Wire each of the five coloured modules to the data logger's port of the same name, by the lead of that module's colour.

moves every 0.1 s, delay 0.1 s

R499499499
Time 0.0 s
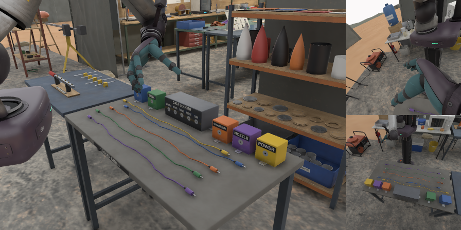C524 R488552424551558437419509443096t515488623i521606624m504606625r487607622l472604602e445465421

B501502501
B505509503
R499500499 B510518507
B516528510
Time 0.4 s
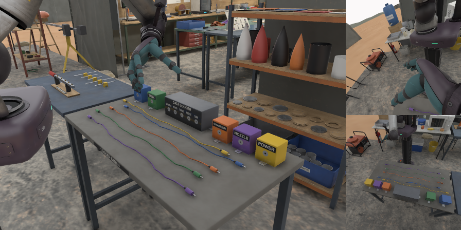C524 R489552428551559437419509442096t515488623i521606624m504606625r487607622l472604602e446465426

B520536513
B524543516
B527549518
B529553520
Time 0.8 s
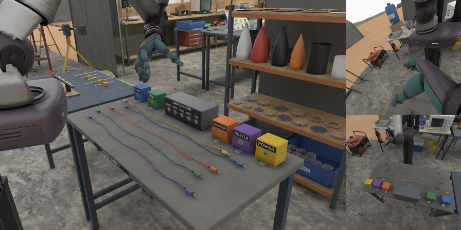C524 R492552453554558440422508438096t515488623i521606624m504606625r487607622l472604602e449465449

B531557521
B532559522
B533560522
B532558522
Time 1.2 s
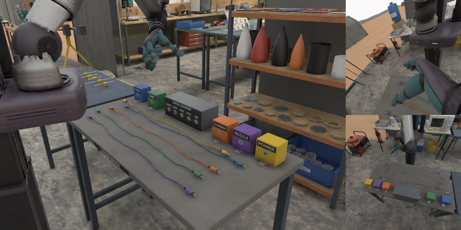C524 R493553484557558443426508434096t515488623i521606624m504606625r487607622l472604602e450465472

B531556521
B529553519
B526548517
B523541515
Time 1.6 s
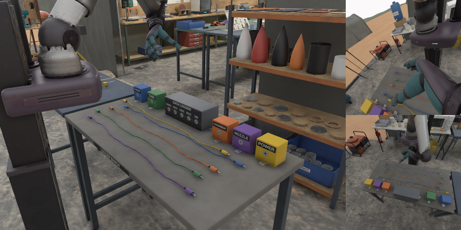C524 R493553520561558447430508429096t515488623i521606624m504606625r487607622l472604602e451465510

B519534513
B514526510
B509517507
B505508503
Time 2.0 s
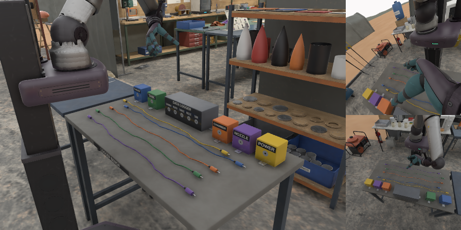C524 R492553537563558449432508427096t515488623i521606624m504606625r487607622l472604602e450464524

hold
hold
hold
hold
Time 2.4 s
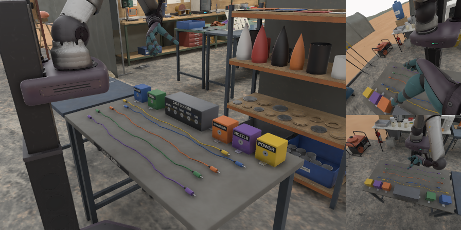C524 R492552537563558449432508427096t515488623i521606624m504606625r487607622l472604602e450465525

hold
Rm500497500
Ri498500500m500480498r500487501l500497502
Ri496500500m501453483r500460494l502476507
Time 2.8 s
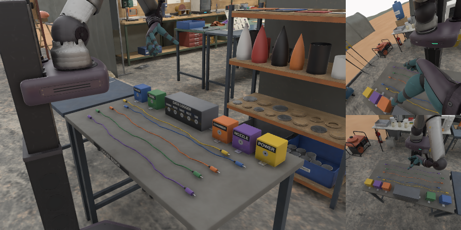C524 R492553537563558449432508427096t515488623i521606624m504604625r487606622l472604602e450465525

R500499498i495500500m502445459r502439468l506444494
Rm502461454r503450451l507440465
Ri498500500m501485468r502476457l504463454
Rr501495479l501491465
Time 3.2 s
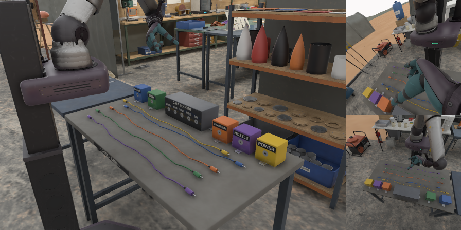C524 R492552537563558449432508427071t515488623i516604624m506544578r490540577l479538575e450465525

Rm500500496
Rr500500495l501501495
R499501498r500501495
R498504497502502499500r500500498
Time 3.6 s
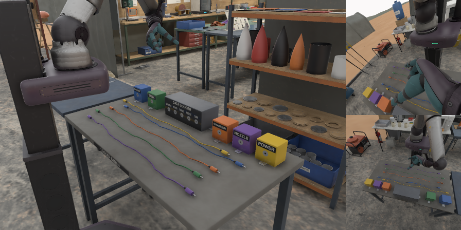C524 R492552537563558449432508427072t515488623i515605624m506544574r490540568l479539560e450465525

R496511495505504498500r500500498
R493519493508507497500r500500499
R490527491511511496500
R486534490514515494500
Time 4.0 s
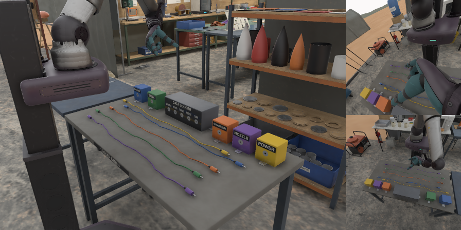C524 R490557536562560449429514431072t515488623i515606624m506544574r490540566l479539560e451465525

R482540489517520493500e511500492
R476545489519525491500e513500490
R471548489520531490500e514500488
R465549491520537489500e514501487
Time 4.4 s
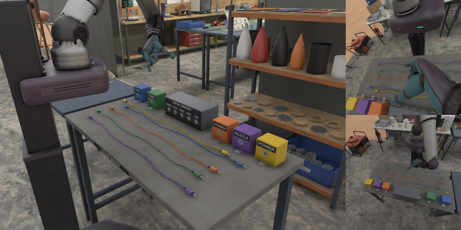C524 R482574532553566446415535460072t515488623i515606624m506544574r490540566l479539560e455465522

R461548494520543489500e514500486
R459546498519549488500e515500484
R458543501518555488500e515499483
R460539505516560489500e515500482
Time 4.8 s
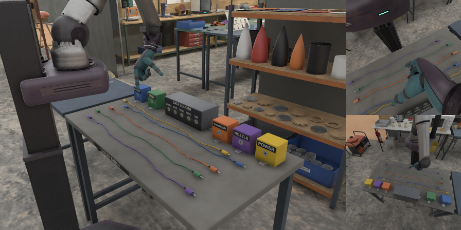C524 R468590531530573438416551518072t515488623i515606624m506544574r490540566l479539560e460465518

R463533507514565489500e514500481
R469528509511568490500e514500480
R476523509508569491500e514500480
R485519508506569492500e514500480
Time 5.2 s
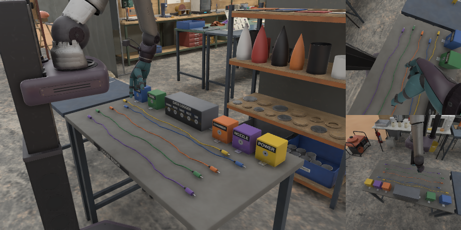C524 R455601534490580441462552576072t515488623i515606624m506544574r490540566l479539560e465465512

R493515505504569492500e513500480
R500512500503567493500
R505509495502564493500
R510507490501559493500
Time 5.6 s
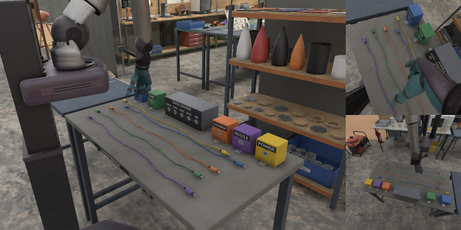C524 R452606536458584466534549580072t515488623i515606624m506544574r490540566l479539560e469465505

R512504486501554493500
R513502482500548494500e507501485
R513501480500541494500e505500488
R512500481500534495500
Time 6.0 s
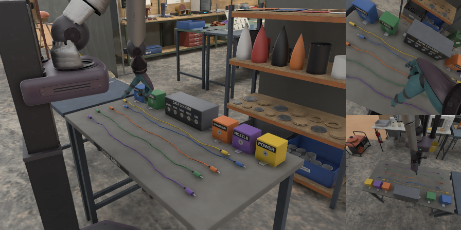C524 R457608532452587495576545546072t515488623i515606624m506544574r490540566l479539560e471465500

R509500483500527495500
R506499486499520496500
R503499490499513497500
hold
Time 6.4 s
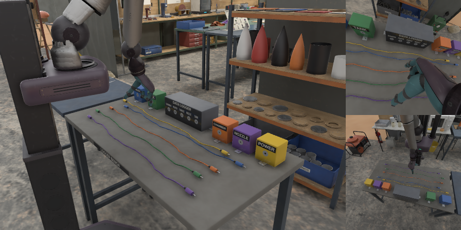C524 R460608528456590507588541523072t515488623i515606624m506544574r490540566l479539560e472465498

R500500497
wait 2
R500499499
hold
R498500502501500500500t500510502i500490502
R496502509501499499500t500512501i500489501
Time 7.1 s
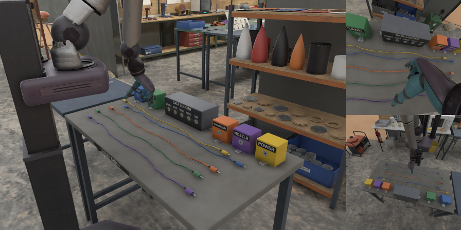C524 R460608527457590507589541521071t515488623i515605624m506544574r490540566l479539560e472465498

R492505521503498498500t500513501i500487500
R487508538504496497500t500509497i500488492
R483512551506494496500t500510492i500487485
R480514559507494495500t501513483i501489484
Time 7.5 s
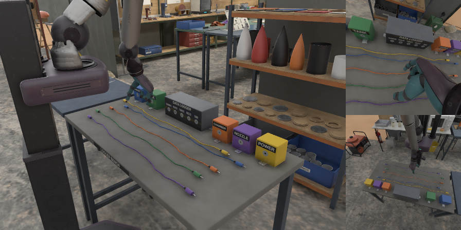C524 R457610536459591509589538525045t515504623i515585621m506544574r490540566l479539560e474470506

R478515562507493494500i501490490
R478514563508493494500t500510490i501490497
R478514564508493494500t500507497i500497499
R479514563508493495500t500507498i501495498m500500499r500501499l500500499
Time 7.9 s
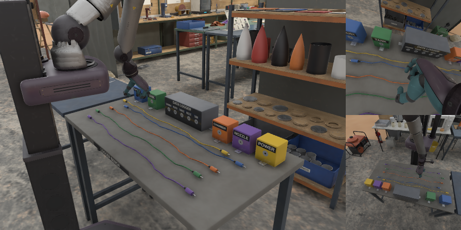C524 R450615558464592514589530536025t516518607i517572608m506544574r490540566l479539560e473480523

R479515563508493495500t500502499i500498499m500499500l500500499e489530541
R478515563508493495500t500502499i500497500l500500501e487530539
R479515563507494494500i500499501l500500501e484531538
R479514563507494494500t500503499i500497499e481530536
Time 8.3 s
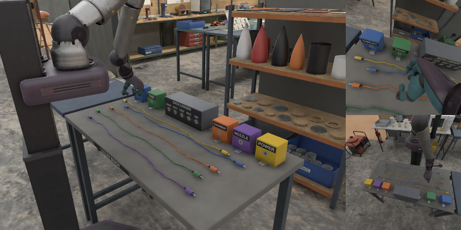C524 R443621580468593519587521545018t516523606i517569607m506543574r490541566l479539560e468490536

R478514563508493494500t501512496i502488495m500500498r500500498l500500498
R479514563508493494500t500502500i500498500m500501500r500499500l500500499
R479516562508493494500t500498502i499504502
R480518560508494495500r500500502l500500501
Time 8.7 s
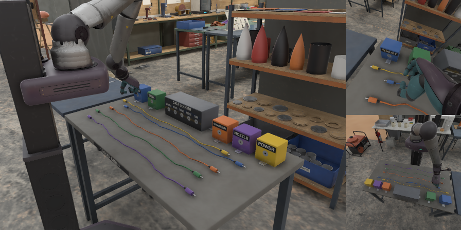C524 R435626603472593525584511554009t517529605i518563606m506543573r490540565l478539559e460500548

R482522553507494495500
R486526540506495496500
R491527526505496497500
R496523512503498498500
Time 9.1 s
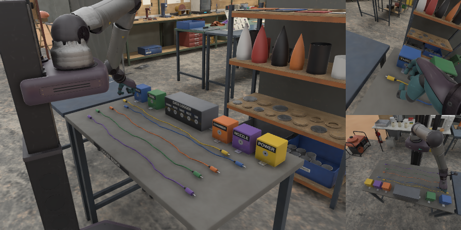C524 R430633619475592529581503559016t517525607i517569608m506544574r490540566l478539560e454510554

R499515504
R499507500
hold
hold
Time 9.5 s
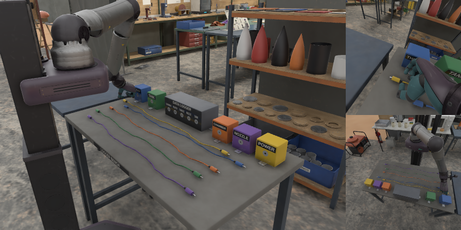C524 R429639623476592531580500561016t517525607i517569608m506544574r490540566l478539560e452517557

hold
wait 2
R500498497
hold
hold
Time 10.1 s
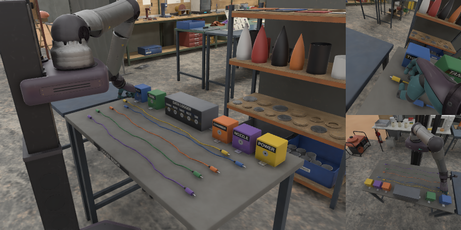C524 R429639622476592531580500561016t517525607i517569608m506544574r490540566l478539560e453517556

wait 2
R499501500
R499502502
R499504503
R499504504500499500500
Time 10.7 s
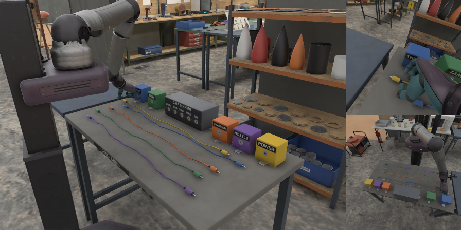C524 R428640623476592531580500561016t517525607i517569608m506544574r490540566l478539560e452518557

R498504504
R498504504
R498505503
R499505503
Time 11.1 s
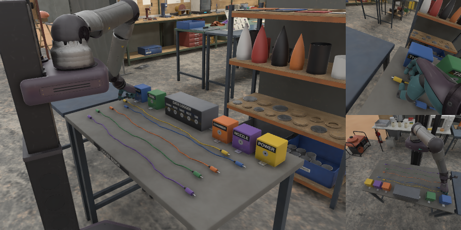C524 R428641624476592531579500561016t517525607i517569608m506544574r490540566l478539560e451519557

R499505503
R498505502
R498505502
R498505502
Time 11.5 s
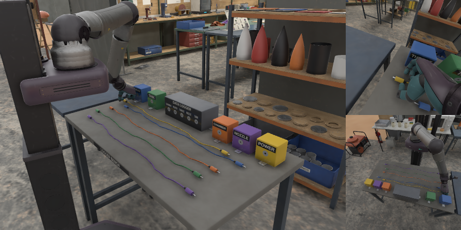C524 R428644626476592531579500561016t517525607i517569608m506544574r490540566l478539560e450522558

R498505502
R498505501
R498504500
R499503500
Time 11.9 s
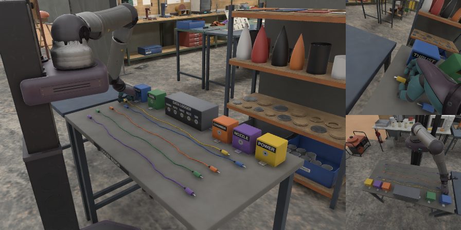C524 R427646627476592531579500561016t517525607i517569608m506544574r490540566l478539560e450524559

R500502499
R500502499
R500502499
R500502499
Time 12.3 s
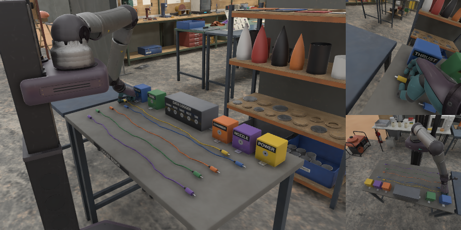C524 R427647627476592531579500561016t517525607i517569608m506544574r490540566l478539560e449525559

R499502499
R499502499
R499502499
R500503499
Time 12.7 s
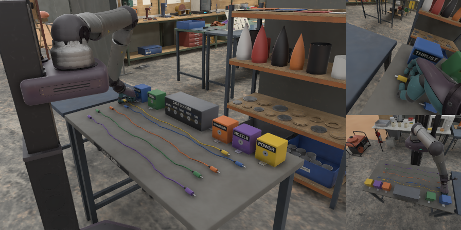C524 R427648627476592531579500561016t517525606i517569608m506544574r490540566l478539560e449526559

R500499499t501500500
hold
hold
hold
hold
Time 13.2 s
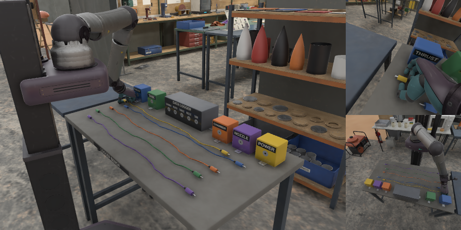C524 R427648627476592531579500561016t517525606i517569608m506544574r490540566l478539560e449526559

hold
R500499498t500505500i501495500
hold
Ri501495500
R500498498t500502500i500495500
Ri500495500
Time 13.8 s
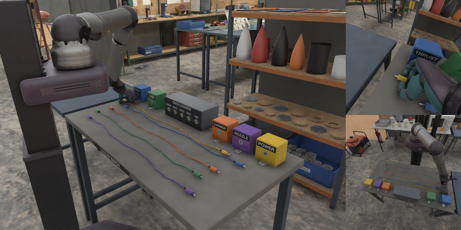C524 R427648627476592531579500561009t517530606i518564608m506544574r490540566l478539560e449525559

Rt500502500i500495500
Rt500503500i501495500
Rt500504500i501495500
Rt500502500i501495500
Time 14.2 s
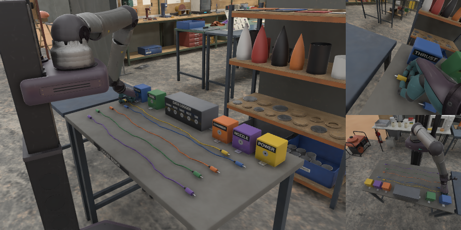C524 R427648627476592531579500561004t517532607i518558608m506544574r490540566l478539560e450525559

Rt500501498i500498498r500500499
Rt501504497i501495496m500500497r500500497l501500498
R499500499t501508496i501494495
Rt501507497m500500497r500500497l501501497
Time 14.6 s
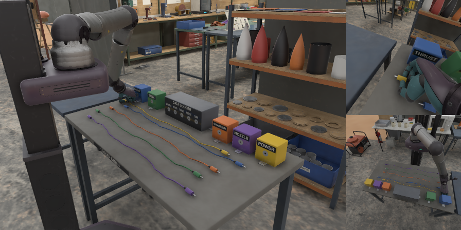C524 R427648627476592531579500561002t518533606i519557607m506544573r490540565l479539559e449525559

Rt501507497i501492497m500500497r500500497
Rm500500497r500500497l501500498
Rm500500497r500500497l500500498
hold
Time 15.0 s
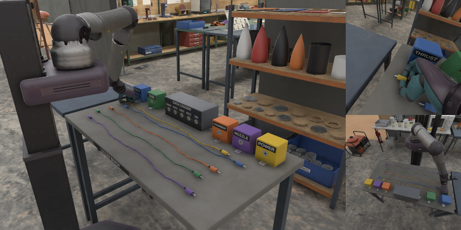C524 R427648627476592531579500561001t518534606i518557608m506544569r490540562l479540556e449525559

Rm500500497r500500497l500500498
hold
Rm500500497r500501497l500501498
hold
Rm500501498l500501498
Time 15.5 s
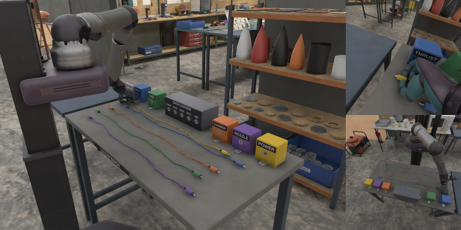C524 R427648627476592531579500561002t518534606i518557608m506544564r490541557l478541552e449525559

hold
R500495498t500507497m500501499r499501499l500501499
R500489497
R501478496500504500500
R503467494500508500500
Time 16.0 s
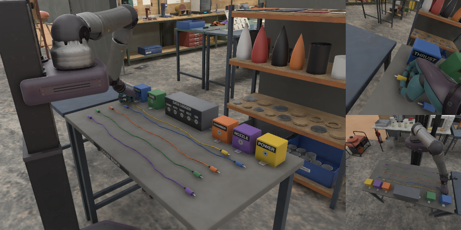C524 R427645626476592531580500560002t517534606i518557608m506545563r490542556l478542551e450522558

R506457488500514499500
R510451481500519499500
R515452471500522500500
R521456462500524500500
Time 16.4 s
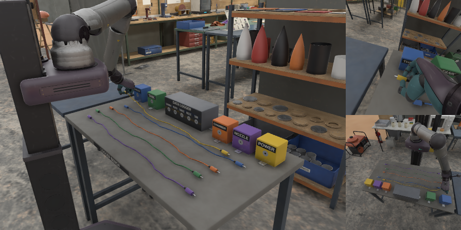C524 R431629621483592535590500544002t517534606i518557608m506545563r490542556l478542551e450509556

R526466455500524500500
R530476450500525500500
R532486447500525500500
R533493445500525500500
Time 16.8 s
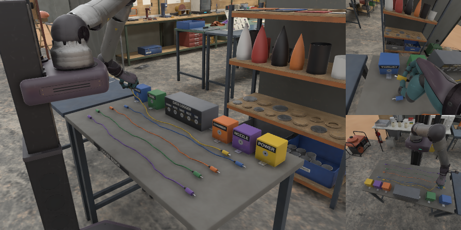C524 R441620606494592539599500516002t517534606i518557608m506545563r490542556l478542551e454499551

R533498444500524500500e518496488
R533500444500524500500e519499488
R534501445500524499500e519500488
R533501446500525499500
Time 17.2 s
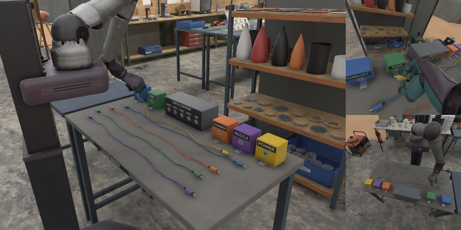C524 R452620589503592539600500491002t517534606i518557608m506545563r490542556l478542551e458497547

R533501446500525500500
R533501446500524500500
R534502446500524500500
R535505447499524500500
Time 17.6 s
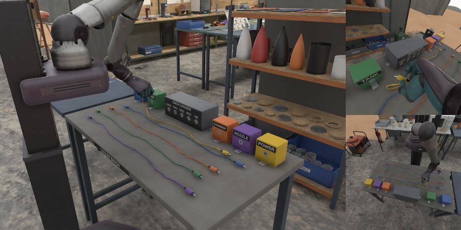C524 R466620569516592537591500459002t517534606i518557608m506545563r490542556l478542551e467497541

R536510450499524500500
R537517455500524500500
R537526465500524500500
R535532476500522500500
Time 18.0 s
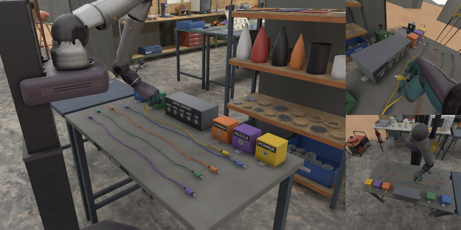C524 R479626554525592530576500435002t517534606i518557608m506545563r490542556l478542551e475500536

R529535488500518500500
R521532497500514500500
R514525501
R508516503
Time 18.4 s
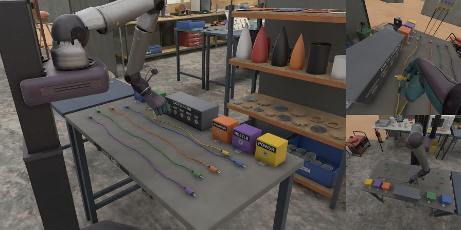C524 R488637551530592525563500422002t517534606i518557608m506545563r490542556l478542551e479511536

R504508502
R501503501
hold
hold
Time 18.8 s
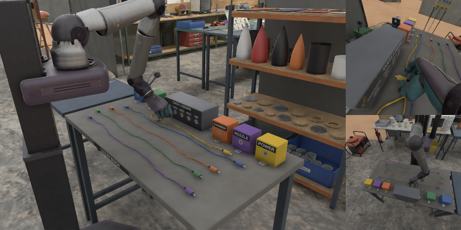C524 R489639552531592524562500422002t517534606i518557608m506545563r490542556l478542551e480513536

hold
hold
hold
hold
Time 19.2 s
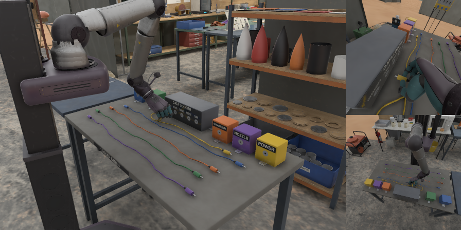C524 R489639552531592525562500422002t517534606i518557608m506545563r490542556l478542551e480513536

hold
R503500504500503500500
R506500508499505501500
R509500510
R509499508
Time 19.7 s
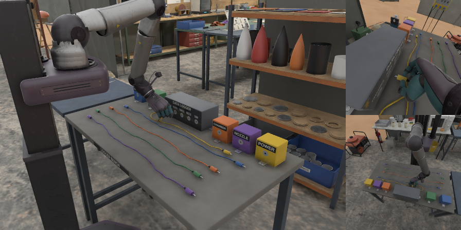C524 R491640555531592523559500419002t517534606i518557608m506545563r490542556l478542551e480514536

R508499506
R507499504
R506499503
R505499502
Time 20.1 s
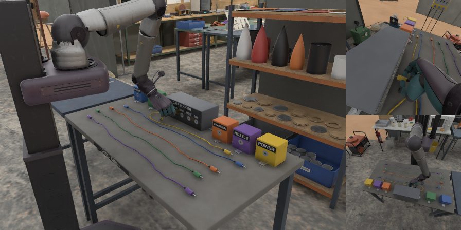C524 R493640556531593522559500419002t517534606i518557608m506545563r490542556l478542551e480514536

R503499502
hold
hold
R502500501500501500500t503509495i502489493r500501500
R502500502t504517490i504483487m500499501r500501501l501499501
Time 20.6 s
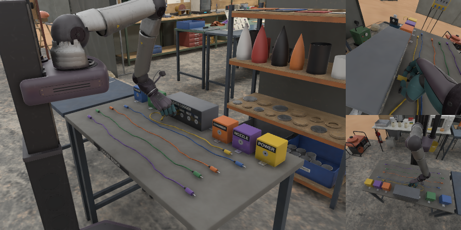C524 R494639557531593522559500419002t516534606i518557608m506545563r490542556l478542551e480514536

R503499502500501500500t505524484i506477481
R504499503500502500500t505525484
R506498504500503501500i506476481m500501499r500500499l500501499
R508498506499504501500
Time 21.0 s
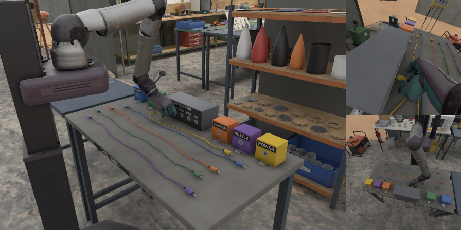C524 R494640557531593521557500418001t517535606i518557608m506544564r490543557l478541552e480514536

R510498507499504501500
R512498508499505502500
R512499509499505502500t505525483r500501500
R511498508499505502500
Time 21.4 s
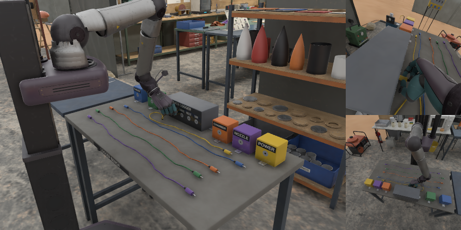C524 R495640559530594518553500415001t515535606i518557608m506545563r490542556l478542551e481515535

R510498508499504502500
R510497508
R508498506501498499500
R507498504503494497500
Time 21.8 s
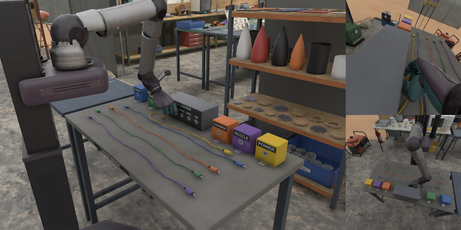C524 R496640559528595515549499413000t512536605i518557608m506545563r490543556l478542551e482516534

R504499501503491495500
R502499498503491495500
R501499498502493497500
R502499499
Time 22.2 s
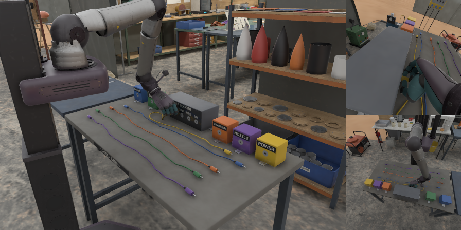C524 R496640559531593521557500418000t514536605i518557608m506545563r490543556l478542551e480514536

hold
hold
R501499500t505519488i505480486
R500499500t502507497i502492497
Rt500499500i500501500
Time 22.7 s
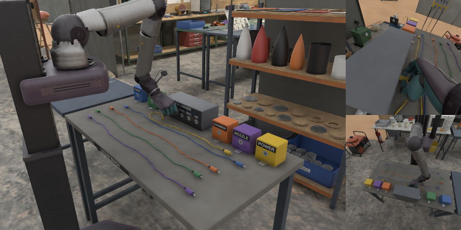C524 R496640559531593522558500419001t514536605i519557608m506545563r490543556l478542551e480514536

R500498500t500497500i500503500
R498493497t500495499i499504499
R495485493500501500500t501489500i498512499m500499505r500498503l500498503
R492476480501505500500t502490501i498510499m500498507r500499503l500499503
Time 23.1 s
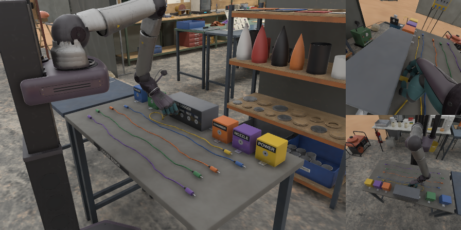C524 R496638558531592522558500419010t514529605i518564608m506545564r490543557l478542551e480512535

R493471468502510499500t502495501i499506500m500498507r500498506l501498506
R500475456503516499500m500500506l501499504
R508482450504521499500t501501500i500499500m500500504l500500503
R518491448504523499500m500500503r500500502l500500502e519489467
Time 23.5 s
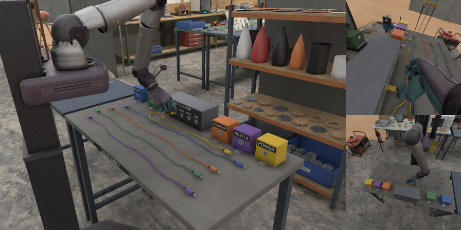C524 R495629546535591520545502411017t516524606i517570608m506544572r490541562l478540557e483503528

R524496448504524499500r500500502l501499502e520494465
R530498451504524498500r500500502l501499502e520495463
R532500452504524499500r500500502
R534500453504524499500
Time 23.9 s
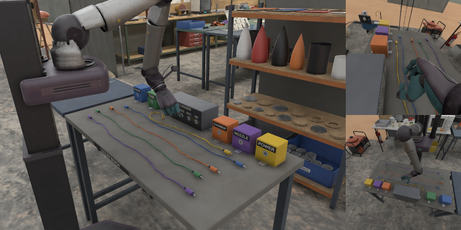C524 R505628529541590513518507402016t517525606i517569608m506543574r490541565l479539559e490501516

R534501453504524499500
R534501454504524498500
R534501454504524498500
R534501454504524499500
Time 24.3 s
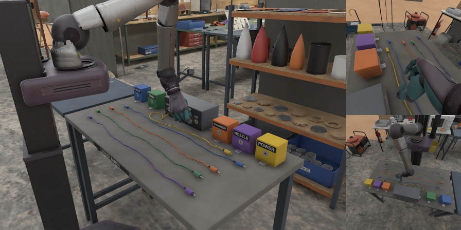C524 R518629513545589505489511401016t517525606i517569608m506543574r490541566l479539559e495501503

R535501454504524499500
R535501454504524499500
R535501454504524498500
R534504456504523498500
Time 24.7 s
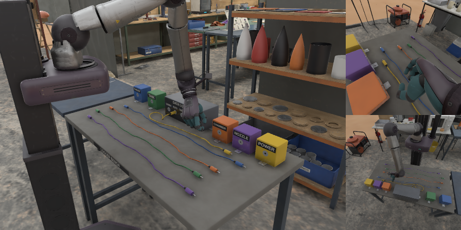C524 R531629497547588496462516409016t517525606i517569608m506543574r490541566l479539559e499502490

R532508458504522498500
R526515466504519499500
R518520475503515499500
R510520486502510499500
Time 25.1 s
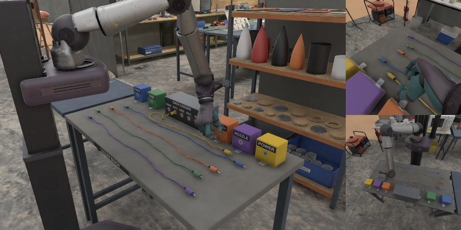C524 R541634485546588489441520422016t517525606i517569608m506543574r490541566l479539559e502509481

R504517493
hold
R499504499500500500500
hold
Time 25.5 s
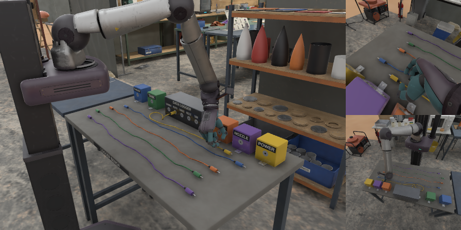C524 R542638483546588487438521424016t517525606i517569608m506543574r490541566l479539559e503513480

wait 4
R500500501
hold
hold
R499499500
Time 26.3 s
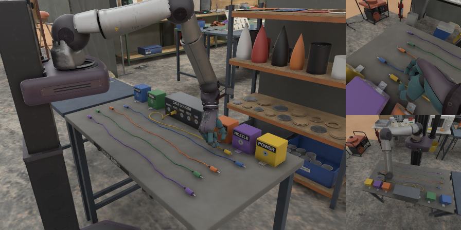C524 R542639483546588487438521424016t517525606i517569608m506543574r490541566l479539559e503513480

hold
hold
R502502497499501501500t500502500i500498499
R505506495498503502500t501509498i502491497m500500498r500500498l500500498
R509511492496505503500t501504499i501496499m500501500r500499500l500500499
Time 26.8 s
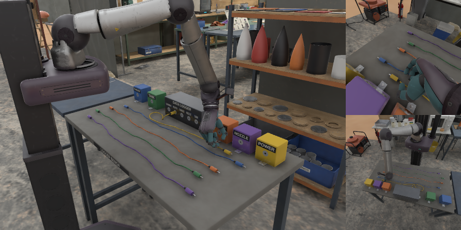C524 R543639483545588486437520425012t517527606i518566607m506543573r490541565l479539559e503515480

R510515490495506504500t501510497i501491497m500500498r500500498l500500498
R510517490t500499501i500500501m500500501r500500501l500500501
R507516491t500496502i499504502r500500502
R504512494m500500502r500500502
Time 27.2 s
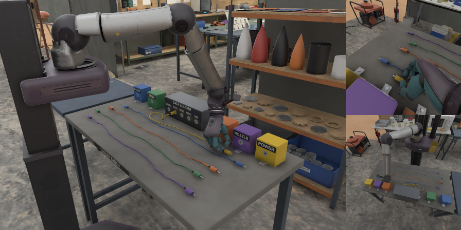C524 R546645479540589480433514428007t518531605i518563607m506543573r490540565l478539559e504524481

R502508496t500497501
hold
R500502499
hold
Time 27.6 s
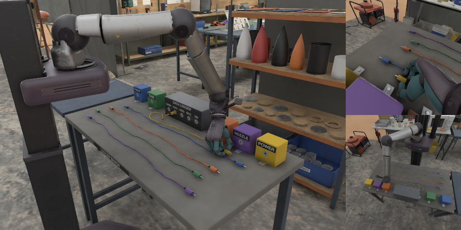C524 R547647479540589480433514428012t518528606i517566608m506543574r490540566l478539559e504526481

hold
R499500500500500500500
Rt500505500i501495500
R499502500
R500503499
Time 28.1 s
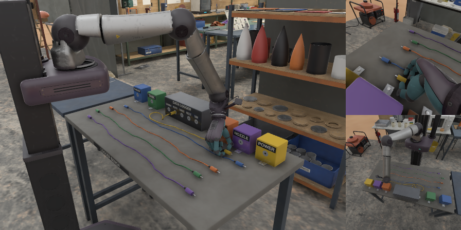C524 R547647479540589479432514428009t518530606i518564608m506543574r490540566l478539559e504526481

Rt500502500i500495500
Rt500496500
R500501500i500495500
Ri501495500
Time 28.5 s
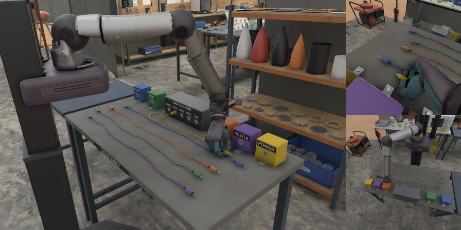C524 R547647478540589479432513428006t518531606i518560608m506543574r490540566l478539559e504527481

Rt500499500i501495500
Ri501495500
Ri500495500
Ri500495500
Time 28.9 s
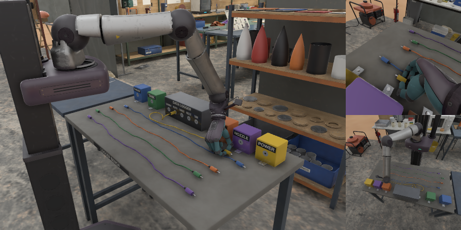C524 R547648478540589479432513428006t518529606i519556608m506543574r490540566l478539559e504527481

R500496499t500502499i500499499
R500491498500499500500t500505498i501496497m500500499r500500499l501500499
R501485497499497500500t500508497i501494496m500500497r500500497l501500497
R501482495498493500500t501508497i502492496
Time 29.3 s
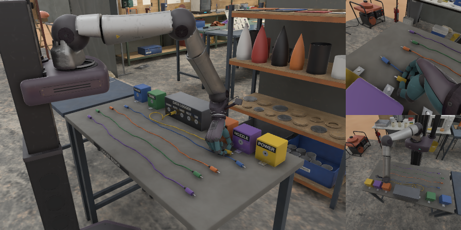C524 R547647478540589479433514427004t518530606i519555608m506543574r490540566l479539559e504525481

R501480492497488500500t500506497i501493496m500500497r500500497l501500497
R501480490496483500500t500503498i500494497m500500497r500500497l501500498
R502481488495480500500t500501498i500495497m500500497r500500497l500500498
R503482486494479500500m500500497r500500497l500501498
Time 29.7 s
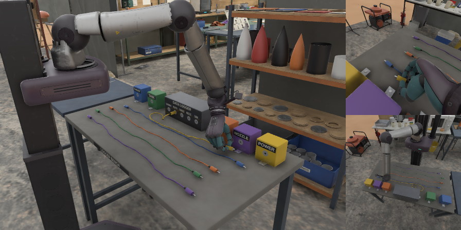C524 R548640476543589482445511417002t518532607i518556609m506543569r490540561l479539555e503516481

R504484484493478501500m500500497r500501498
R506486482494478500500t500502498l500501499
R506488480494478500500
R506491478494479500500m500501499r499501499l500501499
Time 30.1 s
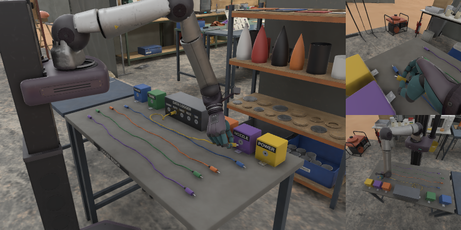C524 R550634470547588488468504405003t518532607i519556609m506543566r491541559l479540553e502510481

R506493478494479500500
R507495478494479501500
R507496477494478501500
R507497477494478500500
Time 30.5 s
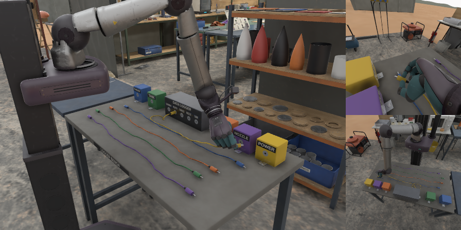C524 R553632463549587494493497400003t518532607i519556609m506544565r490541558l479541553e501506481

R506499477494478500500
R507499478494479500500
R509500478494479500500
R510502479494478500500
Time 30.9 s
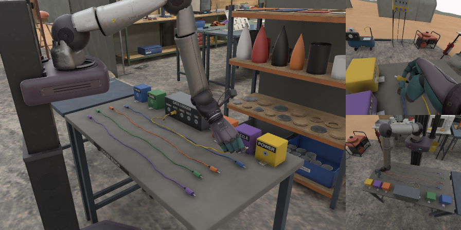C524 R555632457549587500516491402003t518532607i519556609m506544565r490541558l479541553e501506479

R512504481494478500500
R513506484494478501500
R515507489494479500500m500500499r500501499
R515509493494480500500t499502498
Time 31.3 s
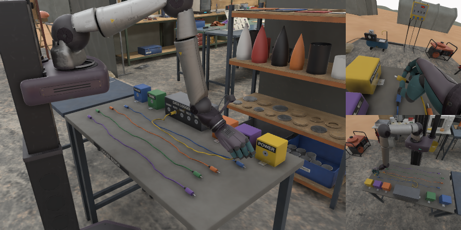C524 R560634450548588507544483412003t518532607i519556609m506544565r490542558l479541553e502510473

R515510499495484500500
R514510502497488500500
R511509505498493500500m500500501
R508507505
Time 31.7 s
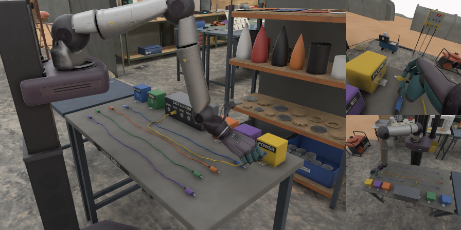C524 R565637449546588511558479421003t518532607i519556609m506544564r490542558l479541552e502513471

R505504504
hold
R500500501
hold
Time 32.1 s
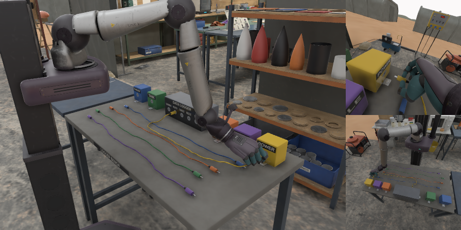C524 R568639451546588511560478423003t518532607i519556609m506544565r490542558l479541552e503516471

hold
hold
hold
hold
R506498506499498502500
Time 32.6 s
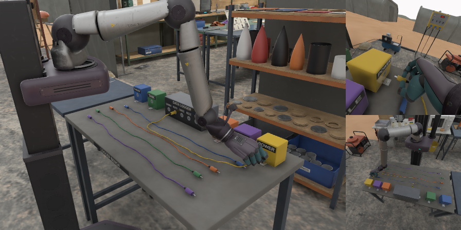C524 R568639451546588511560478423003t517532607i519556609m506544565r490542558l479541552e503516472

R512497512498497503500
R515497514
R512498511
R508499508
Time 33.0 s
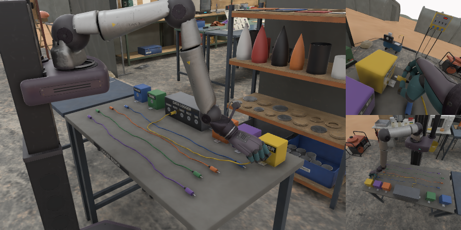C524 R572639455543590511563479425003t517532607i519556609m506544565r490542558l479541552e503516475

R506499505
R504499505
R503499505
R502499504500499500500
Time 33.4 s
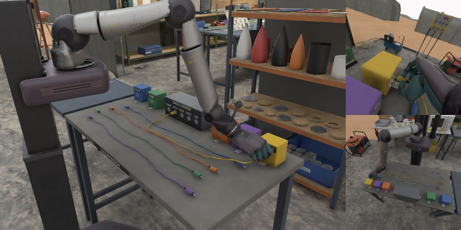C524 R573639456543590511563479425003t517532607i519556609m506544565r490542558l479541552e503517477

Ri500494497
Rt501503498m500500499
Rt501504498i501493496m500500498r500500499l500500499
Rt501505497i502492495
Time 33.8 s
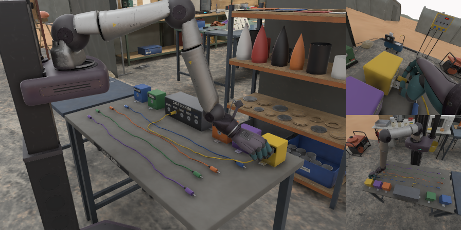C524 R574639457543590511563479426003t517532607i518556609m506544564r490542558l479541552e503517477

Ri502491495r500501498l500501499
Rt501512492i503485490r500501500
R501499501500501500500t502520487i504478483m500500501r500500501l500500501
R501499502t503524483i506475479r500500501
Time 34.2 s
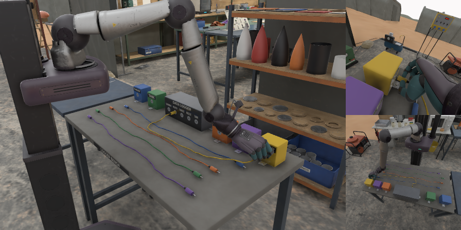C524 R574639457543590511563479425002t517533607i519556609m506544564r490543557l478542551e503517477

R502499504499502500500t503525482i506473478m500501500r500500499l501500500
R504498506499502501500t503526481m500501499l500500499
R506498509499503501500
R507498511499504501500m500500499
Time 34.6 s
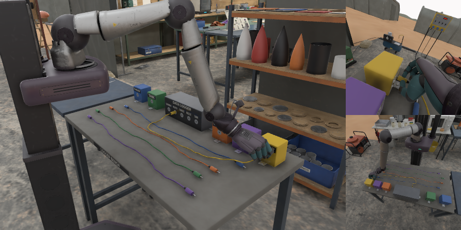C524 R574639458542590509561479424002t517534608i518556609m506545563r490543556l478542551e503517480

R509498514499505501500
R508498514499505502500i507472476
R508497515499504502500
R508497515499503502500
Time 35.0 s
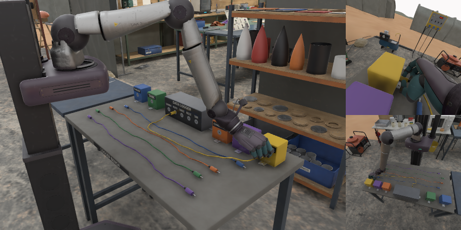C524 R575639459540591505557479420001t514536606i518557610m506545563r490543556l478542551e503518486

R508497515498503502500
R507497513499500501500
R506497510501495498500
R504498504503491496500
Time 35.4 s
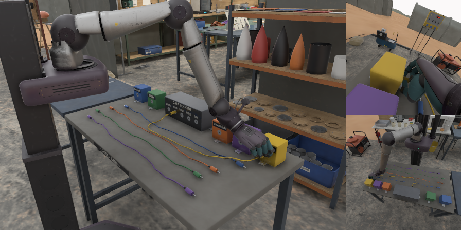C524 R576639460539592503556479420000t512537605i518558610m506545563r490543556l478542551e503518488

R501498498503489495500
R500498496502491496500
hold
R501498500501497499500
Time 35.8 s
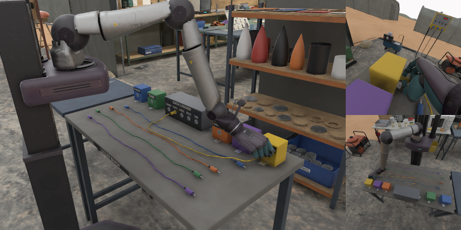C524 R576639459542590510563479425000t513536606i518558610m506545563r490543556l478542551e503518481

hold
hold
hold
R500499501t505518488i505477483
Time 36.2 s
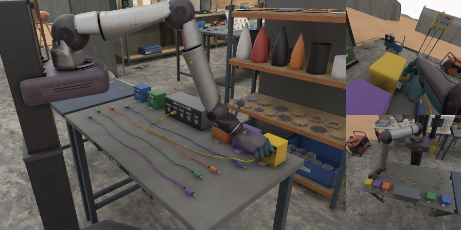C524 R576639459542590511563479425000t513536606i518558610m506545563r490543556l478542551e503518480

R499499501t502507497i502491496
Rt500499500i500501500
R499498501t499497500i499503500
R496493499t500495500i499506500
R491485498t501488499i498513498m500499505r500499502l501498502
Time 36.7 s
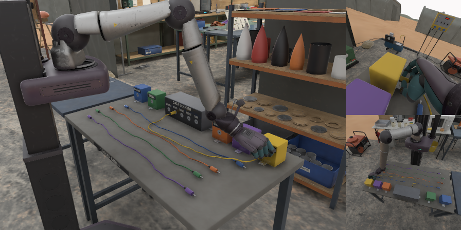C524 R576638460543590511563479425005t513533606i518561610m506545563r490543556l478542551e503517480

R478476498500497500500t503491500i499510497m500499506r500498506l501497503
R464471503500494501500t503495500i500505498m500500506r500500505l500499504
R452475514500490502500m500500506r500499503l500500503
R447483527500487502500i500499500m500499505r500500502l501500502
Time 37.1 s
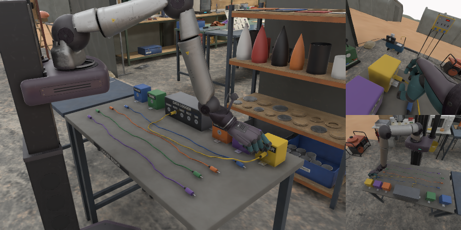C524 R566630460541590513568479429018t516524606i517570608m506544570r490541561l478540555e501506477

R448492538501485502500r500500502l501500502
R451497544501485502500m500500502r500500502
R453499548501484502500r500500502l500500502
R454500549501485503500r500500502
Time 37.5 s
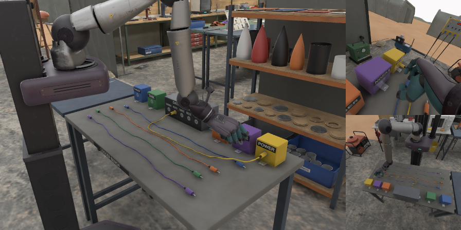C524 R548628474536591520580481442017t517524606i517569608m506544574r490541564l479539557e499500479

R455500550501485502500r500500502l500500502
R455500550501485502500r500499501
R455500550501484502500r500499501
R456500550501484503500
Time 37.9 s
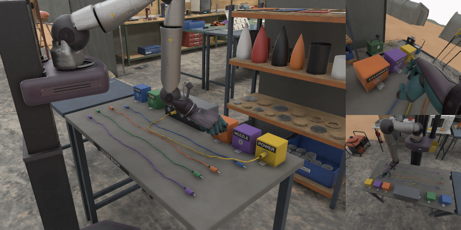C524 R532628492529592527589484458017t517524606i517569608m506544574r490540566l479539559e498499485

R456501550501485503500
R456501550501485502500
R455501551501485502500
R456500550501485502500
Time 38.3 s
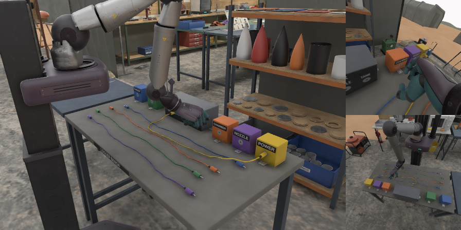C524 R518628507522592532595487472017t517524606i517569608m506544574r490540566l479539559e498500492

R456500550501485502500
R456500550501485502500
R455501550501485503500
R456501550501485503500
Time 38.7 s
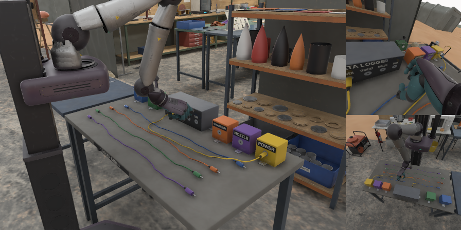C524 R501629527513592536599490492017t517524606i517569608m506544574r490540566l479539559e495502505

R456500550501485502500
R456500551501484502500
R456500551501484502500
R456501550501485502500
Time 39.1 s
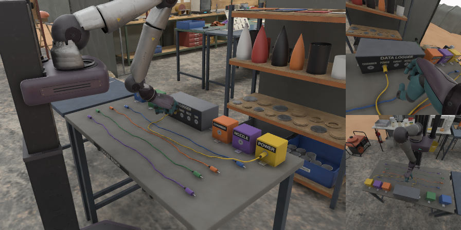C524 R485629544503592538599492510017t517524606i517569608m506544574r490540566l479539559e491504517

R456501550501485502500
R456500550501485503500
R456500550501485503500
R456500550501485503500
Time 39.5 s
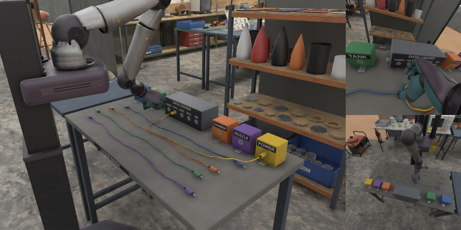C524 R469629562494592538596495527017t517524606i517569608m506544574r490540566l479539559e484505528

R456500550501485502500
R456500550501485502500
R456500550500484502500
R456500550500485502500
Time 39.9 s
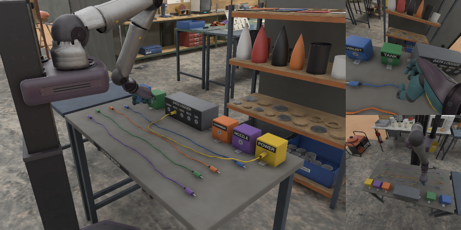C524 R454630579485592537590497544017t517524606i517569608m506544574r490540566l479539559e476506538

R457502550501485502500
R459506547501486502500
R467514538501487502500
R476520527501490502500
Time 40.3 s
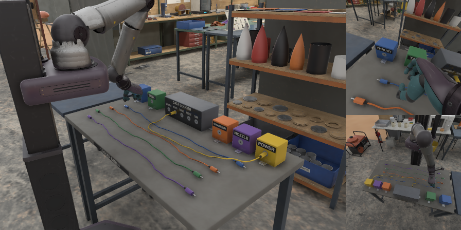C524 R440631594477591534582499557017t517524606i517569608m506544574r490540566l479539559e469507544

R486520515501494501500
R493517506
hold
R500504499
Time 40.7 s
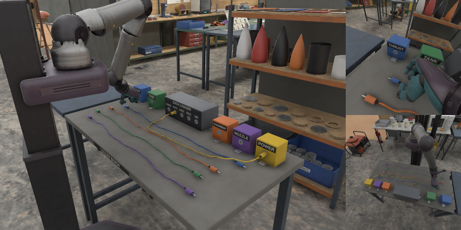C524 R435638599474591533578499563017t517524606i517569608m506544574r490540566l479539559e466515548

hold
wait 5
R499499498
hold
hold
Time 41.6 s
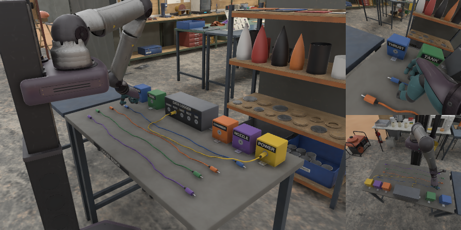C524 R435639599474591533578499563017t517524606i517569608m506544574r490540566l479539559e466515548

R500499499
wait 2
R498502501
R497506503
R494512506
R494516508499500501500
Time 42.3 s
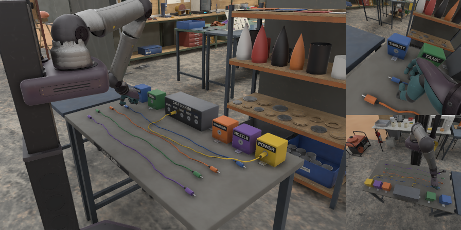C524 R435640600474591533578499563017t517524606i517569608m506544574r490540566l479539559e465517549

R493517508
R495516506
R496512504
R497508502
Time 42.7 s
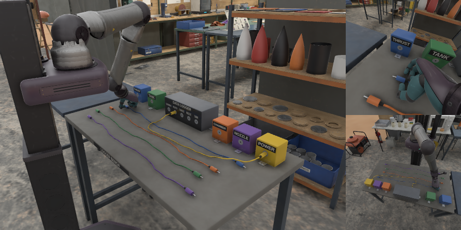C524 R433646603473591532578501563017t517524606i517569608m506544574r490540566l479539559e463522551

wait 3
R500499499
hold
hold
Rt501505500i501495500
R500500499
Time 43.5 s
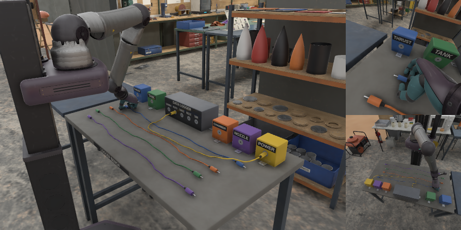C524 R432647603473591532578501563017t517524606i517569608m506544574r490540566l479539559e463523552

Ri501495500
Ri500495500
Rt500501500i500495500
Rt500502500i500495500
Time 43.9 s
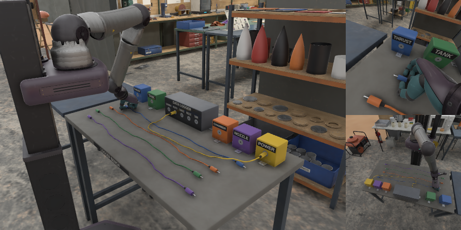C524 R432648603473591532578501563009t518529606i518562608m507544574r490540566l479539559e463524552

Rt500503500i501495500
Rt500504500i501495500
Rt500504500i501495500
Rt500501500i500498499
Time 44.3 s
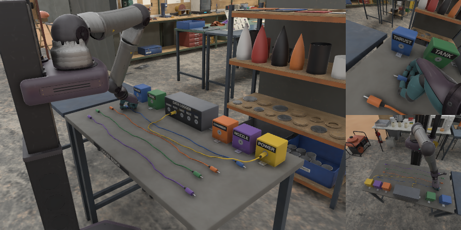C524 R432648603473591532578501563003t517532606i519558609m507544574r490540566l479539559e463524552

Rt501503498i501496497m500500498r500500498l500500499
Rt501506496i501493495m500500497r500500497l501500497
Rt501507496m500500497
Rt500507497i501491496m500500497r500500497l501501497
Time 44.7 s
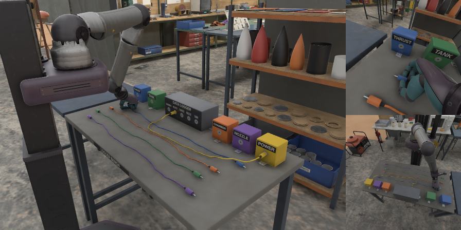C524 R432648603473591532578501563002t518533606i519557608m507544572r490540564l479539558e463524552

Rm500500497r500500497
Rm500500497r500500497l500500498
Rm500500497r500500497l500500498
hold
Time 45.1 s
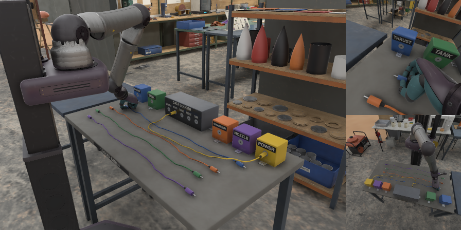C524 R432648603473591532578501563001t518534606i518557608m507544568r490540560l479540555e463524552

Rm500500497r500501497l500501498
hold
Rm500500497l500501498
Rm500501498r499501499
R499497499
R499493500
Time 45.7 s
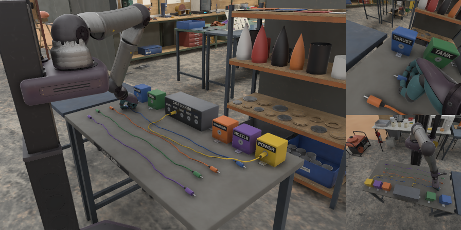C524 R432647603473591532578501563002t518534606i518557608m507545563r490541557l478541551e463523552

R498489501501502500500m500500499r500501499
R498486501501505500500
R497486501500510501500
R497486501500515501500
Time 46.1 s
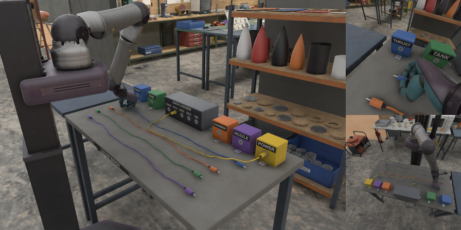C524 R432644604474590534581501559002t517534606i518557608m507545563r490542556l478541551e462520552

R497487501500519502500
R497488501500521502500
R497488502500522502500
R496488502500522502500
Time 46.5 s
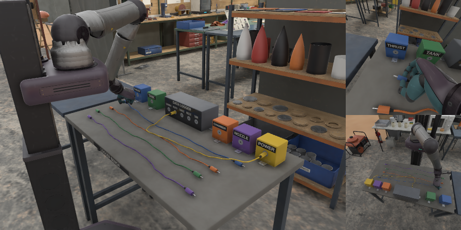C524 R431640605481590539592503538002t517534606i518557608m507545562r490542556l478541551e459519554

R496487502501523501500e492503505
R496488502501523501500
R496488503500523502500
R495489504500522502500
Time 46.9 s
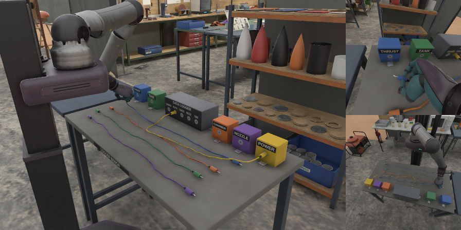C524 R431635607491589544599505512002t517534606i518557608m507545562r490542556l478541551e456520555

R495490505500522502500
R494491506500522502500
R494493508500522502500
R494496509500522502500
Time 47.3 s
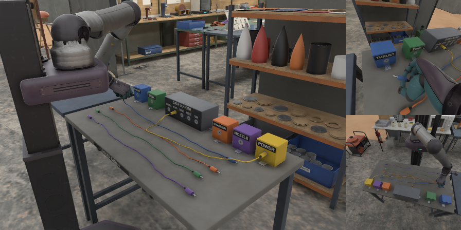C524 R429633609500589545599507485002t517534606i518557608m507545562r490542556l478541551e453521557

R495499510501522502500
R497501511501523502500
R500503510501523502500
R501504509500522502500
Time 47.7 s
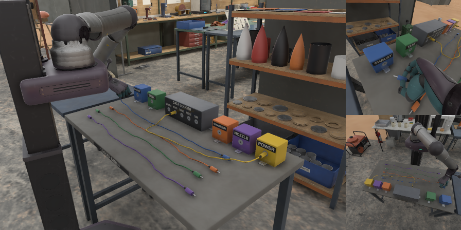C524 R428633613510589544591510459002t517534606i518557608m507545562r490542556l478541551e448527559

R503506508500522502500
R503506507500522502500
R505506507501522502500
R505505506501521502500
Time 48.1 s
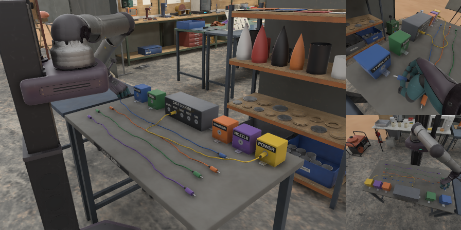C524 R430635616519590540577512437002t517534606i518557608m507545562r490542556l478541551e445533561

R506505507501519502500
R507507507500515502500
R508507507500510501500
R507507505
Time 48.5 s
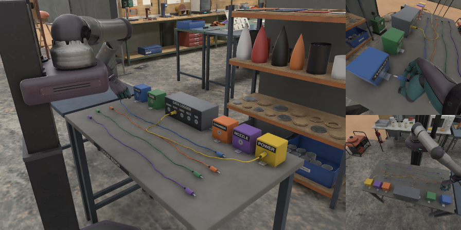C524 R433638618524590536563513423002t517534606i518557608m507545562r490542556l478541551e442539561

R506505504
hold
hold
hold
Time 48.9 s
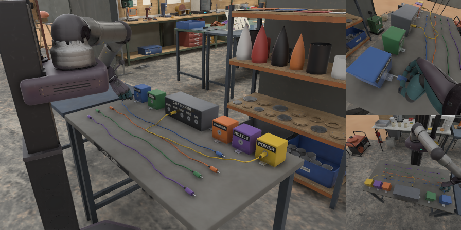C524 R434639620525590535562513422002t517534606i518557608m507545562r490542556l478541551e441540561

hold
R504498502500502500500
R509498506500504501500
R511498508500504501500
R510499507
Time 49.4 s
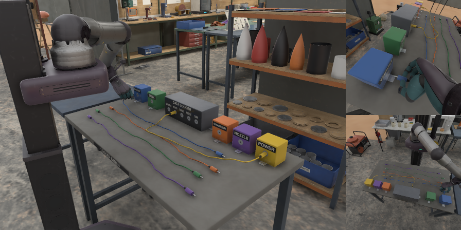C524 R437639622525590534559514420002t517534606i518557608m507545562r490542556l478541551e441541561

R508499505500501500500
R506499504
R505499503
R505499503
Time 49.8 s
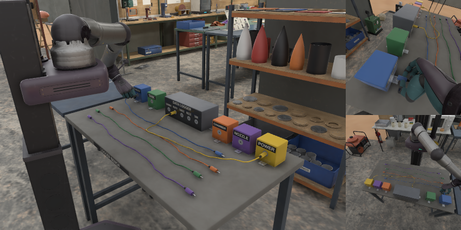C524 R439639624526590534558514420002t517534606i518557608m507545562r490542556l478541551e441542561

hold
hold
hold
Rt502509495i503489493m500500501r500501500
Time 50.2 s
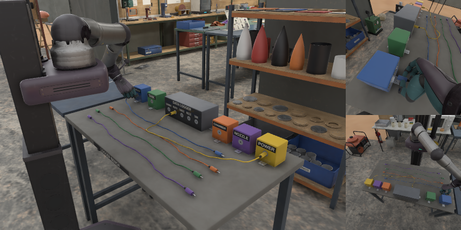C524 R440639624526590534558514420002t517534606i518557608m507545562r490542556l478541551e440543561

R502499500500501500500t503517490i504482487m500500502r500500501l500500501
R503498501t504525484i504475479m500500501
R503498503500502501500
R505498504499502501500t506526483i505474478m500500499r500501499l500500499
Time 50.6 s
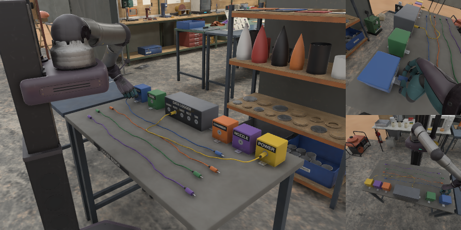C524 R441639625526591534558514419001t515535606i519557609m507545564r490542557l478541552e440543561

R508498506499504501500
R511498508499505501500
R511498508499505502500
R513497509499505502500
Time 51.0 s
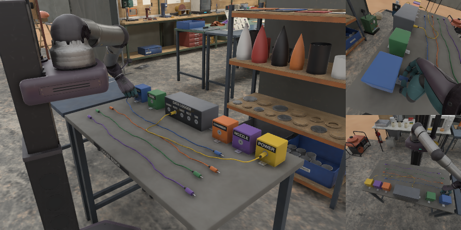C524 R442639626526592531553513416000t515535606i518557609m507545563r490543556l478541551e437546561

R513497509499505502500
R511496508500504502500t507525483i507474480
R511496507500503501500
R510497505501499499500
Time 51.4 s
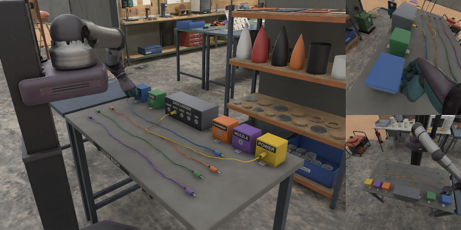C524 R443639627524593528549513414000t512537605i518559609m507545563r490543556l478541551e435548561

R508498502502494497500
R504498499503491495500
R500499496503491496500
R500499496502494497500
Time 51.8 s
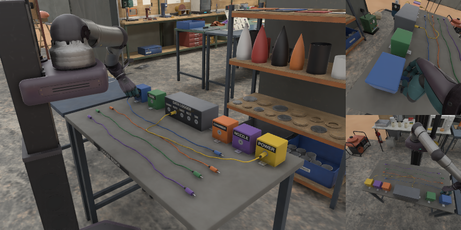C524 R443639627526591532556513418000t513537605i518558609m507545563r490543556l478541551e438545561

hold
hold
R502498498
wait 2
R501498498t503513492i503485491
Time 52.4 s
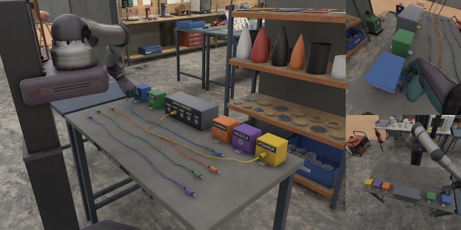C524 R443639627526591534558513420000t514536606i518558609m507545563r490543556l478541551e439544561

R500499499t499500500i500499500
Rt500498500i500502500
R499498499t500496500i499504500
R497493496t501491500i499511499m500499503r500499502l500499501
R495485492t502488500i499512498m500500506r500500504l501497503
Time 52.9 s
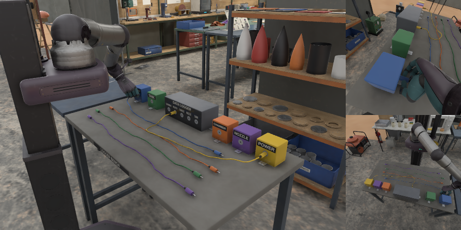C524 R443639627526591534558513420005t514532606i518561609m507545563r490543556l478541551e439543561

R493475479500503500500t502493501i499507499m500500506r500499504l501498505
R494470465500507500500t502498500m500500506r500498506l501499503
R502474451499511500500i500499500m499499505r500498505l500500502
R512482443499514501500t501501500m499499504r500499504l500501503
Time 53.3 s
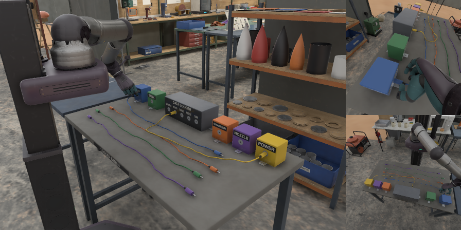C524 R441631619527590533555513417018t516524606i517570608m507544571r490541562l479539555e448534559

R523490440498516501500
R529495441498517501500m500500501r500500502l500500503
R534499442498518500500
R536500443498518500500
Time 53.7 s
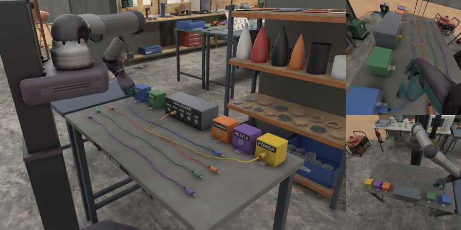C524 R449628600532591526539512409017t517525606i517570608m506543574r490540566l478539559e463528552

R537501444498517501500l501500501
R537501444498517501500e539496467
R537500445498517501500e537496465
R537500444498517500500e535496463
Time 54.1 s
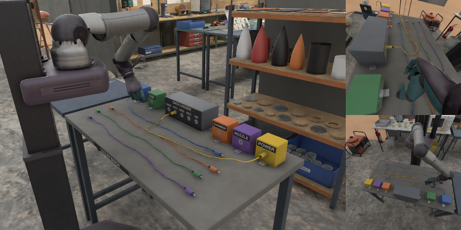C524 R463628581536592517519511402017t517525607i517570608m506543574r490540566l479539560e478526540

R537501444498517500500e533496461
R537500444498517500500
R537501445498517501500
R537500445498517501500
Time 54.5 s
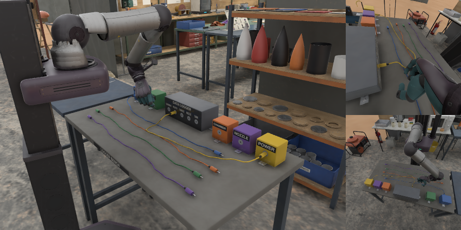C524 R476629562538592508499509400017t517525606i517570608m506543574r490540566l479539560e489523526

R538501445498517501500
R537500445498516500500
R538501445498516500500
R537500445498516500500e517494451
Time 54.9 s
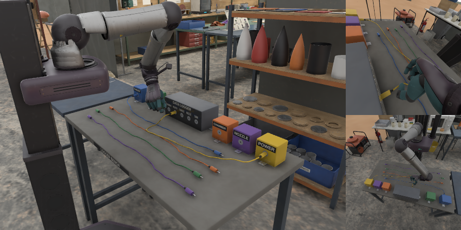C524 R489629543538593498479506402017t517525606i517570608m506543574r490540566l479539560e497520511

R538500444499517501500
R537501445499517501500
R537501445499517500500
R538501445498517500500
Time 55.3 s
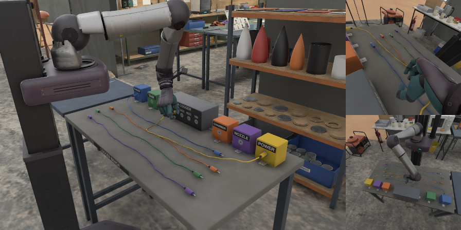C524 R503630524536593489460505408017t517525606i517570608m506543574r490540566l479539560e502519494

R538500445498517500500
R538500445498516501500
R538500445498516500500
R537501445498516500500
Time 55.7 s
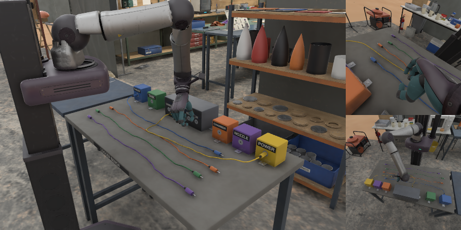C524 R516630505532593480443503418017t517525607i517570608m506543574r490540566l479539560e503518481

R537504446498516500500e500510466
R534508449499516500500
R528515458499514500500
R520521470499511500500
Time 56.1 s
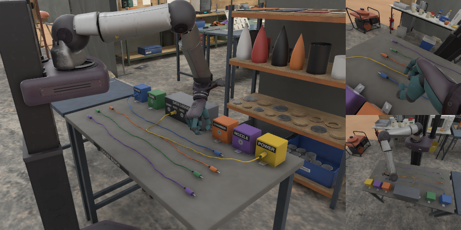C524 R529632487527592473428501430017t517525607i517570608m506543574r490540566l479539560e504522470

R512521483
R505517492
hold
hold
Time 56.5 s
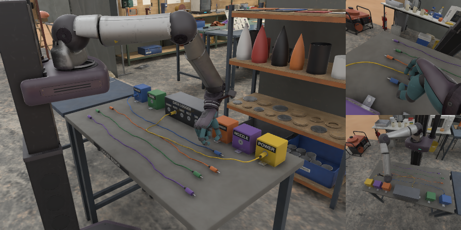C524 R534639481525592470423500436017t517525607i517570608m506543574r490540566l479539560e504528470

hold
R499500500
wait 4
R499500500
hold
hold
R500502499
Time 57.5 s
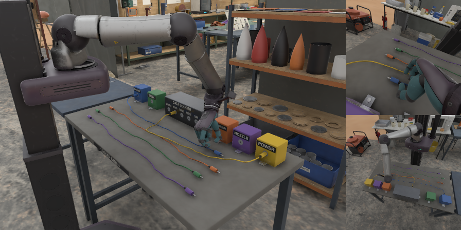C524 R534639481525592470423500436017t517525607i517570608m506543574r490540566l479539560e504529470

R502506496
R505511493
R506514491
R506515492
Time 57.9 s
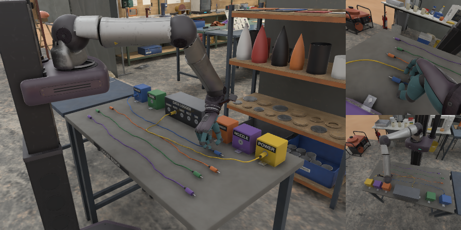C524 R535642480525592470423500436017t517525607i517570608m506543574r490540566l479539560e504530470

R504514493
R503511496
R502507497
hold
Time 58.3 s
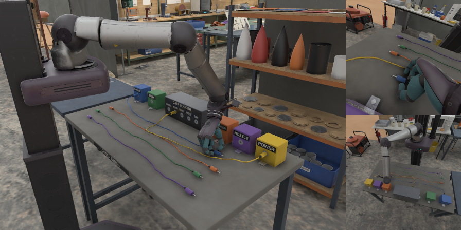C524 R537647478525592470423500436017t517525607i517570608m506543574r490540566l479539560e504535471

R500501499
R499500500
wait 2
Rt501505500i501495500
hold
Ri500495500
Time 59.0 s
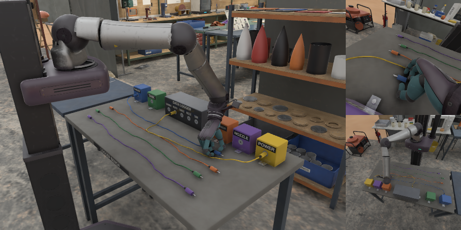C524 R537647478525592470423500436013t517527607i518567608m506543574r490540566l479539560e504536471

Rt500502500i500495500
Ri501495500
Rt500502500i501495500
Rt500503500i501495500
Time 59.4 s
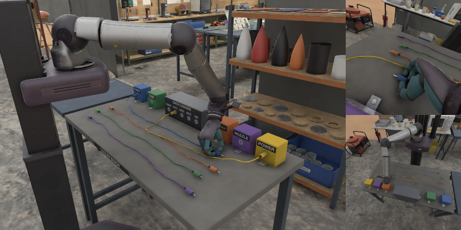C524 R537647478525592470423500436007t518530607i518561608m506543574r490540566l479539560e504536471

Rt500504500i500495500
R499500500i500495500
Rt500500499i500498499
Rt501503497i501496497m500500499r500500498l500500498
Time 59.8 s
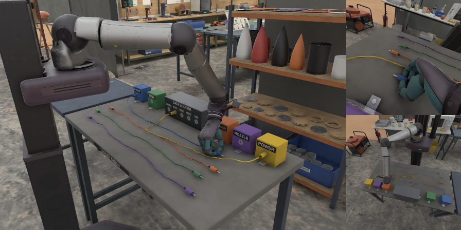C524 R537647478525592470423500436003t518533607i518558609m506543574r490540566l479539560e504536471

Rt501506496i502494495m500500497r500500497
Rt500507497i501494496l501500497
Rt500507497i501492496m500500497r500500497
Rm500500497r500500497l501500497
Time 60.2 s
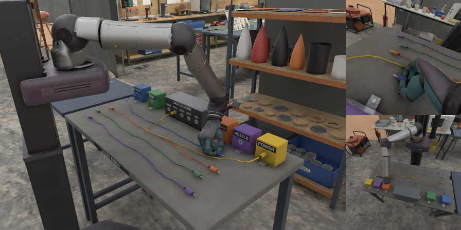C524 R537648478525592470423500436001t518534606i519557607m506543571r490540564l479539557e504536471

Rm500500497
Rm500500497r500500497l500500498
Rm500500497l500500498
Rm500500497r499500497l500500498
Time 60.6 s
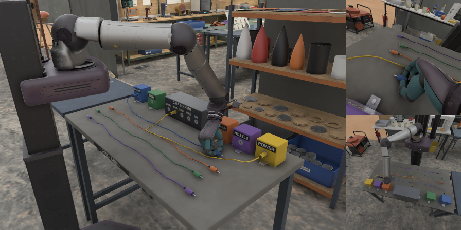C524 R537648478525592470423500436001t518534606i518557608m506543567r491540560l479539554e504536471

hold
Rm500501498r500501498l500501498
hold
R499497500
R498493501m500501499r499501499l500501499
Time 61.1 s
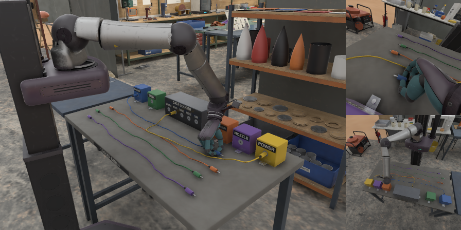C524 R537647478525592470423500436002t518534606i518557608m506544564r491541557l479540551e504536471

R496486503500498500500
R494479505500495500500
R491474509500489500500r500502499l500501500
R486471514500484500500
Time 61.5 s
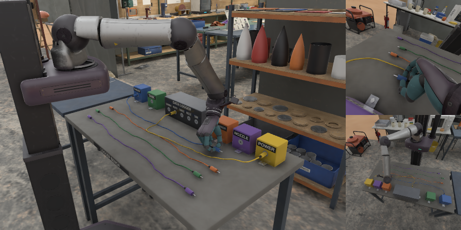C524 R535642479527592472427500432002t518534606i518557608m506545563r490542556l478541551e504529470

R481472520500479500500
R476477526499477500500
R473484530500477500500
R471491533500477500500
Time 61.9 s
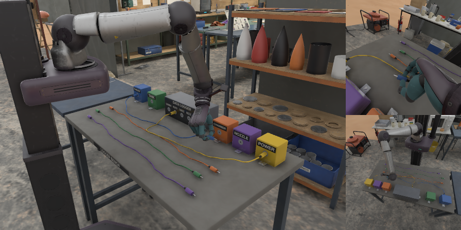C524 R528633488533592479447500415002t518534606i518557608m506545563r490543556l478542551e503518474

R470495533500477500500
R470498534500476500500
R470499533500476500500
R471499533500476500500e498498528
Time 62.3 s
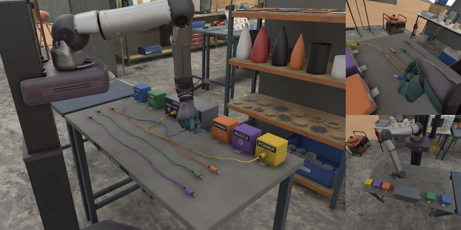C524 R518632500538592490473500404002t518534606i518557608m506545563r490543556l478542551e503515482

R470499533500476500500e498500527
R471499534500476500500
R471499533500476500500
R471500533500476500500
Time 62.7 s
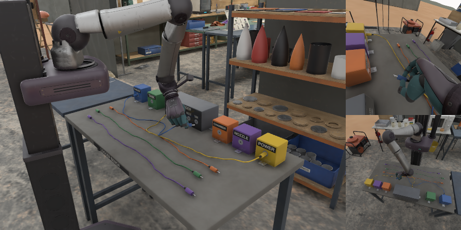C524 R508632512539592501501500400002t518534606i518557608m506545563r490543556l478542551e502515492

R471499533500476500500
R471499533500476500500
R472500534500476500500
R474501535500476500500
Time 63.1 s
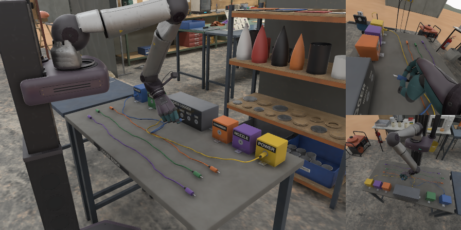C524 R498632524538592512530500405002t518534606i518557608m506545563r490543556l478542551e499515504

R479504535500477500500e491509529
R487508535500478500500
R496512532501480500500
R504514526501484500500
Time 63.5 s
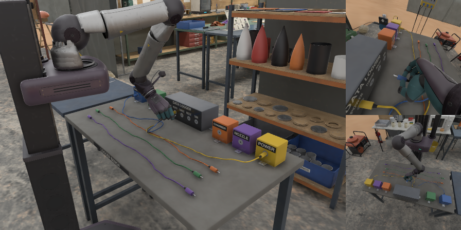C524 R493635537533592521554500416002t518534606i518557608m506545563r490543556l478542551e496518513

R508514518500489500500
R509511512
R508507506
hold
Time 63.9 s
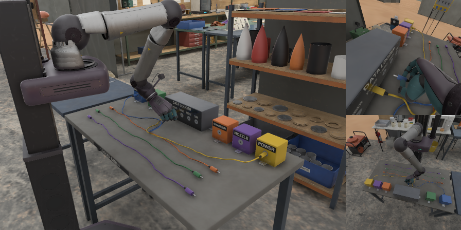C524 R495639542531592524562499421002t518534606i518557608m506545563r490543556l478542551e495520516

R501501500
hold
hold
R504499503500500501500
R508499506
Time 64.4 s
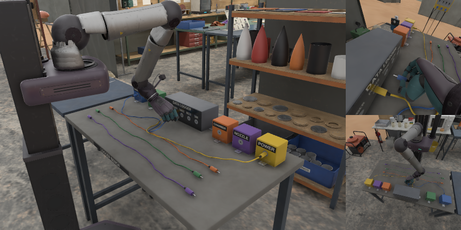C524 R496639543531592524562499421002t518534606i518557608m506545563r490543556l478542551e495521516

R511499507500500501500
R510499506
R508499505
R506499504
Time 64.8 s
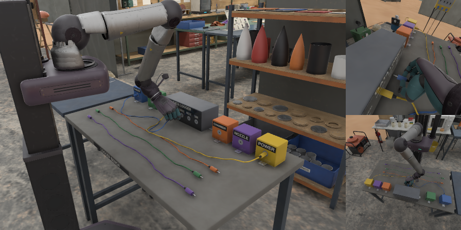C524 R499639545530592524562500421002t518534606i518557608m506545563r490543556l478542551e495520516

R505499504t500506498i502491495
R505499503
hold
hold
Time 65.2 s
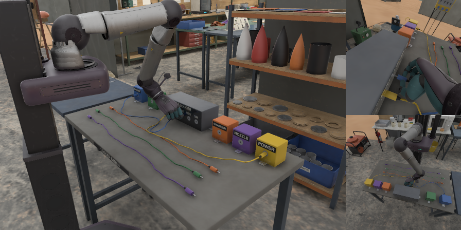C524 R501639547530593523562500421002t517534606i519557608m506545563r490543556l478542551e495520516

hold
hold
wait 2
R501499501500501500500t501513493i503485490m500500501r500500501l501499501
R502499502t503521487i505478484
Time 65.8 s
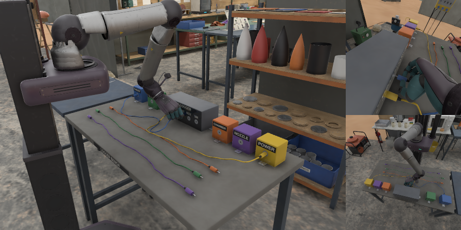C524 R501639547530593523562500421002t517534606i519557608m506545563r490543556l478542551e495520516

R503499503499501501500t504525484i506476480
R505499505499502501500i506475480
R506499506499503501500t503525483i506475479m500500499r500500499l500501499
R508499507499505501500
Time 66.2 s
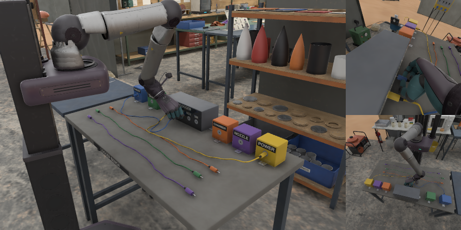C524 R502639548529593521560500420001t517535606i518557608m506545564r490543557l479541551e495520516

R509498509499505502500t504525484
R509498509499505502500
R508498508499504502500
R508498508499504502500
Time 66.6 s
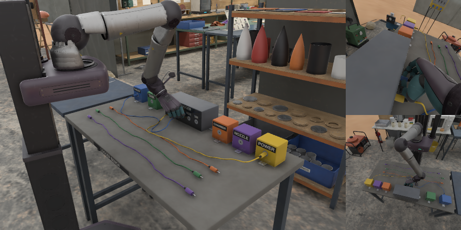C524 R503639549528594518555500416001t514536606i518557609m506545563r490543556l478542551e495521516

R508498508t507524483i506474480
R507498506501498499500
R506499504502494497500
R504499500503491495500
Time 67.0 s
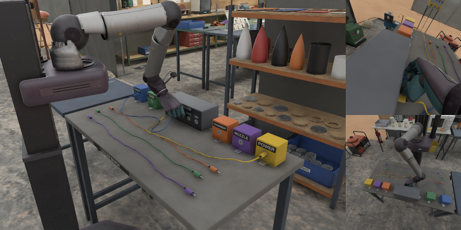C524 R504639549527594518555500417000t513536605i518558609m506545563r490543556l478542551e495521516

R501499498503491495500
hold
hold
hold
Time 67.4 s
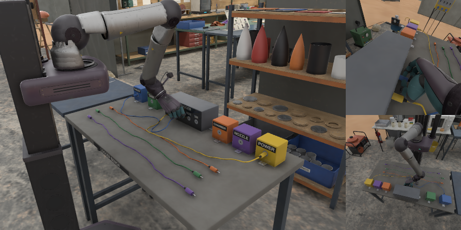C524 R504639549530593523561500421000t515536606i518557609m506545563r490543556l478542551e495520516

R502499500500499500500
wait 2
R501500500t503513492i503485491
R500500500t499500500i500499500
R499500500t500498500i500502500
R499499499t500496501i500504500
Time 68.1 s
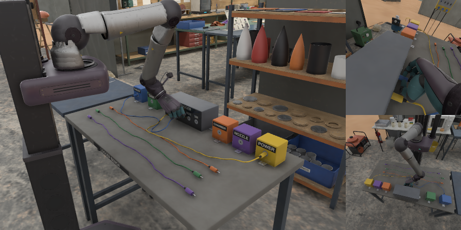C524 R503639549530593523562500421002t515535606i518558609m506545563r490543556l478542551e494520516

R497494497t500489500i499511499m500499503r500499502l500499501
R492486495500499500500t501488501i498512498m500499507r500498504l501497503
R480477495501495500500t502487502i499508499m500498507r500499503l500499504
R469472496501490500500t502490501i499501500m500500506r500499506l500499503e495478501
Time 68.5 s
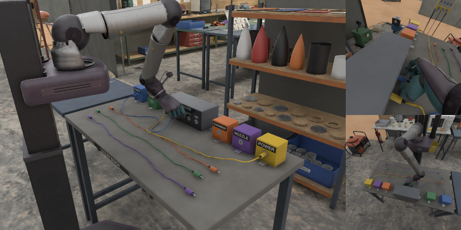C524 R502637548529593523562500422017t515525606i517570608m506544568r490541559l479540553e494516516

R459475500500484500500t501500500i500498500m500500505l500499505e494481505
R454482506500480500500t500505499r500499505
R452490512500478500500r500500502l501500504
R453495518501477500500r500500502
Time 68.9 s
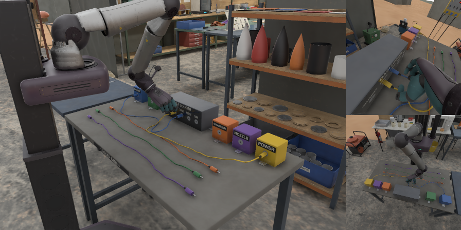C524 R488629549524593529576500435018t517523607i517569608m506544574r490540565l478539558e491511519

R454497522501477500500
R456499525500476500500
R457500527500476500500
R457501528500476500500
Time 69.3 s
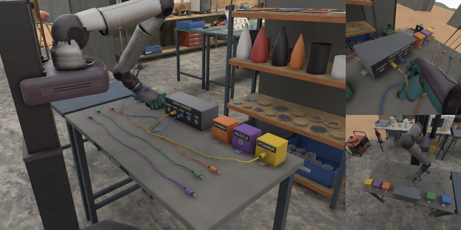C524 R474628556517592534589500455016t517525606i517569608m506544574r490540566l479539560e487512527

R457501529501477500500
R457501529501477500500e481507524
R458501529501477500500
R458501529501476500500
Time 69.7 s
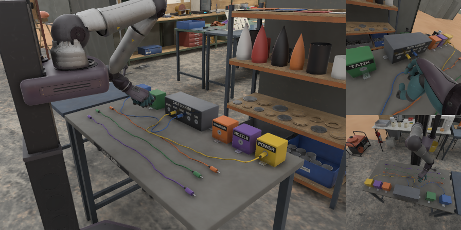C524 R457629568505592538599500485016t517525606i517569608m506544574r490540566l479539560e478514538

R458501529501476500500
R458501529501477500500
R458501529500477500500
R458501530500477500500
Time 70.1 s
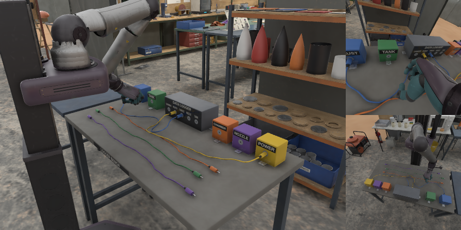C524 R444629577496592539599500510016t517525606i517569608m506544574r490540566l479539560e472515543

R458500530501476500500
R458501530501476500500
R459504529501477500500
R461509527500478500500e485508512
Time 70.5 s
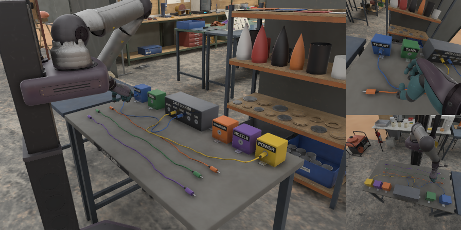C524 R427630588485592536591500540016t517525606i517569608m506544574r490540566l479539560e463515551

R469515521500481501500e487515510
R477520515500484501500
R488519508501490500500
R494516503
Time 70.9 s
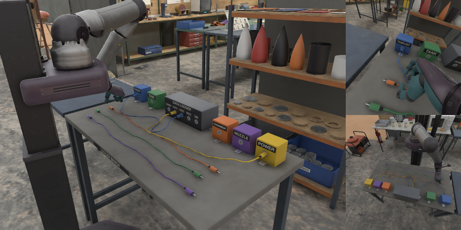C524 R416636595477592531580500559016t517525606i517569608m506544574r490540566l479539560e459519554

R498509500
R499504499
hold
hold
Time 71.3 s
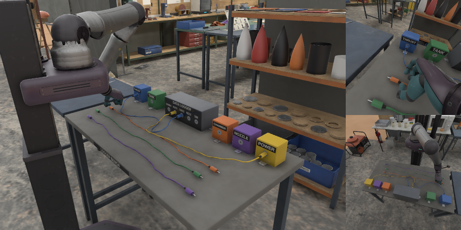C524 R415639596476592531579500561016t517525606i517569608m506544574r490540566l479539560e458522554

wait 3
R500499498
hold
hold
R500499499
hold
R500499499
hold
R498502501
R496506503
R494511506499501500500
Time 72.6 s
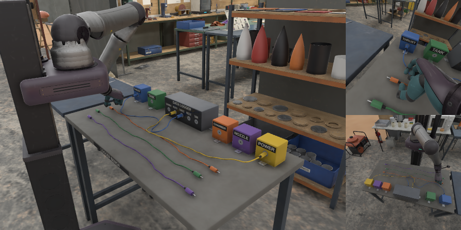C524 R415639596476592531579499561016t517525606i517569608m506544574r490540566l479539560e458523555

R492515508
R492516508
R494515506
R496512503
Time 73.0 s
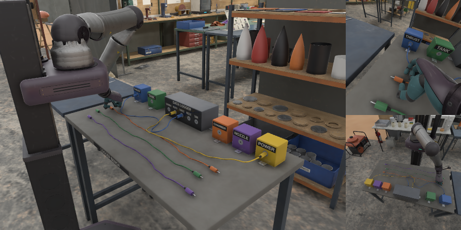C524 R413644599477592531579500561016t517525606i517569608m506544574r490540566l479539560e455527556

R497507502
R498504500
hold
hold
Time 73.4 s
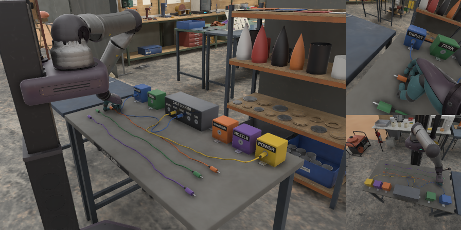C524 R412647600476592531579500561016t517525606i517569608m506544574r490540566l479539560e454529557

hold
Rt501504500i501495500
hold
Ri501495500
R500500499t500502500i500495500
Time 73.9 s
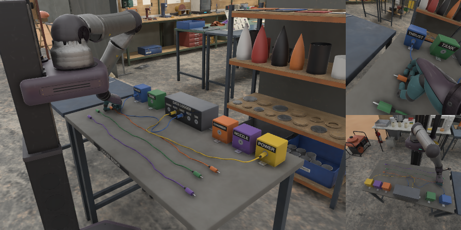C524 R412647600476592531579500561012t517527606i518566608m506544574r490540566l479539560e454529557

Rt500502500i500495500
Rt500502500i500495500
Rt500503500i500495500
Rt500504500i501495500
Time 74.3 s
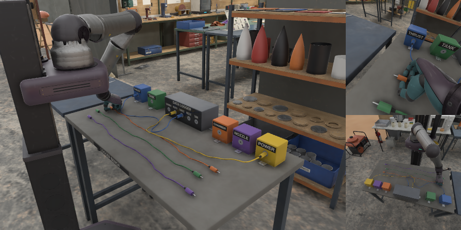C524 R412648600476592531580500561006t517531606i518559608m506543574r490540566l479539560e454530557

Rt500504500i501495500
Rt500501499i500498499
Rt501503497i501496496m500500498r500500498l500500498
Rt501507496i501493495m500500497r500500497
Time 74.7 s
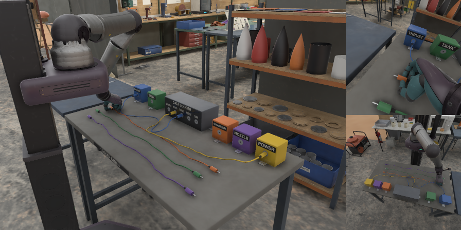C524 R412648600476592531580500561003t517532607i518557609m506544574r490540566l479539560e454530557

Rm500500497l501500497
Rt500507497i501492496m500500497r500500497
Rm500500497r500500497l501500498
Rm500500497r500500497l500500498
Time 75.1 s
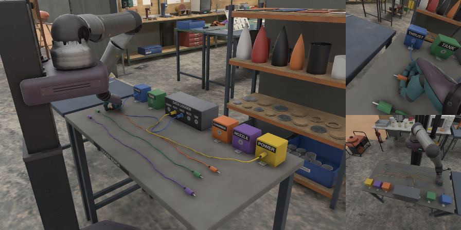C524 R412648600476592531580500561001t518534606i518557608m506544570r490540562l479539556e454530557

hold
Rm500500497r500500497l500500498
hold
Rm500500497r500501497l500501498
hold
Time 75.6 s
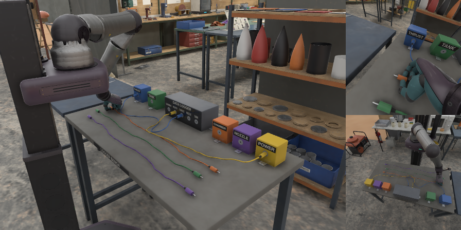C524 R412648600476592531580500561001t518534606i518557608m506544565r491540558l479540553e454530557

hold
R500498499t501506497m500501498r499501499l500501499
R500494499
R501489499
R503480498500504500500r500502499l500501499
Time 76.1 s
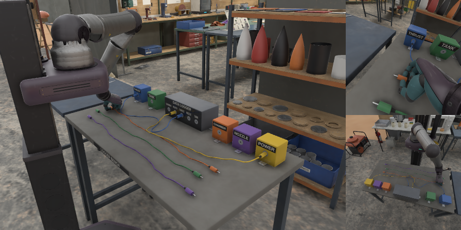C524 R412647600476592531579500561002t518534606i518557608m506545563r490542557l478541552e454529557

R505472498500508501500
R508462498500514501500
R511455497500519500500
R515451495500522500500e506469492
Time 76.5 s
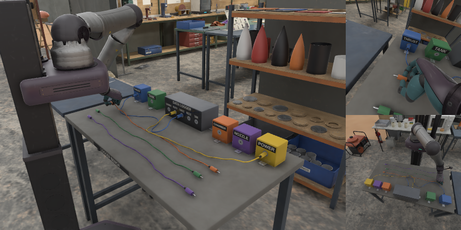C524 R415637600479592533586501552002t518534606i518557608m506545563r490543556l478542551e456519555

R520452492500524499500e508470490
R529461488500524500500e513476487
R536472483500524500500e515482486
R542485476500524500500e519490485
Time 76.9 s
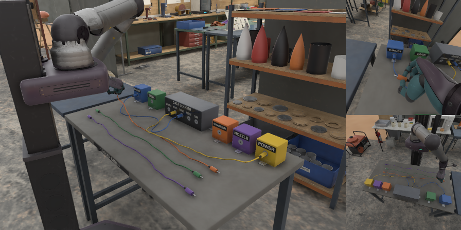C524 R423622598489592538597501526002t518534606i518557608m506545562r490543556l478542551e460510551

R543493471500524499500e519496486
R542499466500524499500e520501486
R540501464500524500500
R539501462500524500500
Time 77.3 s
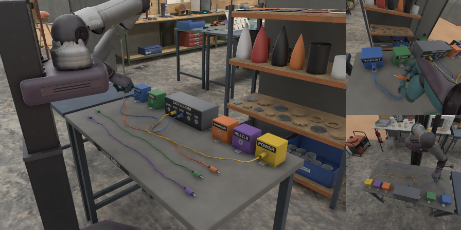C524 R438619589501592539600500497002t518534606i518557608m506545562r490543556l478542551e467509546

R538501461500524500500
R537501460500524500500
R537502460500524499500
R538504461500524499500
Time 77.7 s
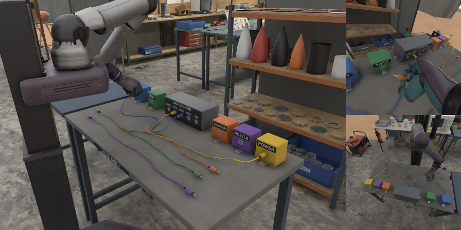C524 R452620576511592537595501469002t518534606i518557608m506545562r490543556l478542551e475509540

R538507463499524500500e523507478
R539513466499524500500
R539519471500524500500
R537527480500524500500
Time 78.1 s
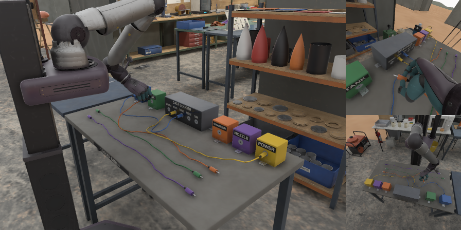C524 R466623563522592532582500443002t518534606i518557608m506545562r490543556l478542551e482512533

R532531488500522500500
R525532496500518500500
R519529501500513500500
R512522503500508500500
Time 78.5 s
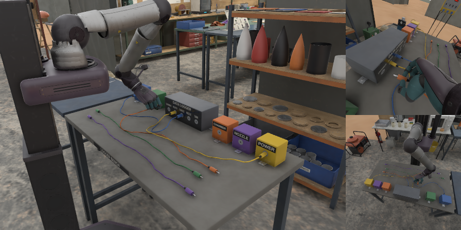C524 R477632560528592526567500426002t518534606i518557608m506545562r490543556l478542551e485519531

R507516503
R503508502
hold
hold
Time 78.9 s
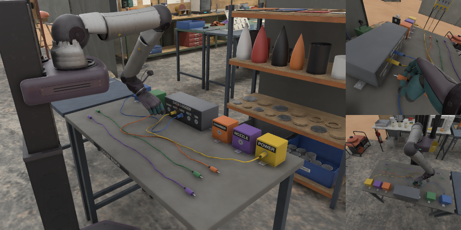C524 R480639561530592524562500421002t518534606i518557608m506545562r490543556l478542551e485525532

hold
hold
hold
R504500504500501500500
R508500508499502501500
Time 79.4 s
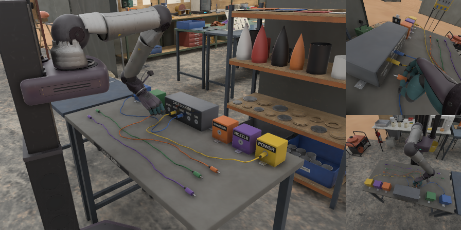C524 R480639561530592524562500422002t518534606i518557608m506545562r490543556l478542551e485525532

R510500510
R509499508
R508499506
R507499504
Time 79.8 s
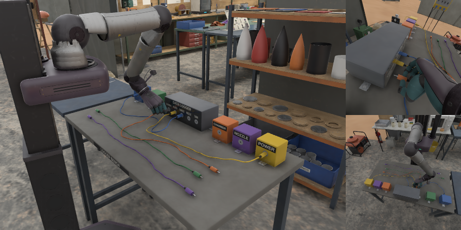C524 R483640565530593522561500420002t518534606i518557608m506545562r490543556l478542551e485525532

R506499504
R505499503
hold
hold
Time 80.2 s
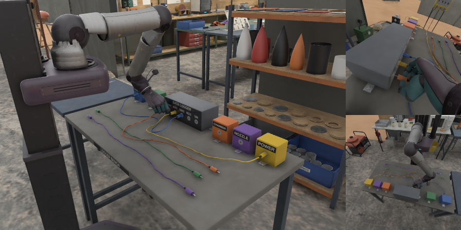C524 R485639566530593522561500420002t518534606i518557608m506545562r490543556l478542551e485525532

hold
Rt501512494i503485491m500500501r500499501l501499501
R502499501501501500500t502521488i505478485m500500502
Rt503524484i506476481m500500501
R504499503500502500500t504525484i506475481
R506499505499502501500i506475480m500500499r500501499l500501499
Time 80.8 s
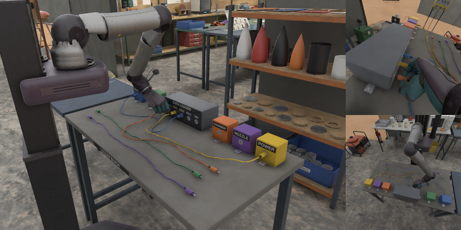C524 R486639566530593523560500420001t517534606i519556608m506545564r490542557l479541552e485525532

R508499507499503501500
R509499507499505502500
R510498509499505501500
R511498510499505502500
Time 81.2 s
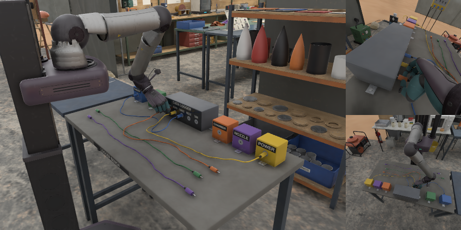C524 R487640568529594520556500417001t516535606i518557608m506545563r490543556l478542551e485526532

R512497510499505502500
R510497508499504502500
R510497508500503501500
R508498506501498499500
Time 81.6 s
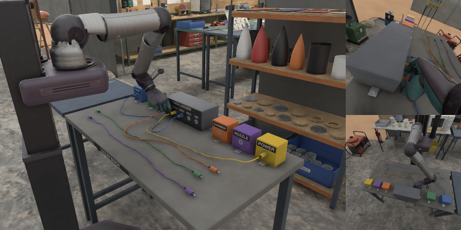C524 R488639569527595517552500415000t513536605i518557608m506545563r490543556l478542551e485527532

R506499504503494497500
R503499501503491495500
R501499499503491495500
R501499499502493497500
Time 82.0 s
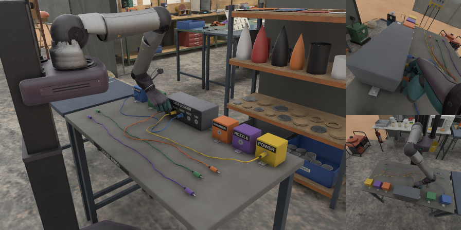C524 R488639569529594520556500417000t513536605i518557608m506545563r490543556l478542551e485526532

R501499499
hold
Rt506524483i506475480
hold
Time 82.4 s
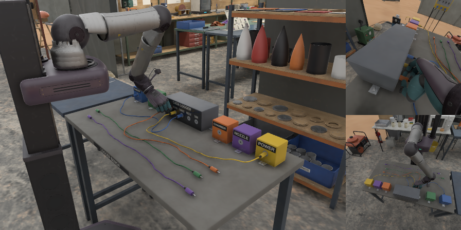C524 R488640569530593523561500421000t515536605i518557608m506545563r490543556l478542551e485525532

hold
R501499500t503513493i503486492
R500499499t500499500i500499500
Rt500498500i500502500
R500499499t500495501i500503500
R498494497t500490500i499511499m500499503r500499502l500499501
R495486492500501500500t501488501i498513499m500500506r500497504l501498505e503492495
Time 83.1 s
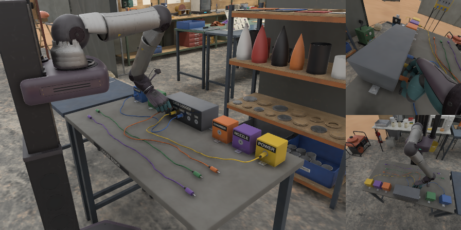C524 R488639569530593523561500421006t515532606i518560609m506545563r490543556l478542551e485525532

R491476480500505500500t502494500i499508499m500500506r500499505l500499503e507484488
R489471466500510500500t502500500i500502500m500500506r500499503l500498505
R492474453500515500500i500499500m500499505r500500502l500499504
R499482444500519499500i500499500m500499504r500500502
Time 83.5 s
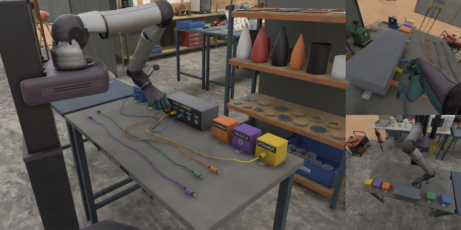C524 R486631559532593520553500415017t517524606i517570608m506544572r490541561l478539557e488518527

R507490440500522499500i500499500r500500502
R513495439500523499500r500500502l501500501
R518498440500524500500r500500502l501500501e518495460
R521500441500523500500r500500502e518496456
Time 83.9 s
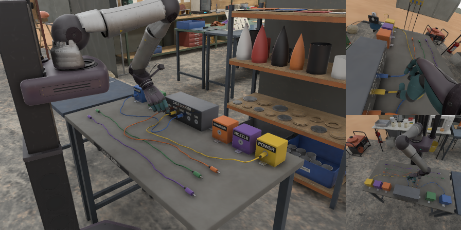C524 R489628541537592512532500405016t517525606i517569608m506543574r490541563l479539559e493515518

R523501441500523500500l500500501e516497455
R524501441500523500500r500500502e514496453
R524501441500523499500r500499501
R524501441500523499500
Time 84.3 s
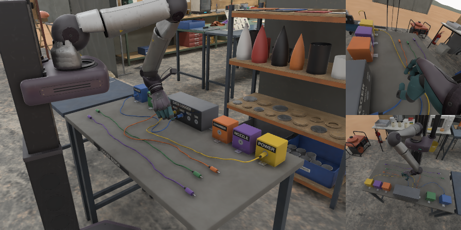C524 R499629518539592501502500400016t517525606i517569608m506543574r490541566l479539560e500513499

R524501442500523499500
R524501442500523500500
R524501442500523500500
R524501442500523500500e500496453
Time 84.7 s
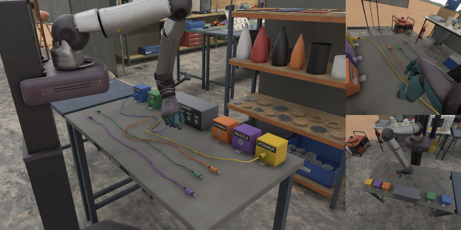C524 R507629498538592490475500403016t517525606i517569608m506543574r490540566l479539560e502511483

R524501441500523499500e499500453
R524501442500523499500
R524501441500523499500
R524501442500523500500
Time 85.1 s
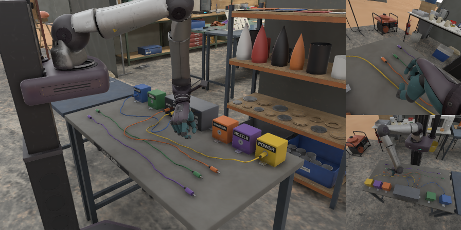C524 R516630478534592480449500414016t517525606i517569608m506543574r490540566l479539560e501510467

R524504443500523500500
R522508447500522500500
R518515456499518499500
R513521468499514499500
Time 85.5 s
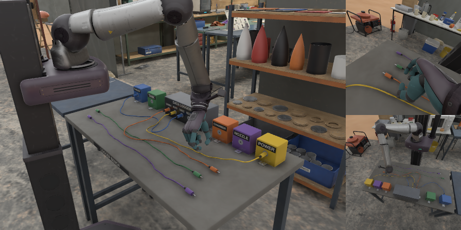C524 R524633459528592472428500430016t517525606i517569608m506543574r490540566l479539560e500513456

R507521482500509499500
R503517492
R500509498
hold
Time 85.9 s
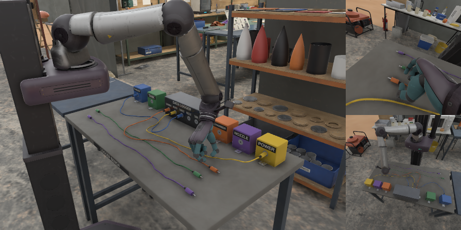C524 R527639455526592469423501436016t517525606i517569608m506543574r490540566l479539560e501520455

hold
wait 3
R498500501
hold
hold
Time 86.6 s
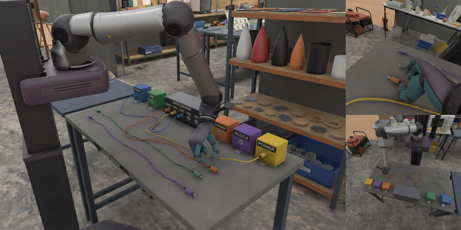C524 R526639455526592470423501436016t517525606i517569608m506543574r490540566l479539560e501520455

hold
R501502498
R503506496500501500500
R505511492500501501500
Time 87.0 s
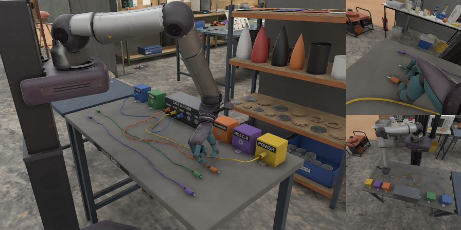C524 R527640455526592469423501436016t517525606i517569608m506543574r490540566l479539560e501521455

R506515491500502501500
R506515491
R504514493
R503511495
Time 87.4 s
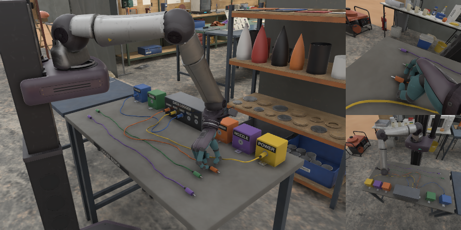C524 R529645452525592469422500438016t517525606i517569608m506543574r490540566l479539560e501526455

R501508497
hold
hold
hold
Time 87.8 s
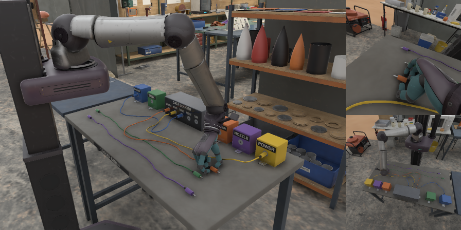C524 R530647451525592469422500438016t517525606i517569608m506543574r490540566l479539560e501528455

R499500500t501505500i501495500
hold
Ri501495500
R499500500i500495500
Rt500501500i500495500
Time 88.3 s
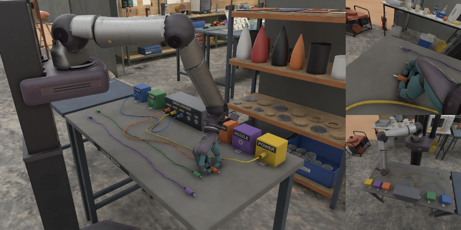C524 R530648451525592469422500438008t518530606i518564608m506543574r490540566l479539560e501528455

Rt500502500i500495500
Rt500503500i501495500
Rt500504500i501495500
Rt500501500i500499500
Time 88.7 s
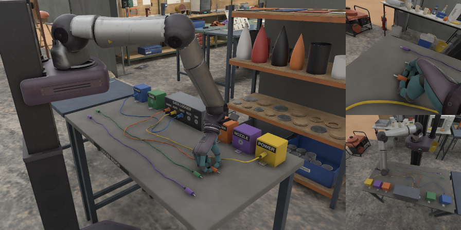C524 R530648451525592469422500438003t518532607i519558608m506543574r490540566l479539560e501528455

Rt500502499i500497498l500500499
Rt501505497i501495496m500500497r500500497l500500497
R499499500t501507496i502493495l501500497
R499495501i501493496m500500497r500500497
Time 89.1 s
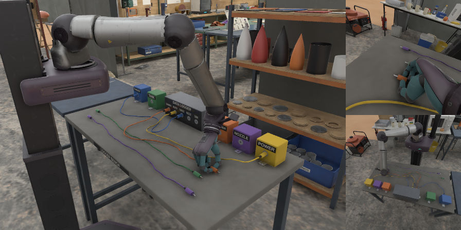C524 R530648451525592469422500438001t518534606i519557607m507543571r491540563l479539557e501528455

R499490502500499500500t500507497i501492497m500500497r500500497l501501498
R499485504500496500500m500500497l500500498
R498481505500491500500m500500497r500500497l500500498
R498479508500486500500m500500497r500500497l500500498
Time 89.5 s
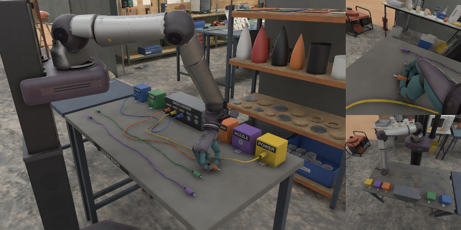C524 R530644452526592470425500434001t518534606i518557608m507543568r491540560l479540555e501524455

R497479510500481500500e498475503
R496479513499478500500m500500497r499501498l500501498e498474506
R496481516500476500500e498476507
R496483519500476500500
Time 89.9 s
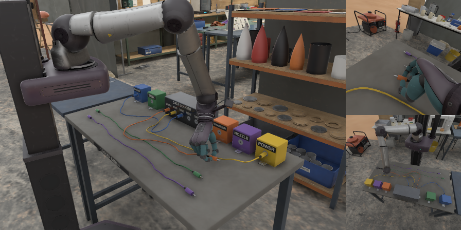C524 R529637456533592477443500418001t518534606i518557608m507543564r490540558l479541553e500515457

R496487521500476500500m500501499r500501499l500501498
R496490523500476500500
R496493524500476500500
R496495524500476500500m500501499r500501499
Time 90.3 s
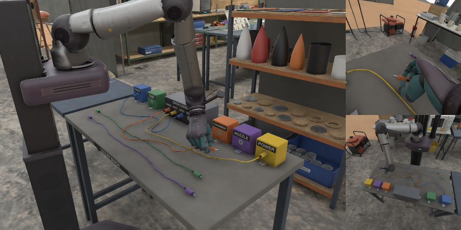C524 R528633463537592486465500406001t518534606i518557608m507544563r490541557l478542551e500510460

R496497524500476500500
R496498524500476500500
R497498525500476500500
R497499525500476500500
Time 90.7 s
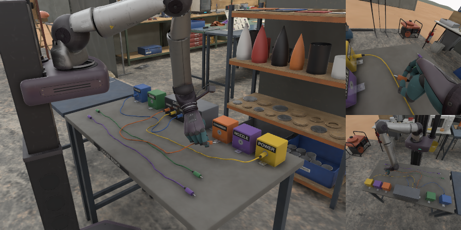C524 R527632473540592499497500400002t518534606i518557608m507545563r490542556l478542551e500506467

R498500525500476500500
R499502524500476500500
R501503524501476500500e501502507
R503504523501476500500
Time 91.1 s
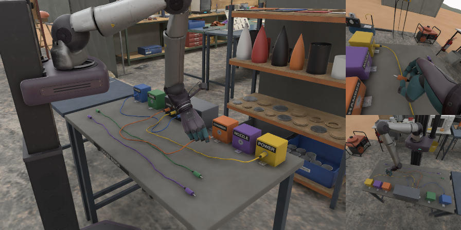C524 R527633481538592509522500403002t518534606i518557608m507545563r490542556l478542551e500505470

R505505523500476499500
R507507521500476499500
R508509519500478500500
R510510515500482500500
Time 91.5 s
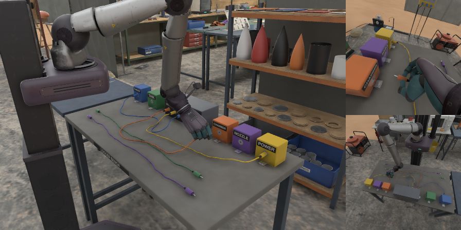C524 R529635490535592519549500413002t518534606i518557608m507545563r490542556l478542551e501507473

R510510513500486500500
R510509510
R508507507
R505505505501499500500
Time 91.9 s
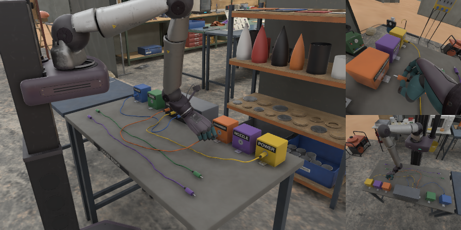C524 R532639495531592524562500421002t518534606i518557608m507545563r490542556l478542551e502510475

R502502502
hold
hold
hold
hold
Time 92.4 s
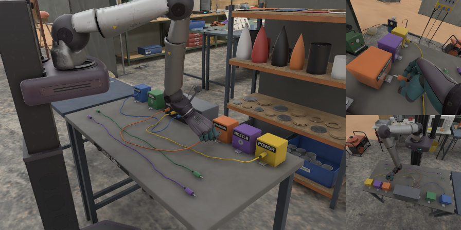C524 R533639495531592525562500422002t518534606i518557608m507545563r490542556l478542551e502510475

hold
R500499499
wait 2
R504499504499502500500
R508499508499503500500
R510500510
R509500508
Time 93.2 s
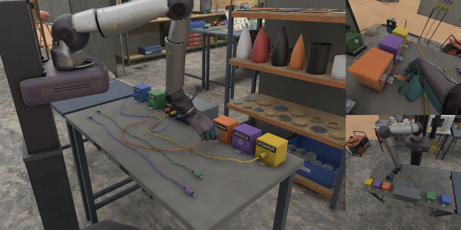C524 R535639497532592524560500420002t518534606i518557608m507545563r490542556l478542551e502510477

R507500506
R506499505
R505499505
R504499505
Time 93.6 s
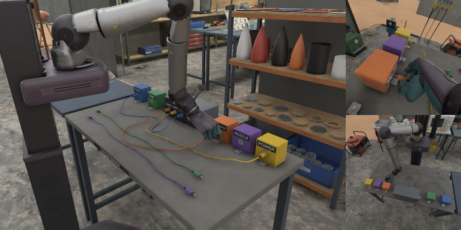C524 R538639499532592523560500420002t518534606i518557608m507545563r490542556l478542551e502511478

hold
hold
hold
R501499501500501500500t502509496i502490494m500500501r500501500l500500501
Rt503517490i504483488m500500502r500501501
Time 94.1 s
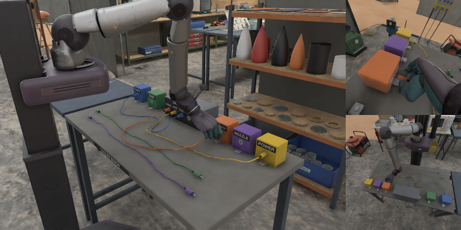C524 R538639500532592523560500420002t517534606i518557608m507545563r490542556l478542551e502511479

R502499503500501501500t504525484i506477482m500500501
R503499504500501501500t504525483i506477481r499500500
R505499507499503501500t504526483i506475481m500500499
R507499509499504501500
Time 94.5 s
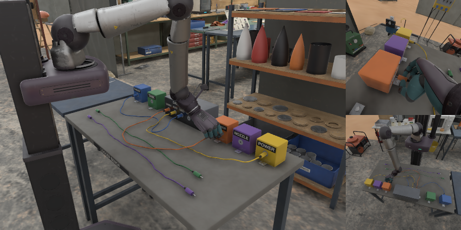C524 R539639500531592523559500419001t517535606i518557608m507545564r490543557l478542552e502511480

R508499510499505501500l500500499
R510498512499505501500
R510498513499505502500
R510498514499504502500
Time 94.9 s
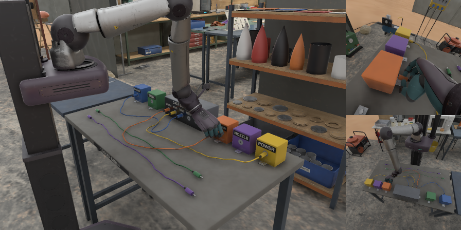C524 R540639502531593519553500415000t515536606i518558609m507545563r489543556l478542551e502511483

R507498513499503502500
R508498512499502502500
R506498510500497499500
R505499506502493497500
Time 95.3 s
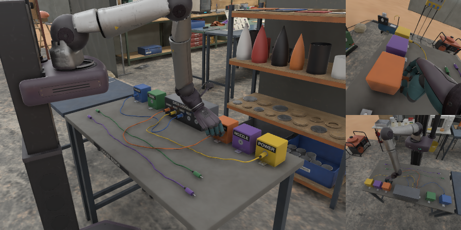C524 R541639503529594516549500413000t512537605i518559609m507545563r489543556l478542551e502511484

R503500501503490495500
R501500497503490496500
R500500497
R500500499501496499500
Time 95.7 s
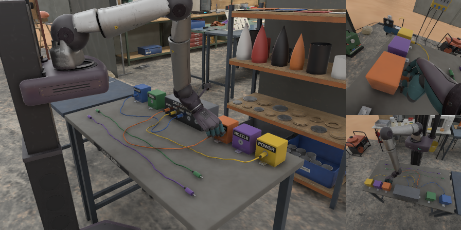C524 R541639503531592523558500419000t514537605i518558609m507545563r489543556l478542551e502511482

R501499500
hold
hold
R500499500t505519488i505479486
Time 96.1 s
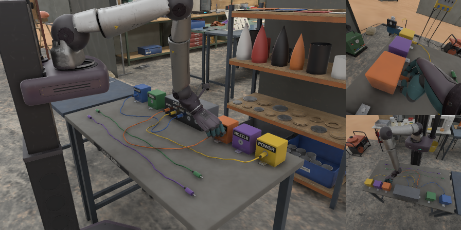C524 R541639503531592524560500420000t514536606i518558609m507545563r489543556l478542551e502511481

Rt502507496i502492496
Rt500499500i500501500
R499499499t500497500i500503500
R496493498t500495502i499505500
R491485496t500488500i498512499m500499505r500500502l501499504e497488493
R477476496500496500500t502490500i499510499m500498507r500498507l501499503
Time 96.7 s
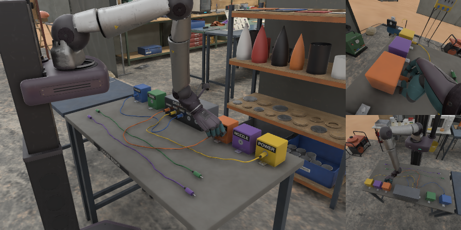C524 R541638502531592524560500420007t514531607i518562609m507545563r489543557l478542551e502509480

R462471499500492500500t502495500i499505499m500498508l501498506
R449475509500487500500t502500500m500500506r500500502l500500503
R443483520500483500500r500500502l500500503
R443491532500481500500m500501502r500500502
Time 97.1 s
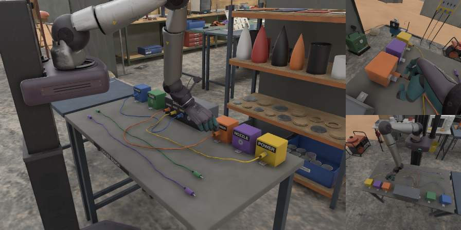C524 R528629503529592527568500426017t517524606i517570608m507543572r490541562l478540556e499501479

R446496541500481500500l500500502e501507524
R449499547500481500500r500500502l501500501e502513529
R450501549500481500500l501500501
R452501550501481500500r500499501
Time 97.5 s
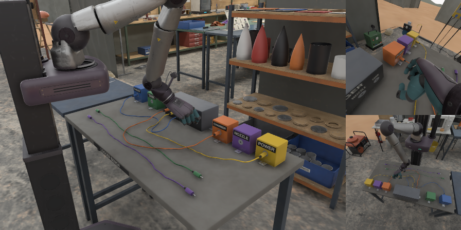C524 R511628515523592532581500441017t517525606i517570608m507544574r490541565l478540558e499502486

R452501551501481500500l500499501
R452501551501481500500
R452502550500480500500
R452502550500480500500l501500500
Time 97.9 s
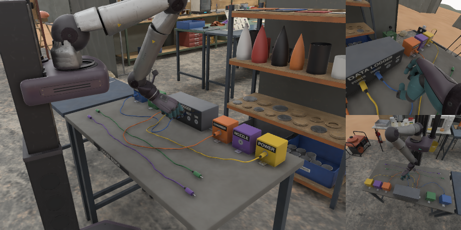C524 R492629535514592537593500464017t517525606i517570608m507544574r490540566l478539559e498509503

R453501550500481500500e488514542
R452501551500481500500e487513540
R453501550501481500500
R452501549501481500500
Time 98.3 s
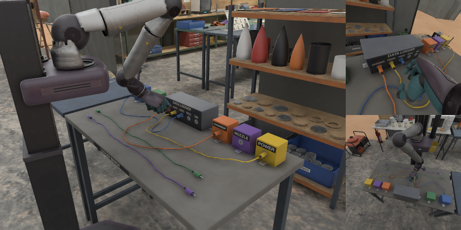C524 R475629552505592539599500486017t517525606i517570608m507544574r490540566l479539559e493514518

R451501548501481500500
R447501544500481500500
R444501540500481501500
R440500533500481501500
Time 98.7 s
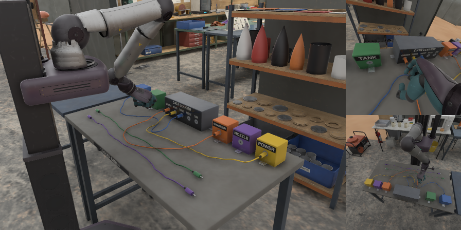C524 R457630568497592539600500509017t517525606i517570608m507544574r490540566l479539559e484517532

R437500527501480500500
R434501522501480500500e471513533
R433501520501481500500e469514532
R434501520500481500500e467512530
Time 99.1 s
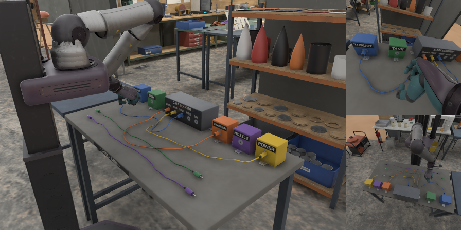C524 R435630578487592537595500532017t517525606i517570608m507544574r490540566l479539559e474521544

R434501520500481500500
R435503519500481500500
R438506518500482501500
R449514514500484501500
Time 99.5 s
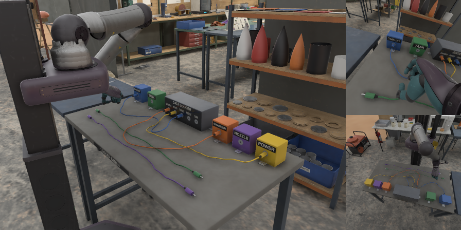C524 R415631584481592534587500550017t517525606i517570608m507544574r490540566l479539559e464523551

R462520510501487500500
R478521505501492500500
R490517502
R497510500
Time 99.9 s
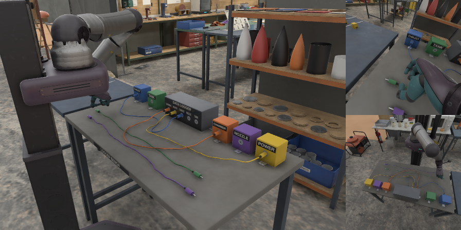C524 R399638588475592531577500563017t517525606i517570608m507544574r490540566l479539559e454530557

hold
hold
hold
R498502500
R496506503
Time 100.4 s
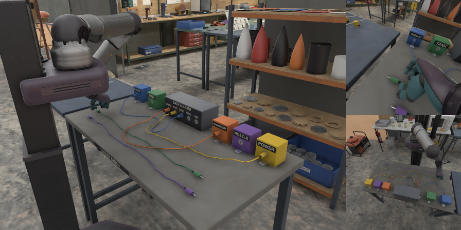C524 R399640588475592531577500564017t517525606i517570608m507544574r490540566l479539559e453531557

R493511506500501500500
R492514507500502500500
R492514507
R494514505
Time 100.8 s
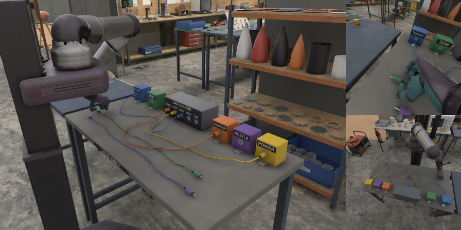C524 R397644590475592531578500563017t517525606i517570608m507544574r490540566l479539559e450535558

R496510504
R497507502
hold
R499501499
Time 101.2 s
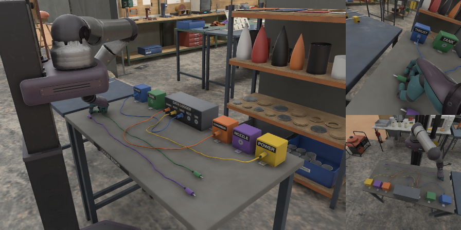C524 R395647592475592531578500562017t517525606i517570608m507544574r490540566l479539559e448538559

hold
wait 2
Rt501505500i501495500
hold
R500500499i501495500
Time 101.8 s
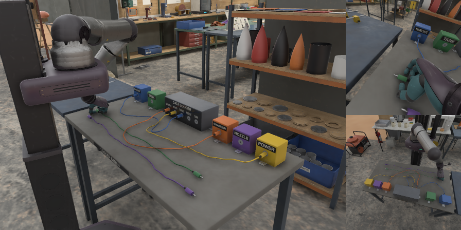C524 R395648592475592531578500562013t517527606i517567608m507544574r490540566l479539559e448538559

Ri500495500
Rt500501500i500495500
Rt500501500i501495500
Rt500503500i501495500
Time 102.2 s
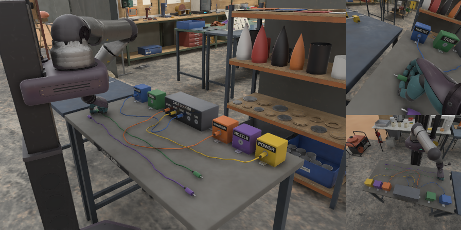C524 R395648592475592531578500562007t518530606i518561608m507544574r490540566l479539559e448538559

Rt500504500i501495500
Rt500504500i500495500
Rt500501499i500498498
Rt501504497i501496496m500500498r500501498l500500498
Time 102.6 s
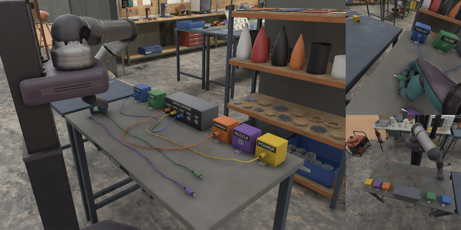C524 R395648592475592531578500562003t518532607i518557609m507544574r490540566l479539559e448538559

Rt501507496i502493495m500500497r500500497
Rm500500497l501500497
Rt500507497i501492497m500500497r500500497
Rm500500497r500500497l501501498
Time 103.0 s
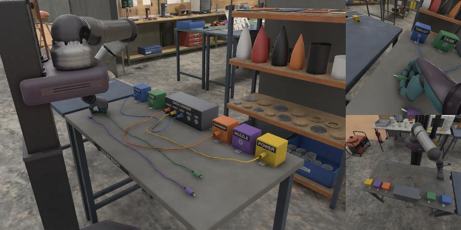C524 R395648592475592531578500562002t518534606i519557607m507544571r490540563l479539557e448538559

Rm500500497l500500498
Ri501492496m500500497r500500497l500500498
hold
Rm500500497r500501497l500501498
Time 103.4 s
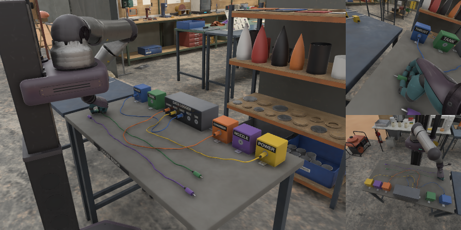C524 R395648592475592531578500562002t518534606i519557608m507544567r490540560l479540554e448538559

hold
hold
Rm500501498r500501498l500501498
R500499499
R500495499
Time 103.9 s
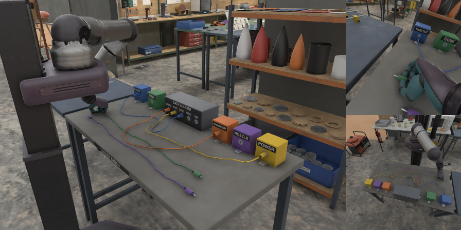C524 R395648592475592531578500562002t518534606i518557608m507545563r490541556l478541551e448538559

R501490498r500502499
R503483498501504500500
R506479497501509500500e507491498
R510476496500515500500e508493497
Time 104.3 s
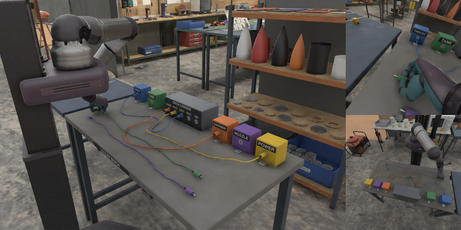C524 R396643592476592532581500559002t518534606i518557608m507545563r490543556l478541551e450535559

R515475496500519500500
R521476495500522500500
R525480494500524501500
R529485493500524501500
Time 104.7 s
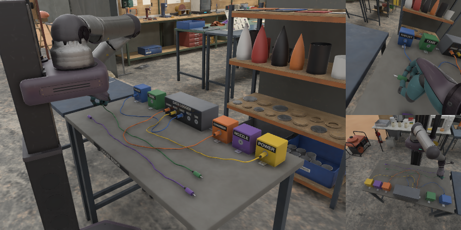C524 R403635591484592537593501538002t518534606i518557608m507545563r490543556l478541551e454533557

R531490493500524500500
R532494494500524500500
R532496494500524500500
R533498494500525500500
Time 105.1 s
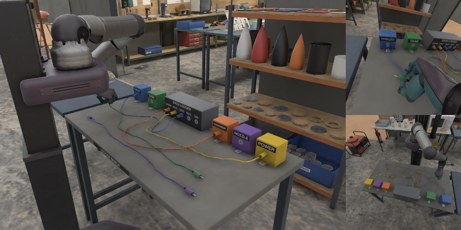C524 R415633589495592540600501510002t518534606i518557608m507545563r490543556l478541551e459534554

R533499493500525500500
R533499493500525500500e517508489
R533499494500524500500e517510488
R533499494500524500500
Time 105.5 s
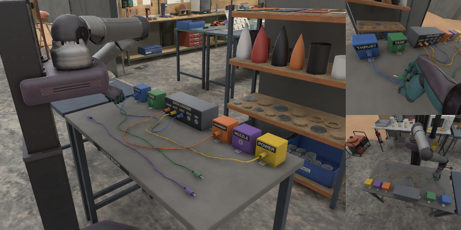C524 R427632587507592539598502480002t518534606i518557608m507545563r490543556l478541551e464536551

R533499494501524500500
R533500495501524500500
R533501496500524500500
R533502498500524500500
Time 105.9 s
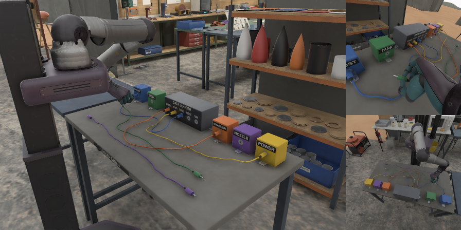C524 R439633586517591536588502453002t518534606i518557608m507545563r490543556l478541551e470538547

R533505500500524500500
R531507503500524500500
R528510506500522500500
R524511508500518500500
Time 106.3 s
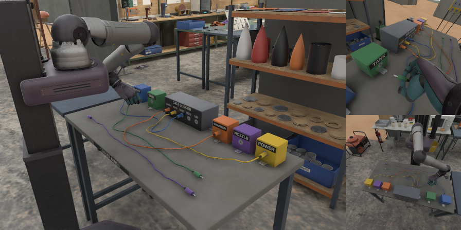C524 R450635587527592530572502430002t518534606i518557608m507545563r490543556l478541551e472542544

R520511508500514500500
R515510507
R510507506
R506504504
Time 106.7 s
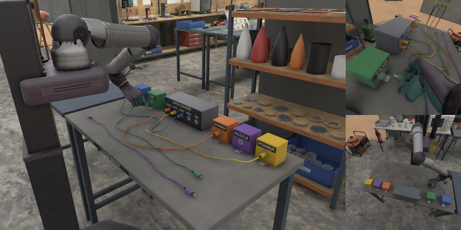C524 R456639590530592526562502422002t518534606i518557608m507545563r490543556l478541551e472545544

R502502501501500500500
hold
hold
R500499499
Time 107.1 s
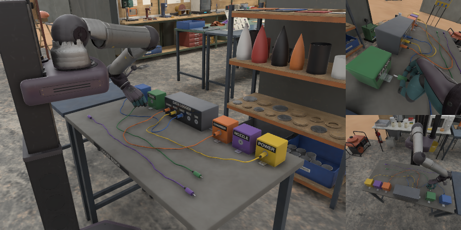C524 R457640591530592527562502422002t518534606i518557608m507545563r490543556l478541551e472545544

hold
R503498502500501500500
R507498506500502500500
R510498509
R511499509500502501500
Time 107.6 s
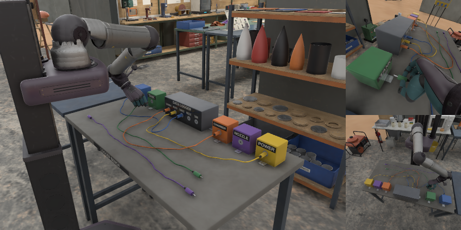C524 R458639592530592526561502421002t518534606i518557608m507545563r490543556l478541551e472545544

R509499507
R507499505
R506499503
R505499503
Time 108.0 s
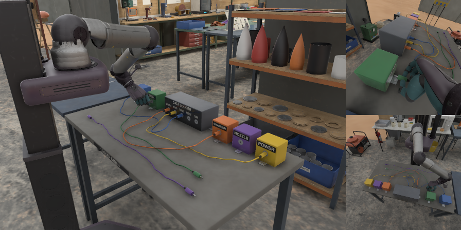C524 R461639595530592526560503420002t518534606i518557608m507545563r490543556l478541551e472545544

R504499502
hold
hold
hold
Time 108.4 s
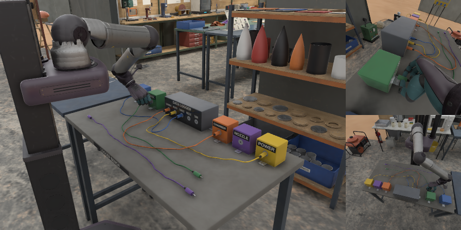C524 R462639596530592526560503420002t517534606i518557608m507545563r490543556l478541551e472545544

R501499500t502513493i503486492m500500501r500500501l501500501
R502499500500501499500t503521486i505479485
R503499501500501500500t504524483i506477481
R504499502499502500500t504525483i506475481
R506498504499502501500m500500499
R508498506499503501500t504525483r499500499l500500499
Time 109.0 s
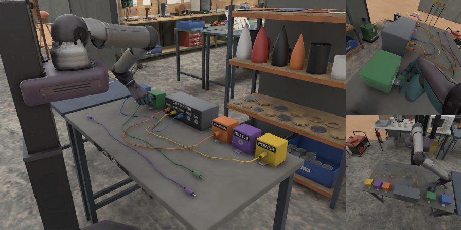C524 R463640596530592524559502419001t517535606i519557608m507545564r490543557l479541552e471545545

R510497507499505501500
R511498509499506502500
R511498509499506502500
R511497509499505502500
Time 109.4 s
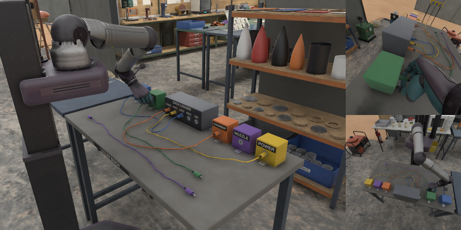C524 R465640598529593521554502416000t515536606i518557608m507545563r490543556l478541551e470546545

R511497509499504502500
R511497508
R509497506501498499500
R507498503503494497500e504499497
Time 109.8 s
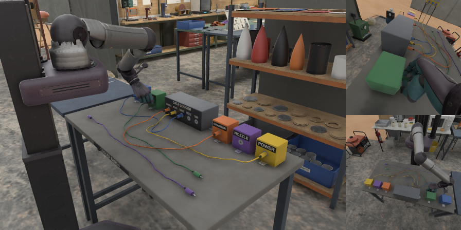C524 R465639599528594518551502414000t512537605i518558609m507545563r490543556l478541551e469546545

R504499500504491495500
R501499497503491495500
R500499497502494497500
hold
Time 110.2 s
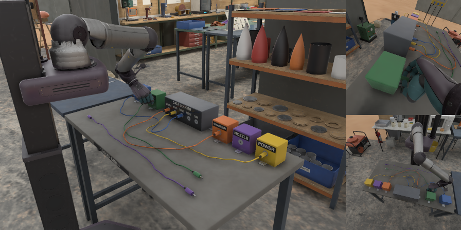C524 R465639598530592524559502419000t514536605i518557609m507545563r490543556l478541551e471546544

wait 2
Rt505519488i505480486
R501499499t502507497i502492496
R500499499t500499500i500501500
R500498499t500497500i500503500
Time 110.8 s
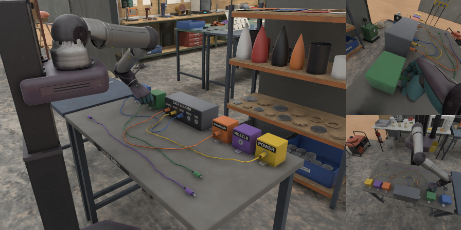C524 R465639598530592525560502420001t514535606i519558609m507545563r490543556l478541551e471545544

R498493497t500495500i499504499
R495485492t501488501i498512499m500499505r500498504l500499503
R490475478500504500500t502489501i498510499m500499506r500499504
R489470463500508500500t502495500i499506499m500500506r500498507l501498506
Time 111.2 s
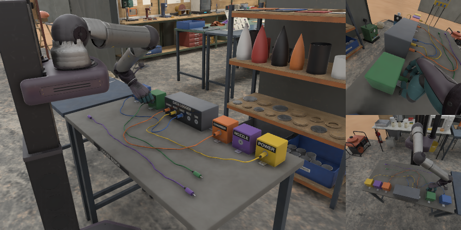C524 R464636597530592525560502420014t515526606i517567608m507544565r490541558l478541552e473543543

R492474449500513500500t502501500m499500506l501499503e521478483
R499482439500517500500t501502500i500499500m499500505r500500504e521473482
R508490434499519500500r500500502l500500502e521472480
R515496432499520500500m500500502r500500502
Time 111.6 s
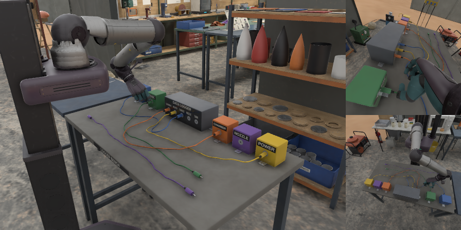C524 R463628580534592521547503412017t517525607i517569608m506544573r490541564l478539556e481534537

R519499432499521500500r500500502
R521500432499521500500l501500502
R522500433499520500500
R523500434499520500500e528496450
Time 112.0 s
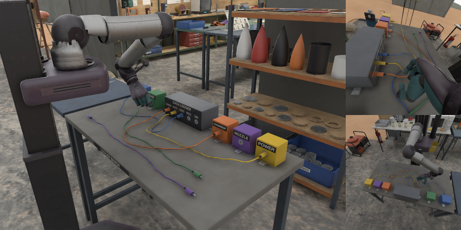C524 R470628557538592511525502403016t517525607i517569608m506544574r490541566l479539559e491530524

R523501434499520500500
R523501434499520500500
R523501434500520500500
R523500434500520500500e516491441
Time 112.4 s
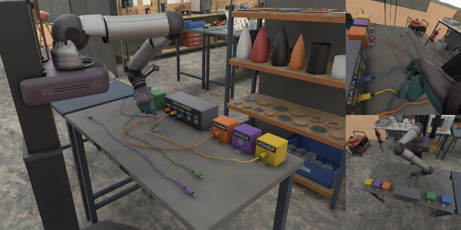C524 R479628534539592502501501400016t517525607i517569608m506544574r490541566l479539559e500528505

R522500434500520501500e513490437
R523500434499520500500e509491437
R523501434499520500500
R523501435499520500500
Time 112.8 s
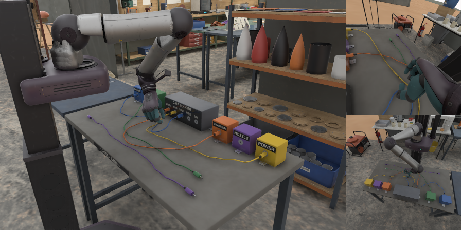C524 R486629514538592494480501402016t517525607i517569608m506544574r490541566l479539559e503525489

R523501435500520500500
R523501435500520500500e493486440
R523500434500520500500e489488441
R523500435499520500500e487489445
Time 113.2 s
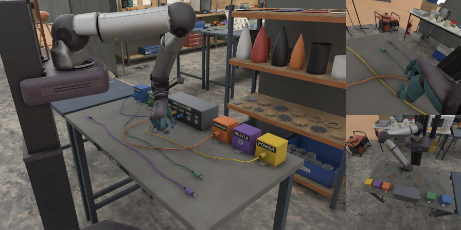C524 R496629489535592483455501411016t517525607i517569608m506544574r490541566l479539559e502519463

R523501435499519500500e484489447
R523501435499519500500
R523503436500519500500
R521507439500519500500
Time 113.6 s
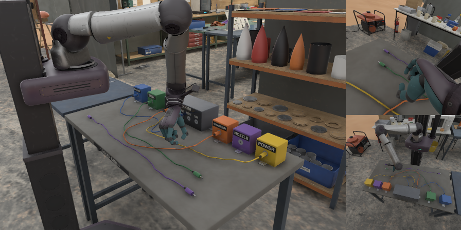C524 R504630466530592475435500424016t517525607i517569608m506544574r490541566l479539559e497516446

R518514450500516500500
R513521463499513500500
R507521479
R502517491500504500500
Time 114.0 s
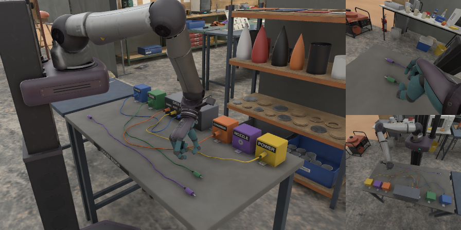C524 R511635450524592470422500437016t517525607i517569608m506544574r490541566l479539559e494520439

R500510498
R499504500e500505499
Re499504497
hold
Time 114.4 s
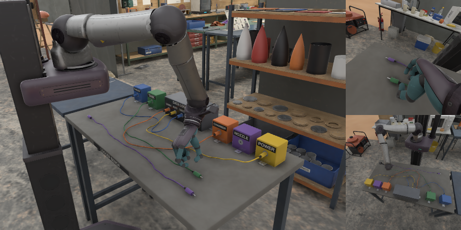C524 R511639448524592469421500439016t517525607i517569608m506544574r490541566l479539559e494522438

hold
hold
R501503498
R503507496
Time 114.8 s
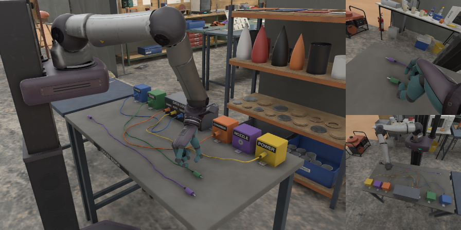C524 R511639448524592469421500439016t517525607i517569608m506544574r490541566l479539559e494523438

R505512493500499499500
R506516492
R506516492
R504515493
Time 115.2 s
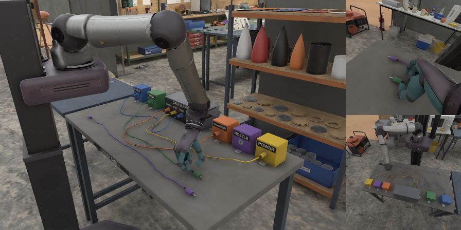C524 R513642447524592470421500438016t517525607i517569608m506544574r490541566l479539559e494525438

R503511495
R501508497
hold
hold
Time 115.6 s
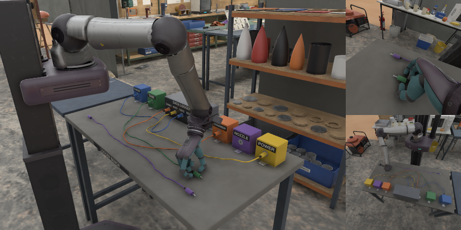C524 R514647445524592470422500438016t517525607i517569608m506544574r490541566l479539559e495529438

hold
Rt501505500i501495500
R499500500
Ri501495500
Ri500495500
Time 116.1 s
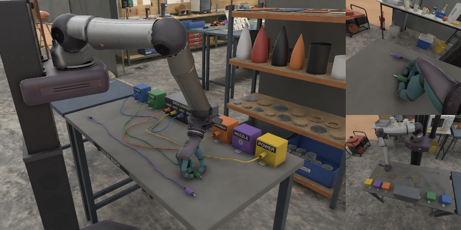C524 R515648444525592470422500438011t517528607i518566608m506544574r490541566l479539559e495529438

Rt500501500i500495500
Rt500502500i500495500
Rt500503500i501495500
Rt500504500i501495500
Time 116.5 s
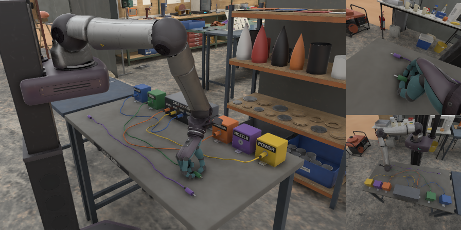C524 R515648444525592470422500438005t518531607i518560608m506544574r490541566l479539559e495529438

Rt500504500i501495500
Rt500501498i500498498
Rt501504497i501495496m500500497r500500497l500500498
Rt501507496i501493495
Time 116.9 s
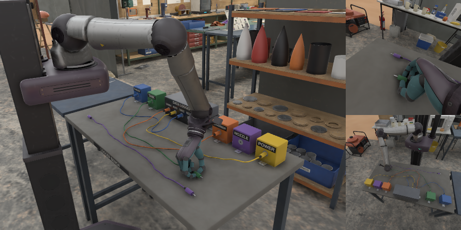C524 R514648444525592470422500438003t517532607i519557608m506544574r490541566l479539559e495529438

Rm500500497r500500497l501500497
Rt500507497i501492497m500500497r500500497
Rm500500497l501501498
Rm500500497r500500497l500500498
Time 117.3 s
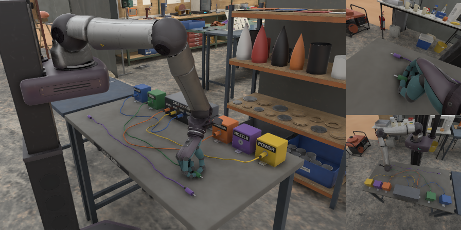C524 R515648444525592470422500438002t518534606i518557608m506544570r490541562l479539556e495529438

hold
Ri502492495m500500497r500501497l500500498
hold
Rm500500497r500501497l500501498
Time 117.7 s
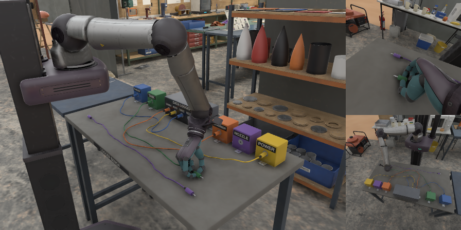C524 R515648444525592470422500438001t517534606i519557608m506544566r490541559l479540554e495529438

hold
Rm500501498r500501498l500501498
hold
R499495501
R499490503499499500500
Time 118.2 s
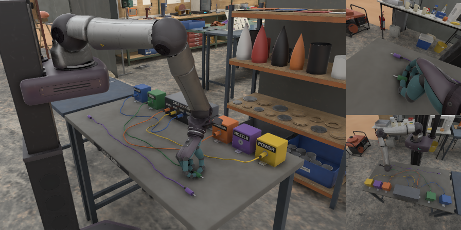C524 R515647444525592470422500438002t517534606i519557608m506545563r490542556l478541551e495529438

R498482505499496500500
R498477509500492500500
R496472515500486500500
R495471523500481500500
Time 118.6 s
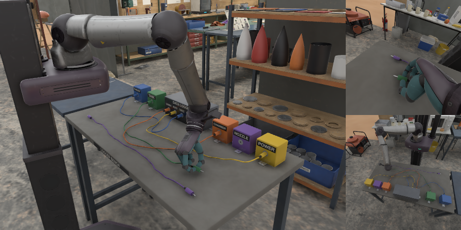C524 R514640447527592471427500432002t517534606i519557608m506545563r490542556l478541551e495523439

R493475531500478500500
R493481536500476500500e506484519
R493488540500476500500
R492493542500476500500t502507497r500501499l500501500
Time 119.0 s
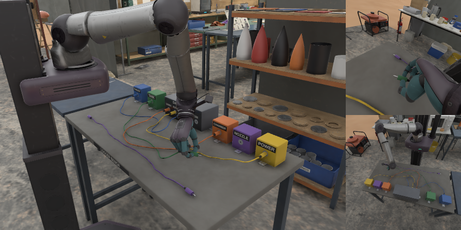C524 R512633459534592480448500414002t517534606i519557608m506545563r490542556l478541551e497516445

R492496543500476500500
R492498543500476500500
R492499542500476500500
R493500542500475500500e509505532
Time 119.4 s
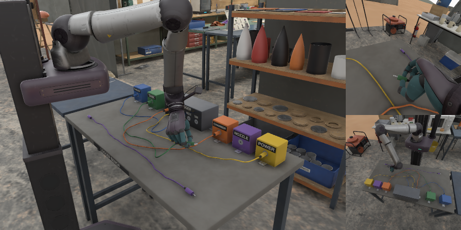C524 R510632474538592490475500403002t518534606i519557608m506545563r490543556l478542551e500515457

R493500542500475500500e508504531
R493499543500476500500e507504532
R493499543500476500500e505505533
R493499543500476500500
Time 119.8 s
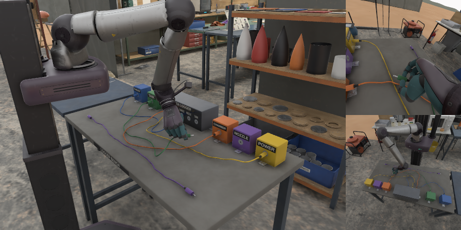C524 R508632488539592500500500400002t518534606i519557608m506545563r490543556l478542551e502516465

R493500542500475500500
R494499542500476500500
R496501542500476500500
R499504542500476500500
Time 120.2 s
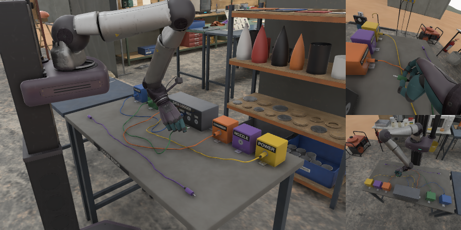C524 R505632505537592512533499405002t518534606i519557608m506545563r490543556l478542551e503517479

R504508539500476500500
R508511536500478500500
R511513529501482500500e500509514
R513513522501486500500
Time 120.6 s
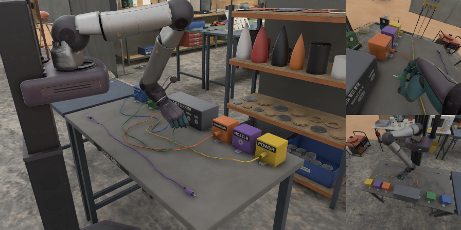C524 R507636518532592521556499417002t518534606i519557608m506545563r490543556l478542551e503519488

R512511514
R510509509500496499500
hold
hold
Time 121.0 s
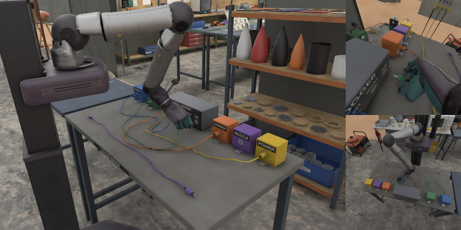C524 R511640523531592524562499422002t518534606i519557608m506545563r490543556l478542551e503522489

hold
R500499499
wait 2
R505499504499503502500
R509498508499505503500
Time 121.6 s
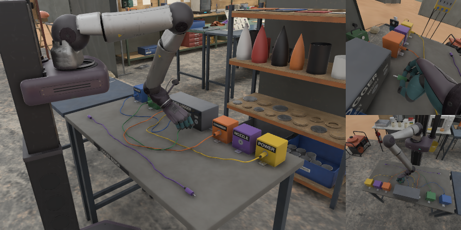C524 R511640523531592523562499421002t518534606i519557608m506545563r490543556l478542551e503522490

R512498510499505502500
R510499508
R508499506
R506499504
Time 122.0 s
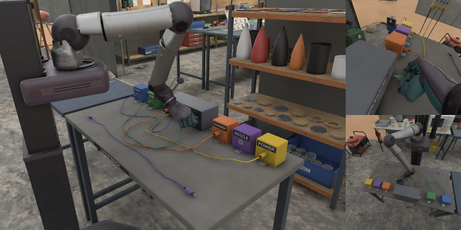C524 R515639526530593521558499419002t518534606i519557608m506545563r490543556l478542551e503521491

R506499504
R505499504
hold
R501499501500500500500
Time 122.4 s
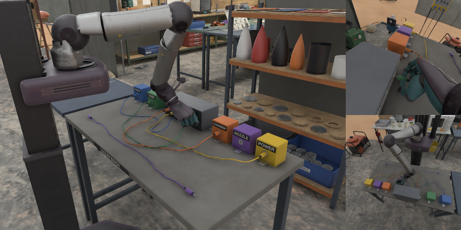C524 R517639527530593521558499419002t518534606i519557608m506545563r490543556l478542551e503521491

hold
hold
R501500500t502510495i501490495r500500501
R501500501500501500500t503518489i503483489m500500501l501499501
R502499502t504525483i505477482
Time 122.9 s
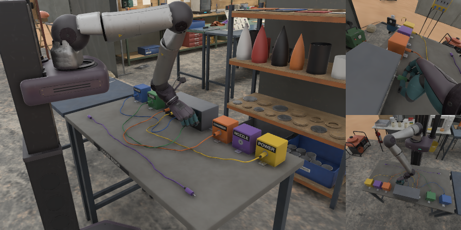C524 R517639528530593521558499419002t518534606i519556608m506545563r490543556l478542551e503521492

R503499503499502501500l501500500
R505499504499503501500t504526483i506476482m500500499
R506499506499504501500r499500499
R508498508499505501500i506476481
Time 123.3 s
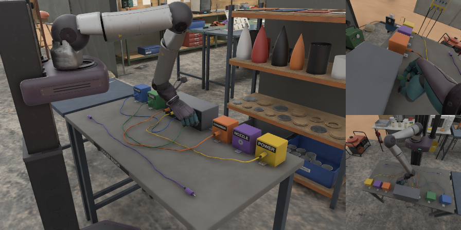C524 R518639529529594519556499417001t518535606i518557608m506545563r490543556l479542551e502522493

R510498510499505502500
R510498510499505502500
R509498510499505502500
R509498511499504502500
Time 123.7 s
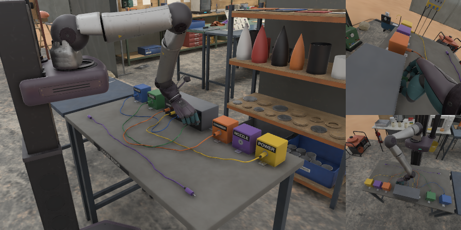C524 R519639530528595515550499414000t515536606i518557608m506545563r490543556l478542551e502522494

hold
R507499508501498499500
R505499504502493497500
R503499501503490496500
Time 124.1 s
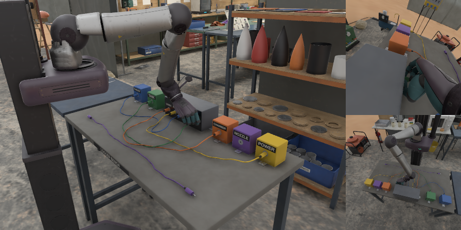C524 R519639530528595516551499414000t513536605i518558609m506545563r490543556l478542551e502522494

R501500498503491496500
R501500498502494497500t507524483i506474480
R501499499
R501499500500498499500
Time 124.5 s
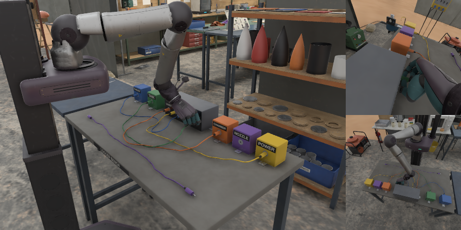C524 R519639530530593521558500418000t514536606i518557608m506545563r490543556l478542551e502521493

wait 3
Rt503513492i503485491
R500499500t500500499i500499500
Rt500498500i500502500
R499499500t500496502i500504500
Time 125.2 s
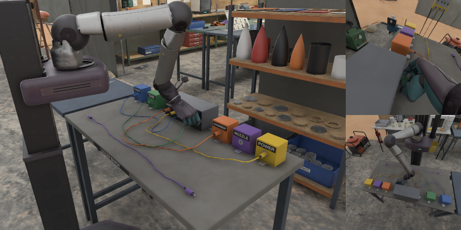C524 R519639530530593521558499419001t514535606i518558609m506545563r490543556l478542551e502521493

R497494498t500490500i499510499m500499503r500499502l500499501
R492487496t501488501i498512499m500500506r501497503l500499504e500490494
R479477493500496500500t502493500i499508499m500500506r500498506l500499503e499482491
R465472493500491500500t502499500i499502500m500500506r500499504l501499505
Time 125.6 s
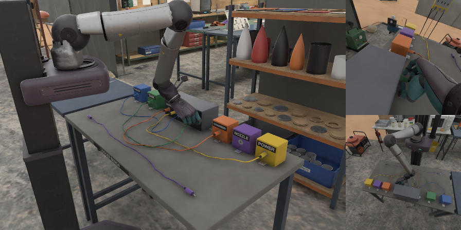C524 R518637529530593521559499419018t515524607i517569608m506544567r490541559l478541554e502518492

R452474497500485500500i500499500m500499505r500500503l500500503
R443482504501481500500m500499504r500500502l500500503
R441490515501479500500r500500502
R442495524501478500500r500500502e496508530
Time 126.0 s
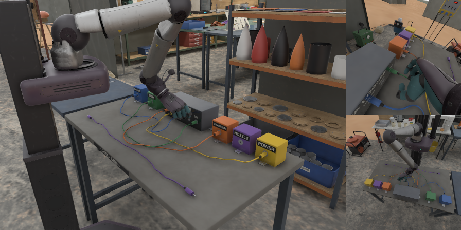C524 R502629529526593526572500431017t516525606i517570608m506543573r490540563l478540558e501513494

R445498531500477500500m500500501r500500502l501500501e494513536
R446500535500477500500r500500502
R447501537500477500500
R448501538501478500500l500499501
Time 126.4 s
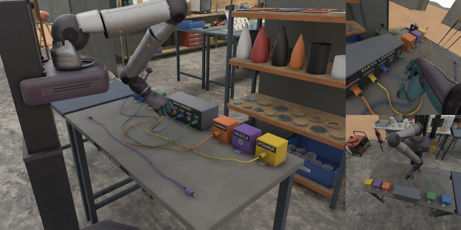C524 R482628540518593532588500452016t516525606i517570608m506543574r490540565l479540559e498517508

R448501538501478501500
R448501538501478501500
R448501537501477500500e479512541
R447501536501477500500e478514538
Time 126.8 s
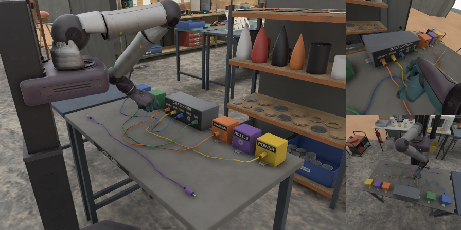C524 R466629552509593536597500474016t516525606i517570608m506543574r490540566l478539560e493520520

R446501533501477500500e475512538
R444501528501478500500e474511537
R440501522501478500500e464503544
R438501516501478500500e457499546
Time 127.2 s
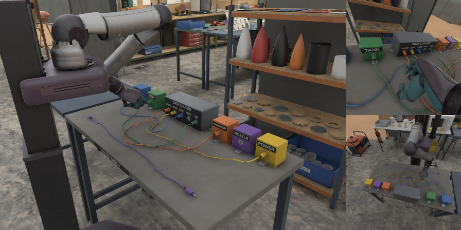C524 R445629564498593538600500504016t516525606i517570608m506543574r490540566l478539560e481525537

R436500510501477500500
R436500505501477501500
R436500502500477501500
R436501501500478501500
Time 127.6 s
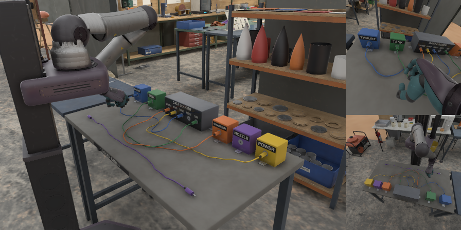C524 R422630568488592537595500531016t516525606i517570608m506543574r490540566l478539560e466527550

R437503502501478500500
R440507502501479500500
R451515502501481500500
R465521500500485500500
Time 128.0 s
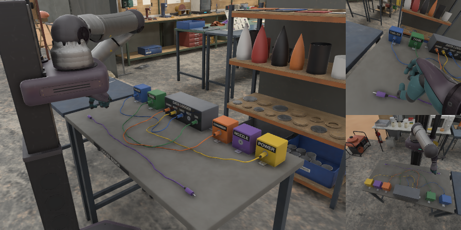C524 R401631568479592533584500554016t516525606i517570608m506543574r490540566l478539560e452531558

R480521500500491500500
R491516499
R497510499
hold
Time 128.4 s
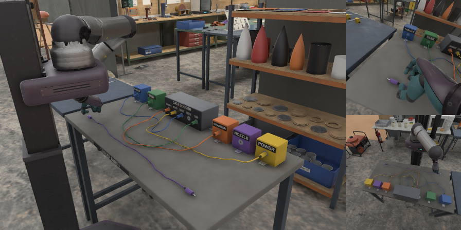C524 R393637568476592530578500563016t516525606i517570608m506543574r490540566l478539560e447535560

hold
hold
R499502501
R497506503
R494512506500501500500
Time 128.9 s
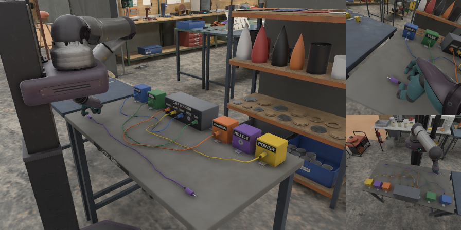C524 R393639569475592530578500563016t516525606i517570608m506543574r490540566l478539560e446537560

R492516507
R492517507
R494515506
R496511504
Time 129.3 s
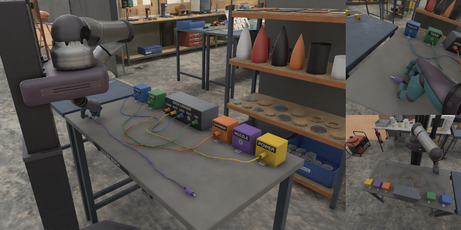C524 R391645571476592530579500562016t516525606i517570608m506543574r490540566l478539560e443541560

R498507502
hold
R499501499
hold
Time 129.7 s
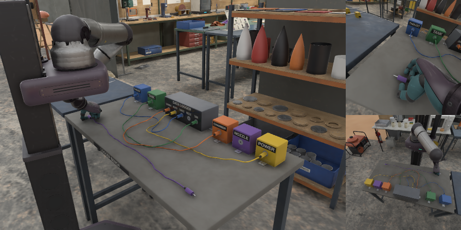C524 R390647572476592531579500562016t516525606i517570608m506543574r490540566l478539560e443542560

hold
R500501499t501505500i501495500
R500502499
Ri501495500
Ri500495500
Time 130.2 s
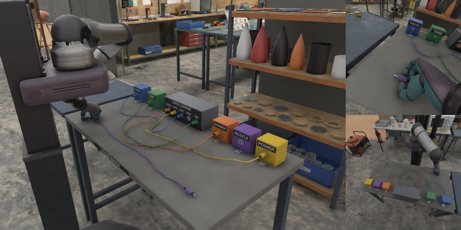C524 R390648572476592530579500562011t517528607i518566608m506543574r490540566l478539560e442543560

Rt500501500i500495500
Rt500502500i500495500
Rt500503500i501495500
Rt500504500i501495500
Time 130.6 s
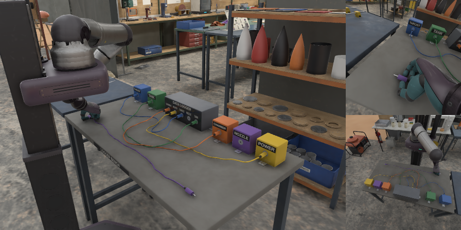C524 R390648572476592530579500562006t518531606i518560608m506543574r490540566l478539560e442543560

Rt500504500i501495500
Rt500501499i500498499
Rt500503498i500496497m500500498r500500498l501500498
R500499499t501506496i501493495m500500497r500500497
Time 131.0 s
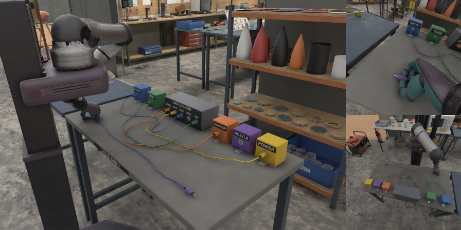C524 R390648572476592531579500562003t518532607i519558609m506543574r490540566l478539560e442543560

R501495499t501504498i501496497m500500497l501500497
R502489499501501500500t500501499i500498498m500500497r500500497
R505478500501503500500m500500497r500500497l500500498e510488498
R508468501500507500500m500500497l500500498
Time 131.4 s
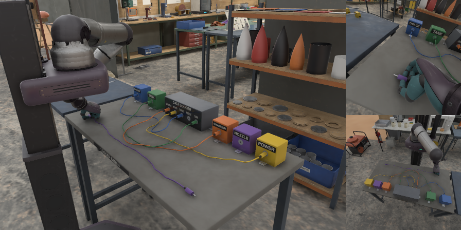C524 R390646572476592531579500561002t518533606i518558608m506543570r490540562l479539556e444541560

R514457504500511500500m500500497r500501497l500501498
R521452506500515500500
R531451510500517500500m500501498l500501498
R539455513500518500500i501496498m500501498r500501499
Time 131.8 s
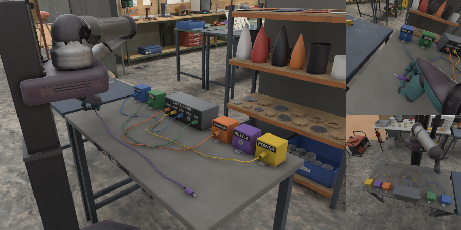C524 R396631574480592534586500550002t518533606i518558607m506543567r490541559l479540554e451530558

R548465517500519500500t500502499i501495498m500501498r500501498l500501498e537469479
R553475520500519500500t500501499i501497499e538476476
R558486521500519500500r499501499
R560493519500519500500
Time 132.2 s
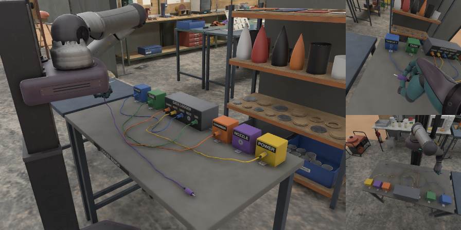C524 R412620581488592537595501530003t518533606i519558608m506545565r490542557l478541552e464521550

R562497513501519500500l500500501
R562499504501519500500
R562500492500519500500
R560501481500519500500e529497470
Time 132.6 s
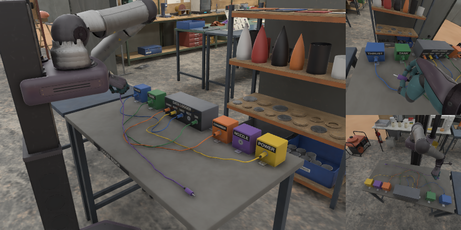C524 R434619586496592539600501508003t518533606i519558608m506545565r489542557l478541553e475517542

R556501469500519499500e530497468
R551500461500519499500
R546500455500519499500
R542500451500519500500
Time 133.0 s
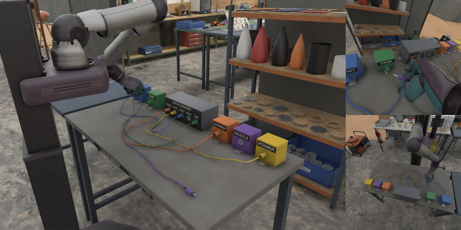C524 R454620576506592539599500485003t518533606i519558608m506545565r489542557l478541553e485516531

R540501448500519500500e523496464
R539501447500519500500e522496462
R539501447500519500500e520497460
R540501448500519500500e519495457
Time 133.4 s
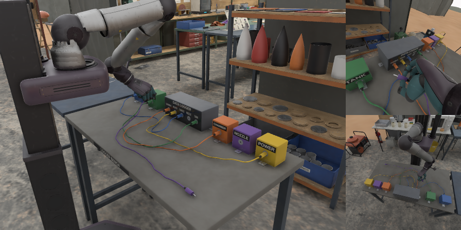C524 R469620559514592537593501463003t518533606i519558608m506545565r489542557l478541553e493514518

R540502448500520500500
R541504450500519500500
R542510453499519500500
R543517457499519500500
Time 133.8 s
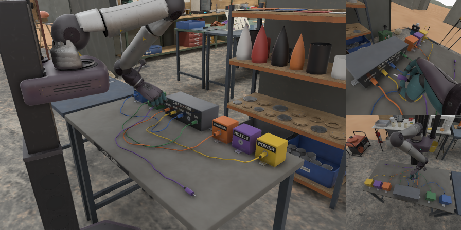C524 R484621542522592533582501443003t518533606i519558608m506545565r489542557l478541553e498512503

R542527467499519500500e510516472
R538533477500517499500
R530535490500514499500
R522532498500510500500i500496498l501500500
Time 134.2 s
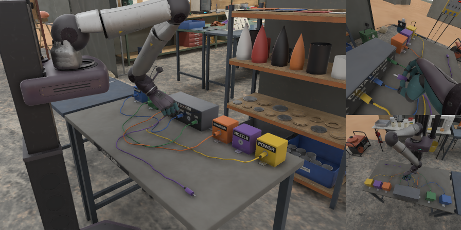C524 R498631531528592527568500427003t518533606i519558608m506545565r489542557l478541553e502518496

R514525503500506500500t500502499i500495497m500500499l501500499
R508517503t500501499i500496498r500501499
R504508502
Ri501497499m500500501r501500500
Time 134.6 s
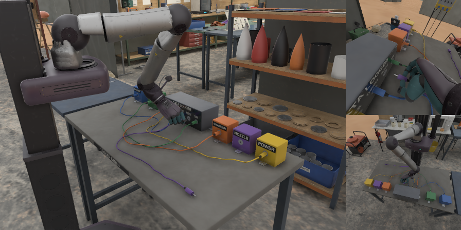C524 R504639532530592525563500422003t518533606i518558608m506545564r490543557l478541552e502524497

R500500500r500500501l500500501
hold
hold
R503499504499501501500
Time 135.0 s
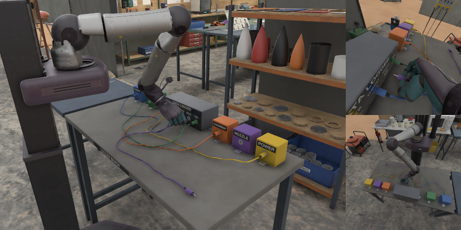C524 R504640532530592525563500422003t518533606i519558608m506545565r490543558l478541553e502525498

R506498508498501502500
R509498510
R509499509
R507499506
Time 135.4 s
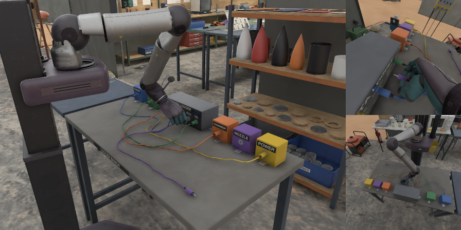C524 R506640535529593523562500421003t518533606i519558608m506545565r490543558l478541553e501524499

R506499504
R505499503
R505499503
hold
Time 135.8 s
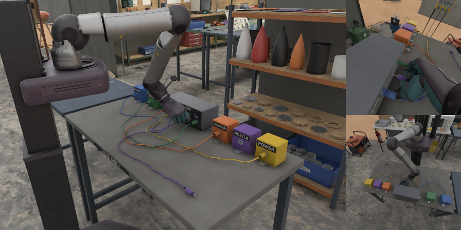C524 R508639537529593522562500421003t518533606i519558608m506545565r490543558l478541553e501524499

R502499501
Rt499500500i500496498
Rt500501500i500495497
Rm500500499r500500499l501500499
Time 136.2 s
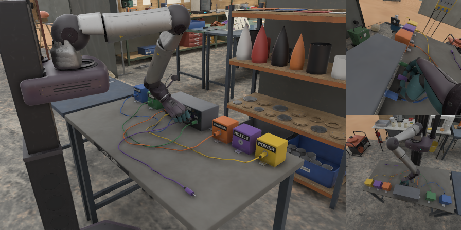C524 R509639537529593523562500421003t518533606i518558608m506545565r490543558l478541553e501524499

Rt501503499i501494497
Rt501509495i502489494
R500500500500501500500t502518489i504482488m500500501
R501500501t503524485i505478483m500500501
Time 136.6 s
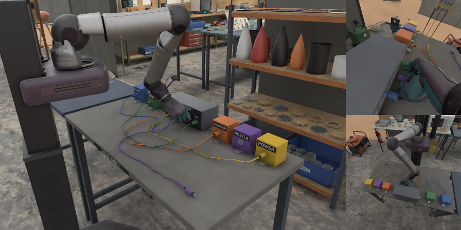C524 R509639537529593523562500421002t518534606i519557607m506545564r490543557l479541552e501524499

R502500502500502501500m500500499
R503499504500502501500t504524485i506476482r500500499l500500499
R505499506500503502500
R507498507499504502500r500501499
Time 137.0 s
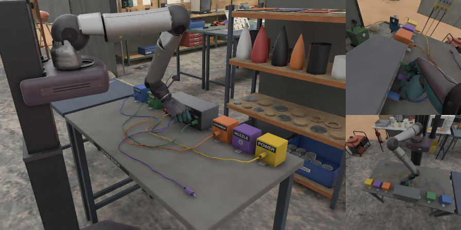C524 R510640538528593522560500420001t518535605i518557607m506545563r490542557l478541551e501524500

R508498509499505502500
R509498510499505502500
R510498511499505502500
R509498510499504502500
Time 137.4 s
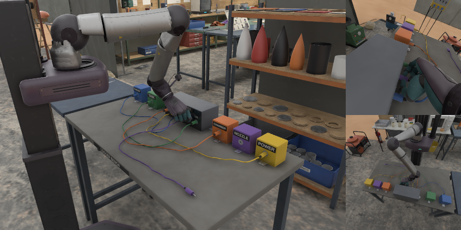C524 R511640539527595519555501417000t516536605i518557608m506545563r490543556l478541551e501525500

R508497510499503502500
R507498509500500500500
R506498507501495498500
R504499503502492496500
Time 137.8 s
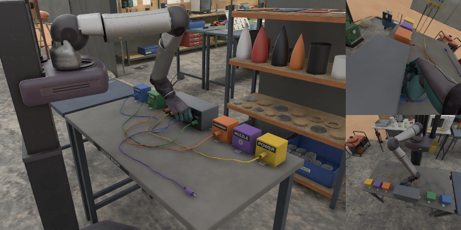C524 R512640540526595517553501415000t514536605i518558608m506545563r490543556l478541551e501525501

R502499500503490495500e501499495
R500499499503492496500
Rt507523484
hold
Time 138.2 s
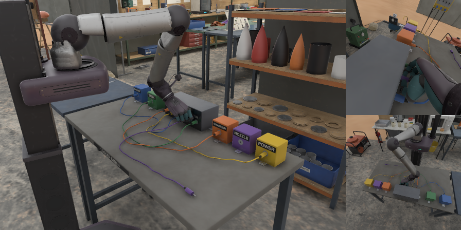C524 R512640540528593522561500421000t515536605i518557608m506545563r490543556l478541551e501524499

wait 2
R500499501t503513493i503486492
R499499500t499500500i500499500
Rt500498500i500502500
R499499499t500495501i500503500
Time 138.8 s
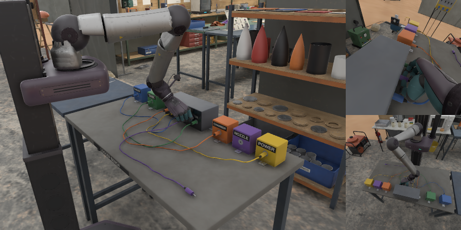C524 R511639540529593523561500421002t515535606i518559609m506545563r490543556l478541551e501524499

R497494497t500489500i499510499m500499503r500499502l500499501
R493486492t501488501i499511499m500500506r500500504l501497503
R486477482500504500500t502488501i499508500m500499507r500499504l501498505
R481473471500510500500t502492501i500502500m500500506r500497504
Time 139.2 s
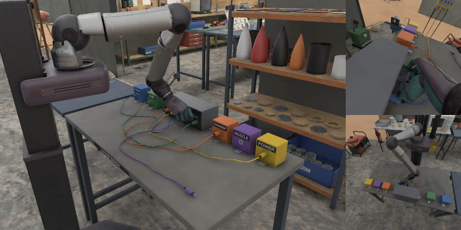C524 R510637538528593523561501421017t516524606i517569608m506544568r490543559l479539553e501522498

R480475459500516499500t501501500i500499500m500500505r500497504l500500502
R481482450499521499500t500504500r500499504l500501503
R485490445499523499500r500501503
R489494443499524499500m500500501r500500502l500500503e503498468
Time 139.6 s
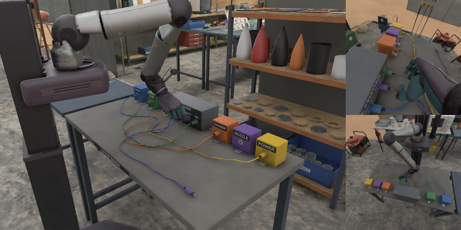C524 R504629522534593515542500409018t517524607i517569608m506544574r490540564l479540558e502516490

R493498442500524499500t500501500r500500502e503500461
R495499441500524499500
R497501441500523499500
R498501442499523499500
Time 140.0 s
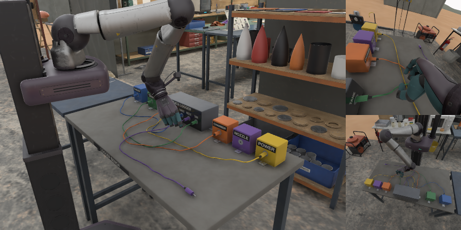C524 R503628501538592505515500401017t517525606i517569608m506544574r490540566l478539559e503515476

R498501442499524499500
R498501442500524500500e493496457
R498501441500524500500e491495454
R499502442500523499500e489496455
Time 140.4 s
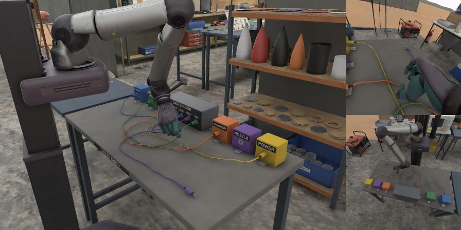C524 R503629481538592494487499401017t517525606i517569608m506544574r490540566l478539559e501514462

R499502442500523499500e487494458
R499501442499524499500e485494459
R498501442500524499500e483492460
R498501442500524499500e481494460
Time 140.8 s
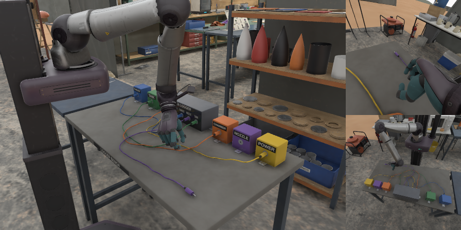C524 R503630463537592485463499407017t517525606i517569608m506544574r490540566l478539559e498512451

R498501442500523499500e480495462
R499501443499523499500e480496464
R499505444499523499500e481500467
R499509447500522499500e482505470
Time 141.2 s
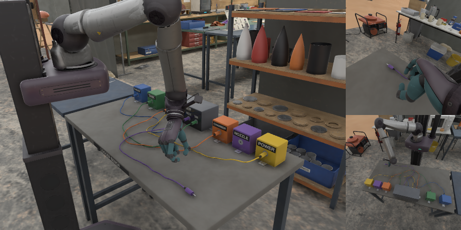C524 R503630443532591475439500421017t517525606i517569608m506544574r490540566l478539559e492510437

R499516457500519499500
R499520469500516499500
R499520482500510500500
R499516492
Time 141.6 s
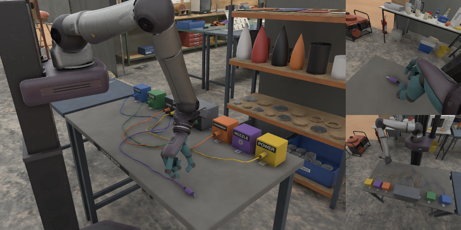C524 R503636428526591468423500437017t517525606i517569608m506544574r490540566l478539559e487513428

R499510498
R499504500
hold
hold
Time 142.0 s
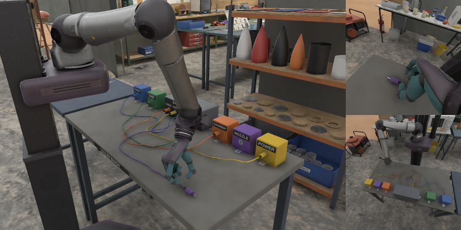C524 R503639427525591468421500439017t517525606i517569608m506544574r490540566l478539559e487517427

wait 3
R499499501
hold
hold
R500503499
R502506496
R505511493
R506514491499499499500
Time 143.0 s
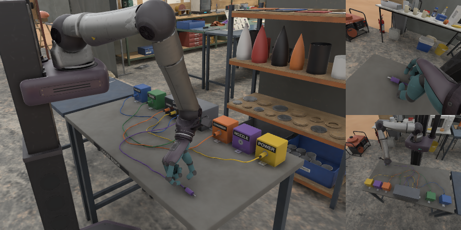C524 R504641426525591468421500439017t517525606i517569608m506544574r490540566l478539559e488519428

R506515492
R504514493
R503511495500500500500
R501507497
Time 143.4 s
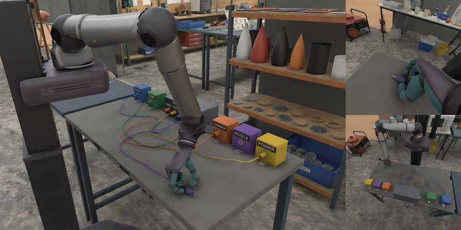C524 R506646423526591467422500438017t517525606i517569608m506544574r490540566l478539559e488523428

R500504499
hold
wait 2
Rt500505500i500495500
hold
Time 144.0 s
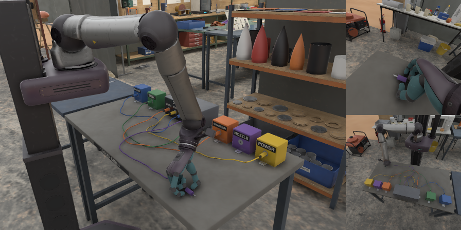C524 R506648423526591467421500438016t517525607i517569608m506544574r490540566l478539559e488524428

R500500500i501495500
Ri501495500
Rt501501500i501495500
R499499500t500502500i500495500
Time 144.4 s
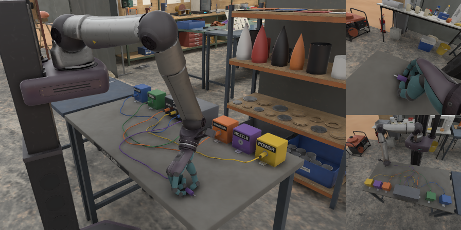C524 R507648423526591467421500438008t517530607i518562608m506544574r490540566l478539559e489524428

Rt500503500i500495500
Rt500504500i500495500
Ri500497500
Rt501501498i501498498r500500499
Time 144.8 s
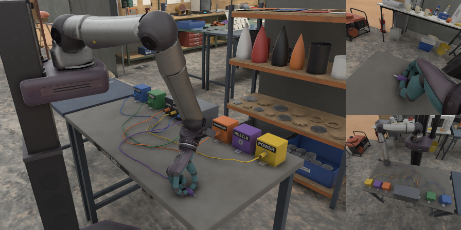C524 R507648423526591467421500438003t517532607i518558609m507544574r490540566l478539559e489524428

Rt501504497i501495496m500500497r500500497l501500498
Rt501507496i502493495
Rm500500497r500500497l501501497
Rt500507497i501492497m500500497r500500497
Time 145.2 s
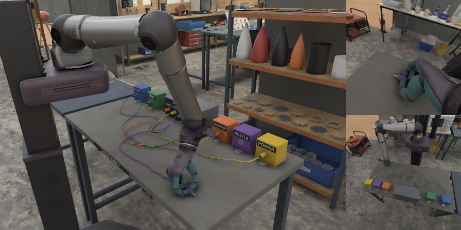C524 R507648423526591467421500438002t518534606i519557607m507544571r490540563l479539558e488524428

Rm500500497r500500497l501500498
Rm500500497r500500497l500500498
Ri502492496m500500497r500500497l500500498
hold
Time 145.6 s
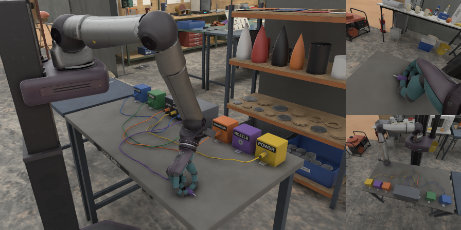C524 R507648423526591467421500438001t518534606i518557608m507544568r490540561l479540555e489524428

Rm500500497r500501497l500501498
hold
hold
Rm500501498r499501499l500501498
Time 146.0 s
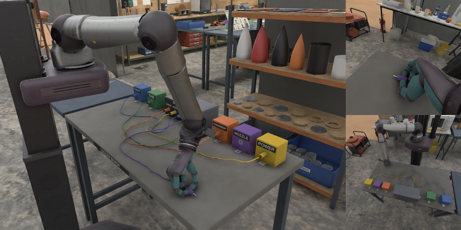C524 R507648423526591467421500438002t518534606i520557608m507544564r490541557l478541552e489524428

hold
R499495501
R499490503500499500500r500502499
R501483505500496500500
R503479507499491500500
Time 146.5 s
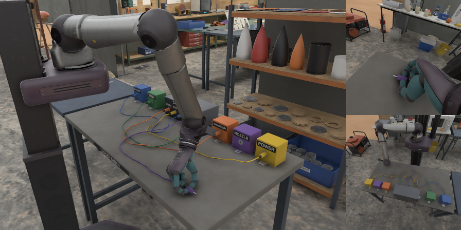C524 R507645424526591468422500437002t518534606i520557608m507545563r490543556l478542551e488522428

R506475510499486500500e500478505
R509473513498481500500
R513475518498478500500
R516479521498476500500
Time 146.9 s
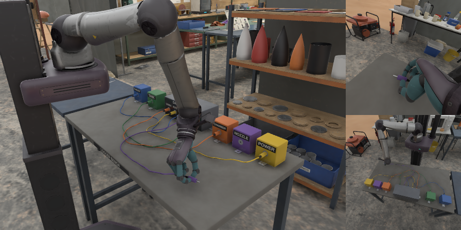C524 R510636428532590472437499423002t518534606i520557608m507545563r490543556l478542551e489514431

R519486525498476500500
R521491526498476500500
R522495528498476500500
R522497528498476500500e509498516
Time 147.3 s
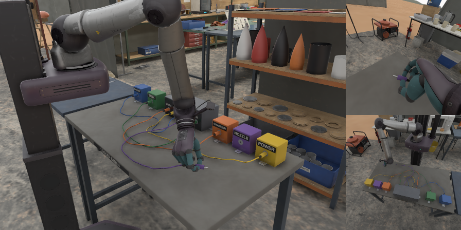C524 R518633437539590480461497408002t518534606i520557608m507545563r490543556l478542551e492510438

R522498528498476500500e508499515
R522499527498476500500e508499516
R522499527498475500500t502506497i501492495
R522498527498475500500
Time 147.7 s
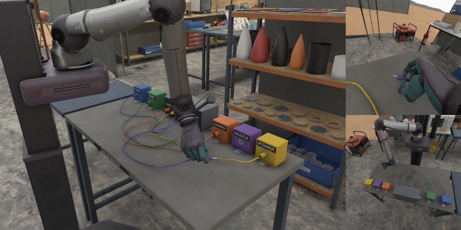C524 R526632447543590490489494401002t518534606i520557608m507545563r490543556l478542551e495510444

R522498528499475500500
R522499528499476500500
R523500527498476500500
R524501527498476500500
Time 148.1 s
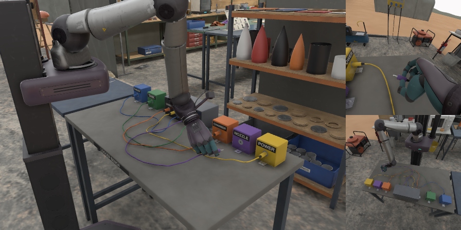C524 R533632457544590501518492402002t519534606i520557608m507545563r490543556l478542551e497509450

R524503526498476500500e504502509
R524505525498476500500
R523507523499476500500
R522509522499478500500
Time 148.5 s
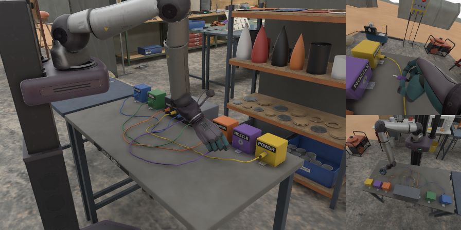C524 R542634467542590512546490412002t519534606i520557608m507545563r490543556l478542551e498510453

R519511518499482500500
R517511515499486500500
R514510511
R510508509500496500500
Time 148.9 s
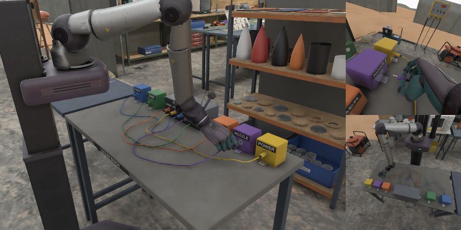C524 R548638473539590518561490421002t519534606i520557608m507545563r490543556l478542551e500513455

hold
hold
R500500500
hold
hold
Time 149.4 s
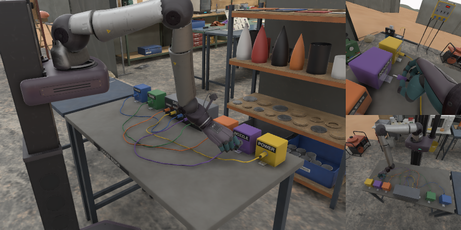C524 R550639474538590519562490422002t519534606i520557608m507545563r490543556l478542551e500514456

hold
R504499503499502501500
R508499506498504502500
R511499508498504502500
R510499508
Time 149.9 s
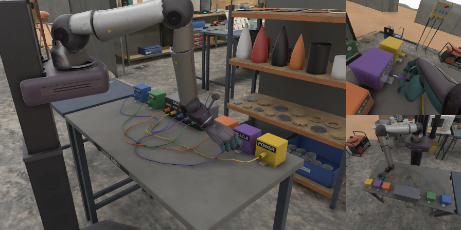C524 R552639475537591516560489420002t519534606i520557608m507545563r490543556l478542551e501514460

R508499506
R506499506
R504499505
R503499505
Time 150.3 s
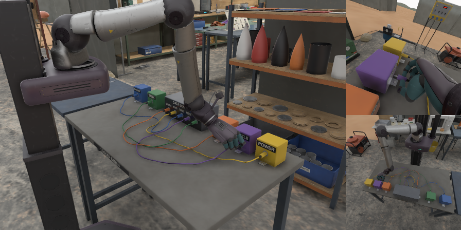C524 R555639478537592515559489420002t519534606i520557608m507545563r490543556l478542551e501515462

R502499503
hold
hold
hold
R500499501t502513494i502486490m500500501r500499501l500500501
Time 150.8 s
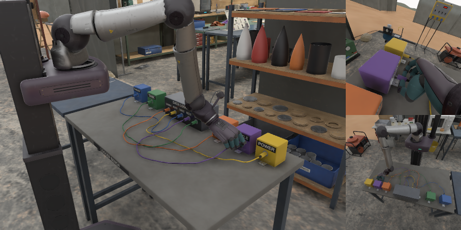C524 R555639478537592515559489420002t519534606i520557608m507545563r490543556l478542551e502515462

R500499502500501500500t503521487i504479483
R501499503t503525484i505476480
R502499504500502501500t503526484i506476481
R504499506499502501500m500500499r500501499
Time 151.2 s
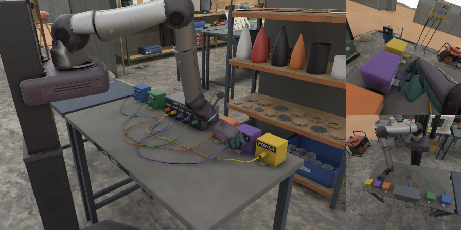C524 R556639479537592515558489419001t519534606i519557608m507545564r490542557l478542551e502515463

R506499509499503501500i506475480
R507498511499504501500l501500499
R508498513499505502500
R509498515498505502500
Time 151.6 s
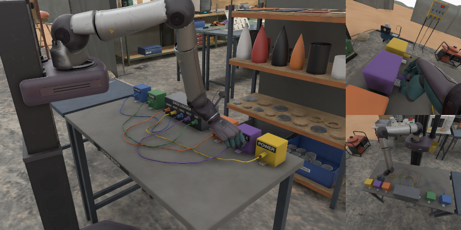C524 R557639480536592512555489417001t517536606i518557608m507545563r490543556l478542551e502515466

R508498515498505502500
R507498515498504502500t505524483
R507498514499502502500
R506498511501497500500
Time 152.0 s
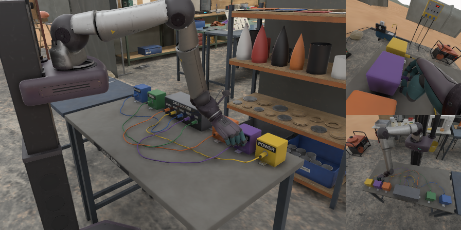C524 R558639481534594507549489414000t513538605i518559609m507545563r490543556l478542551e503516469

R504499507502492497500
R501499501503490496500e498499487
R499500496503490496500
R499500497502493497500
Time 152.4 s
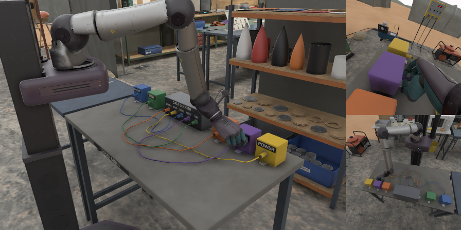C524 R558639481536592512555490417000t512538605i518559609m507545563r490543556l478542551e502516466

hold
hold
R500499500
hold
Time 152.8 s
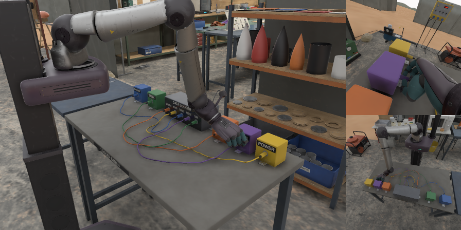C524 R558639481537592515559490420000t514537605i518559609m507545563r490543556l478542551e502516464

hold
R500499500t503512493i503485492
R499499500t499500500i500499500
R499500501t500498500i500502500
R498499500t500496500i500504500
R496494498t501491500i499510499m500499503r500499502l500499501
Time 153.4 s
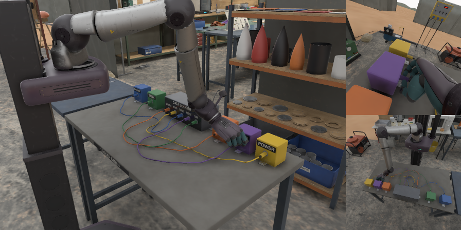C524 R558639481537592515559489420003t514535605i518561609m507545563r490543556l478542551e502516464

R493484495t502488502i499511498m500499506r500496504l500498505
R486470489t502492502i499507499r500499505l500499504
R479458484t502497500i500501499m500500506r500499503l501498504
R471452478i500498500m500500506r500500502l501499504
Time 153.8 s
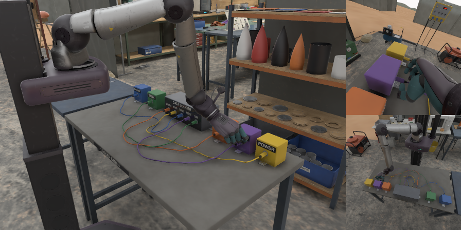C524 R555631478537592515559489420018t516524607i517571608m507544569r490541561l478540555e500507462

R466451474r500500502l501499504
R463452473r500500502e472450478
R463455473r500500502
R467460476r500500502l500500501
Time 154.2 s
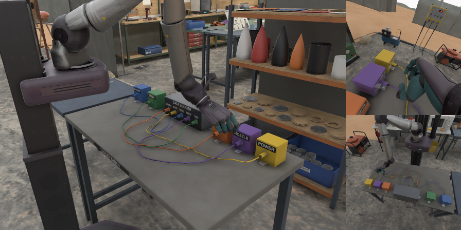C524 R543614469538591515559489420017t516525606i517569607m507544574r490541563l479539559e491489454

R472467480r500500502
R480476486r500500502
R486485490
R492492495
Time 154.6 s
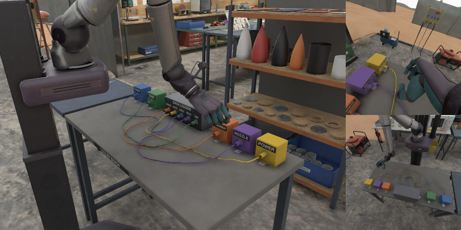C524 R535605463537591515559489420017t516525606i517569607m507544574r490541565l479539560e483479451

hold
hold
hold
hold
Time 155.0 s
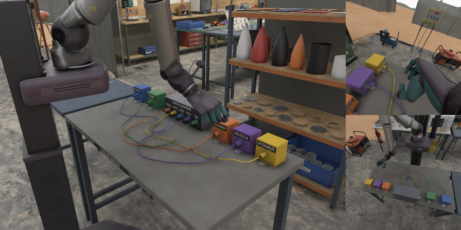C524 R535604463537592515559489420017t516525606i517569607m507544574r490541566l479539560e482478451

hold
hold
hold
hold
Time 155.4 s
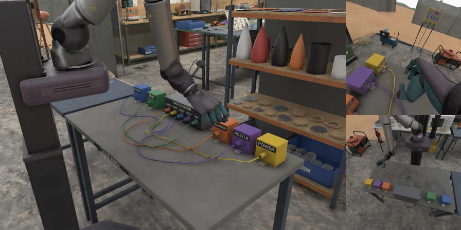C524 R535604463537592515559489420017t516525606i517569607m507544574r490541566l479539560e482478451

hold
hold
hold
hold
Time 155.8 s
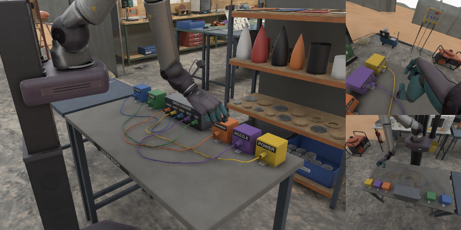C524 R535604463537592515559489420017t516525606i517569607m507544574r490541566l479539560e482478451

done
